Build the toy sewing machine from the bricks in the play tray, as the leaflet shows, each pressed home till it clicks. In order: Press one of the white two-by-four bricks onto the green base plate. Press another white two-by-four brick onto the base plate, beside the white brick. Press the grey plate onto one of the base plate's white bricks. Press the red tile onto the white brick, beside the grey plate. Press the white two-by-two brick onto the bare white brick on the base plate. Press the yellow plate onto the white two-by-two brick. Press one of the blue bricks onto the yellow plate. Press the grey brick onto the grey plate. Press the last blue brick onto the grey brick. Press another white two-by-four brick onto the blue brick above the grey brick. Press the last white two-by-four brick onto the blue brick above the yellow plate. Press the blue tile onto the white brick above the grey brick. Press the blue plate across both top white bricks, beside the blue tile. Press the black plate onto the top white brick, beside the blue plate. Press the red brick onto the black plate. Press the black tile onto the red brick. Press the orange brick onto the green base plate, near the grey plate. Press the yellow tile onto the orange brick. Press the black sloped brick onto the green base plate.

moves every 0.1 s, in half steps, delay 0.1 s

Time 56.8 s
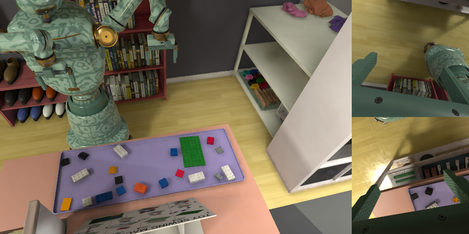C550 R381667430501600500599500516110e309616425 L487660466501600500401501484110e467599535

hold
B501502500
B503507501
L500500500 B506515502
R504500500 B509522503
L504502500 B512529504
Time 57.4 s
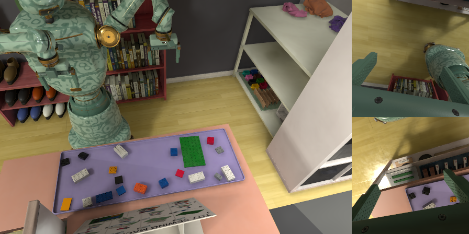C550 R388667429501600500599499516110e316616424 L493660466501600500401501484110e474599534

B514536506
B517542506
B519547507
B521552508
B522556508
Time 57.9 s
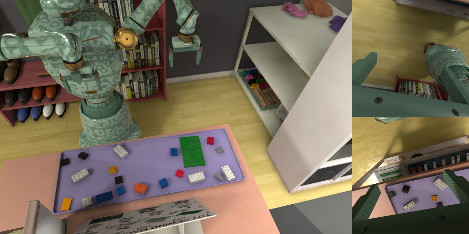C550 R415667424501600500598499519110e343616417 L519660463501600500402501481110e498599532

B524560508
B525563509
B526564510
B526565510
B526566509
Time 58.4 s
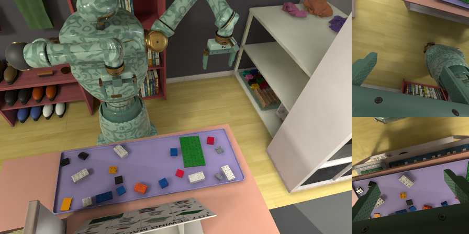C550 R455667419501600500598500522110e383616409 L558660461501600500402501478110e534599529

B526566509
B526564509
B525561509
B524558509
R496498501 B522555508
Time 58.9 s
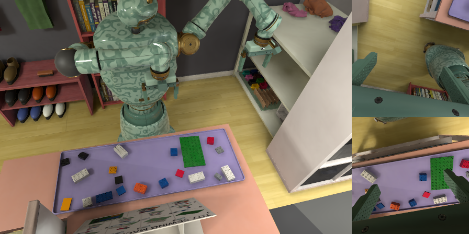C550 R492667415500600500597500525110e416616403 L593660461501600500403501475110e564599528

B520551507
B518545507
B516539506
B513533505
B511526504
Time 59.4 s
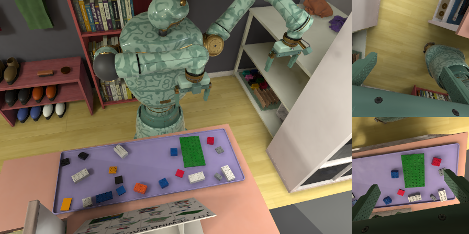C550 R523667412500600500596500528110e451615399 L623660461501600500404501472110e595599527

B508519503
B505512502
hold
hold
hold
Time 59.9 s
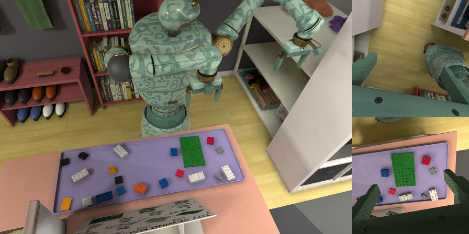C550 R529667412500600500596500528110e458615398 L629660461501600500404501472110e601599527

hold
hold
hold
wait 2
L500500500
L503504501498498501500
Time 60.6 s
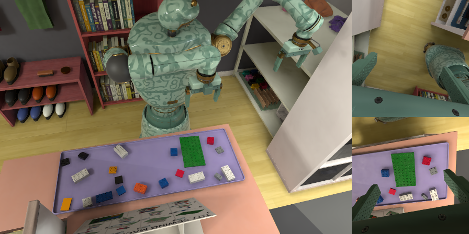C550 R529667412501600500596500528110e458616398 L629660461501600500404501472110e601599527

L506510500497496503500e515518507
L510516498494494507500e528530511
L515522494492492507500e532538511
L515526490492492507500e538548509
L514534486491492510500e544558509
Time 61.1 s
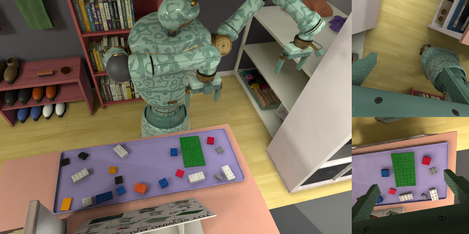C550 R529667412501600500596500528110e458616398 L631664460496600495406495467110e608608530

L514542482490490512500e547566506
L513546473490488514500e551576498
L510552464490490514500e553586488
L501558452490490514500e552592480
L495560442491490516500e550598468
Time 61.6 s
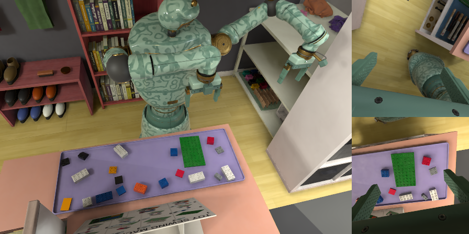C550 R529667412501600500596499528110e458616398 L635675454486598486410481460110e619624529

L484560431491494516500e546600452
L475560418493496515500e539600440
L462556405495496515500
L449548395497498514500
L433540391499500513500e513582399
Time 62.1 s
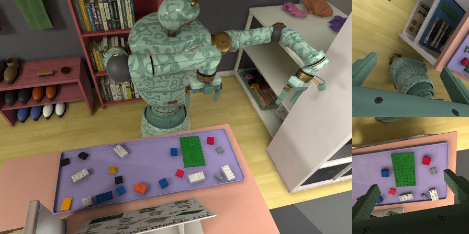C550 R529667412501600500596500528110e458616398 L628693430471593479417464457110e632657509

L416534391501500515500e502564388
L397524394508500516500e491552381
L383518401515502516500e479542373
L375506408517504511500e469528373
L371496419517504504500e461510376
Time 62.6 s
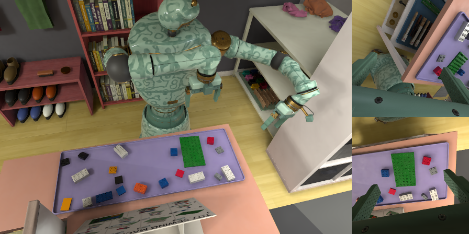C550 R529667412500600500596500528110e458615398 L602700401458590486422456454110e628670475

L372488429516504498500e453496381
L378484439514506492500
L392488447512508487500
L413496452507508480500
L437506451503506473500
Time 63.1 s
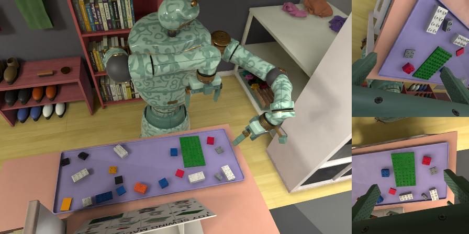C550 R529667412500600500596500528110e458615398 L573698384462593501418467453110e616667450

L458516452498508471500
L474518454495508470500
L484518459496508472500
L489514466495508476500e456500468
L493510475495506481500e465504477
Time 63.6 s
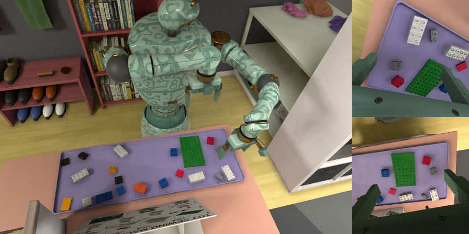C550 R529667412500600500596500528110e458616398 L561702370490599502409492460110e597662432

L496506484496504484500
L496502491498502490500
hold
hold
hold
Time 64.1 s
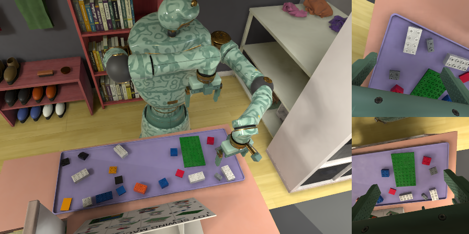C550 R529667412501600500596500528110e458616398 L560703367500600501407500462110e593662430

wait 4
L501498502
hold
hold
R494482496500504500500 L501510497500500500460
R483470489500510500500 L502526493500500500460
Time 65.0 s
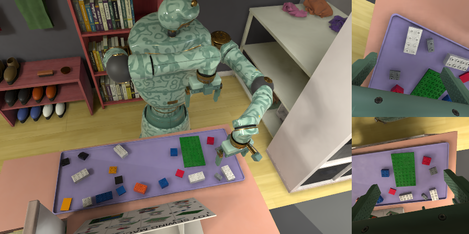C550 R529667412500600500596500528110e458616398 L560703367500600500407500462110e594662430

R463482476500514500500 L502546489497502499460
R441506458500518500460 L504562488497502499465
R426522445500522500460 L503558490
R415530440500526500460 L502542493
R413534441501530502471 L501520497
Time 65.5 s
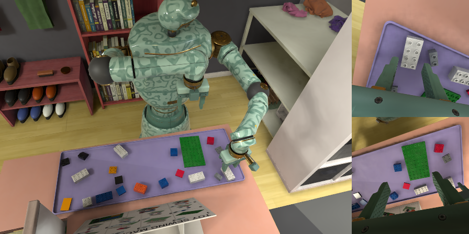C550 R512668400501600500600499509064e440617394 L562718364500600500407500463041e591671430

R415536440499532503500 L500506500
R414538438499532503500
R414540438500532500500
R415540440500534500500
R415538440499536503500
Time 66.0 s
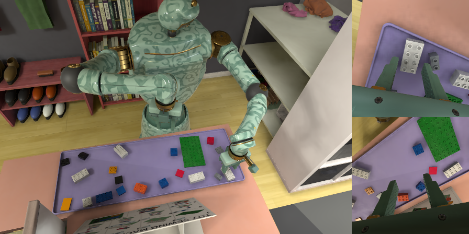C550 R492677384501600500598499481045e421623393 L562719364500600500407500463041e591671430

R415538440499536503500
R415540440498536501500
R415540440498534501500
R415540440501536502500
R417540440501536502500
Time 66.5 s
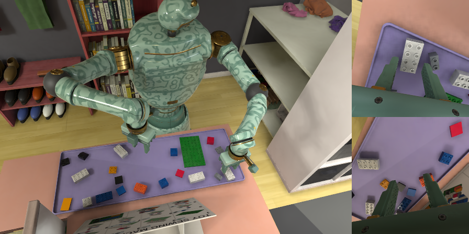C550 R466690366501600500585500447045e401634397 L562719364500600499407500463041e591671430

R417540440498534501500
R417540440498534501500
R417540440499534503500
R417542440499532503500
R417540440498532501500
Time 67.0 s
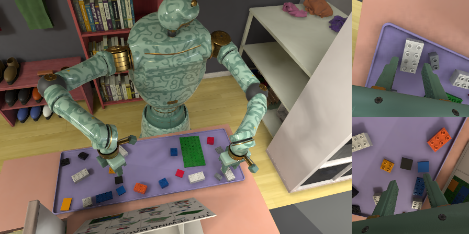C550 R444701349500600500563500422045e393641400 L562719364500600499407500463041e591671430

R418542441498530501500
R418544441498528501500
R422544442498526501500
R431544447498524501500
R454542464498518501500
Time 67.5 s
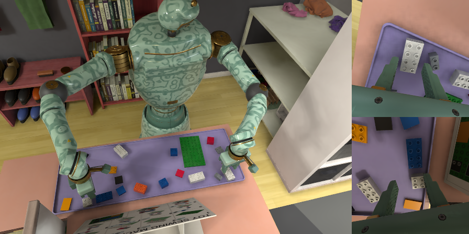C550 R424712334500600500543500409045e393647400 L562719364500600499407500463041e591671430

R476538481498512501500
R493522492
hold
R502498499
hold
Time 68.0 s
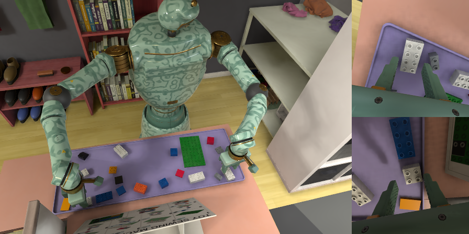C550 R419719330500600500535500407045e395651398 L562719364500600500407500463041e591671430

L499500503
L499508503500498500500
L499518503
L499526503
L499530503
L499522503
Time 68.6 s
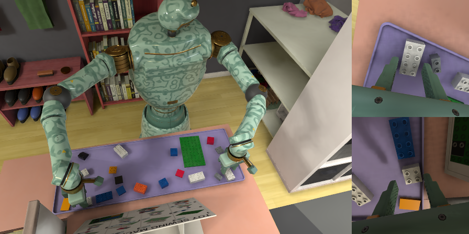C550 R419719330500600500536500407045e395651398 L561723364500600500407500462041e590674430

L498512501
hold
L501502502
L501500502500500500460
hold
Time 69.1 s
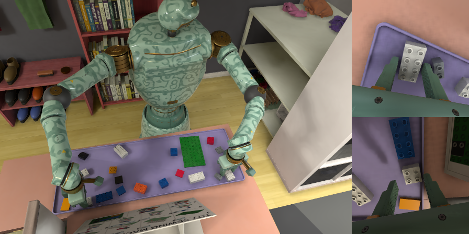C550 R419719330500600500536500407045e395651398 L561726364500600500407500462041e590675431

hold
hold
L500494500
L500480500
L497464503500502500500
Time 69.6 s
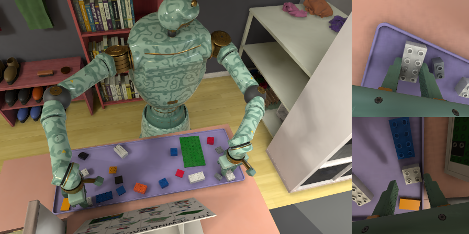C550 R419719330500600500536500407045e395651398 L561724364500600500407500462030e590674430

L483462511500504500500
L467470519500506500500
L445480530500510500500
L428486540501512502500
L417490547503514501500
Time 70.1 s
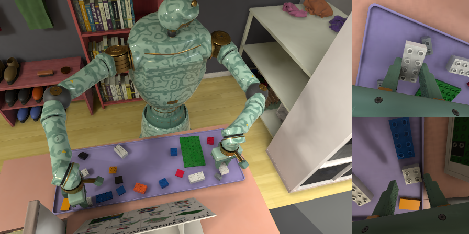C550 R419719330500600500536500407045e395651398 L552718369500600499405500468030e591672430

L413492548502516499500e477504490
L413494546500516500500
L415498545501514502500
L422500543501512502500
L434504536500510500500
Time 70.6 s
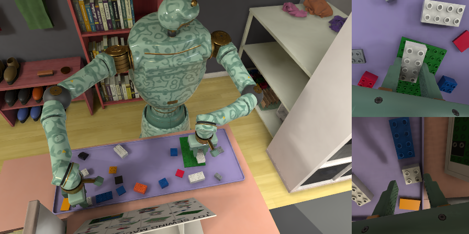C550 R419719330500600500536500407045e395651398 L527717382500600499402500482030e583672426

L456512525500508500500
L475518514
L489514506501502502500
hold
hold
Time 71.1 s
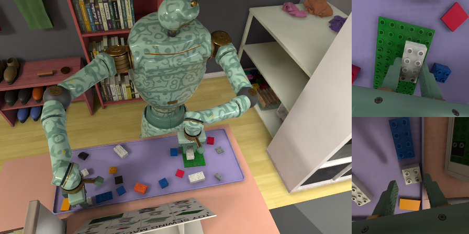C550 R419719330500600500536500407045e395651398 L520720385500600500401500486030e580674426

hold
hold
L503508497499500498500
L506516493500500496500
L504518494
L502512495
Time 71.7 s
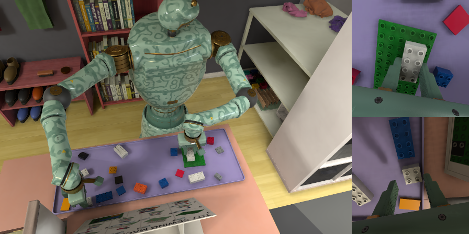C550 R419719330500600500536500407045e395651398 L521723384502600500401502486030e579675426

L501508497
L501504497
L502504499
L503504501
L501504502500500500500
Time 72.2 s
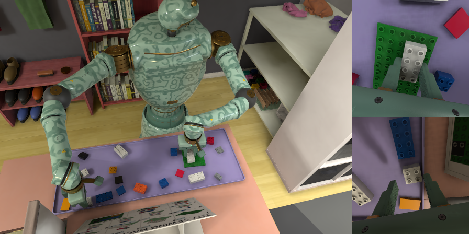C550 R419719330500600500536499407045e395651398 L521724383501600500401501486030e579676426

L499504503
L498504501
L499506498
L500512500
L503516501e498518505
L503524501
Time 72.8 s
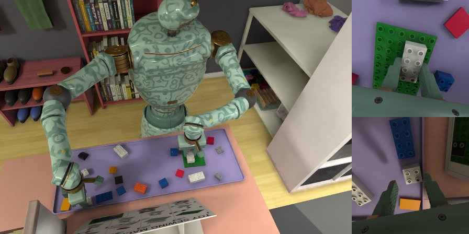C550 R419719330500600499536499407045e395651398 L521724384501600499401501486030e579677426

L501528502
L501524502
hold
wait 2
L501512502
L501502502500500500514
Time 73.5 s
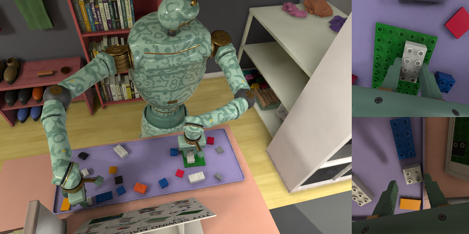C550 R419719331500600499536499407045e395651398 L521725384501600499401501486030e579677426

L501500502
hold
hold
R501496502500502500500 L500494500
R503486507500506500500 L500478500
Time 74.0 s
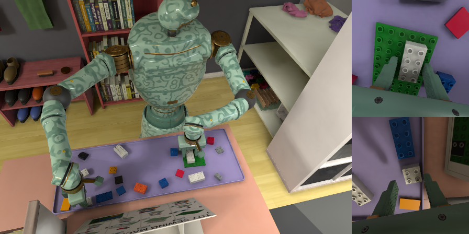C550 R419719330500600500535499406045e395651398 L521725384501600499401501486044e579677426

R506474515500512500500 L503458501
R514476536500520500500 L515450507
R522484558500528500500 L532452516
R532492578500538500500 L557458525
R535496587500546500500 L577462533e572480531
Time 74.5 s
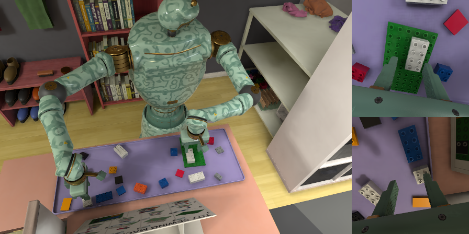C550 R422715338500600500521500402045e389649402 L525715385501600499401501486044e583670426

R537500593500550500500 L588468539e580484540
R537500593500552500500 L592470540e581482548
R537500593500554500500 L594472539e576480554
R537502593500554500500 L595472541e572482560
R538504595502552499500 L595472541e567484564
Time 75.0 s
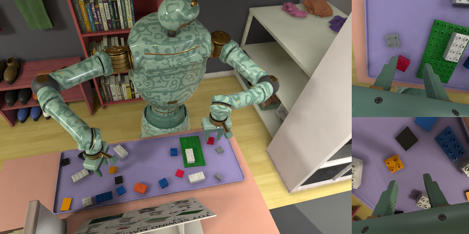C550 R433714364500600499470499405045e378650413 L550706396501600499401501486044e608664441

R537504593502548499500 L595474541
R534506583502542499500 L593474542
R530510572502534499500 L595474541
R520518552502524499500 L595474541503500501500
R511520530500516500500 L595476541
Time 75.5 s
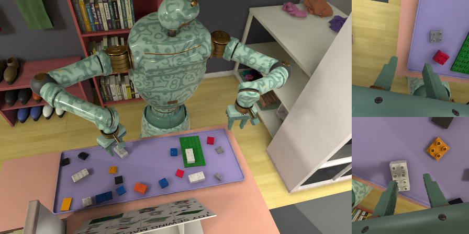C550 R441716385500600499438499422045e376652416 L573699406501600499401501486044e622660457

R505514513500508500500 L594476539e534494577
L594478539
L587482537
L575488534
L552504523
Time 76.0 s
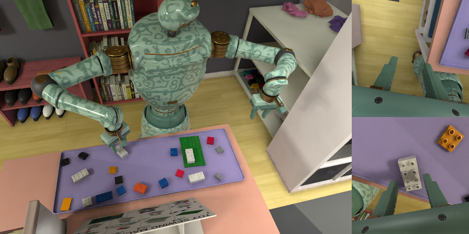C550 R442719389500600500432500427045e376654416 L600693417500600500401500486044e631657481

L530516512
L512512504
hold
hold
R499510498500502500500e503494497
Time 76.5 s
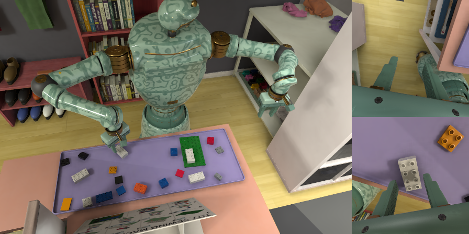C550 R442719389500600500432500427045e376654416 L606695420500600500401500486044e632658484

R501522497
R501528497
R500530500
R500522500
R500510500500500500500
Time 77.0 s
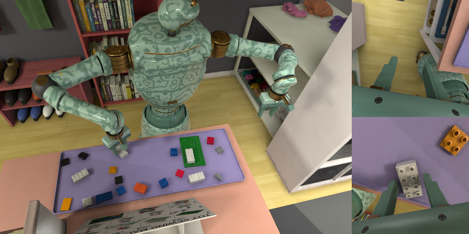C550 R443726388500600500431500427045e377655414 L606695420501600500401501486044e632658484

hold
R499500503 L501500502
R499500503500500500460
R500500500500500500460
R500500500500500500460
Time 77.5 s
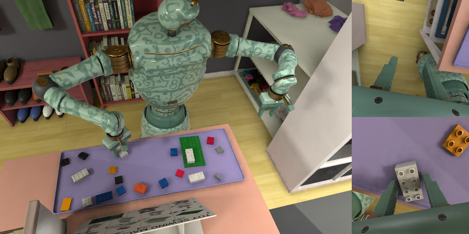C550 R443726388500600500431500427045e377655414 L606695420501600500401501486044e632658485

hold
R499498503500500500462
hold
R500496500
R502478499500502500500
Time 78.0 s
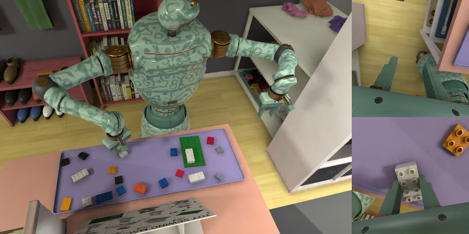C550 R442726388500600500431500427030e377655414 L606695420501600500401501486044e632658485

R507462502500504500500
R527460505500508500500
R552468508500514500500
R579474511500518500500
R597480514500522500500
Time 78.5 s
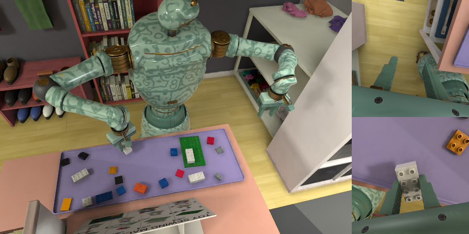C550 R453717390500600500424500435030e384652407 L606695420501600500401501486044e632658485

R604484516500526500500e584492429
R604484516499528498500
R606484515499528498500
R607488517499528498500
R607488517499528498500
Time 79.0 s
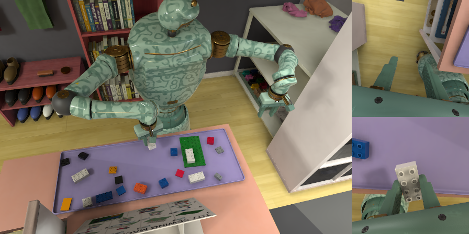C550 R479714393500600500411500454030e404651392 L606695420501600500401501486044e632658485

R604488516500528500500
R604490516500528500500
R604492516499526498500
R597494514499522498500
R584498513499520498500
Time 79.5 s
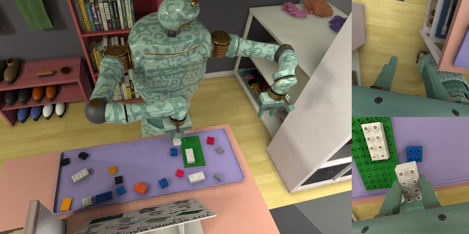C550 R508711398499600501403500478030e434653385 L606695420501600500401501486044e632658485

R559508508497514499500
R534518504497508499500
R513514501499504498500
hold
hold
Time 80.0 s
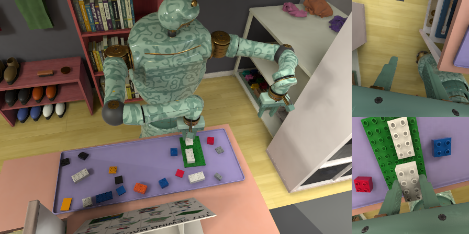C550 R519714400500600500401500487030e448656385 L606695420501600500401501486044e632658485

hold
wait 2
R498518501
R496538501499498498500
R498542501
R498534501
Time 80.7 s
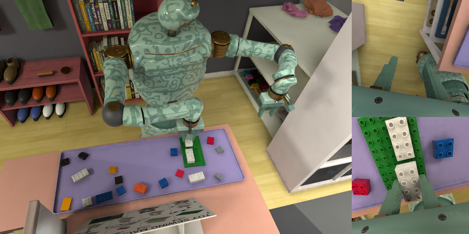C550 R519719400501600500401501486030e447660385 L606695420500600500401501486044e632658485

R500522500
R499514498
R499508498
R500506500
hold
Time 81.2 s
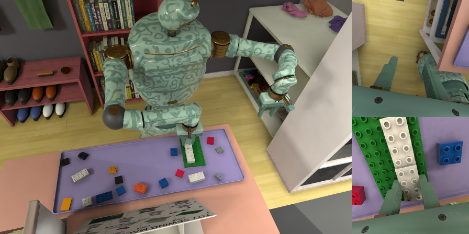C550 R519724399501600500401501486030e447662385 L606695420501600500401501486044e632658485

R501502502
R499502503
R497502503
R496502501
R497504499
R498516501
R499526503
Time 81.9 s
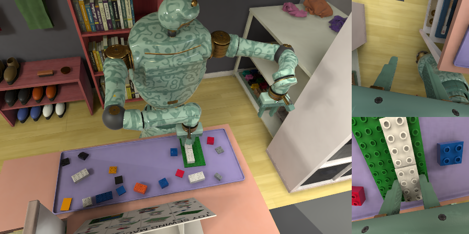C550 R519724399501600500401501486030e447662385 L606695420501600500401501486044e632658485

R499526503
hold
hold
hold
R498512501
R499502503498500501514
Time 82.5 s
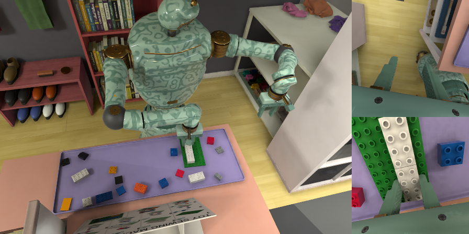C550 R519725399501600501401501486030e448663385 L606695420501600500401501486044e632658485

R499500503
hold
hold
R500494500
R500476500
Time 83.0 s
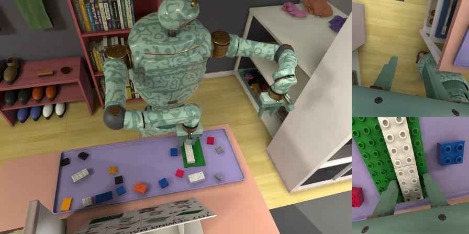C550 R519725399500600500401500486044e448663385 L606695420501600500401501486044e632658485

R502460499
R515460499500496500500
R533468496500490500500
R557480493500486500500
R579490489500482500500
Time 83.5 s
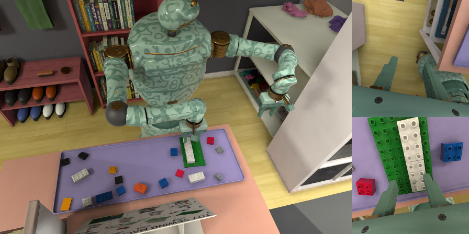C550 R526716398500600500402500480044e454656386 L606695420501600500401501486044e632658485

R596498487500476500500
R601500485500474500500
R596502487500476500500
R586506489499480498500
R563514491499486498500
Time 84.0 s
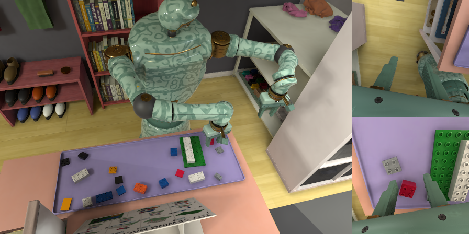C550 R551716394499600501409500460044e479655396 L606695420501600500401501486044e632658485

R537518497497490499500
R516512498
hold
hold
hold
R500516500501500497500
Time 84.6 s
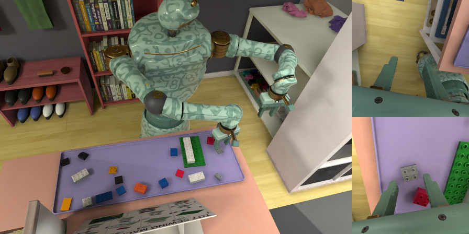C550 R556719394500600500410500456044e485657400 L606695420501600500401501486044e632658485

R502532499
R500536500
R500532500
R499522503
R500512500
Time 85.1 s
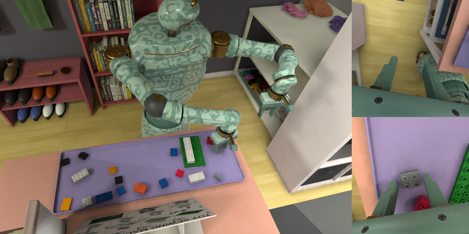C550 R557726394501600501410501456044e485661400 L606695420500600500401501486044e632658485

hold
R498502501
R499500503500498500460
R498500501500498500460
R500498500500500500462
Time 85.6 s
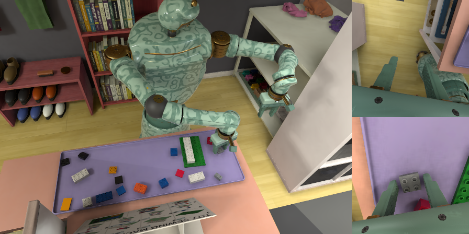C550 R557728394501600501411501455031e485662400 L606695420501600500401501486044e632658485

hold
R501496502
R498482501500502500500
R496466500500504500500
R480462493500506500500
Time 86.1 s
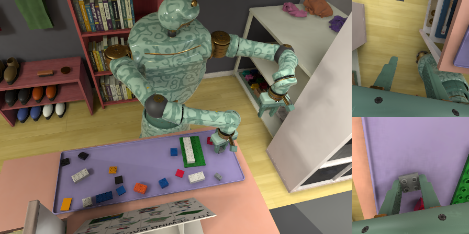C550 R556725393501600501410501456031e484660399 L606695420500600500401501486044e632658485

R460468485500510500500
R437476475500516500500
R420480469501522502500
R412482465501524502500
R409482464501524502500
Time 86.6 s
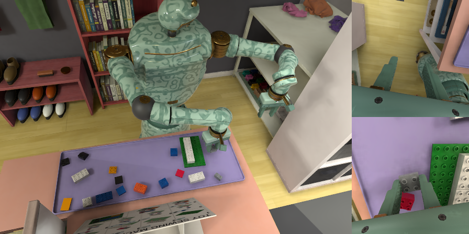C550 R541718387501600500405501469031e467656390 L606695420500600500401500486044e632658485

R414486466501522502500
R425492471501518502500
R447502479500512500500
R467512487500508500500
R485510495
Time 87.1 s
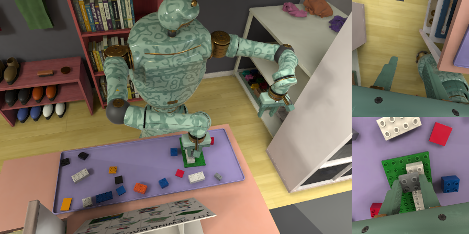C550 R523717380501600500401501485031e450655385 L606695420500600500401501486044e632658485

hold
hold
hold
hold
R500508500
R499518498500502500500
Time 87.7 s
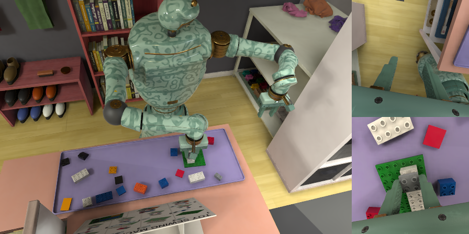C550 R522718379501600500401501486031e450655385 L606695420501600500401501486044e632658485

R498516501
R499508503
hold
R497500499
R499500498
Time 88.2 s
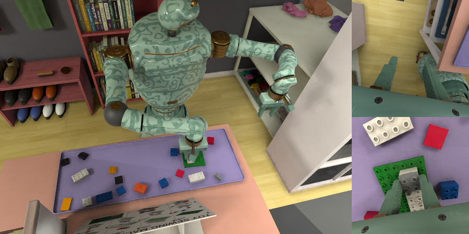C550 R522721379501600500401501487031e450657385 L606695420501600500401501486044e632658485

R501502497
R503502501
R503502503
R501510502
R501516502
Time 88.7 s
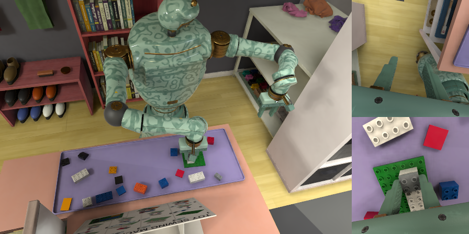C550 R522721379500600500401500487031e450657385 L606695420501600500401501486044e632658485

R501516502
hold
hold
R501506502
R501500502500500500514
hold
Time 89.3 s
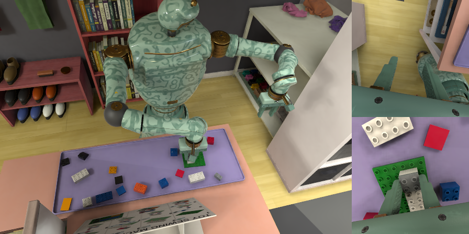C550 R522722379501600500401501487031e450658385 L606695420501600500401501486044e632658485

hold
hold
R498494501
R498480501500502500500
R497466499500506500500
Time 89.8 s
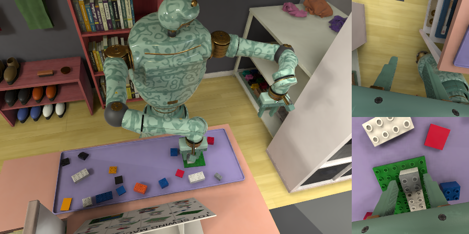C550 R522721379501600500401501487045e450658385 L606695420501600500401501486044e632658485

R494468489500512500500
R487478482500518500500
R479490472500524500500
R473498463500530500497e478510498
R470502460501532502500
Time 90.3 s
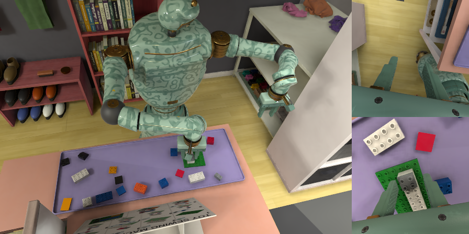C550 R518715374501600500400501503042e446655385 L606695420500600500401501486044e632658485

R469506463501532502500
R471506464498530501500
R475508467498528501500
R482512475500522500500
R488516485500516500500
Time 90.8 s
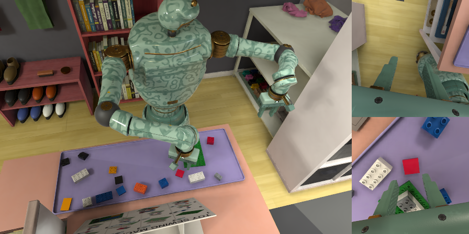C550 R511717364500600501405500531042e441657385 L606695420501600500401501486044e632658485

R494512496
hold
hold
R500498500
R500500500500500500503
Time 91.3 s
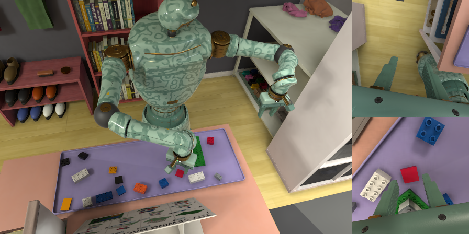C550 R510719363500600501407500536042e441658385 L606695420501600500401501486044e632658485

R501512502
R501526504498498501500
R501532504
R501532502
R498522501
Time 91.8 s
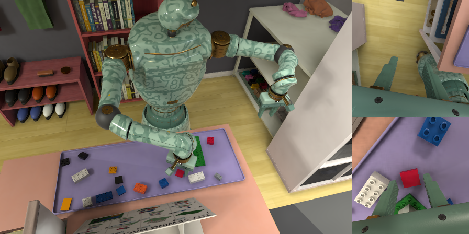C550 R510726363500600500406500535045e442662385 L606695420501600500401501486044e632658485

R499512503
R500504500
hold
hold
R499500503500500500460
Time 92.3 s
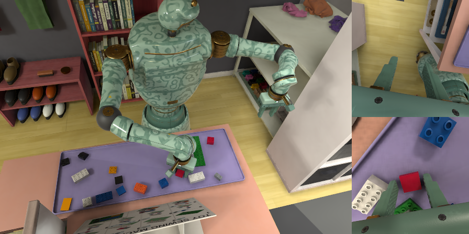C550 R510727363500600500406500535045e442663385 L606695420501600500401501486044e632658485

R499500503500500500460
R500498500500500500462
R500498500
R500496500
R499480503500496500500
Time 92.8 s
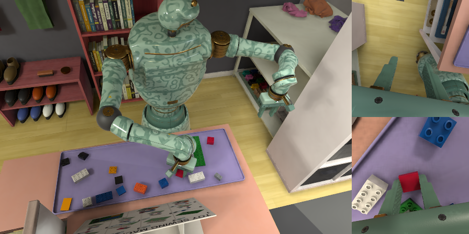C550 R510727363500600500406500535031e442663385 L606695420501600500401501486044e632658485

R500464504500492500500
R506458515500486500500
R513458529500482500500
R520462542500474500500
R524468551502470499500
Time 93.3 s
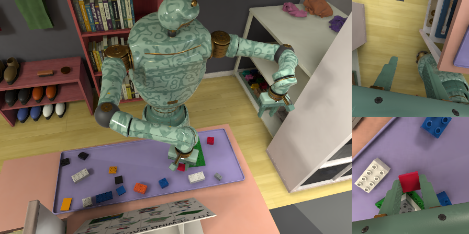C550 R512718367500600500403500524031e442658385 L606695420501600500401501486044e632658485

R525478559502468499500
R525486561500468500500
R527494558500470500500
R524500553502474499500
R517510539502482499500
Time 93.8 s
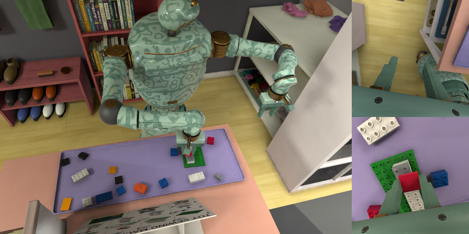C550 R520714384500600500400500492031e447654385 L606695420501600500401501486044e632658485

R509516524500488500500
R502512512500494500500
hold
hold
hold
hold
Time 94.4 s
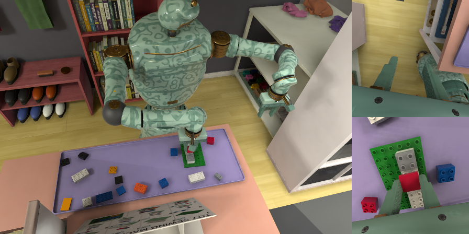C550 R521717387500600500401500487031e449656385 L606695420501600500401501486044e632658485

R499508503
R497514503499500498500
R498514501
R499510498
R500508500
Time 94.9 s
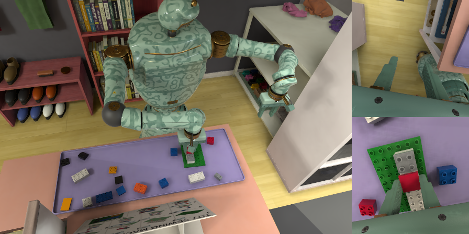C550 R520719387501600500401501487031e448657385 L606695420501600500401501486044e632658485

R500506500
R500504500
R503502501
R501502502
R499502503
R498502501
R497504499500500500500
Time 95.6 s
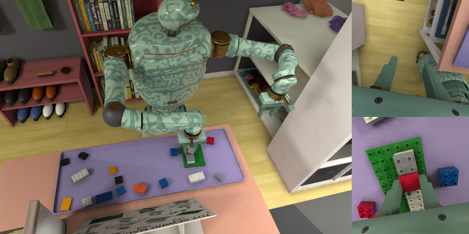C550 R521721387501600500401501487031e448658385 L606695420501600500401501486044e632658485

R497510499
R500518500
R500516500
hold
hold
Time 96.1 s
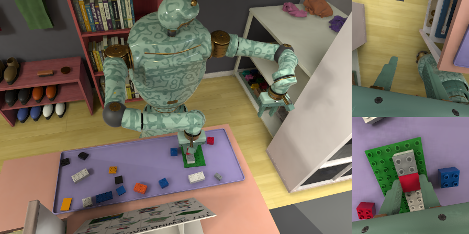C550 R521721387500600500401500487031e448658385 L606695420501600500401501486044e632658485

R498506501
R498502501500500500514
R500500500
hold
hold
R499494503
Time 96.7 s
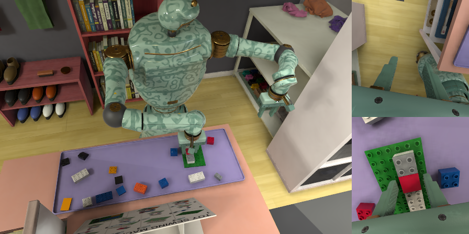C550 R521722387500600500401500487045e449658385 L606695420501600500401501486044e632658485

R498476501499504498500
R492460497500508500500
R470462484500512500500
R446472469500518500500
R422482457500524500500
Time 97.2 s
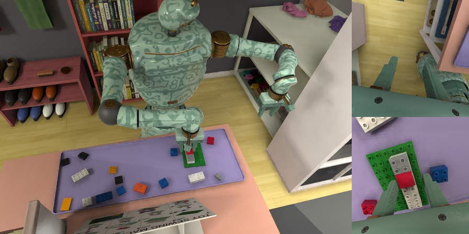C550 R514714383501600499400501496045e442654385 L606695420500600500401500486044e632658485

R408490449500530500500
R405494446501534502500
R405498446501536502500
R404500449501536502500
R404500449501536502500
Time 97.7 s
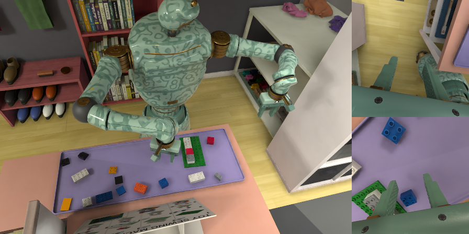C550 R492713370501600500403501524045e423653386 L606695420500600500401500486044e632658485

R405498448500538500500
R405500448498538501500
R405502448499538503500
R408502449501538502500
R408500449501538502500
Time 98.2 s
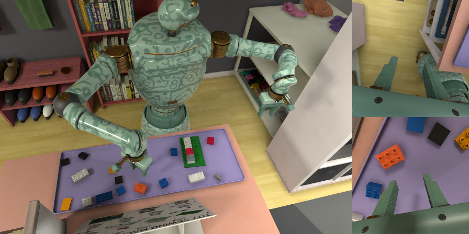C550 R463713354500600500420500560045e402654393 L606695420500600500401501486044e632658485

R405500448501538502500
R405502446498536501500
R405504446498536501500
R405504448498536501500
R405506448501534502500
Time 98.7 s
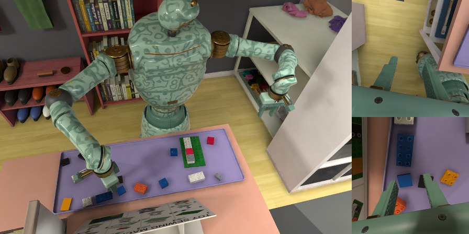C550 R440714341501600500442500582045e395655397 L606695420501600500401501486044e632658485

R411508451501528502500
R419512456499524503500
R443520468498518501500
R470524484498512501500
R489518494
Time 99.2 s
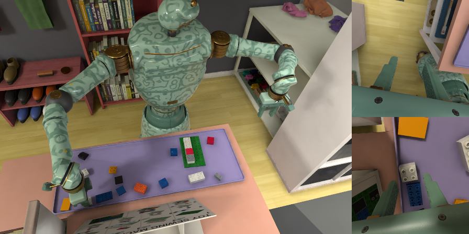C550 R419718330501600501464499593045e395657397 L606695420501600500401501486044e632658485

hold
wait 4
R501498502
hold
hold
R503508501500502500500
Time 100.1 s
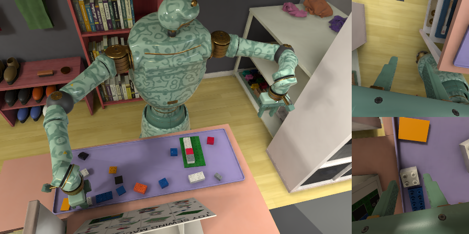C550 R419719329500600500464500593045e395657397 L606695420501600500401501486044e632658485

R506518500500504500500
R504522500
R501518502
R501514502
R500510500
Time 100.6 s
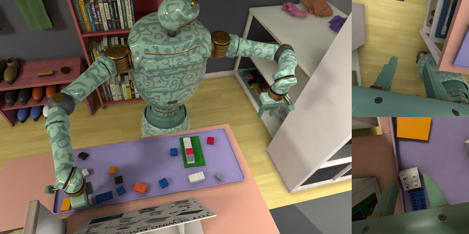C550 R420724329500600501466500594045e396660397 L606695420501600500401501486044e632658485

R500504500
hold
R499498503498500501460
R498500501500500500460
R500500500500500500462
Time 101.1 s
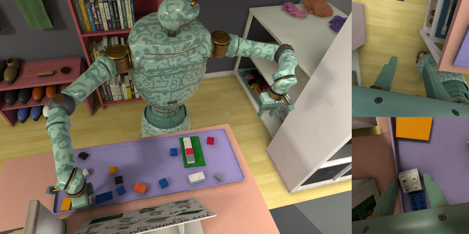C550 R420725329500600500466500594031e396660397 L606695420501600500401501486044e632658485

hold
R500496500
R501478502500498500500
R506458504500494500500
R523456517499488498500
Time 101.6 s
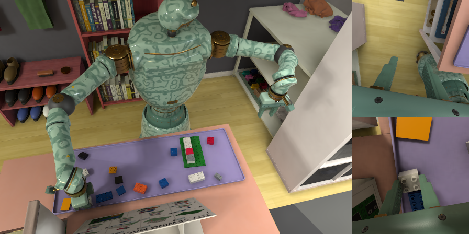C550 R420722329500600500465500594030e395658397 L606695420501600501401501486044e632658485

R542464531500484500500
R563476547500478500500
R578482558502474499500
R584486564502470499500
R586488563502468499500
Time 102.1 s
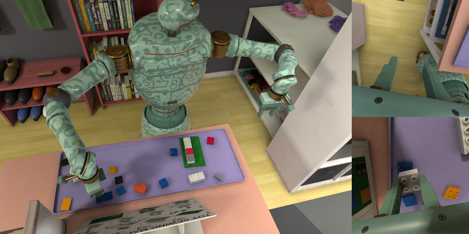C550 R433715339500600499450500586030e393656399 L606695420501600500401501486044e632658485

R588490563501468497500
R588492563501466497500
R586492563502464499500
R586492563502464499500
R586494563502464499500e540492476
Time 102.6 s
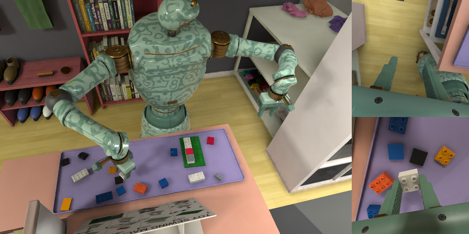C550 R459712358500600500423500564030e398655396 L606695420501600500401501486044e632658485

R586494563501464497500e545490477
R586494562501464497500
R586494562500464500500
R586494563500466500500
R586494563501466497500
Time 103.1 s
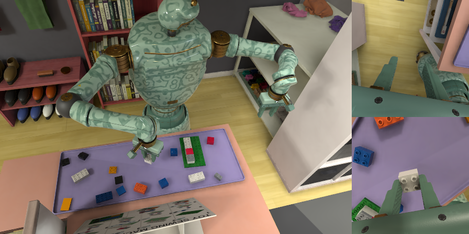C550 R480711373500600500407500537030e410653390 L606695420501600500401501486044e632658485

R584494564501466497500
R584496562500466500500
R586496562500468500500
R586498562501472497500
R580502557501474497500
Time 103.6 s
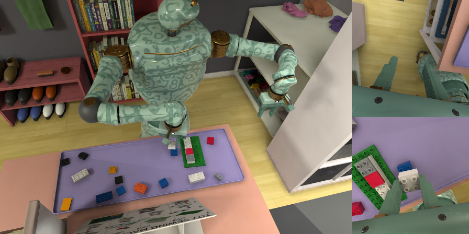C550 R506710392499600500400499504030e436653385 L606695420501600500401501486044e632658485

R569506553499478498500
R546516536499484498500
R525522520500490500500
R509516507502494499500
hold
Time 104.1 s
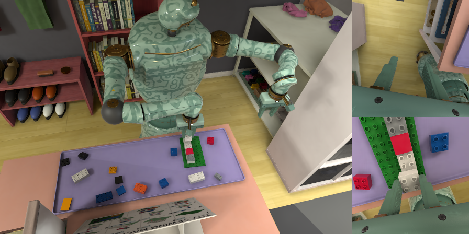C550 R519714402500600500401500488030e449655385 L606695420501600500401501486044e632658485

R498500501
hold
hold
hold
R495508504497500499500
R493516505496500500500
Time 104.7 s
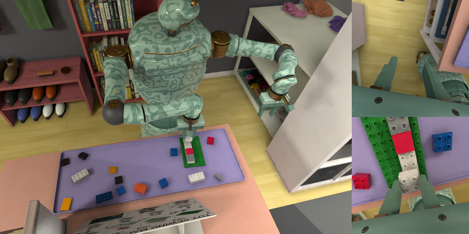C550 R519714402500600500401500487030e448656385 L606695420500600500401501486044e632658485

R495516504
R498510505
R500508506
R500506504
R498504501
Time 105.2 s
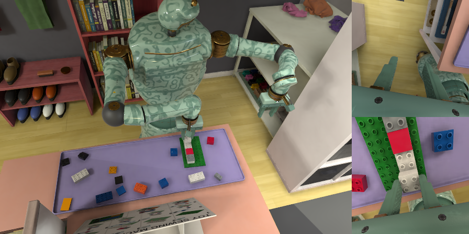C550 R518718403500600498401500487030e448657385 L606695420501600500401501486044e632658485

hold
R500502500500500500500
hold
R502502499
R501504502
R501512502
R501518502
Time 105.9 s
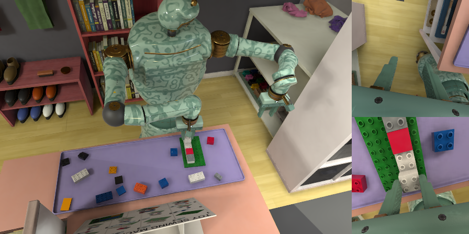C550 R518718403500600498401500487030e448658385 L606695420501600500401501486044e632658485

R498516501
hold
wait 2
R500508500
R500500500499500498514
hold
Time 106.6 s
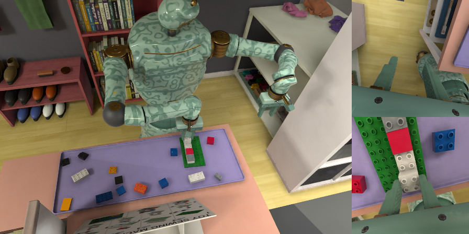C550 R518719403500600498401500487030e448658385 L606695420501600500401501486044e632658485

hold
R499498503500500500500
R499494503
R500476500
R497460497
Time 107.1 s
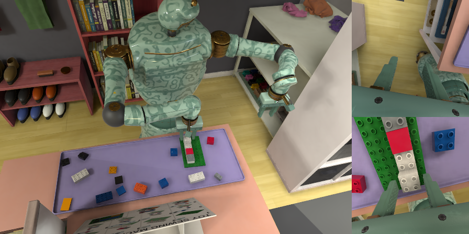C550 R518718403500600498401500487044e448657385 L606695420501600500401501486044e632658485

R479460491
R457470482500502500500
R431484471
R412494461502502499500
R402500456503504501500
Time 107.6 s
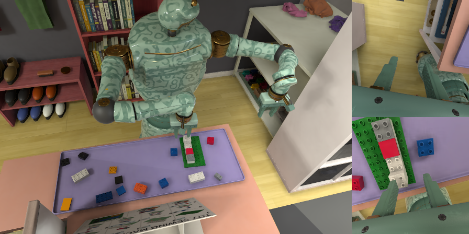C550 R507710398501600498401501488044e432652385 L606695420500600500401500486044e632658485

R400502457501504502500
R402504456501504502500
R402504456501504502500
R399506455501504502500
R399506455
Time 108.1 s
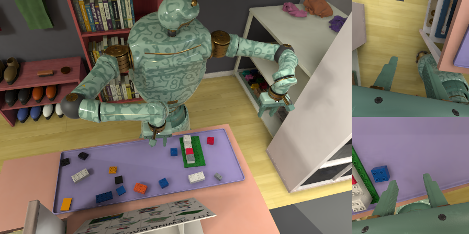C550 R480711386501600499400501492044e405651392 L606695420500600500401500486044e632658485

R400506457501504502500
R400508457501504502500
R402510456501504502500
R403510458
R407510458500504500500
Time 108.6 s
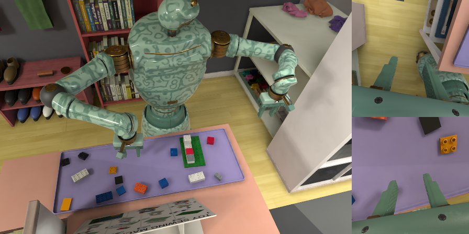C550 R453714373500600500400500495044e386652405 L606695420500600500401500486044e632658485

R417514463
R441522475
R467524487
R487516494
hold
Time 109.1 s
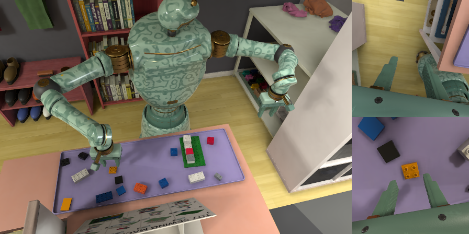C550 R437718366501600500400501496044e380654410 L606695420501600500401501486044e632658485

hold
hold
R503514501501502502500
R504530500
R502534499
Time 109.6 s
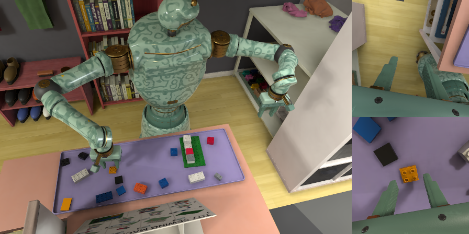C550 R437721366500600500400500497044e381654410 L606695420501600500401501486044e632658485

R500530500
R501522502
R501512502
R500506500
hold
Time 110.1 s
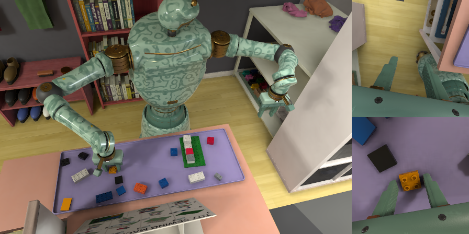C550 R438727366500600500400500497044e382657409 L606695420501600500401501486044e632658485

hold
R500498500500500500460
R500498500500500500460
R501498502500500500460
R499500503500500500490
R498496501500500500490
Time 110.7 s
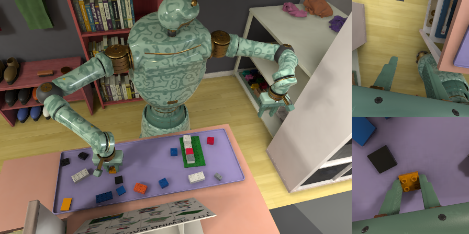C550 R438728366500600500400500497031e382657409 L606695420501600500401501486044e632658485

R500478500500500500490
R507460502
R527458513
R550466524500498500500e520482480
R574474532500496500500
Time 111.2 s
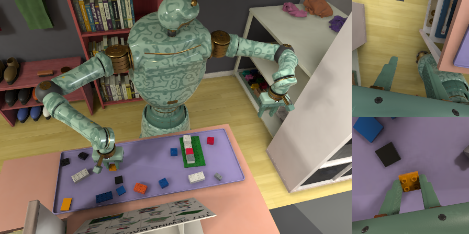C550 R440721367500600500400500497031e382655408 L606695420501600500401501486044e632658485

R590478539
R596480545500496500500
R597482547
R596484545500496500500
R598486544
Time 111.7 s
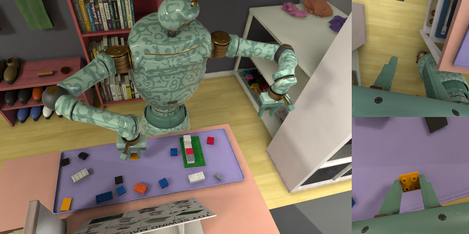C550 R463715377499600500400499494031e395652398 L606695420501600500401501486044e632658485

R598486544501496497500
R598486544501496497500
R596486545499496498500
R596488545499496498500
R598488544
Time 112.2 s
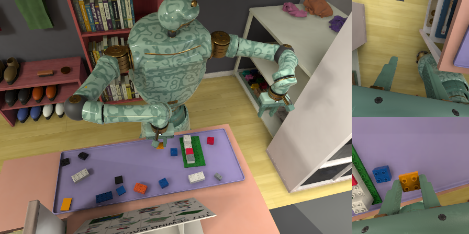C550 R493711391499600500400499490031e424652386 L606695420501600500401501486044e632658485

R596490545500496500500
R588494541
R578498537499498498500
R555508526501498497500
R529518515
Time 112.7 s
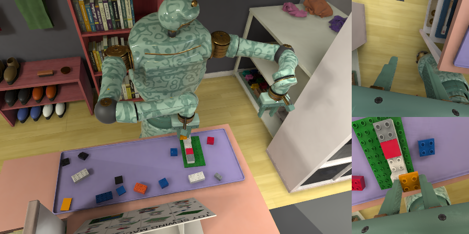C550 R516710401499600500401499488031e447653385 L606695420501600500401501486044e632658485

R510514505
R503504501
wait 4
R498500501
hold
hold
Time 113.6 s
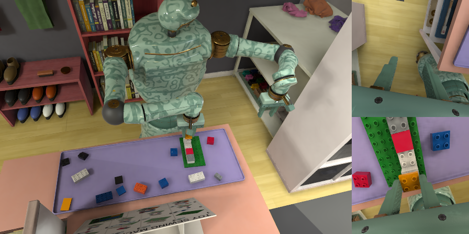C550 R519713402499600501401500487031e449655385 L606695420501600500401501486044e632658485

R498498501
hold
R498500501
R499510503497500499500
R497516503497498497500
R498514505
R497508503
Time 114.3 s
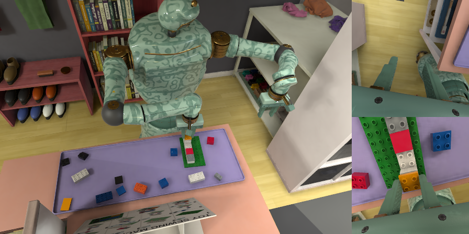C550 R518715403501600499401501486031e448656385 L606695420501600500401501486044e632658485

hold
R497502499
hold
R501500497
R502500499
R501502504
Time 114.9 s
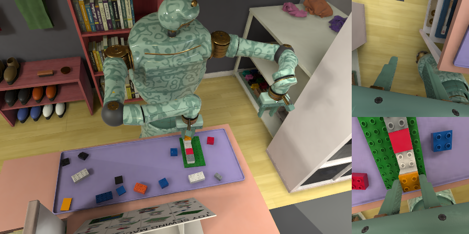C550 R518716403501600499401501486031e448657385 L606695420501600500401501486044e632658485

R501510504
R499516503500500500500
R499514503
hold
hold
R499516503
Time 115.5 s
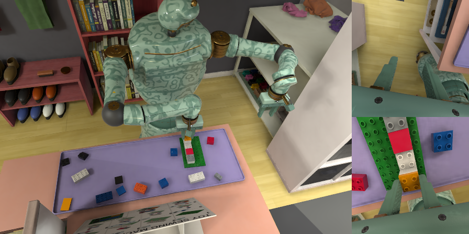C550 R518717403500600499401500487031e448657385 L606695420501600500401501486044e632658485

R499518503
R499520503
hold
hold
R499522503
R499524503
hold
R499526503
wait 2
R499524503
R499522503500500496500
R499522503501500497500
R499522503502500499500
R499522503501500502500
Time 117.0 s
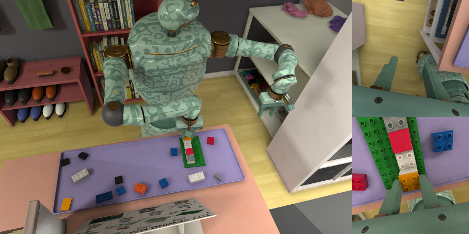C550 R518717403500600500401500487031e448657385 L606695420501600500401501486044e632658485

R499520503497500503500
R499520503496500500500
R499520503495500498500
hold
R498522501501500497500
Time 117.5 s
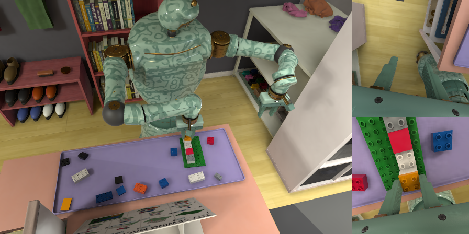C550 R518716403500600498401500487031e449657385 L606695420501600500401501486044e632658485

hold
hold
R499522503501500502500
hold
R499522503501500502500
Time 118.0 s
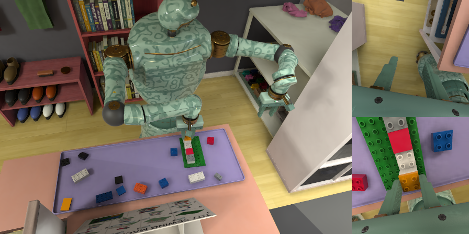C550 R518717403500600499401500487031e448657385 L606695420501600500401501486044e632658485

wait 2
R498510501
R498500501500500500500
R498496501
R498494501
R501494502
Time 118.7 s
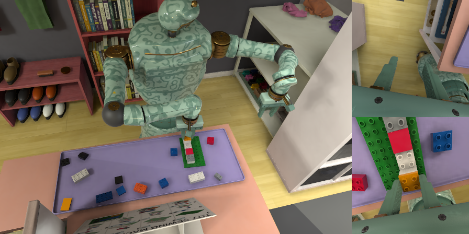C550 R518716403500600500401500487031e448657385 L606695420501600500401501486044e632658485

hold
R500498500
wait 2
R500502500
R500506500497500499500
hold
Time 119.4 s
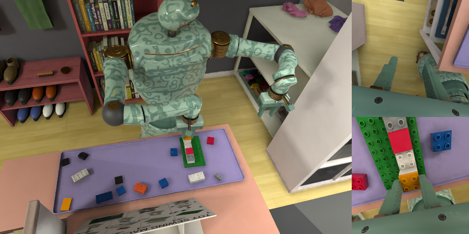C550 R518716403500600499401500487031e448656385 L606695420501600500401501486044e632658485

R499500503500500500514
hold
hold
hold
R500496500
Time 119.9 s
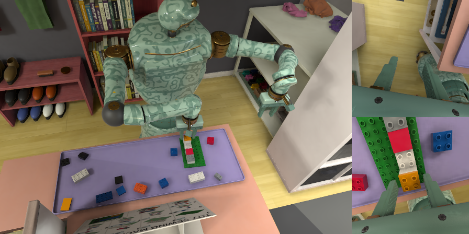C550 R518716403500600499401500487045e448657385 L606695420501600500401501486044e632658485

R500482500
R497468499
R488468490500502500500
R474478478500504500500
R459494464500506500500
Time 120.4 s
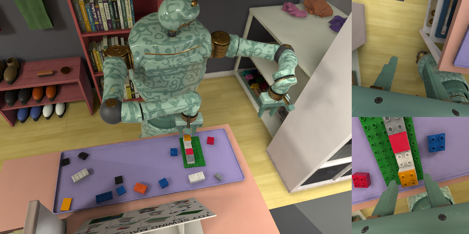C550 R515710400500600499401500488045e445653385 L606695420500600500401501486044e632658485

R449510455502508499497
R448524453502508499500
R455532460500506500500
R468534473
R482530487501504502500
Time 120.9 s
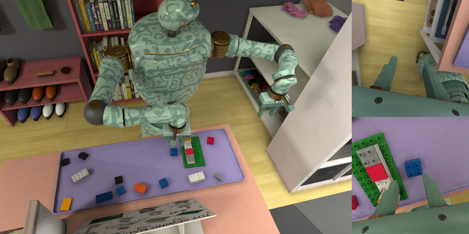C550 R504716389501600500400501494042e431656385 L606695420500600500401501486044e632658485

R493518494
hold
hold
hold
R501508502
R501520502
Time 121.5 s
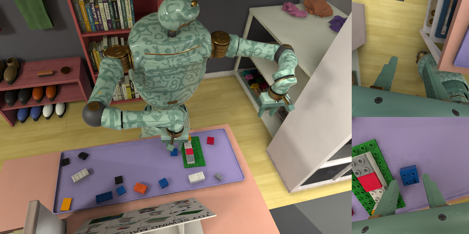C550 R503719388500600500400500495042e431658385 L606695420501600500401501486044e632658485

R501528502
R501528502
R501520502
R500512500
hold
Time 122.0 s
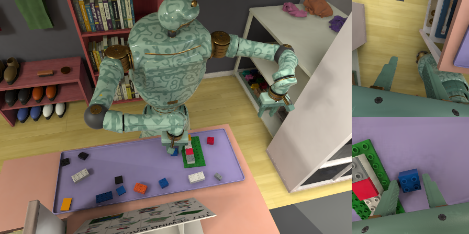C550 R503725389500600500400500495042e431661385 L606695420501600500401501486044e632658485

hold
R499500503499498498460
hold
R500500500500500500500
R500498500
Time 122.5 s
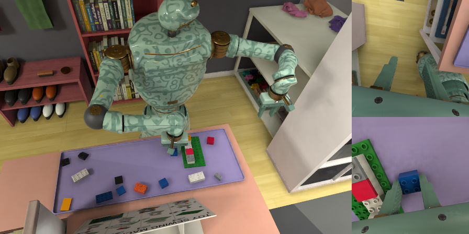C550 R503726389501600500400501495030e431662385 L606695420501600500401501486044e632658485

R500496500
R499480503
R501460504500498500500
R510442509500496500500
R520434518500496500500
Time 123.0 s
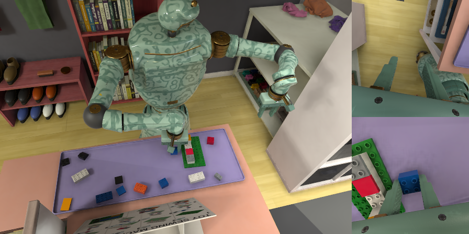C550 R503720389501600500400501494030e432657385 L606695420501600500401501486044e632658485

R530438529500494500500
R541450540500494500500
R550468547500494500500
R550484547500494500500
R537500535500496500500
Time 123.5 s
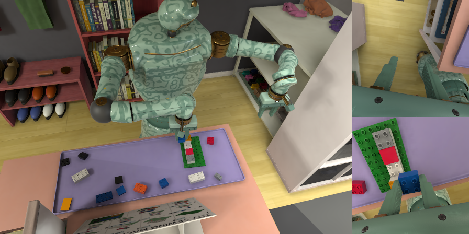C550 R514707399500600500401500488030e444651385 L606695420501600500401501486044e632658485

R523510521
R511510511
hold
R499500503500498500500
hold
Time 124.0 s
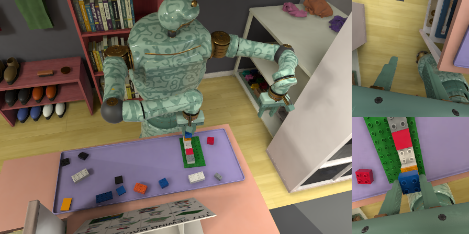C550 R518709403500600500401500487030e448652385 L606695420501600500401501486044e632658485

hold
R500510500
R497520499497500499500
R498518501
R499510503498500501500
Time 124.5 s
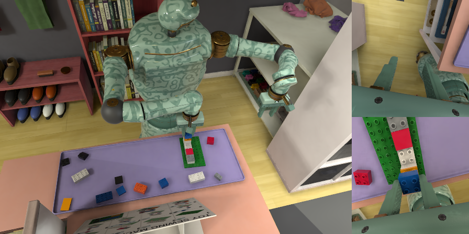C550 R518712403500600499401500486030e448654385 L606695420501600500401501486044e632658485

hold
R498502501
R499502498
hold
R502502499
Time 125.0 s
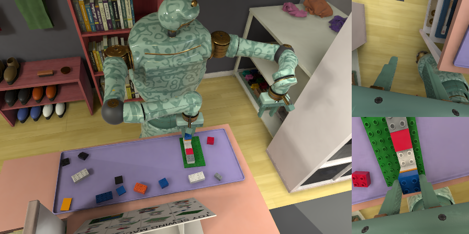C550 R518713403500600499401500486030e448654385 L606695420501600500401501486044e632658485

R501504504
R501510502
R499518503
R498516501
hold
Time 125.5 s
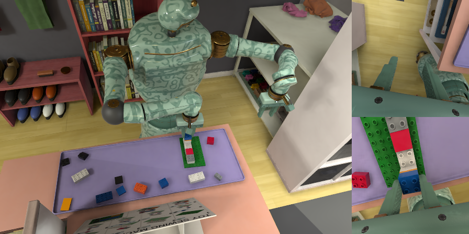C550 R518713403500600498401500487030e448654385 L606695420501600500401501486044e632658484

hold
R498518501
R498520501
R498522501
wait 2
R500510500
R500500500500500500514
R499498503
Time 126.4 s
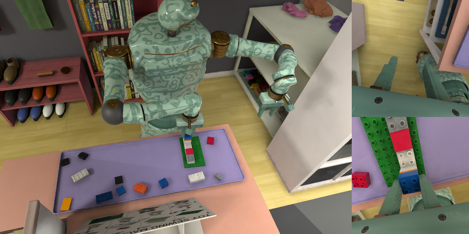C550 R518713403500600499401500487030e448655385 L606695420501600500401501486044e632658485

R499498503500500500500
hold
R500496500
R500480500
R501462497500498500500
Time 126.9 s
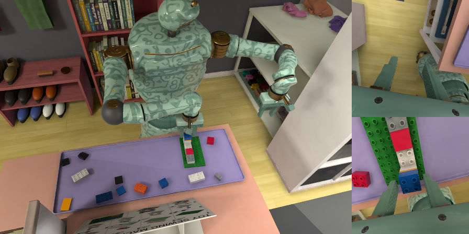C550 R518712403500600499401500486044e448654385 L606695420501600500401501486044e632658485

R508462488498494501500
R517474477496488500500
R530490456495480498500
R543504439493474498484
R548512430490470497500
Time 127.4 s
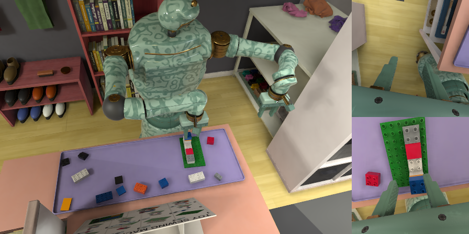C550 R525706394501600495404500472028e452648386 L606695420501600500401501486044e632658485

R550516430490468495500
R551518431492466495500
R551518431492466495500
R553518431491466493500
R553520431491466493500
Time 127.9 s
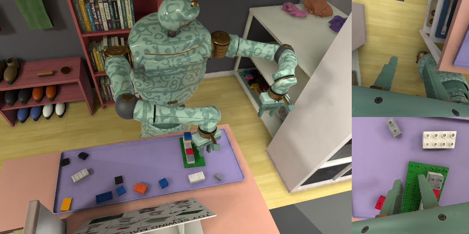C550 R537710376507599490415500447028e460650388 L606695420501600500401501486044e632658485

R551524431491468493500
R547524437492472495500
R534526455494480496500
R520526475496488495500
R509516490497494497500
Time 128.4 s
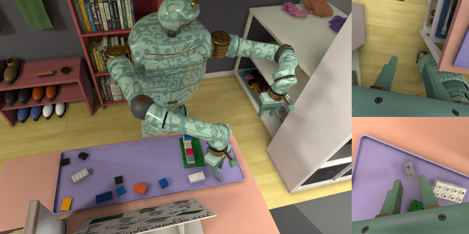C550 R549718361515598487431500427028e473657393 L606695420501600500401501486044e632658485

hold
hold
hold
R500512500
R500524500501498497500
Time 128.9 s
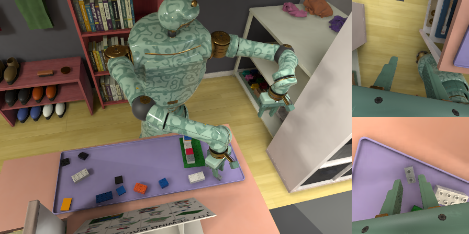C550 R550719360515598486432500427028e474658393 L606695420501600500401501486044e632658485

R501530502
R500530500500500500500
R500520500
R501510502500500500472
hold
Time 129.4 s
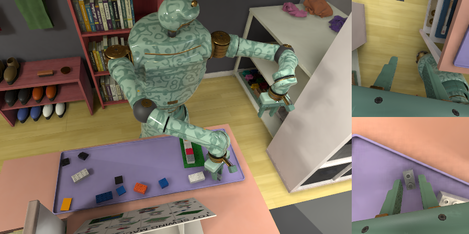C550 R550726360516598487432501426015e474662393 L606695420501600500401501486044e632658485

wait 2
R498498501
R498482501500496500500
R495466504500490500500
R482462513500480500500
R462466525500470500500
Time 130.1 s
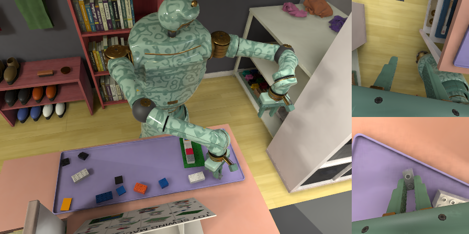C550 R550722360516598487435501424014e473659393 L606695420500600500401501486044e632658485

R445472536500456500500
R434474545502446499500
R427478549503440501500
R427480549503438501500
R429482549503442501500
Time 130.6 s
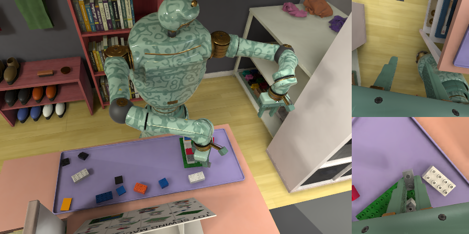C550 R533714371521598495478500402014e448652385 L606695420500600500401500486044e632658485

R434486545503450501500
R451498534503464501500
R470510522503476501500
R485510510500488500500
R495504504500496500500
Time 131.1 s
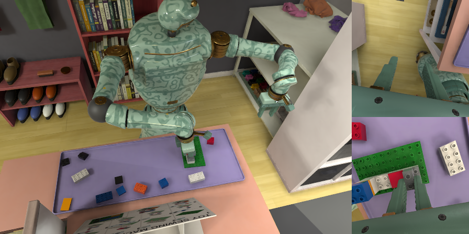C550 R520713380521598503513500401014e436651384 L606695420500600500401501486044e632658485

hold
hold
R501508502498500501500
R501516504496500501500
R501516502
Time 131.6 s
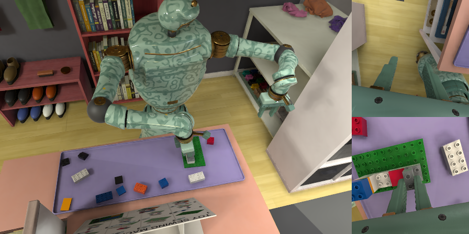C550 R520714380521598503514500401014e437651384 L606695420501600500401501486044e632658485

R498508501
R497502499
R499500498
R502500499
R503500501
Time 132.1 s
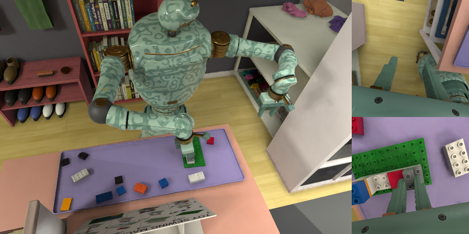C550 R520717380520598502514499401014e437653384 L606695420501600500401501486044e632658485

R500500504
R498502505
R497508503
R498512501
R498512501
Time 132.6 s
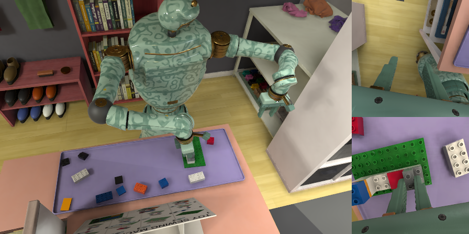C550 R520718381521598501514498401014e437653384 L606695420501600500401501486044e632658485

hold
hold
R498504501
R498500501501500502514
R498498501
hold
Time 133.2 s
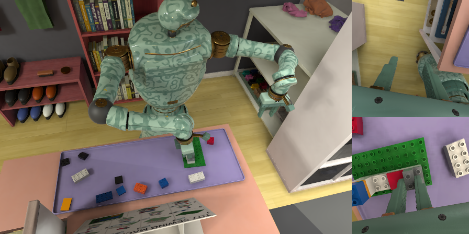C550 R520718381520598502514499401028e437653384 L606695420500600500401501486044e632658485

R501498502
R501496502
R500478500
R497460499
R489462489499494503500
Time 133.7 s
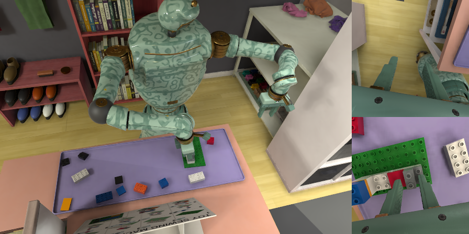C550 R520716381520598502514499401028e438652384 L606695420501600500401501486044e632658485

R476476475500488504500
R457494454499482509500
R442506437499476513516
R431512426497472514500
R430516422495470515500
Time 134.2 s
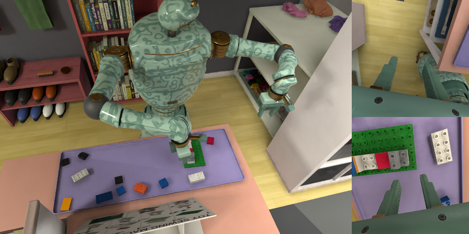C550 R510711369512599503529499404044e433646385 L606695420501600500401501486044e632658485

R432520428495472515500
R438520434494474513500
R456522452495480510500
R475522473496488506500
R489516489
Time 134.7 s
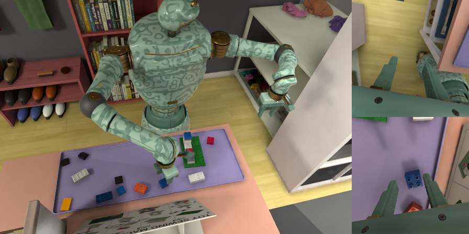C550 R494717352501600501550500413044e432647385 L606695420501600500401501486044e632658485

hold
R498500501501500502500
R501498502
R501498502500500500500
R501500502
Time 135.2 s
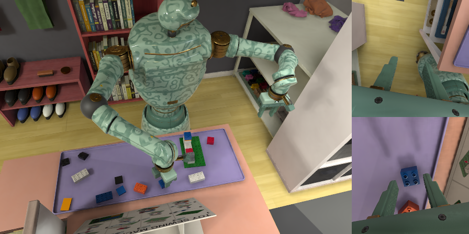C550 R494719351499600500551500414044e432647385 L606695420501600500401501486044e632658485

R501508504499502498500
R504520505
R503528503500502500500
R501530502
R500520500
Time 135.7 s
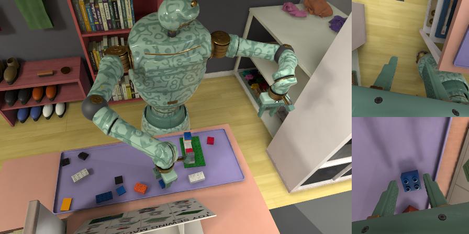C550 R494724352500600500550500413044e433651385 L606695420501600500401501486044e632658485

R500510500
hold
hold
R498498501500500500460
R498498501500500500460
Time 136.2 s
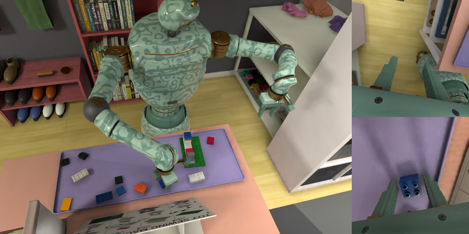C550 R494726351500600500550500413044e433651385 L606695420501600500401501486044e632658485

R501500502500500500468
R501500502
R501496502
R501480502500502500500
R503462503500504500500
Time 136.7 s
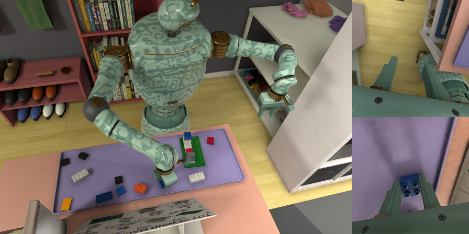C550 R495724352500600500549500413030e433651385 L606695420501600501401501486044e632658485

R517458517500508500500
R535462536500514500500
R554462552498520501500
R567462562500524500500
R571464567500528500500
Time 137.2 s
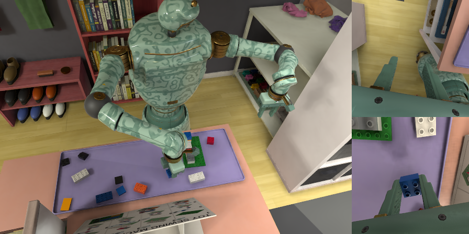C550 R504715360500600499538499408030e436646385 L606695420501600501401501486044e632658485

R571468567500528500500
R567472562499524498500
R558478557499520498500
R542492542500514500500
R527504526502510499500
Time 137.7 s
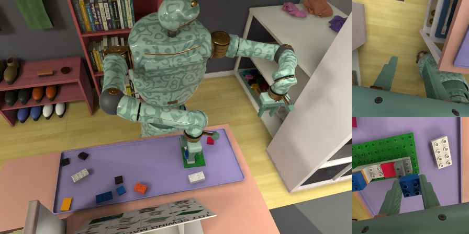C550 R521708377500600499517499401030e449642386 L606695420501600500401501486044e632658485

R513506512
R501502504
R498500501
hold
R500502500
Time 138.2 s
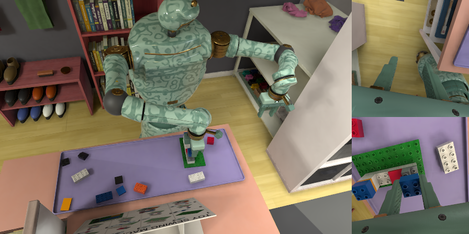C550 R523709379500600500513500401030e452643386 L606695420501600500401501486044e632658485

R499510503498500501500
R499518503496498501500
R498516501
R498510501
R497504499
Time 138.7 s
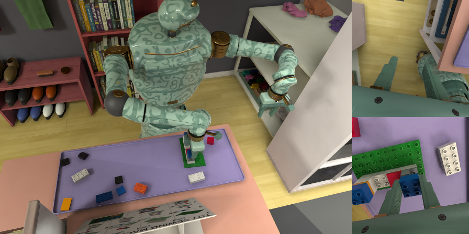C550 R523712379500600499514499401030e452644386 L606695420501600500401501486044e632658485

R499502498
R500500500
R501500502
R499502503
R497502503
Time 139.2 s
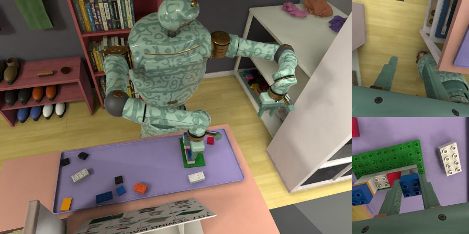C550 R523712379500600499514499401030e452645386 L606695420501600500401501486044e632658485

R499508503
R498514501
hold
R498510501
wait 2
R498504501
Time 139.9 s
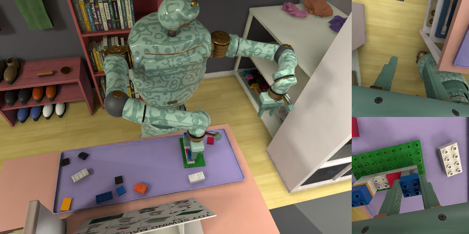C550 R523713379500600499514499401030e452645386 L606695420501600500401501486044e632658485

R498500501500500500514
hold
hold
hold
R501494502
R501476502
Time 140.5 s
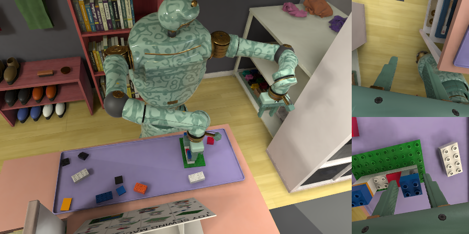C550 R523713379500600499514499401044e452645386 L606695420501600500401501486044e632658485

R501458497
R505458485500496500500
R509472469501494502500
R516492447501490502500
R523512431500486500500
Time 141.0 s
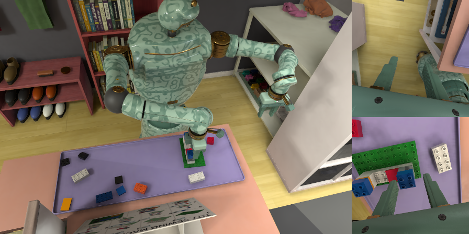C550 R525705374499600499518499402044e455641387 L606695420501600500401501486044e632658485

R523538431500486500500
R518556442500486500500
R511556462500488500500
R505548479499492498500
R501526491497496499500
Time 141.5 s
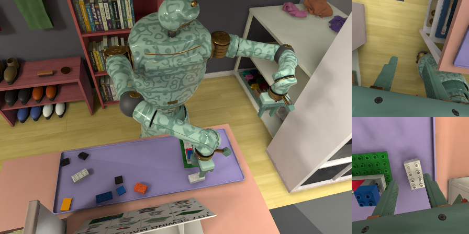C550 R530716359499600500529501404044e465650389 L606695420501600500401501486044e632658485

R501508497
hold
hold
R499510503502500499500
R501522502
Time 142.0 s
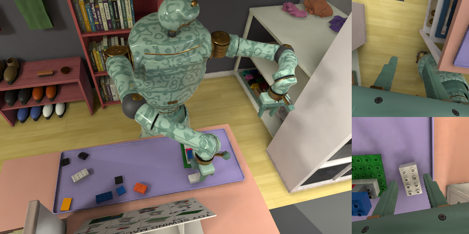C550 R530719358500600499530500405044e466652389 L606695420501600500401501486044e632658485

R501530502
R501530502
R501520502
R499510503500500500460
R498502501500500500460
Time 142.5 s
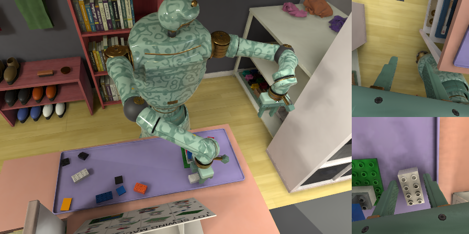C550 R530726359500600500530500405044e467655390 L606695420501600500401501486044e632658485

R498500501500500500469
hold
R500498500
R500484500500506500500
R499466503500516500500
R498454505500534500500
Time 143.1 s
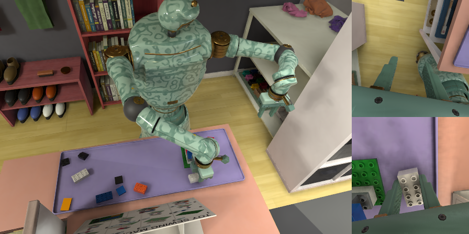C550 R530723359500600500525500403030e466654389 L606695420500600500401501486044e632658485

R497452510498548501500
R494452513498556501500
R493454515500560500500
R493456515500562500500
R494458517500562500500
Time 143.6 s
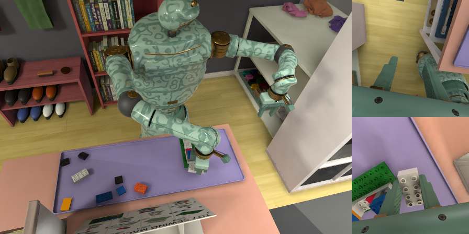C550 R529711361500600500479500402030e463647389 L606695420500600500401501486044e632658485

R493462522500562500500
R491466523500562500500e480488497
R487474528500562500500e476496494
R486482535500562500500
R483490541500562500500
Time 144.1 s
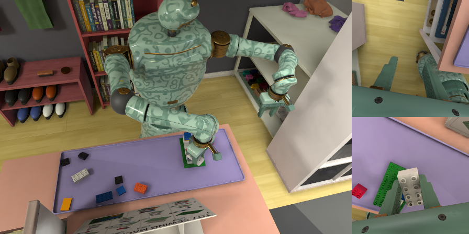C550 R526702369500600500424500435030e456643387 L606695420500600500401501486044e632658485

R482492543501562502500
R482498543501558502500
R486502542500552500500
R488510530500542500500
R494516517500530500500
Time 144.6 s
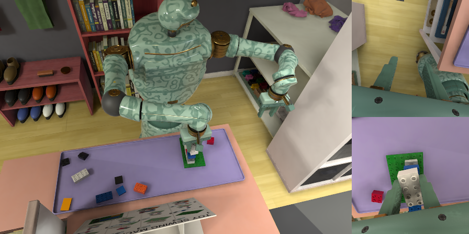C550 R522702379500600500403500476030e450644386 L606695420500600500401501486044e632658485

R496512506500516500500
hold
hold
R501498502
hold
hold
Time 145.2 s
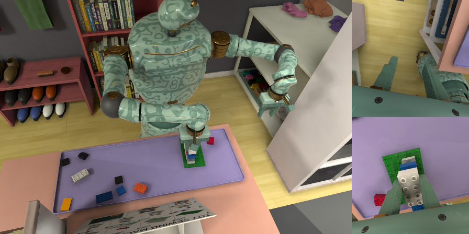C550 R522704380500600500401500487030e449646386 L606695420501600500401501486044e632658485

hold
R500498500
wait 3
R498510501
R496520501
R497518503500502500500
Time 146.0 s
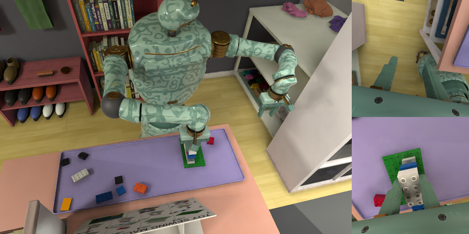C550 R521706380500600500401500486030e449647386 L606695420501600500401501486044e632658485

R497508503
R496502501
R496502501
R498504501
R500504500
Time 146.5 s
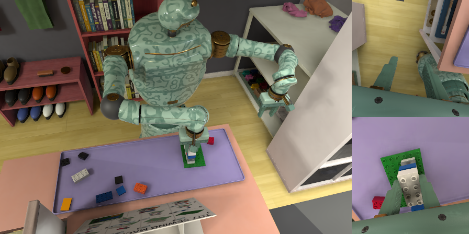C550 R521707380501600500401501487030e449648385 L606695420500600500401501486044e632658485

R501504502
R500504504
R500510504
R497518503
R497516503
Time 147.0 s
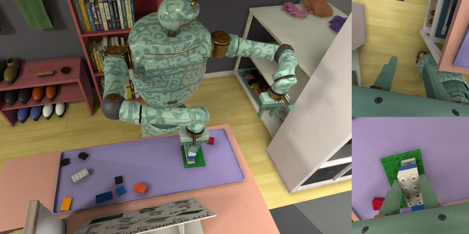C550 R521708380501600499401501487030e449648385 L606695420501600500401501486044e632658485

hold
hold
R497506503
R497500503501500502514
R497498503
hold
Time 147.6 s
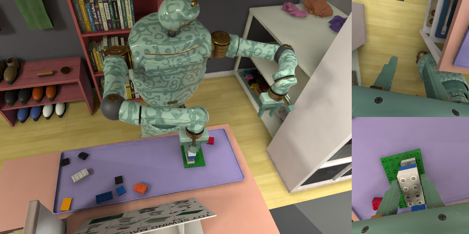C550 R521708380501600500401501487044e449648385 L606695420501600500401501486044e632658485

hold
R500496500
R500476500
R498456501500502500500
R481454496500506500500
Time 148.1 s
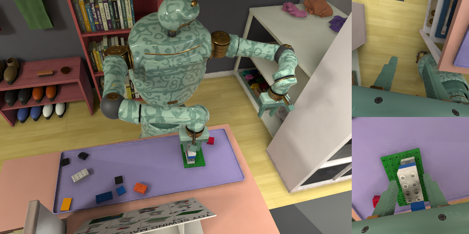C550 R521705380500600500401500488044e449647385 L606695420501600500401501486044e632658485

R459466492500512500500
R429484487500518500500
R404498485500522500500
R393506483501524502500
R390510482501526502500
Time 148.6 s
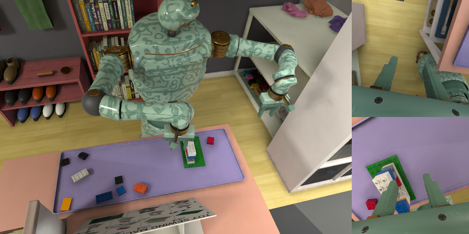C550 R504700377501600499400501503044e434643385 L606695420500600500401500486044e632658485

R390514482501528502500
R388514483501530502500
R388514483501532502500
R390516482501532502500
R390518482501532502500
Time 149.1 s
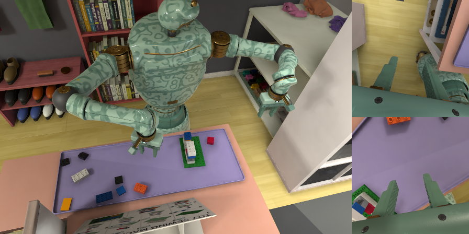C550 R474703372500600500405500530044e407646391 L606695420500600500401500486044e632658485

R390516482501530502500
R390516482500530500500
R390516482500530500500
R390516482501530502500
R392518481501530502500
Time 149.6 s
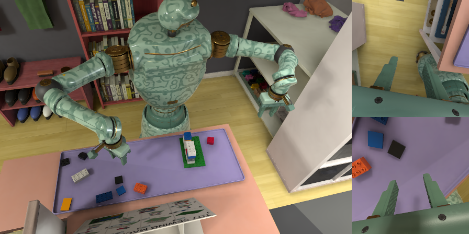C550 R444708366501600500417501556044e385650405 L606695420500600500401500486044e632658485

R392518481501528502500
R393520483499526503500
R397522483499524503500
R408522484501522502500
R436528490501516502500
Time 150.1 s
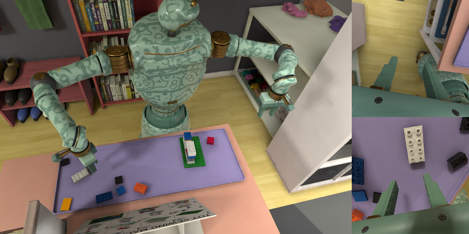C550 R414714361500600501435499576044e373654420 L606695420500600500401501486044e632658485

R464530496498510501500
R487518499
R496504500
R500500500
hold
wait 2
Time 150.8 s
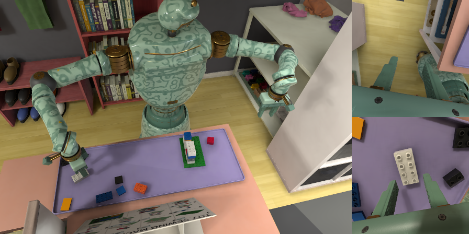C550 R409719360500600500439500579044e372655422 L606695420501600500401501486044e632658485

R500510500
R501522497
R501528497
R500528500
R499522503
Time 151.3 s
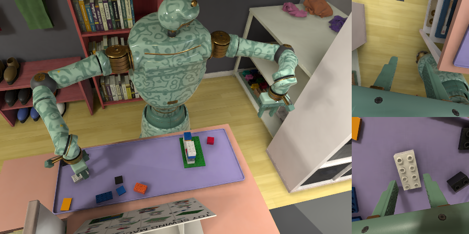C550 R409724359500600500439500579044e372656421 L606695420501600500401501486044e632658485

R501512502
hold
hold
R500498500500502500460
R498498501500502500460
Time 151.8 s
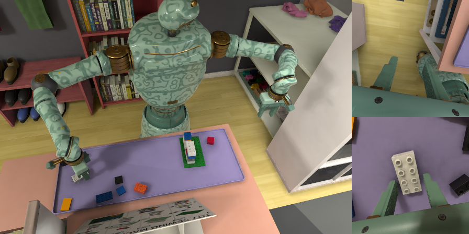C550 R409726359500600500439500579038e373657420 L606695420501600500401501486044e632658485

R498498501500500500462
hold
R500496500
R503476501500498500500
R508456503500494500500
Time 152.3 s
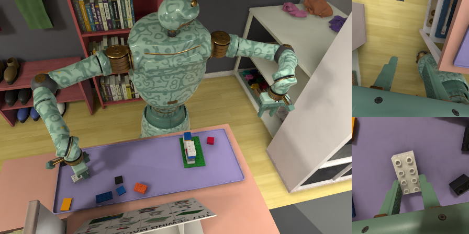C550 R409724359500600500439500579030e372656421 L606695420501600500401501486044e632658485

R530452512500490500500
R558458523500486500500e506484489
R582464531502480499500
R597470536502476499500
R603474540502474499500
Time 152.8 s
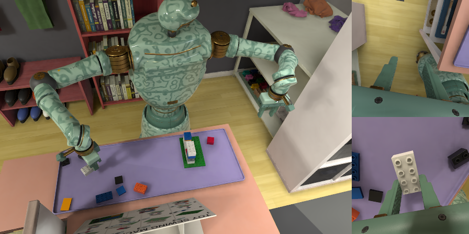C550 R426713366500600500427499569030e375653417 L606695420501600500401501486044e632658485

R603476540499474498500
R603478540499472498500
R603478540501470497500
R605478539502470499500e557482446
R605480539502470499500e567480445
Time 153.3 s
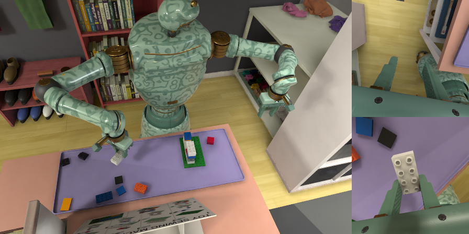C550 R454707377499600500412499547030e387650404 L606695420501600500401501486044e632658485

R605480539501470497500
R603480540501470497500
R603480540499470498500
R606480541499470498500
R606480541501470497500
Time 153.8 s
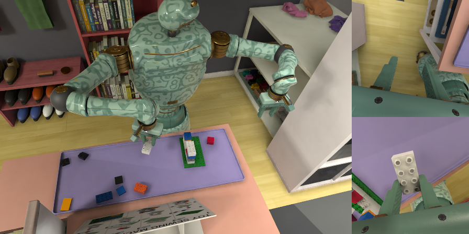C550 R479703386499600500403499523030e405646393 L606695420501600500401501486044e632658484

R605482539501472497500
R605482539499474498500
R603484540499474498500
R598488538501476497500
R587494533501482497500
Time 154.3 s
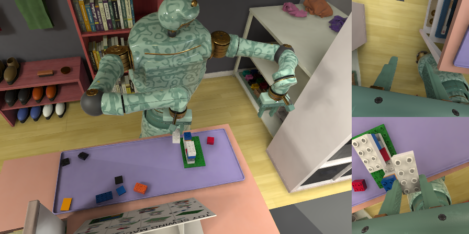C550 R510698398499600500400500495030e439643385 L606695420501600500401501486044e632658485

R560508522499486498500
R535520512499490498500
R515516505
hold
hold
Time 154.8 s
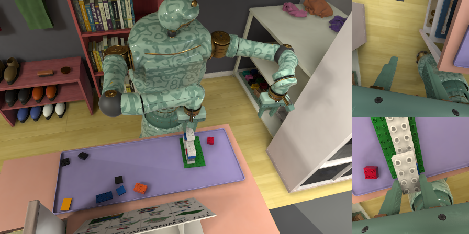C550 R519701402500600500401500487030e448644386 L606695420501600500401501486044e632658485

hold
R494502507
R492504512498500501500
R495504508
R497506503
R498518501
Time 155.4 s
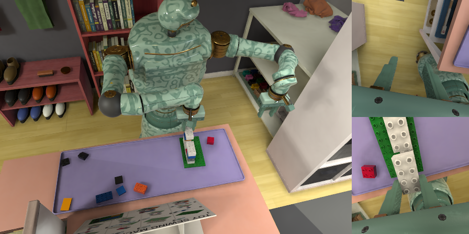C550 R518702403500600499401500487030e448645386 L606695420501600500401501486044e632658485

R498528501
R500524500
R502514499
R499508498
R499506498
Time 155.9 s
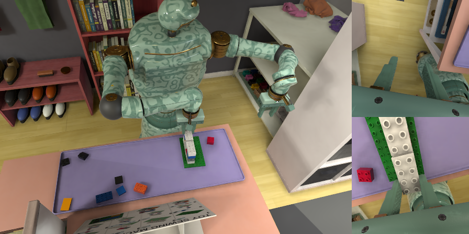C550 R518707403500600500401500487030e448648385 L606695420501600500401501486044e632658485

R500502500
R501500504
hold
R497500503
R496500501
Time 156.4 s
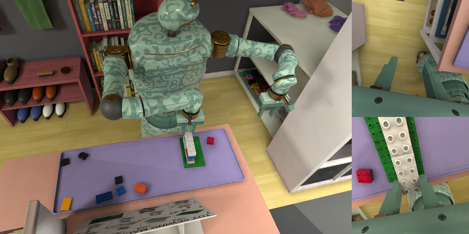C550 R518708403500600499401500487030e448648385 L606695420501600500401501486044e632658485

R497502499
R499510498
R500518500
hold
R498512501
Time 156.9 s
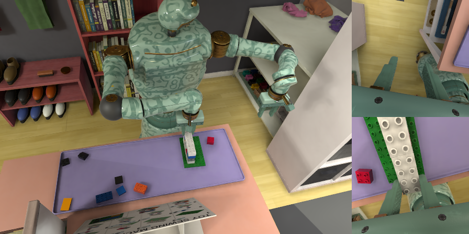C550 R518709403500600499401500487030e448649385 L606695420501600500401501486044e632658485

hold
hold
R498506501
R498500501500500500514
R498498501
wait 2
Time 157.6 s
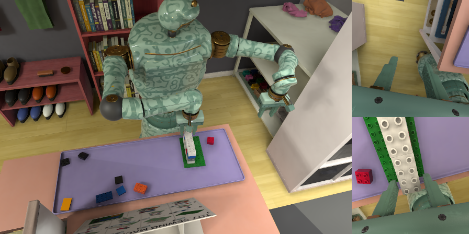C550 R518709403500600499401500487044e448649385 L606695420501600500401501486044e632658485

R500494500
R500478500
R499460498500502500500
R488458492500508500500
R475468480500512500500
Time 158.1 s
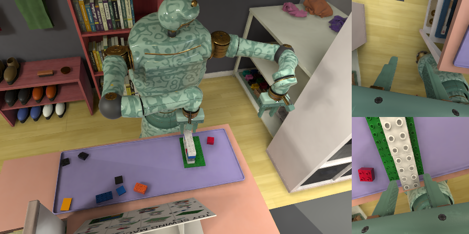C550 R518703402500600499401500489044e446645385 L606695420501600500401501486044e632658485

R453484462500518500500
R436500445500524500494
R425510437500530500500
R421514434501532502500
R421516434501534502500
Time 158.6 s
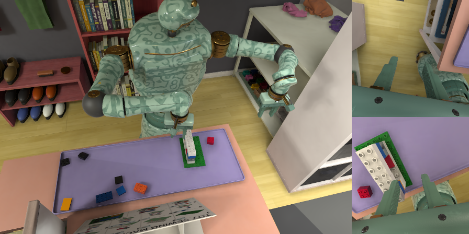C550 R502701389500600500401500510038e428645386 L606695420500600500401501486044e632658485

R422516436500536500500
R422516436498536501500
R424518435499536503500
R426518436501536502500
R425518437500536500500
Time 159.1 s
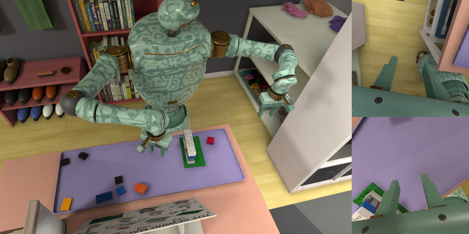C550 R483706373500600500408500540038e413648389 L606695420500600500401501486044e632658485

R423518437498536501500
R422520436499536503500
R423520433499536503500
R424520435500534500500
R427522438500530500500
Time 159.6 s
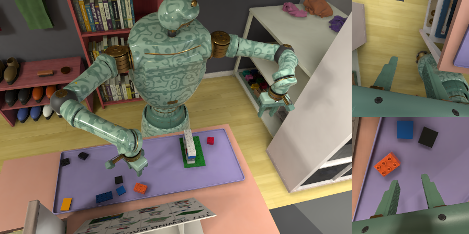C550 R461711353500600501429499571038e401652394 L606695420500600500401501486044e632658485

R434524446498524501500
R455528461498518501500
R475530480498512501500
R491518493498506501500
hold
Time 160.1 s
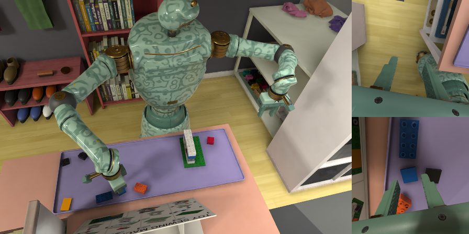C550 R448718342500600501443500582038e399655395 L606695420501600500401501486044e632658485

hold
hold
hold
R504512500
R507528502500502500500
R504534500
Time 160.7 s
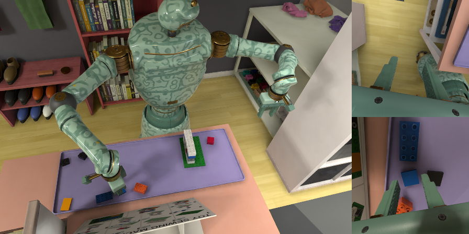C550 R448720342500600500444500583038e400656395 L606695420501600500401501486044e632658485

R501532502
R501522502
R500512500
R500504500
hold
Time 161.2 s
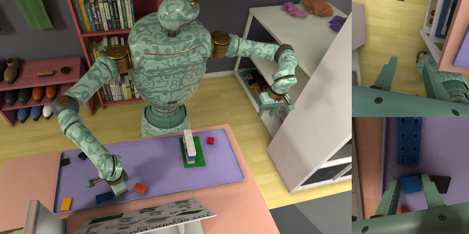C550 R449727342500600500445500583038e401660394 L606695420501600500401501486044e632658485

hold
R500498500500500500462
hold
hold
R499500503
hold
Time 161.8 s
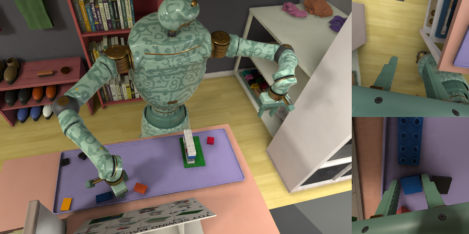C550 R449727342500600500445500583035e401660394 L606695420501600500401501486044e632658485

hold
R500496500
R501478502500496500500e498482501
R508458503500492500500
R527452513500486500500
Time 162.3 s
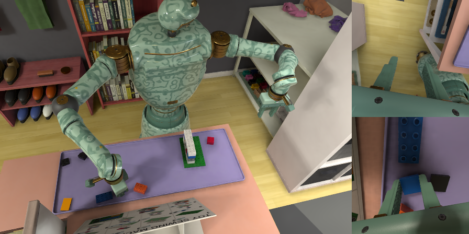C550 R449724342500600500443500582031e401659394 L606695420501600500401501486044e632658485

R552458525500478500500
R573462534500470500500
R584464541500466500500
R587466542500464500500
R584470541502462499500
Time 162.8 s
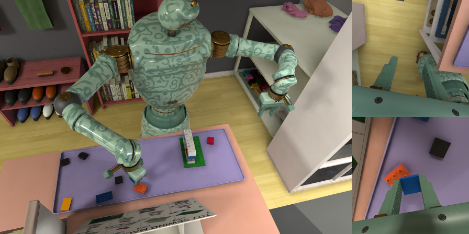C550 R469713351499600500422500562031e408652391 L606695420501600500401501486044e632658485

R581472540501462497500
R579474538501464497500
R579474538500464500500
R580474540500464500500
R580476540502462499500
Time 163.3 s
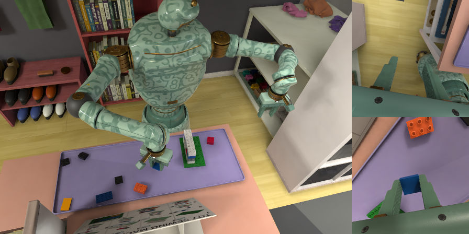C550 R491706362499600500405499532031e423647386 L606695420501600500401501486044e632658485

R581474540501462497500
R584474541499464498500
R587474544499464498500
R585478543500468500500
R576484537500472500500
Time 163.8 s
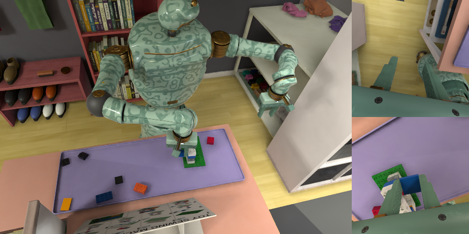C550 R511700372500600500400500500031e438644385 L606695420501600500401501486044e632658485

R553498527499480498500
R530512516501486497500
R511512506
R503504501
hold
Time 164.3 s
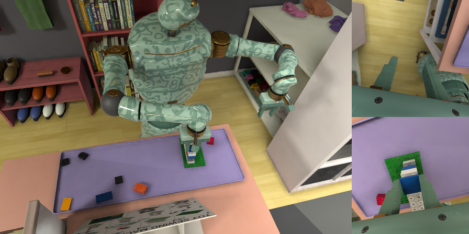C550 R522701377500600501401500486031e450643386 L606695420501600500401501486044e632658485

hold
R499510503497500499500
R498520505
R498518505498502501500
R498510505
hold
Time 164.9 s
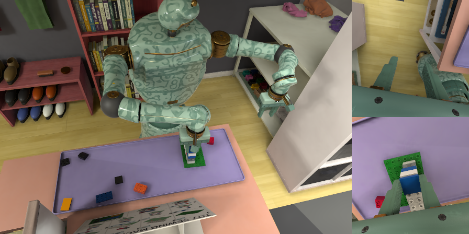C550 R522704378500600499401500487031e449645386 L606695420501600500401501486044e632658485

R496502501
R497502499
R501502497500500500500
R503502501
R501502504
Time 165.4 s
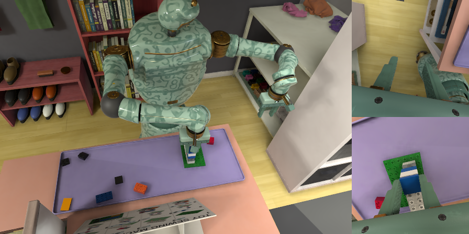C550 R522704378500600499401500487031e449646386 L606695420501600500401501486044e632658485

R500510504
R499518503
R498516501
hold
hold
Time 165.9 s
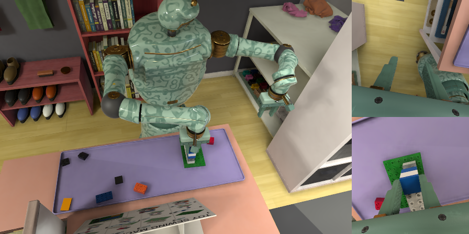C550 R522705378500600499401500487031e450646386 L606695420501600500401501486044e632658485

R498506501
R498500501500500500513
R498498501
hold
hold
R501494502
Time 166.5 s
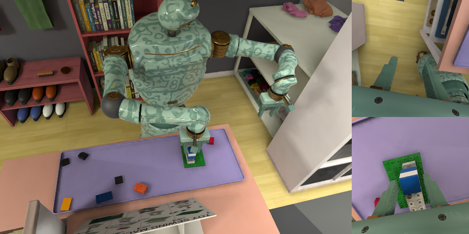C550 R521705378500600499401500487044e449646386 L606695420501600500401501486044e632658485

R498480501500504500500
R493464498500508500500
R472468489500512500500
R450482476500518500464
R427496466502528499500
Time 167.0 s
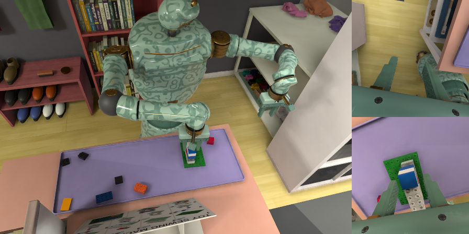C550 R518699376500600498400500494044e444642386 L606695420500600500401500486044e632658485

R414504460502534499500
R412508461501536502500
R417510463501536502500
R420510464500536500500
R422510463498536501500
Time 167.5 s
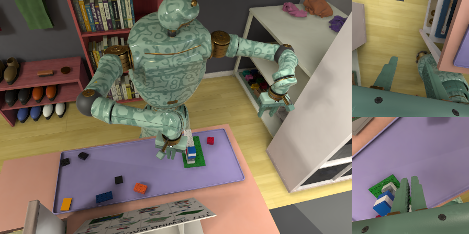C550 R498701366500600500403500523005e428644386 L606695420500600500401500486044e632658485

R423510465499536503500
R425512466501536502500
R424512465500536500500
R424512465500536500500
R425512466501536502500
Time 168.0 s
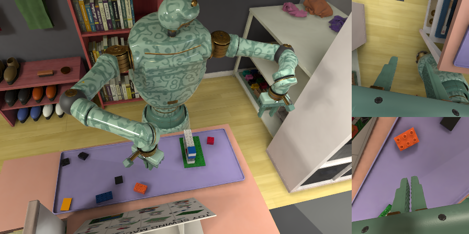C550 R475704355500600499418501558005e409648390 L606695420500600500401501486044e632658485

R425512466501536502500
R423512465498536501500
R419514462498536501500
R417516461500536500500
R417516461500536500500
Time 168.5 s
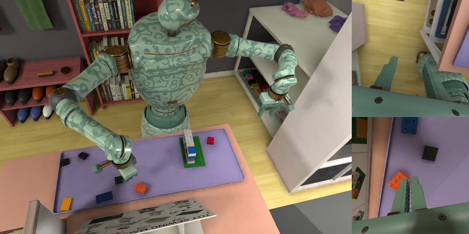C550 R453708345500600500443500582005e399651395 L606695420500600500401501486044e632658485

R417518463498534501500
R423520465499530503500
R446526476501522502500
R471528485500514500500
R489518494
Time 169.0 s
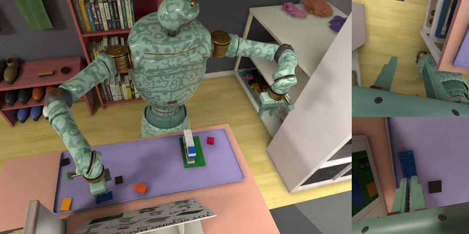C550 R435714336500600500467500594005e396654397 L606695420501600500401501486044e632658485

R496504500498502501500
hold
R501498502
R503502501
R503522501
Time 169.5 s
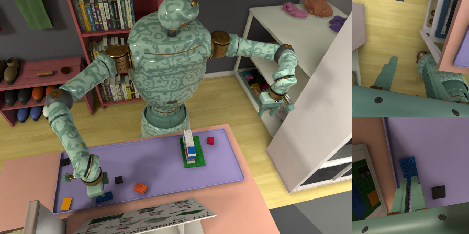C550 R434716336500600500468500595005e396655397 L606695420501600500401501486044e632658485

R503540501
R500544500500502500500
R500534500
R501520502500500500500
R501510502
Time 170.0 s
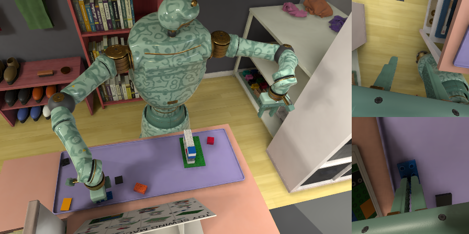C550 R435725336500600500469500595005e397659397 L606695420501600500401501486044e632658485

R498504505
R498504511
R496504519
R494504524
R493504522
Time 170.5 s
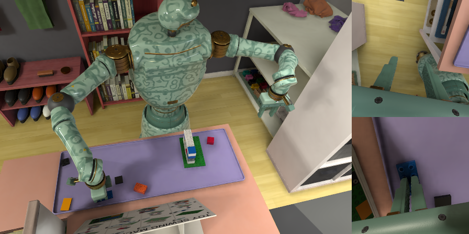C550 R434725337500600499469501595006e395659398 L606695420500600500401501486044e632658485

R496504517
R498504511
hold
hold
hold
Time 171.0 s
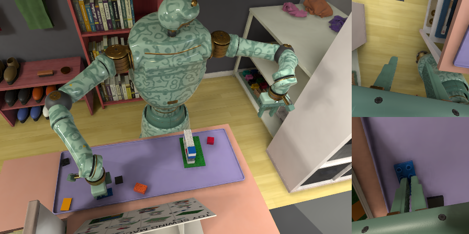C550 R434725340500600499469501595006e393659399 L606695420501600500401501486044e632658485

R499500503
R499496503
R499494503
hold
R501486502
R500474500
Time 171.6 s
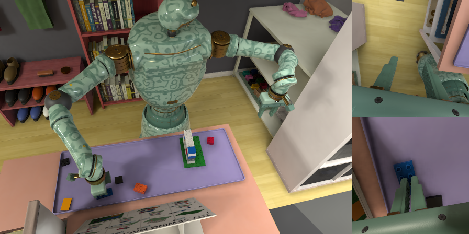C550 R434725341500600500469500595005e393659399 L606695420501600500401501486044e632658485

R500470500
R499474503
R500484500
R500494500500500500539
hold
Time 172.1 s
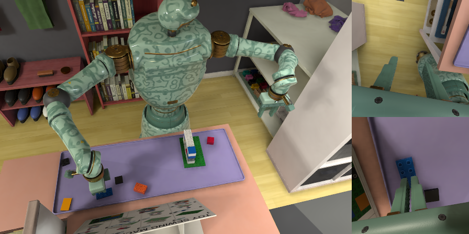C550 R434719341500600500469500595005e392656400 L606695420501600500401501486044e632658485

hold
hold
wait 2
R499514496
R499530492500498500500e509506495
R500536496
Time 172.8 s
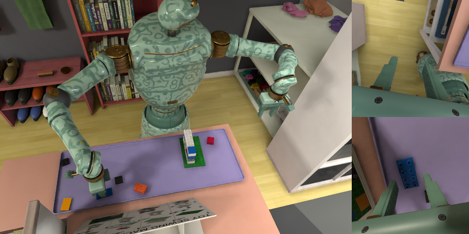C550 R433721340500600500469500595044e393657399 L606695420501600500401501486044e632658485

R502530499
R501522502499500498500
R500512500
R498506501
hold
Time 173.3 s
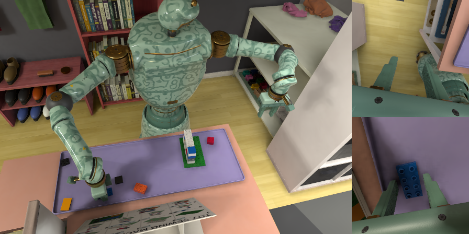C550 R434727339501600500468500595044e394659399 L606695420501600500401501486044e632658485

hold
R501498502500500500460
R500498500500500500460
R500498500500500500460
R501498502500500500490
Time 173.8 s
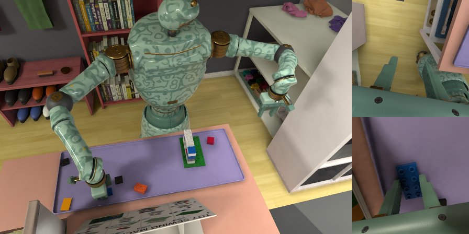C550 R434728339501600500468500595031e394659399 L606695420501600500401501486044e632658485

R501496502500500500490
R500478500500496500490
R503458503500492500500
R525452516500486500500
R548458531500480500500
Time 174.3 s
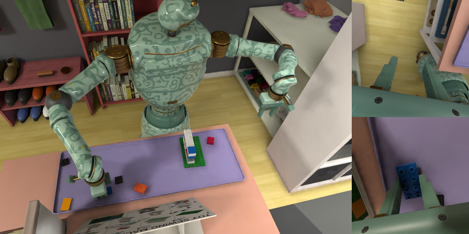C550 R435722340501600500464500593031e393656399 L606695420501600500401501486044e632658485

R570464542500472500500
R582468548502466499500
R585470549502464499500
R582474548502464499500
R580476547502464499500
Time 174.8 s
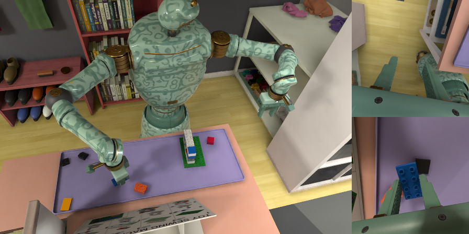C550 R453713350500600500441500581031e397653396 L606695420501600500401501486044e632658485

R577476545499462498500
R575478546499462498500
R575478544502464499500
R575478544502464499500
R575480544499464498500e553478482
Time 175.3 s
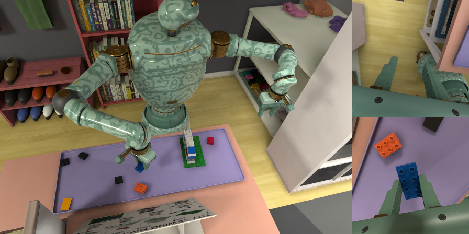C550 R474707363500600500417500556031e407650391 L606695420501600500401501486044e632658485

R575480544499464498500e554480484
R575478546501464497500
R578480547502462499500
R580480547500462500500
R585480549499464498500
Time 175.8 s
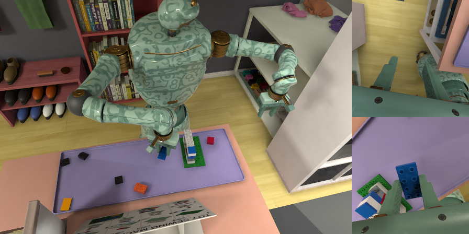C550 R497702377500600500402500520031e427644386 L606695420501600501401501486044e632658485

R586480551499466498500
R581484548500468500500
R572488543500472500500
R550502530501480497500
R528516517501488497500
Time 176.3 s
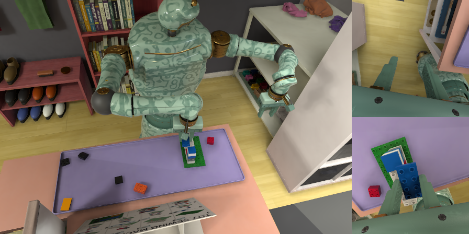C550 R518698389500600500400500491031e446642386 L606695420501600500401501486044e632658485

R509514507499494498500
hold
hold
hold
R500500500
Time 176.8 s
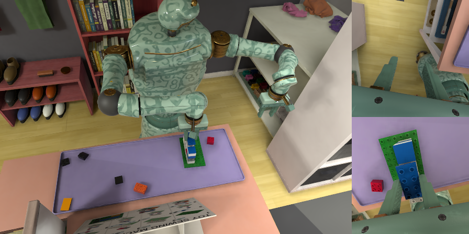C550 R520700390501600500401501487031e447643386 L606695420501600500401501486044e632658485

hold
R500500504
R497502508
R497508508499500503500
R498512505
R499514503
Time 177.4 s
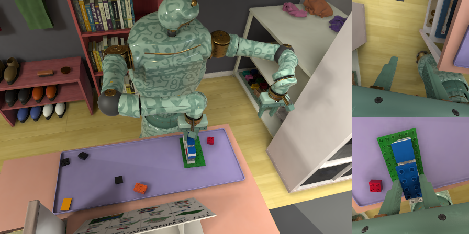C550 R520702391500600500401500487031e448643386 L606695420501600500401501486044e632658485

R500512500
R499510498
R499508498
R500504500
R501502502
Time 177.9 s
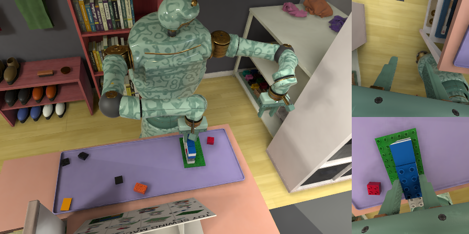C550 R520704391500600500401499487031e448645386 L606695420501600500401501486044e632658485

hold
R497502503
hold
R497504499
R497508499
R498514501
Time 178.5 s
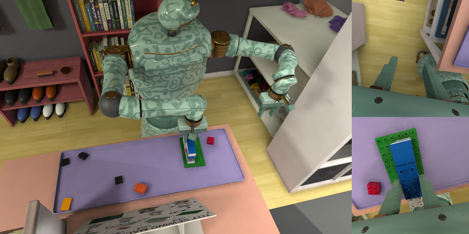C550 R520705391500600500401500487031e448645386 L606695420501600500401501486044e632658485

R499520503
R499528503
R499530503
R499532503
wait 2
R499516503
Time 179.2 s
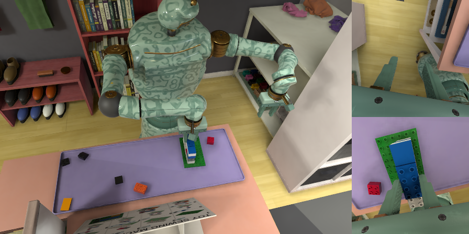C550 R520705391500600500401500487031e448645386 L606695420501600500401501486044e631658485

R499504503
R499498503
R499492503
hold
R500498500
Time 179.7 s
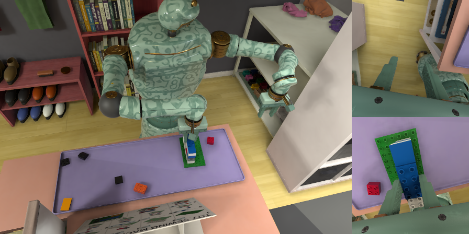C550 R520704391499600500401499487031e448645386 L606695420501600500401501486044e632658485

R500504500
R500504500
R498502501
hold
R499500503
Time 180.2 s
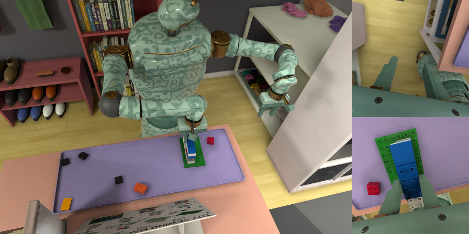C550 R520705391500600500401500487031e448645386 L606695420501600500401501486044e632658485

R501502504
R503502501
R502504499
R500508500
R500516500
R498522501
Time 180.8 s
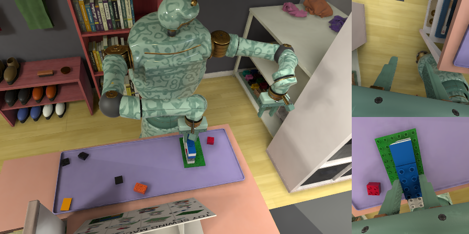C550 R520705391499600499401499487031e448645386 L606695420501600500401501486044e632658485

R499526503
R499524503
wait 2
R499512503
R501502502500500500514
R501500502
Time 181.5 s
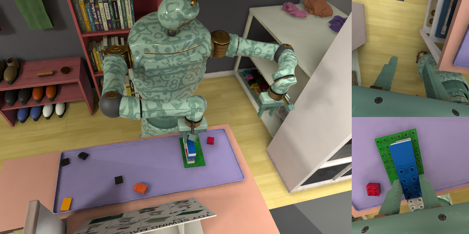C550 R520705391500600499401500487031e448646386 L606695420501600500401501486044e632658485

hold
R498496501
R498494501
R500476500500502500500
R496458500500504500500
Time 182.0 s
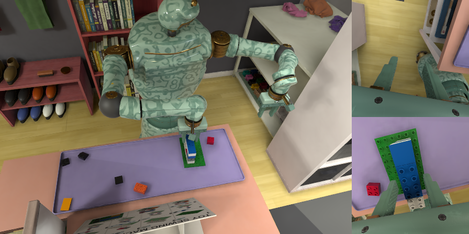C550 R520705391500600499401499487045e448644386 L606695420501600500401501486044e632658485

R474460499500508500500
R449470496502512499493
R422486491502518499500
R403498488500522500500
R393506489501524502500
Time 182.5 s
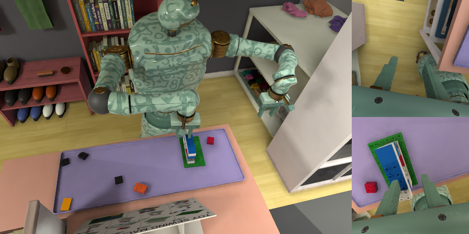C550 R510697390500600500400500496038e437641386 L606695420500600500401500486044e632658485

R391510490501526502500
R391512490501528502500
R391512488501528502500
R391512488501528502500
R391514490501530502500
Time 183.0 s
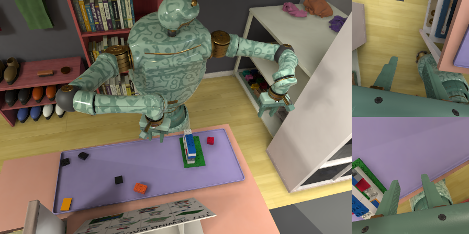C550 R478700386500600500403500523038e403645394 L606695420500600500401500486044e632658485

R391514490501532502500
R391514488501532502500
R391514488501530502500
R391516490501530502500
R391516490499530503500
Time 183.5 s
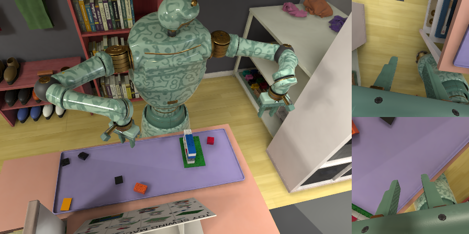C550 R452703383500600500412500548038e383648408 L606695420500600500401500486044e632658485

R391516488499530503500
R391516488501530502500
R391516488501530502500
R391516488501530502500
R391518490501528502500
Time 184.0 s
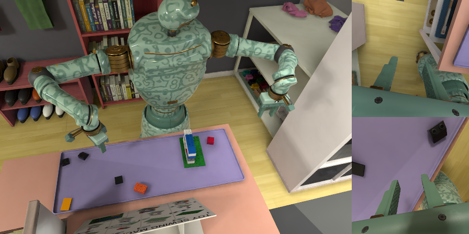C550 R420708380500600501431500572038e367654432 L606695420500600500401500486044e632658485

R391520490499526503500
R391520490499526503500
R398520490501524502500e489510538
R408524490500520500500e493510526
R438530494500514500500e496510517 Le499502498
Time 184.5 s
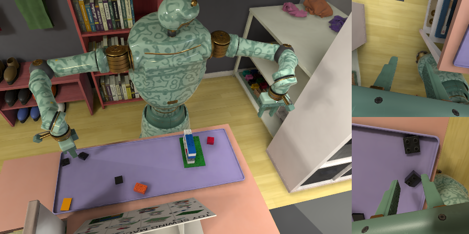C550 R391714377500600501450499587038e363656443 L606695420501600500401501486044e632658484

R467530498499510503500
R487520499
R496508500
hold
hold
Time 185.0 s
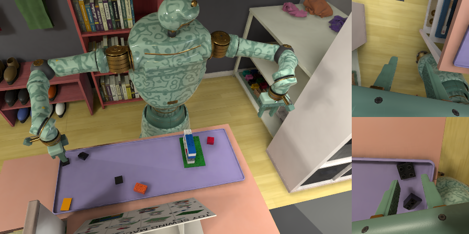C550 R385719376500600501455499590038e362657444 L606695420501600500401501486044e632658485

R500514496500500500507
R501530491499498498500
R500536494
R499532498
R501522502
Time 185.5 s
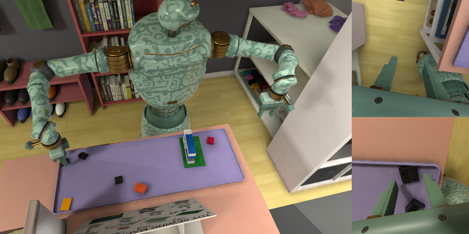C550 R385724374501600501455500589045e363657442 L606695420501600500401501486044e632658484

R501512502
hold
R500500500
R500500500498500501460
R498500501500500500460
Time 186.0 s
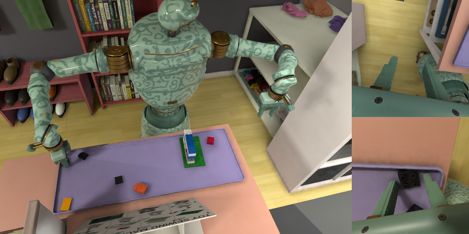C550 R385728374501600500455500589045e363657442 L606695420501600500401501486044e632658484

R499498503500500500460
R500498500500500500490
R500500500500500500490
R503498501500500500490
R505494502
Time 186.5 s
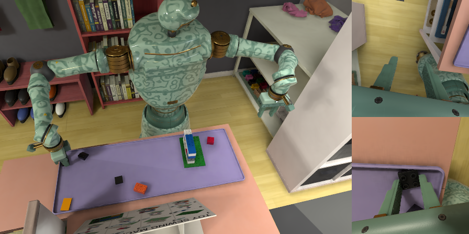C550 R385728374501600500455500589031e363657442 L606695420501600500401501486044e632658484

R505474502500498500500
R508456503500494500500
R531454508500490500500
R556458511500486500500
R581464516500482500500
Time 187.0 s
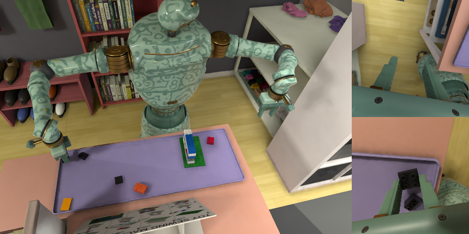C550 R390719376500600500450500586031e363656442 L606695420501600500401501486044e632658484

R596470521502478499500
R603476523502476499500
R605478522501474497500
R605480522501472497500
R605480522499472498500e526486439
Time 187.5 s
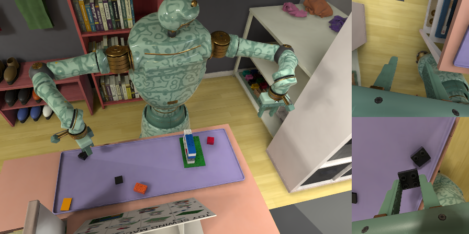C550 R414712381500600500434500575031e365655435 L606695420501600500401501486044e632658484

R605480522499472498500e535480433
R605480522501470497500e543476428
R605482524502470499500
R605482524500470500500
R605482524499470498500
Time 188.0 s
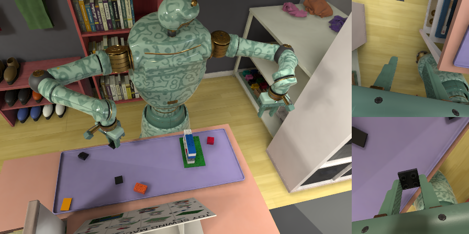C550 R445707388499600500415499552031e379649412 L606695420501600500401501486044e632658485

R605482522501470497500
R605484522501470497500
R607484523501470497500e594480437
R607482523501470497500e603478444
R607482523499470498500
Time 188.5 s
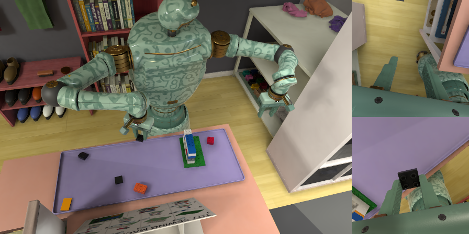C550 R470703393500600500404500529031e398645396 L606695420501600500401501486044e632658485

R607484521499472498500
R607486521501474497500
R607486523501474497500
R607488523499476498500
R600492522499478498500
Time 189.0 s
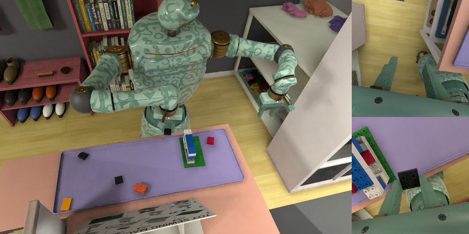C550 R498698399500600500400500503031e428641386 L606695420501600500401501486044e632658484

R586498519501482497500
R560510511501486497500
R533522507499490498500
R514518503
hold
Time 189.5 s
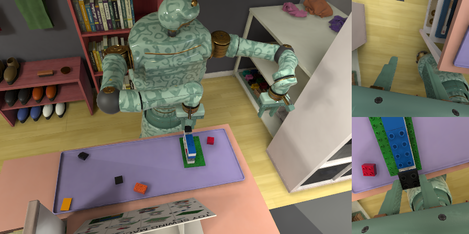C550 R518700404500600500401500487031e448642386 L606695420501600500401501486044e632658484

hold
hold
R497506503
R496512506
R498514505
R500512500
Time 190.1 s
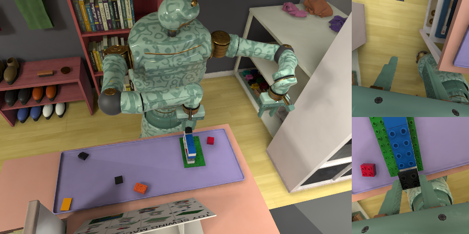C550 R518702404500600500401500487031e448643386 L606695420501600500401501486044e632658485

R501508497
R499506498
R500502500
R501502502
hold
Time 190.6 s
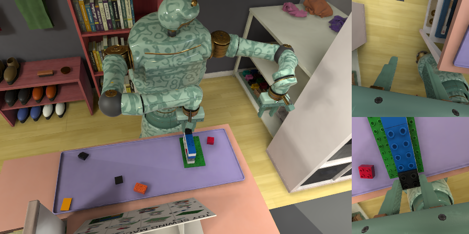C550 R518704404500600500401500487031e448644386 L606695420501600500401501486044e632658485

R497500503
R498500501
R497502499
R499510498
R500516500
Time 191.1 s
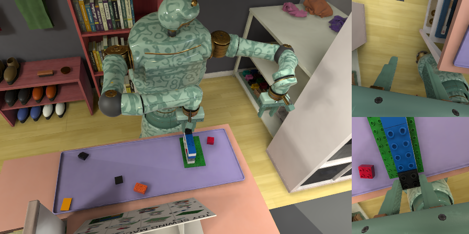C550 R518705404500600500401500487031e448644386 L606695420501600500401501486044e632658485

R498516501
hold
hold
R498516501
R498518501
R498520501
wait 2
R498522501503500501500
R498526501
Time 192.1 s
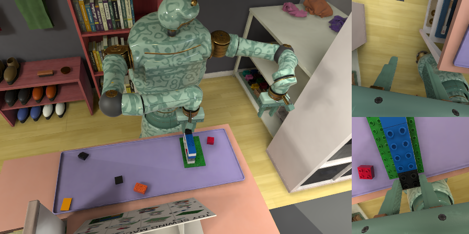C550 R518705404500600500401500487031e448645386 L606695420501600500401501486044e632658485

hold
hold
R498512501
R498500501502500499513
R498498501
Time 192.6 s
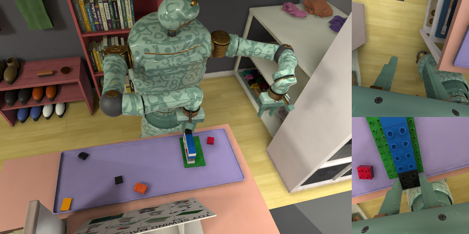C550 R518705404499600500401499487031e449645386 L606695420501600500401501486044e632658485

hold
R501498502
R501494502
R500480500
R503464501500502500500
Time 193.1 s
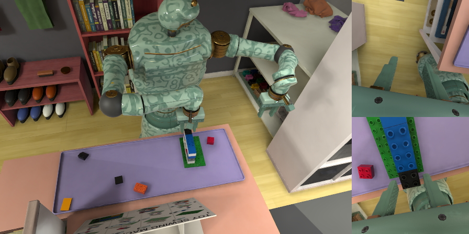C550 R518703404499600501401500487044e448643386 L606695420501600500401501486044e632658485

R518464502500506500500
R537478503500510500500
R556496502500512500500
R568510504500514500500
R572534503499518498500
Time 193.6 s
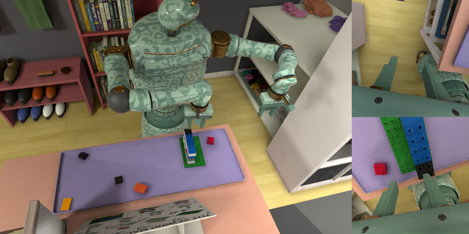C550 R529699405499600501400499496044e459642388 L606695420501600500401501486044e632658485

R570554503497520499500
R563568504497520499500
R557568504499516498500
R540558504499512498500
R522544502499508498500
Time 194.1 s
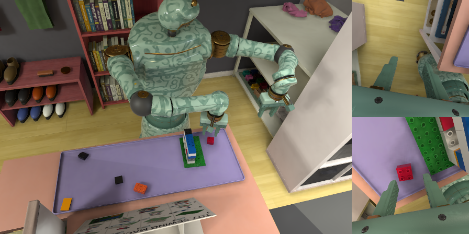C550 R545714405499600501401499511044e473651392 L606695420501600500401501486044e632658484

R509526501
R502508499499502498500
hold
hold
R499512503498500501500
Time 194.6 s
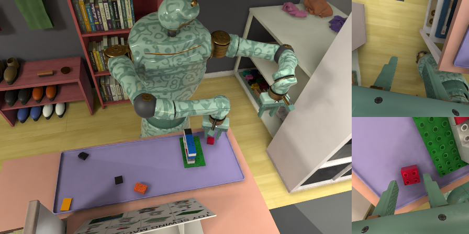C550 R547718405500600501401500514044e475655394 L606695420501600500401501486044e632658485

R499524503
R499530503
R498530501
R498522501
R501510502
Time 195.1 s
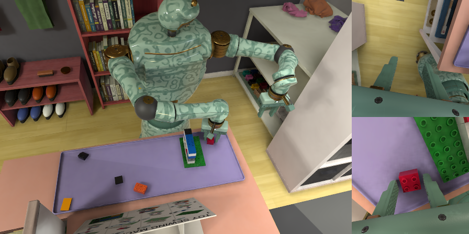C550 R546726405500600500401500514044e476659394 L606695420501600500401501486044e632658485

R501502502
hold
R498500501500500500460
R498500501500500500460
R500500500500500500469
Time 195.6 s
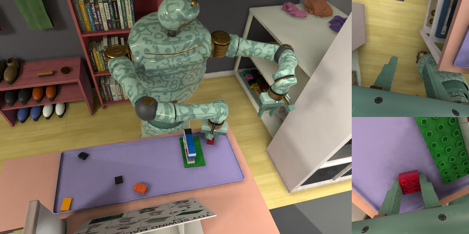C550 R547726406500600500401500514030e476659394 L606695420501600500401501486044e632658485

hold
R500496500
R498480501
R496460501499498498500
R480442499500492500500
R464432496500488500500
R454424496500484500500
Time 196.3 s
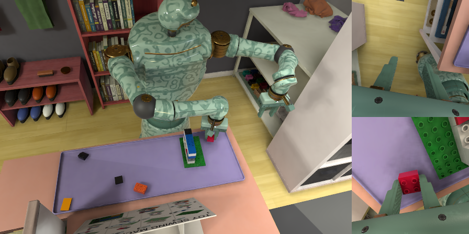C550 R545719405500600500401500512030e474654393 L606695420500600500401501486044e632658485

R445424495501480502500
R436428494501480502500
R429436493501482502500
R429454493501484502500
R433474493503486501500
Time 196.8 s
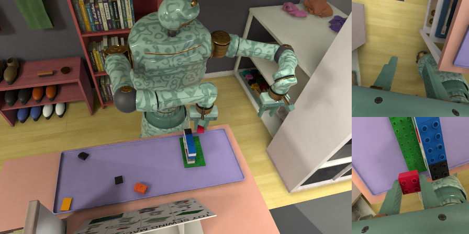C550 R527698404501600499400501493030e455639388 L606695420500600500401500486044e632658485

R449496496503490501500
R470510499501494502500
R487510501
R496504501
hold
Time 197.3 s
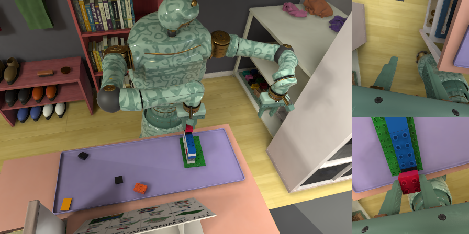C550 R518698403500600500401500487030e448639386 L606695420500600500401501486044e632658485

hold
R500510500
R500520500500498500500
R501518502
R499510503
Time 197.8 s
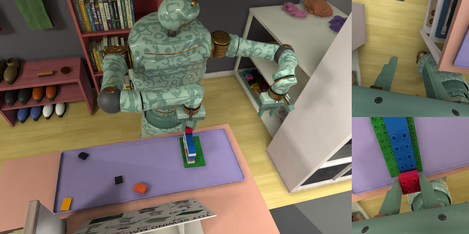C550 R518701403500600500401500486030e448641386 L606695420501600500401501486044e632658485

hold
hold
R497502499
R499502498
R502502499500500500500
R501504502
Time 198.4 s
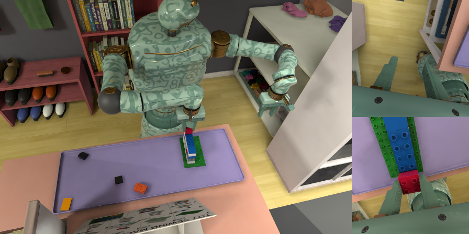C550 R518701403500600500401500486030e448641386 L606695420501600500401501486044e632658485

R501510502
R498518501
R498518501
hold
hold
R500508500
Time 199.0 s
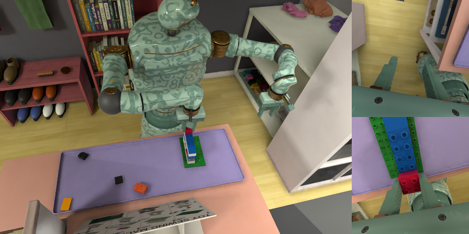C550 R518702403500600500401500486030e448642386 L606695420501600500401501486044e632658485

R500500500502500499514
hold
hold
R499498503
R499494503
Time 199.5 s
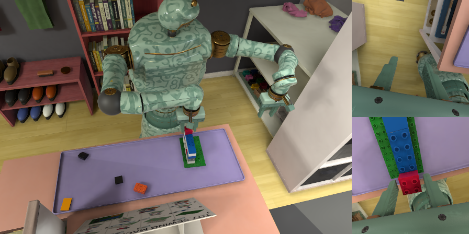C550 R518702403500600501401500486044e448642386 L606695420501600500401501486044e632658485

R500476500
R497458499
R484460491
R469474480500498500500
R445494463500496500500
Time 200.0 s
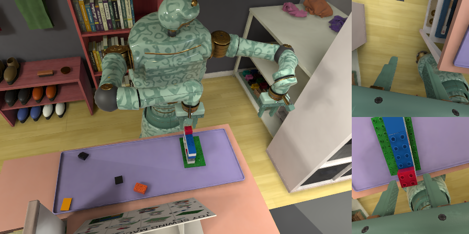C550 R515695401501600500401501485044e443637386 L606695420500600500401501486044e632658485

R425510449500496500500
R414520443500496500500
R410524442500496500500
R410526442501494502500
R410526442499494503500
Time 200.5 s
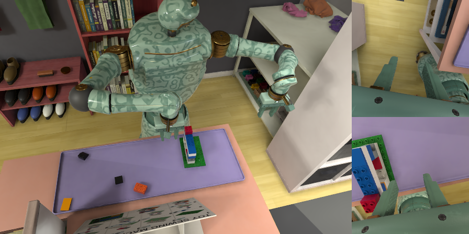C550 R492700385501600501402501481044e420640388 L606695420500600500401500486044e632658485

R411526440498496501500
R411528440500496500500
R410530442501494502500
R411530442
R413530441498496501500
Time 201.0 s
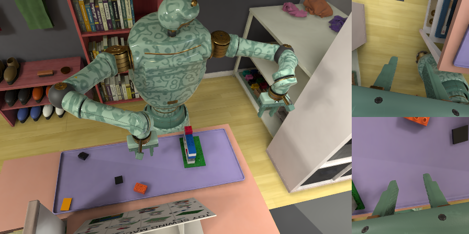C550 R468708369501600501403501477044e401644395 L606695420500600500401501486044e632658485

R412530444498494501500
R415530445
R423532450500496500500
R446534465
R469532482
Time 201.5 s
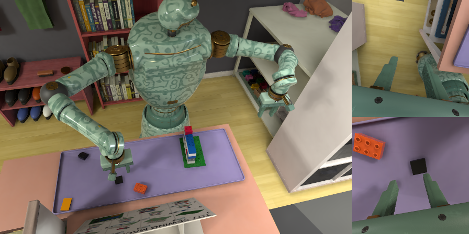C550 R448716356501600501404501473044e393648399 L606695420501600500401501486044e632658485

R489520494
R497506499
R500498500
hold
R501500502
R501510502
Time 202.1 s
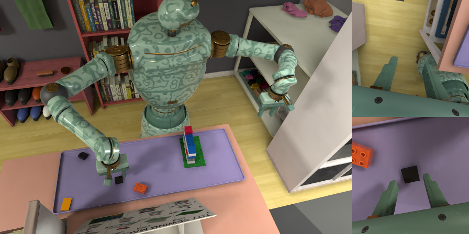C550 R446720354501600500404501473044e392650400 L606695420501600500401501486044e632658485

R499522503499500503500
R499530503
R501532502
R500522500
R500512500
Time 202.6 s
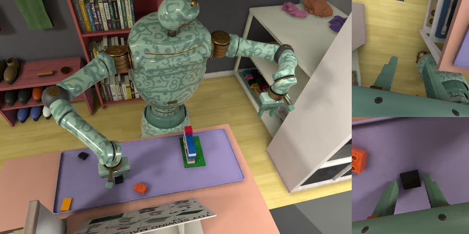C550 R446727354500600500404500473044e393653399 L606695420501600500401501486044e632658485

hold
R499502503
R499500503500500500460
R500500500500500500460
R500498500500500500469
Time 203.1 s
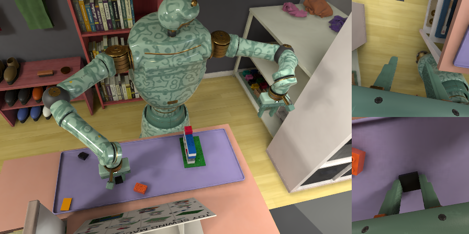C550 R446727354500600500404500473031e393653399 L606695420501600500401501486044e632658485

hold
R498496501
R501478502
R506458504
R526450518
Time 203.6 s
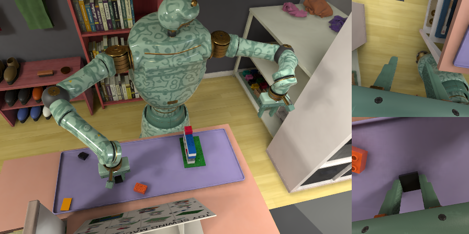C550 R446723354500600500404500473031e392652400 L606695420501600500401501486044e632658485

R549454533500502500500
R568456545500504500500e521474488
R578458554500504500500
R584460558502504499500
R586464557501506497500
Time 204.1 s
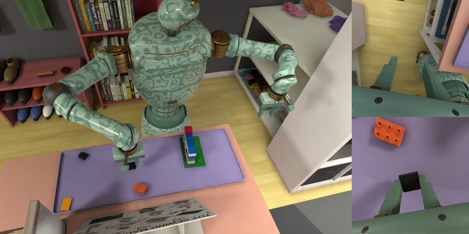C550 R462712365499600499403499475031e397647397 L606695420501600500401501486044e631658485

R586464557
R586464557500504500500
R586464557500506500500
R587466559500506500500
R587466559501506497500
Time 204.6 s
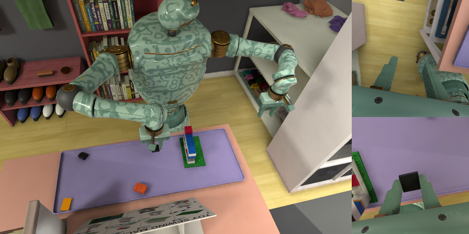C550 R486703381499600499402499480031e412642390 L606695420501600500401501486044e631658485

R586466557501504497500
R586466557500504500500
R586468557500504500500
R581474555499504498500
R570482548
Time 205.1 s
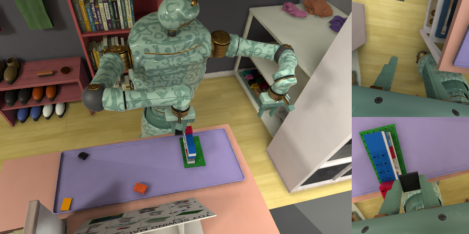C550 R511694398499600499401499485031e440637386 L606695420501600500401501486044e631658485

R547498533502502499500
R527510520502502499500
R512510508
L498498501
R498500501
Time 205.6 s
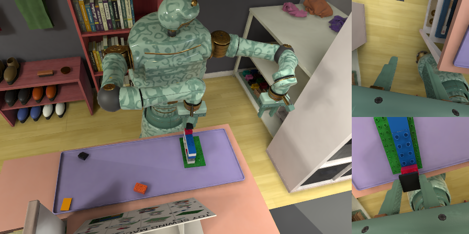C550 R519694403500600500401500486031e448638387 L606695420501600500401501486044e631658485

hold
hold
hold
R498510501
R498520501
R498518501
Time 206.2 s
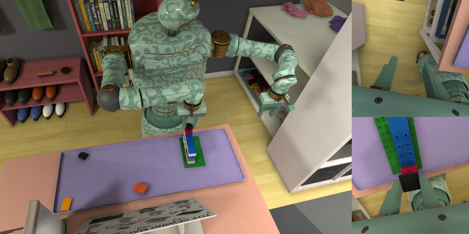C550 R518695403500600500401500486031e448639387 L606695420501600500401501486044e631658485

R499510503
R497504503
R496500501
R499500498
R502502499
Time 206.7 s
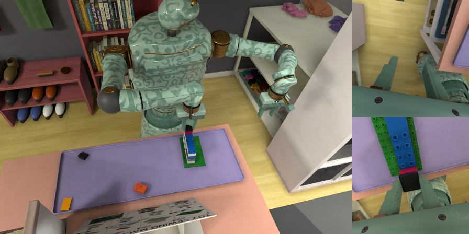C550 R518698403500600500401500486031e447641386 L606695420501600500401501486044e631658485

R503502501
R501502502
R501510502
R499518503
R498516501
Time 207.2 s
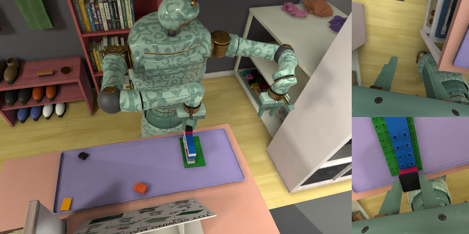C550 R518699403500600500401500486031e448641386 L606695420501600500401501486044e631658485

hold
hold
R500506500
R500500500500500500514
R500498500
hold
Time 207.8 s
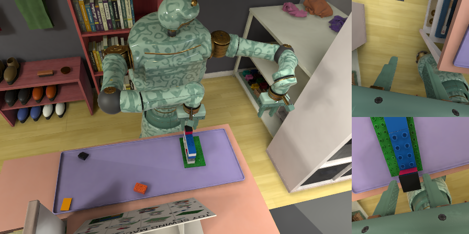C550 R518699403499600500401500486045e448641386 L606695420501600500401501486044e631658484

R499498503
R499496503
R497480499
R495466493499502498500
R481476477497506499500
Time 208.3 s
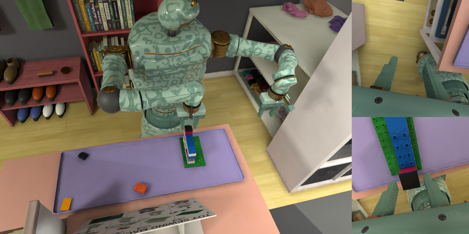C550 R518696402500600500401500486045e448640386 L606695420501600500401501486044e632658485

R465494460496508500517
R449510440494512500500
R438520427494514500500
R432528423492516501500
R434530422492518501500
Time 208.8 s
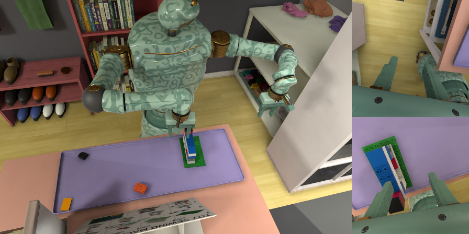C550 R504698386500600495400500498062e432640386 L606695420500600500401501486044e631658485

R434530422492518501500
R434530422490518502500
R434530422490520502500
R432530423490520502500
R432532423490518502500
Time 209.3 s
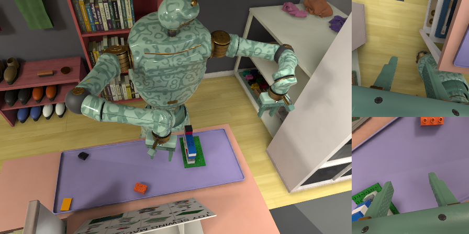C550 R488706366498599488401500515062e420643388 L606695420500600500401501486044e631658485

R435532424490516502500
R438534427490514502500
R443534436493512503500
R460534456494510502500
R480530476496506501500e499510498
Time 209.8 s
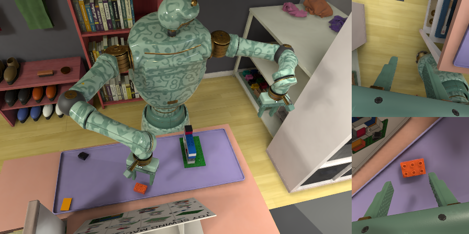C550 R471715347494598481404500528062e411649390 L606695420501600500401501486044e631658485

R492518490
R499504498498502501500
hold
hold
R499508503
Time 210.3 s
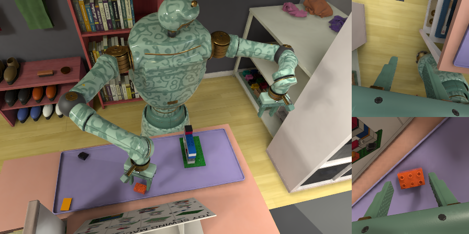C550 R470718345493598480405500531062e411650389 L606695420501600500401501486044e632658484

R500520504501500497500
R500528504
R499530503500500500500
R500520500
R500510500
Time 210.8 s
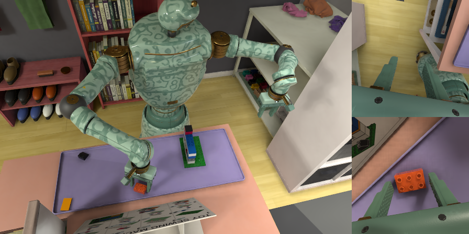C550 R470725345494598481405500531062e411654389 L606695420501600500401501486044e632658484

hold
hold
R501500502500500500460
R501500502500500500460
R498498501500500500460
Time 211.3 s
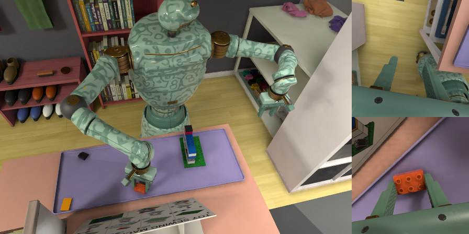C550 R470726345494598480405500531046e411654389 L606695420501600500401501486044e632658484

R498498501500500500490
R500496500500500500490
R501478502500502500490
R506458504500506500500
R523448515500512500500
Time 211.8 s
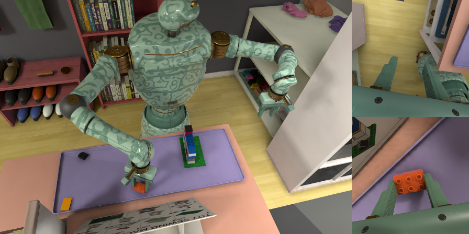C550 R470721345494598481405500533046e411652389 L606695420501600500401501486044e632658484

R547450527500518500500
R566452539500524500500
R577452545500530500500
R582456548500532500500
R583456550500534500500
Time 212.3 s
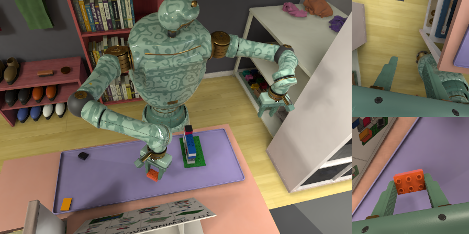C550 R488708355489598483416500554046e425645386 L606695420501600500401501486044e632658484

R583458550500536500500
R583460550500536500500
R583462550500536500500
R583464550500536500500
R583466550500536500500
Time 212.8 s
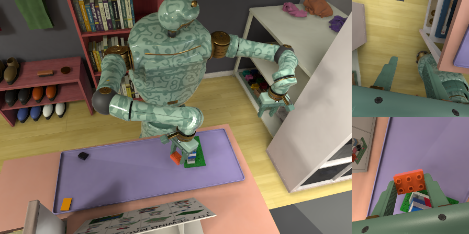C550 R508699368484598487436500577046e443641386 L606695420501600500401501486044e632658484

R583470550499534498500
R581482548499532498500
R575500546500532500500
R557534536500530500500
R535564523499526498500
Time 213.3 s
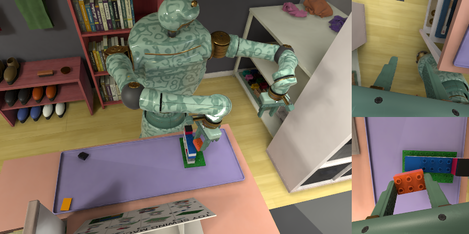C550 R531697381480598493467500594046e470642392 L606695420501600500401501486044e632658484

R515584511499524498500
R504588505500524500500
R500574504500518500500
R499552503499512498500
R498526501
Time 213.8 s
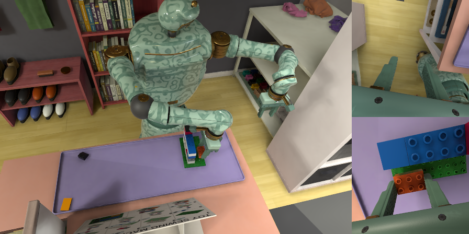C550 R533717383480598498485499599046e472656392 L606695420501600500401501486044e632658484

R498506501500502500500
hold
hold
R500502500497500499500
R502506499
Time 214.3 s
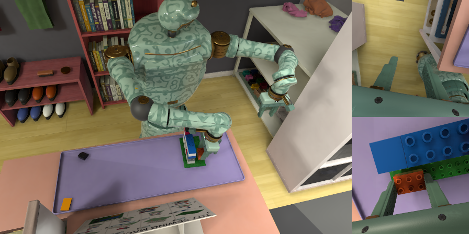C550 R533718383480598497486500599046e472657392 L606695420501600500401501486044e632658484

R500514500
R500520500
R500518500
R501512502
R501508502
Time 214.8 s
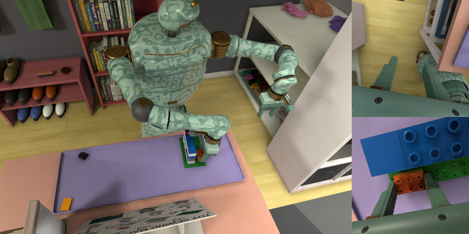C550 R534722382480598497486500599046e473660392 L606695420501600500401501486044e632658484

R502506499
R501502502
hold
R498500501
R497502499500500500500
R499502498
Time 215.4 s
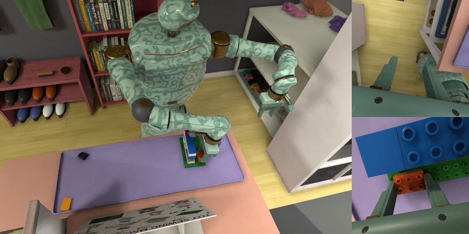C550 R534723382480598497486501599046e473660393 L606695420501600500401501486044e632658484

R501504497
R499512498
R500522500
R500522500
hold
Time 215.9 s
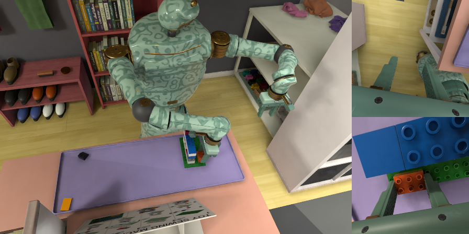C550 R534724382480598497486500599046e474661393 L606695420501600500401501486044e632658484

hold
R498522501
R498524501500500500500
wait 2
R500528500500500500500
R500532500
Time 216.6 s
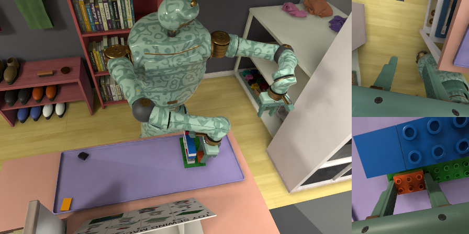C550 R534724382480598498486499599046e474661393 L606695420501600500401501486044e632658484

R500532500500500500500
hold
hold
R498516501
R498502501501500502515
R500498500
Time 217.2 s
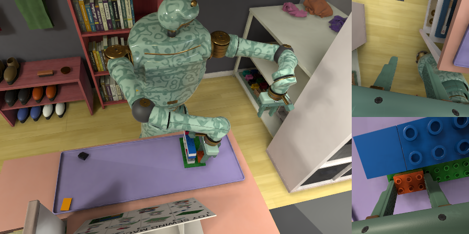C550 R534724382481598498486499599049e473661393 L606695420501600500401501486044e632659484

R500496500500500500500
hold
R498494501
R500476500
R500452500
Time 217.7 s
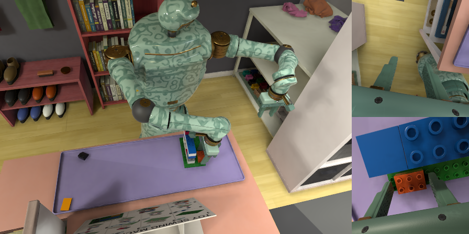C550 R534723382480598498486499599061e473660393 L606695420501600500401501486044e632658484

R500426500499502498500
R498412501
R486422497501502497500
R469440492
R439460480501502497500
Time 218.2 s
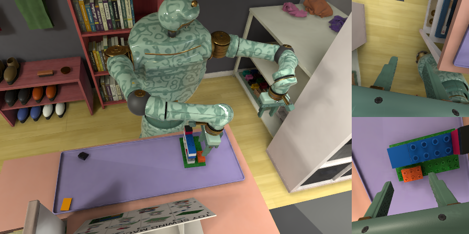C550 R532704382482598498488499599061e471649391 L606695420500600500401501486044e632658484

R417476472
R402486469501502497500
R398494468500502496500
R395498467500502496500
R395500467501502497500
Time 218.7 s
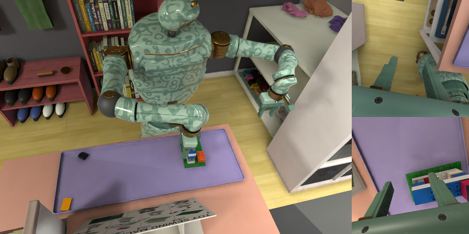C550 R505699373486599499489500599061e441645385 L606695420500600500401500486044e632658484

R395502467501502497500
R395504467501502497500
R395506467501504497500
R398508468501504497500
R398510468501502497500
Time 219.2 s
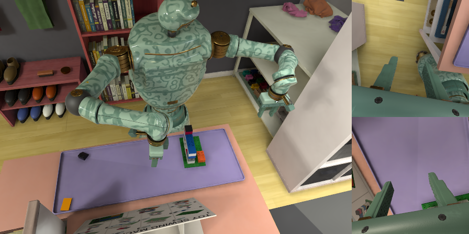C550 R477700364490599500492500600061e415646389 L606695420500600500401500486044e632658484

R398510468499502498500
R398512468499502496500
R398512468500502496500
R398514468501504497500
R400516468499504498500
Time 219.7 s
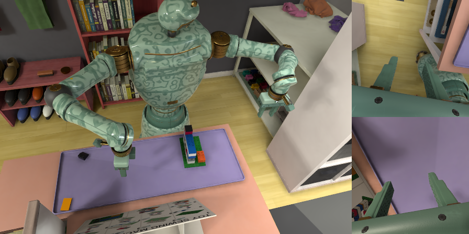C550 R449703355494600500494500600061e395648398 L606695420500600500401501486044e632658484

R400516468499502496500
R398516468499502496500
R399518470501502497500
R401520469501502497500
R400520468499502498500
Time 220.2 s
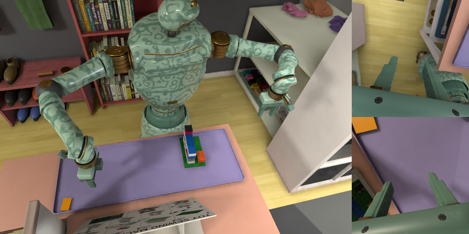C550 R425708346497600500496499600061e385651405 L606695420500600500401501486044e632658484

R400522468497502497500
R408524471499502498500
R417528474499502498500
R446532482
R473534491
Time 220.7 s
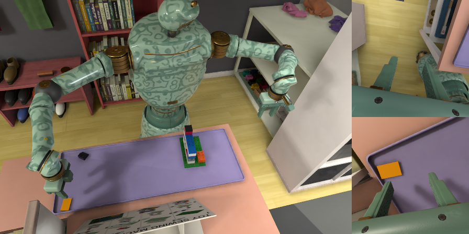C550 R400715338500600500497500600061e382654408 L606695420501600500401501486044e632658484

R492522497
R500506500500502500500
R501500502
hold
R500502500
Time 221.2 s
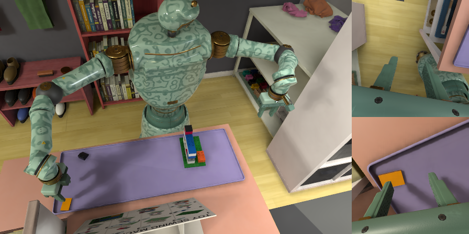C550 R398719338500600500498500600061e382656408 L606695420501600500401501486044e632658484

R504514499
R506526500500498500500
R504532500
R503532501
R501522502
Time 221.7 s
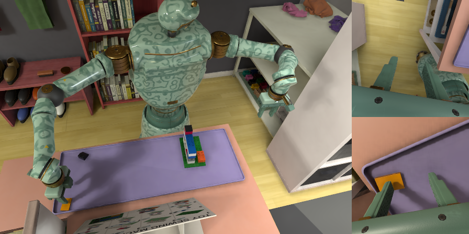C550 R399726337500600500497500600061e383659407 L606695420501600500401501486044e632658484

R501510502
R500506504
R500504511
R499504520
R498504529
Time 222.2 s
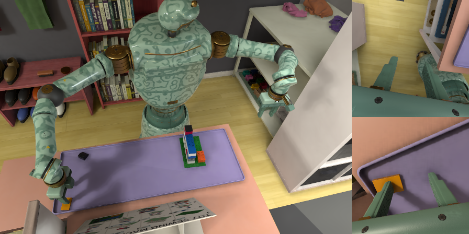C550 R399727338500600499497501600061e383659408 L606695420501600500401501486044e632658484

R498504533
R498504533
R498504533
R499504530
R498504524
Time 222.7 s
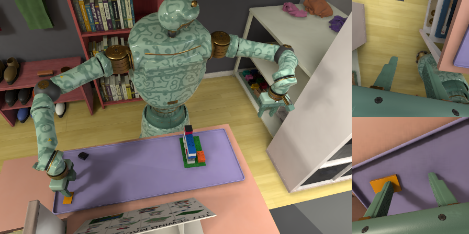C550 R399727346500600499497501600061e376658415 L606695420500600500401501486044e632658484

R498504518
hold
hold
hold
R500500504
R500496504
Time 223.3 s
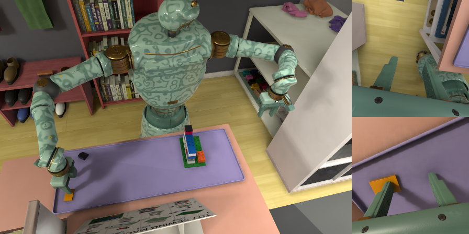C550 R399727348500600499497501600061e375658416 L606695420501600500401501486044e632658484

R499496503
R500492500
R499480498
R501466491500498500500e504484494
R501462468500496500500
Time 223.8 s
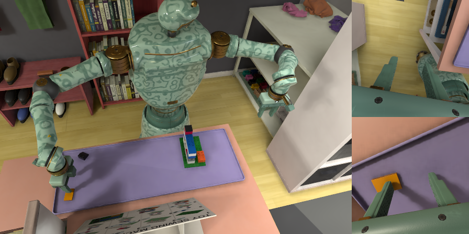C550 R399722348500600500497500600061e376656416 L606695420501600500401501486044e632658484

R502466448500494500500
R502484450500494500500
R501500463
R500504483
hold
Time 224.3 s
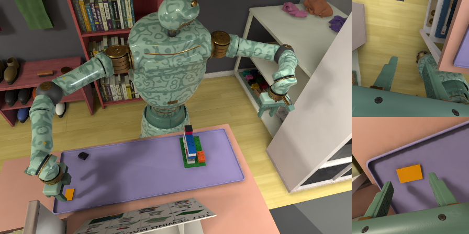C550 R399719337501600500493500600061e383655407 L606695420501600500401501486044e632658484

R500498500
hold
R500502500
R501514502500498500500
R499528503
R499534503
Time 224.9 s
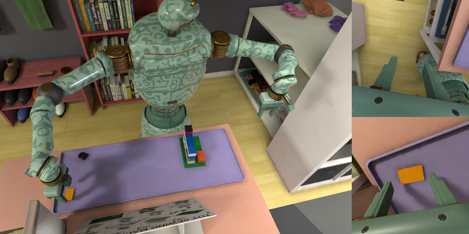C550 R399721337500600500492500600061e383656407 L606695420501600500401501486044e632658484

R499532503
R501522502
R500512500
R498504501
hold
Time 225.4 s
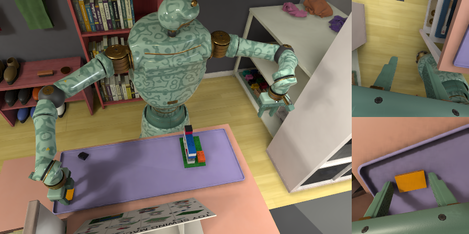C550 R399727337500600500492500600061e384659407 L606695420501600500401501486044e632658484

R501500502498500501460
R501500502498500501460
R498500501500500500460
R500498500500500500490
R500496500500500500490
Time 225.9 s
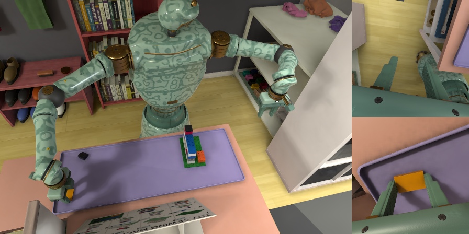C550 R399728337500600499492501600047e384659407 L606695420501600500401501486044e632658484

R501476502500500500490
R505456502
R525444510
R549442518
R571446524502498499500
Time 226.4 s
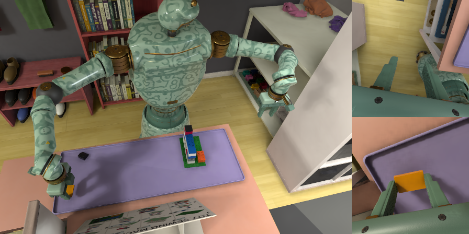C550 R403718338500600499492501600047e382656408 L606695420501600500401501486044e632658484

R586452529
R594458533500498500500
R596460532
R598462531e524480478
R598464533
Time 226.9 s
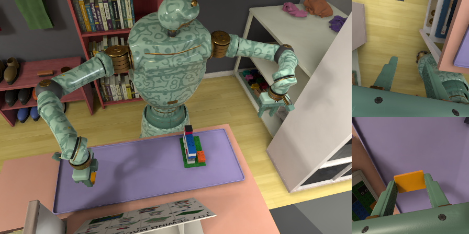C550 R429705347500600499491501600047e385651405 L606695420501600500401501486044e632658484

R596464534501498497500
R596464534
R598466533
R598470533500498500500
R598472533
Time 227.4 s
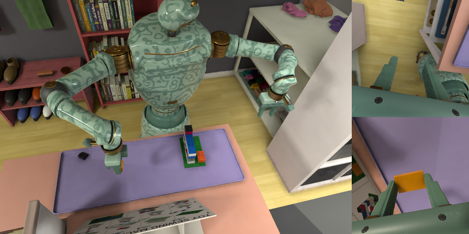C550 R456696357500600499490501599047e396647397 L606695420501600500401501486044e632658484

R599476535
R601480534
R601484534500498500500
R601492534
R601498534499498498500
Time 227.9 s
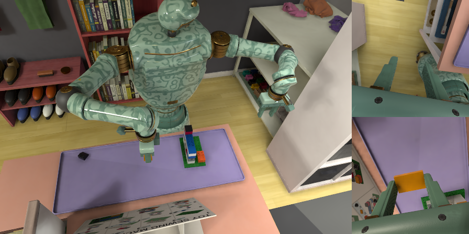C550 R481691365499600499489501599047e411645390 L606695420501600500401501486044e632658484

R601504534
R599508535499498498500
R599514535
R601516534
R600520532499498498500
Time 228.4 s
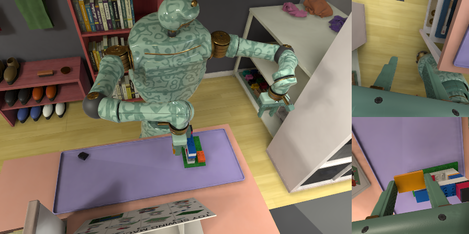C550 R511694375499600500487500599047e440647385 L606695420501600500401501486044e632658484

R596524534
R589530532
R576534527
R549538518499498498500
R522538507
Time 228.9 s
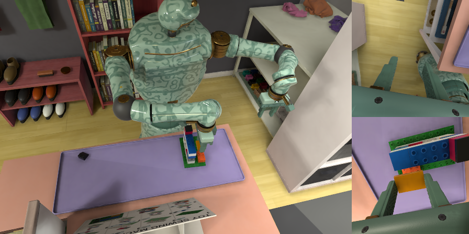C550 R532702383500600500486500599047e458651387 L606695420501600500401501486044e632658484

R504524500
R500508500
hold
hold
R496508500
R495518498503502501500
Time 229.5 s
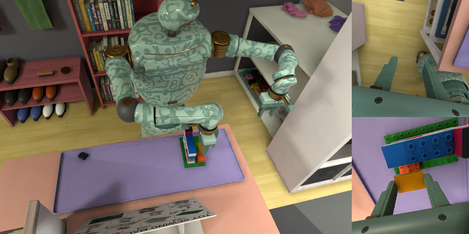C550 R534706383500600500486500599047e461654388 L606695420501600500401501486044e632658484

R495536498
R498548501500500500500
R499546503
R501536502
R500524500
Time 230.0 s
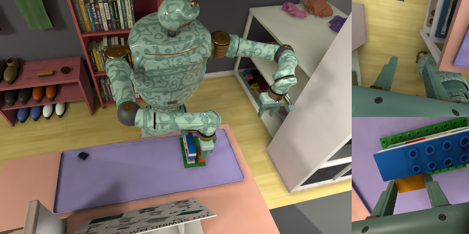C550 R533716383500600501487499599047e461660388 L606695420501600500401501486044e632658484

R502514499
R503508501
R503504501
R501502502
R499502503
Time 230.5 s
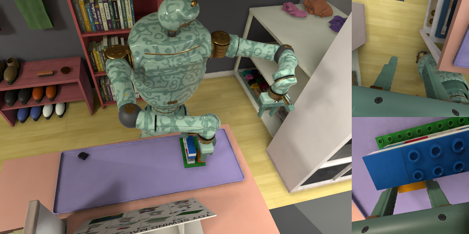C550 R534720382500600500487500599047e461663388 L606695420501600500401501486044e632658484

R496502501
R496502500
R497502499
R499504498
R500512500
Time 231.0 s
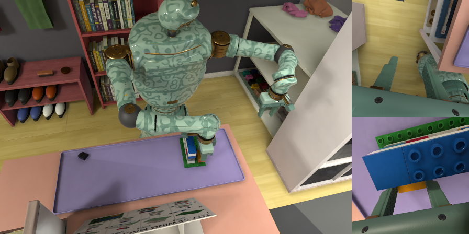C550 R534720382500600501486499599047e461663388 L606695420501600500401501486044e632658484

R498522501
R498522501
hold
hold
R498508501
R498500501500500500515
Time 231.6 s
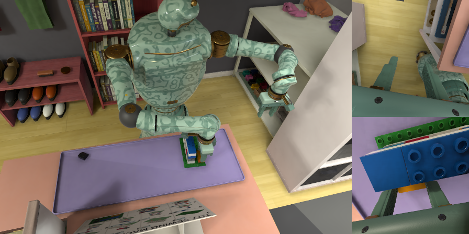C550 R534721382500600500486500599047e462663388 L606695420501600500401501486044e632658484

hold
R498498501
hold
R500494500
R500476500
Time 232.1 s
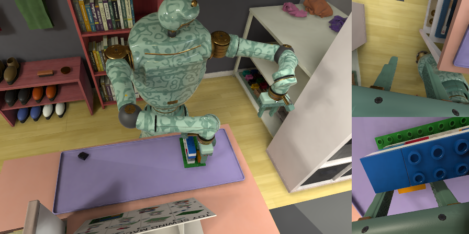C550 R533721382500600500486500599062e461663388 L606695420501600500401501486044e632658484

R501452502500502500500
R500430500500506500500
R496418500500508500460
R479424502500508500460
R458442501500506500468
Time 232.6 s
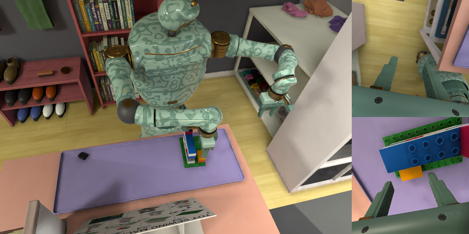C550 R533707382500600500490500599046e461655388 L606695420501600500401501486044e632658484

R429466499502508499500
R405484498502510499500
R394496498501510502500
R392502498501512502500
R392506498501512502500
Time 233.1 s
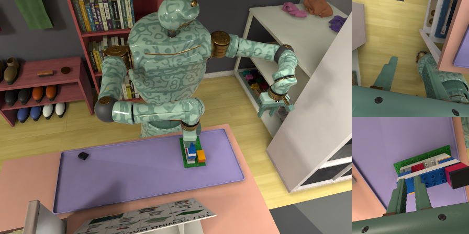C550 R513699382501600500498500600014e441650385 L606695420500600500401500486044e632658484

R390508499501512502500
R390508499501512502500
R393508500501512502500
R393508500501512502500
R390510499500512500500
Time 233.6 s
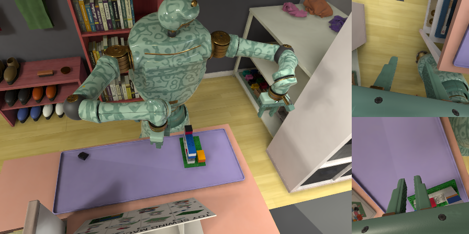C550 R481701381500600500510500599014e407653391 L606695420500600500401500486044e632658484

R390510499500512500500
R392510498501512502500
R392510498501512502500
R390510499501512502500
R391510501501512502500
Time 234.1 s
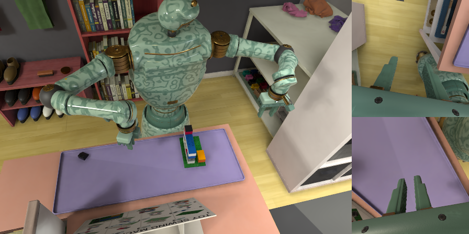C550 R452703381501600499522500598014e382654408 L606695420500600500401500486044e632658484

R393510500501512502500
R392510498501512502500
R392510498501510502500
R393512500501510502500
R395514499500510500500
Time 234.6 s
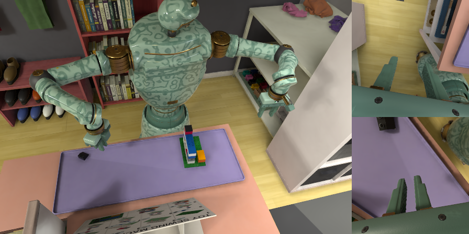C550 R423706380500600500532500595014e367654430 L606695420500600500401500486044e632658484

R401516499500510500500
R412520499501508502500
R442526499499506503500
R470530501
R490518502
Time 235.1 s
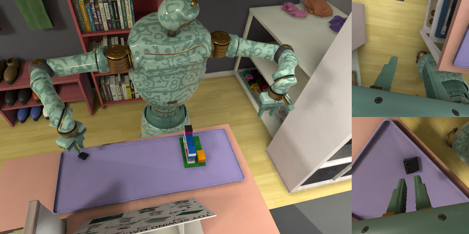C550 R402712380500600500539500592014e363654441 L606695420501600500401501486044e632658484

R496506501
hold
hold
R503516501500502500500
R503534503
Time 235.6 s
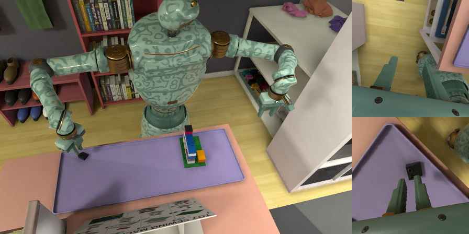C550 R401715380500600500539500592014e363654441 L606695420501600500401501486044e632658484

R501540502
R501534502
R500522500
R500512500
R500506500
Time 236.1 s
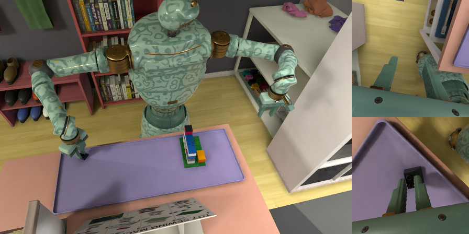C550 R401723380500600500540500592014e363655440 L606695420501600500401501486044e632658484

hold
hold
R499498503500500500486
hold
hold
hold
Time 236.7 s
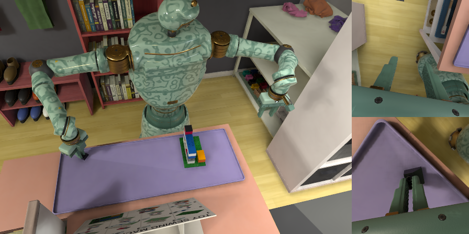C550 R401723380500600500540500592008e363655441 L606695420501600500401501486044e632658484

R500498500
R500492500
R500484500
R500476500
R500472500
R500480500
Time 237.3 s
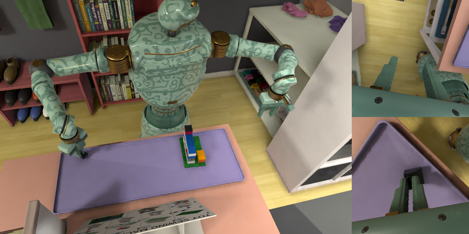C550 R401720380500600500540500592008e363654441 L606695420501600500401501486044e632658484

hold
hold
hold
R507478502500498500500
R519458504500496500500
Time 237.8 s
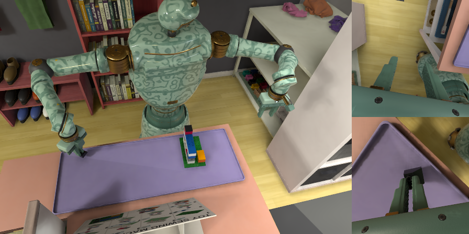C550 R401718380500600500540500592008e363654441 L606695420501600500401501486044e632658484

R546454508500494500500
R576460514502492499500
R596466515502490499500
R603470517500490500500
R605474518499490498500
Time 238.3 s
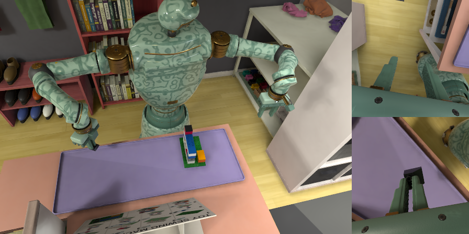C550 R422706383499600500532500595008e367655430 L606695420501600500401501486044e632658484

R607474517501488497500
R607476517501488497500e552500418
R607478517499488498500e557494420
R606476520500486500500
R606476520502486499500
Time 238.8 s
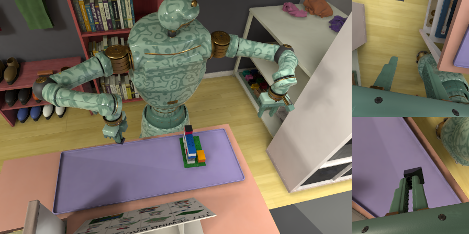C550 R451699388500600500521500598008e382654408 L606695420501600500401501486044e631658484

R607480517501488497500
R607480517499488498500
R608478519499486498500
R608478519499486498500
R607480517499486498500
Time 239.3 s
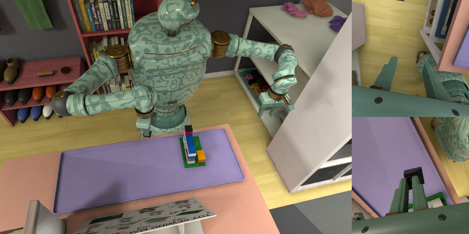C550 R477694393500600500510500600008e403653393 L606695420501600500401501486044e632658484

R607482517499486498500
R606484520499488498500
R607484517499488498500
R607488517499488498500
R607492517499488498500
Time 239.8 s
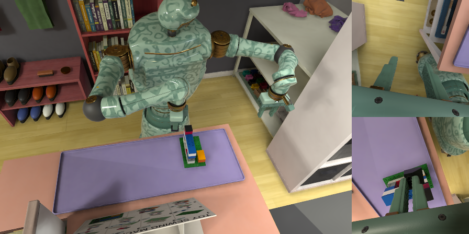C550 R509689398499600500496500600008e440649385 L606695420501600500401501486044e631658484

R603496517499490498500
R593504514499492498500
R568518510499492498500
R541532506499494498500
R518542502501496497500
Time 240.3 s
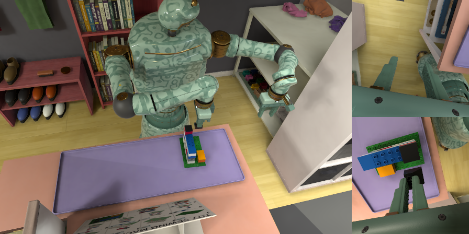C550 R530693402499600500488500599008e460649388 L606695420501600500401501486044e631658484

R504544499499496498500
R497528499
R498508501
hold
hold
R494504502502500499500
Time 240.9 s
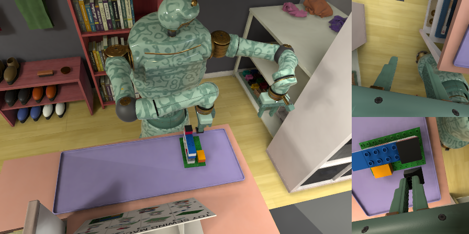C550 R531699402500600500487500599008e460653388 L606695420501600500401501486044e632658485

R491508505503500501500
R493508505
R498512501
R500536500
R499560503
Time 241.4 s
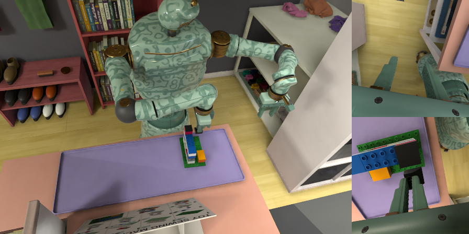C550 R530701402500600501487499599008e460655387 L606695420501600500401501486044e632658485

R499566503
R498560501
R498546501
R499536503
R503524501
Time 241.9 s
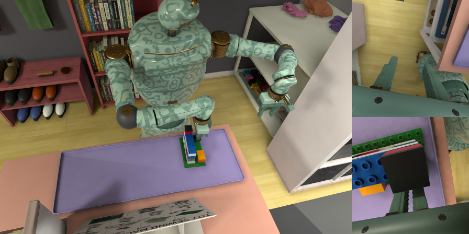C550 R530717402500600501487499599008e459665388 L606695420501600500401501486044e632658485

R503514501
R503506501
R503504501
R501502502
R499502503
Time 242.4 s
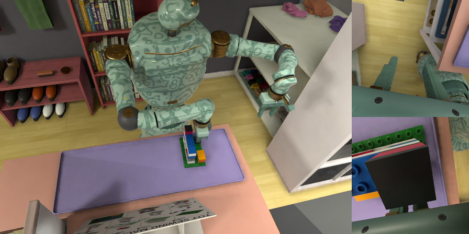C550 R531721402500600501487499599008e460667389 L606695420501600500401501486044e631658485

R496502501
R496504500
R499504498
R501506497
R502514499
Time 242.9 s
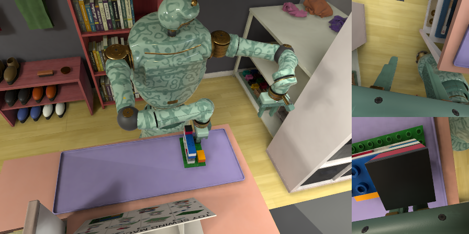C550 R530721402500600501487499599008e460667389 L606695420501600500401501486044e631658485

R500520500
R498522501
hold
hold
hold
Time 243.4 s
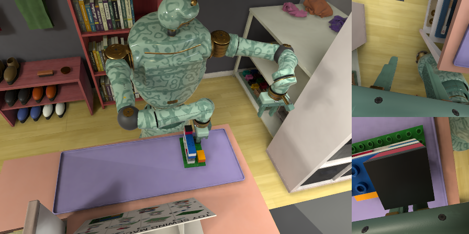C550 R531721403500600500487500599008e460667389 L606695420501600500401501486044e631658484

R500512500
R499502498
R499498498
R497494499
hold
R501498502
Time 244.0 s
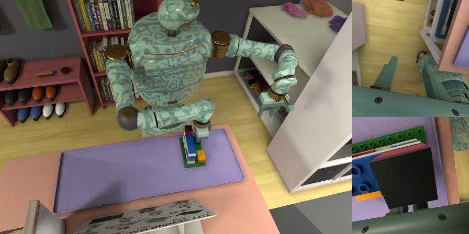C550 R530720402500600501487499599008e459667388 L606695420501600500401501486044e632658484

R503504501
R503506501
R500502500
R497502499
R498502501
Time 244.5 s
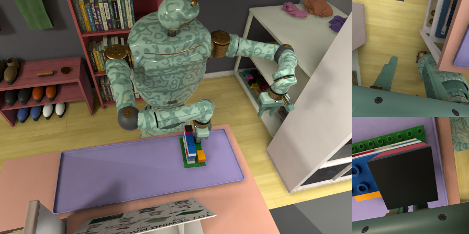C550 R531721402500600501487499599008e459668389 L606695420501600500401501486044e632658485

R497500503
R499502503
R501504502
R501510502
R500518500
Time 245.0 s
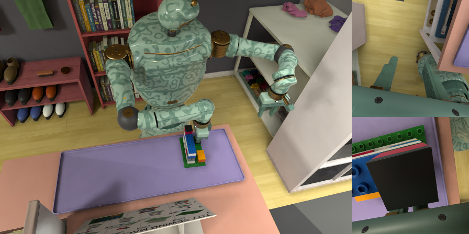C550 R531721402500600501487499599008e459668389 L606695420501600500401501486044e632658485

R498516501
hold
hold
R500506500
R500500500500500500515
hold
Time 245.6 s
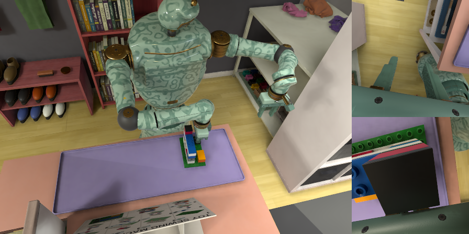C550 R531722402500600501487499599011e459668389 L606695420501600500401501486044e631658484

hold
hold
R499494503
R499478503
R500456504
R497434514
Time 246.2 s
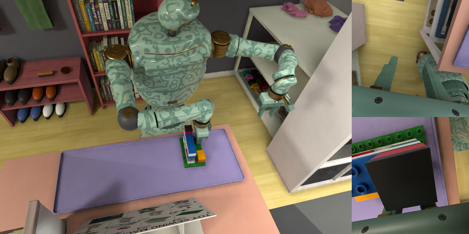C550 R530719402500600501487499599023e460665388 L606695420501600500401501486044e632658485

R495418526
R494410530
R493406533502500499500
R493410533
R494420530
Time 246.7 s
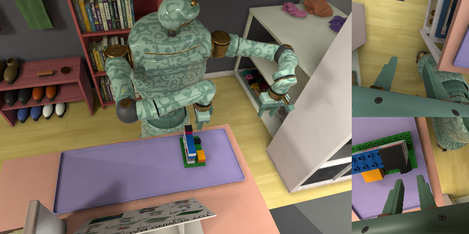C550 R529696409500600501487499599023e461651388 L606695420500600500401501486044e632658485

R497444525
R496468519
R497486510
hold
hold
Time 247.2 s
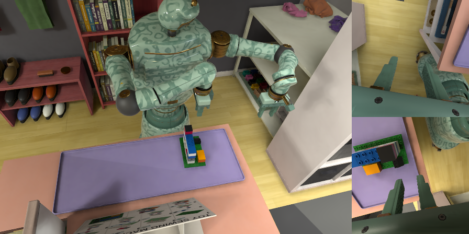C550 R528685414500600501487499599023e462646389 L606695420501600500401501486044e631658484

hold
hold
hold
hold
hold
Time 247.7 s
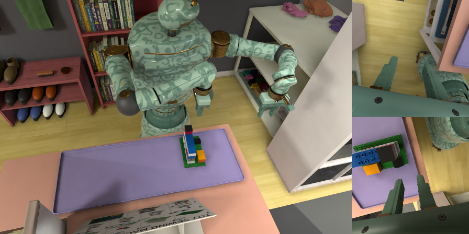C550 R528685414500600501487499599023e462646389 L606695420501600500401501486044e632658485

hold
hold
hold
hold
hold
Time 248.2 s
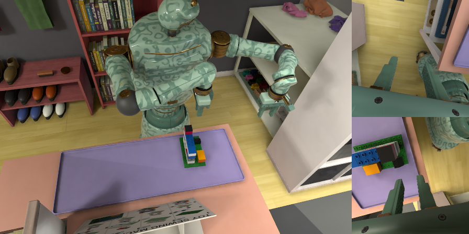C550 R528685414500600501487499599023e462646389 L606695420501600500401501486044e632658485

done
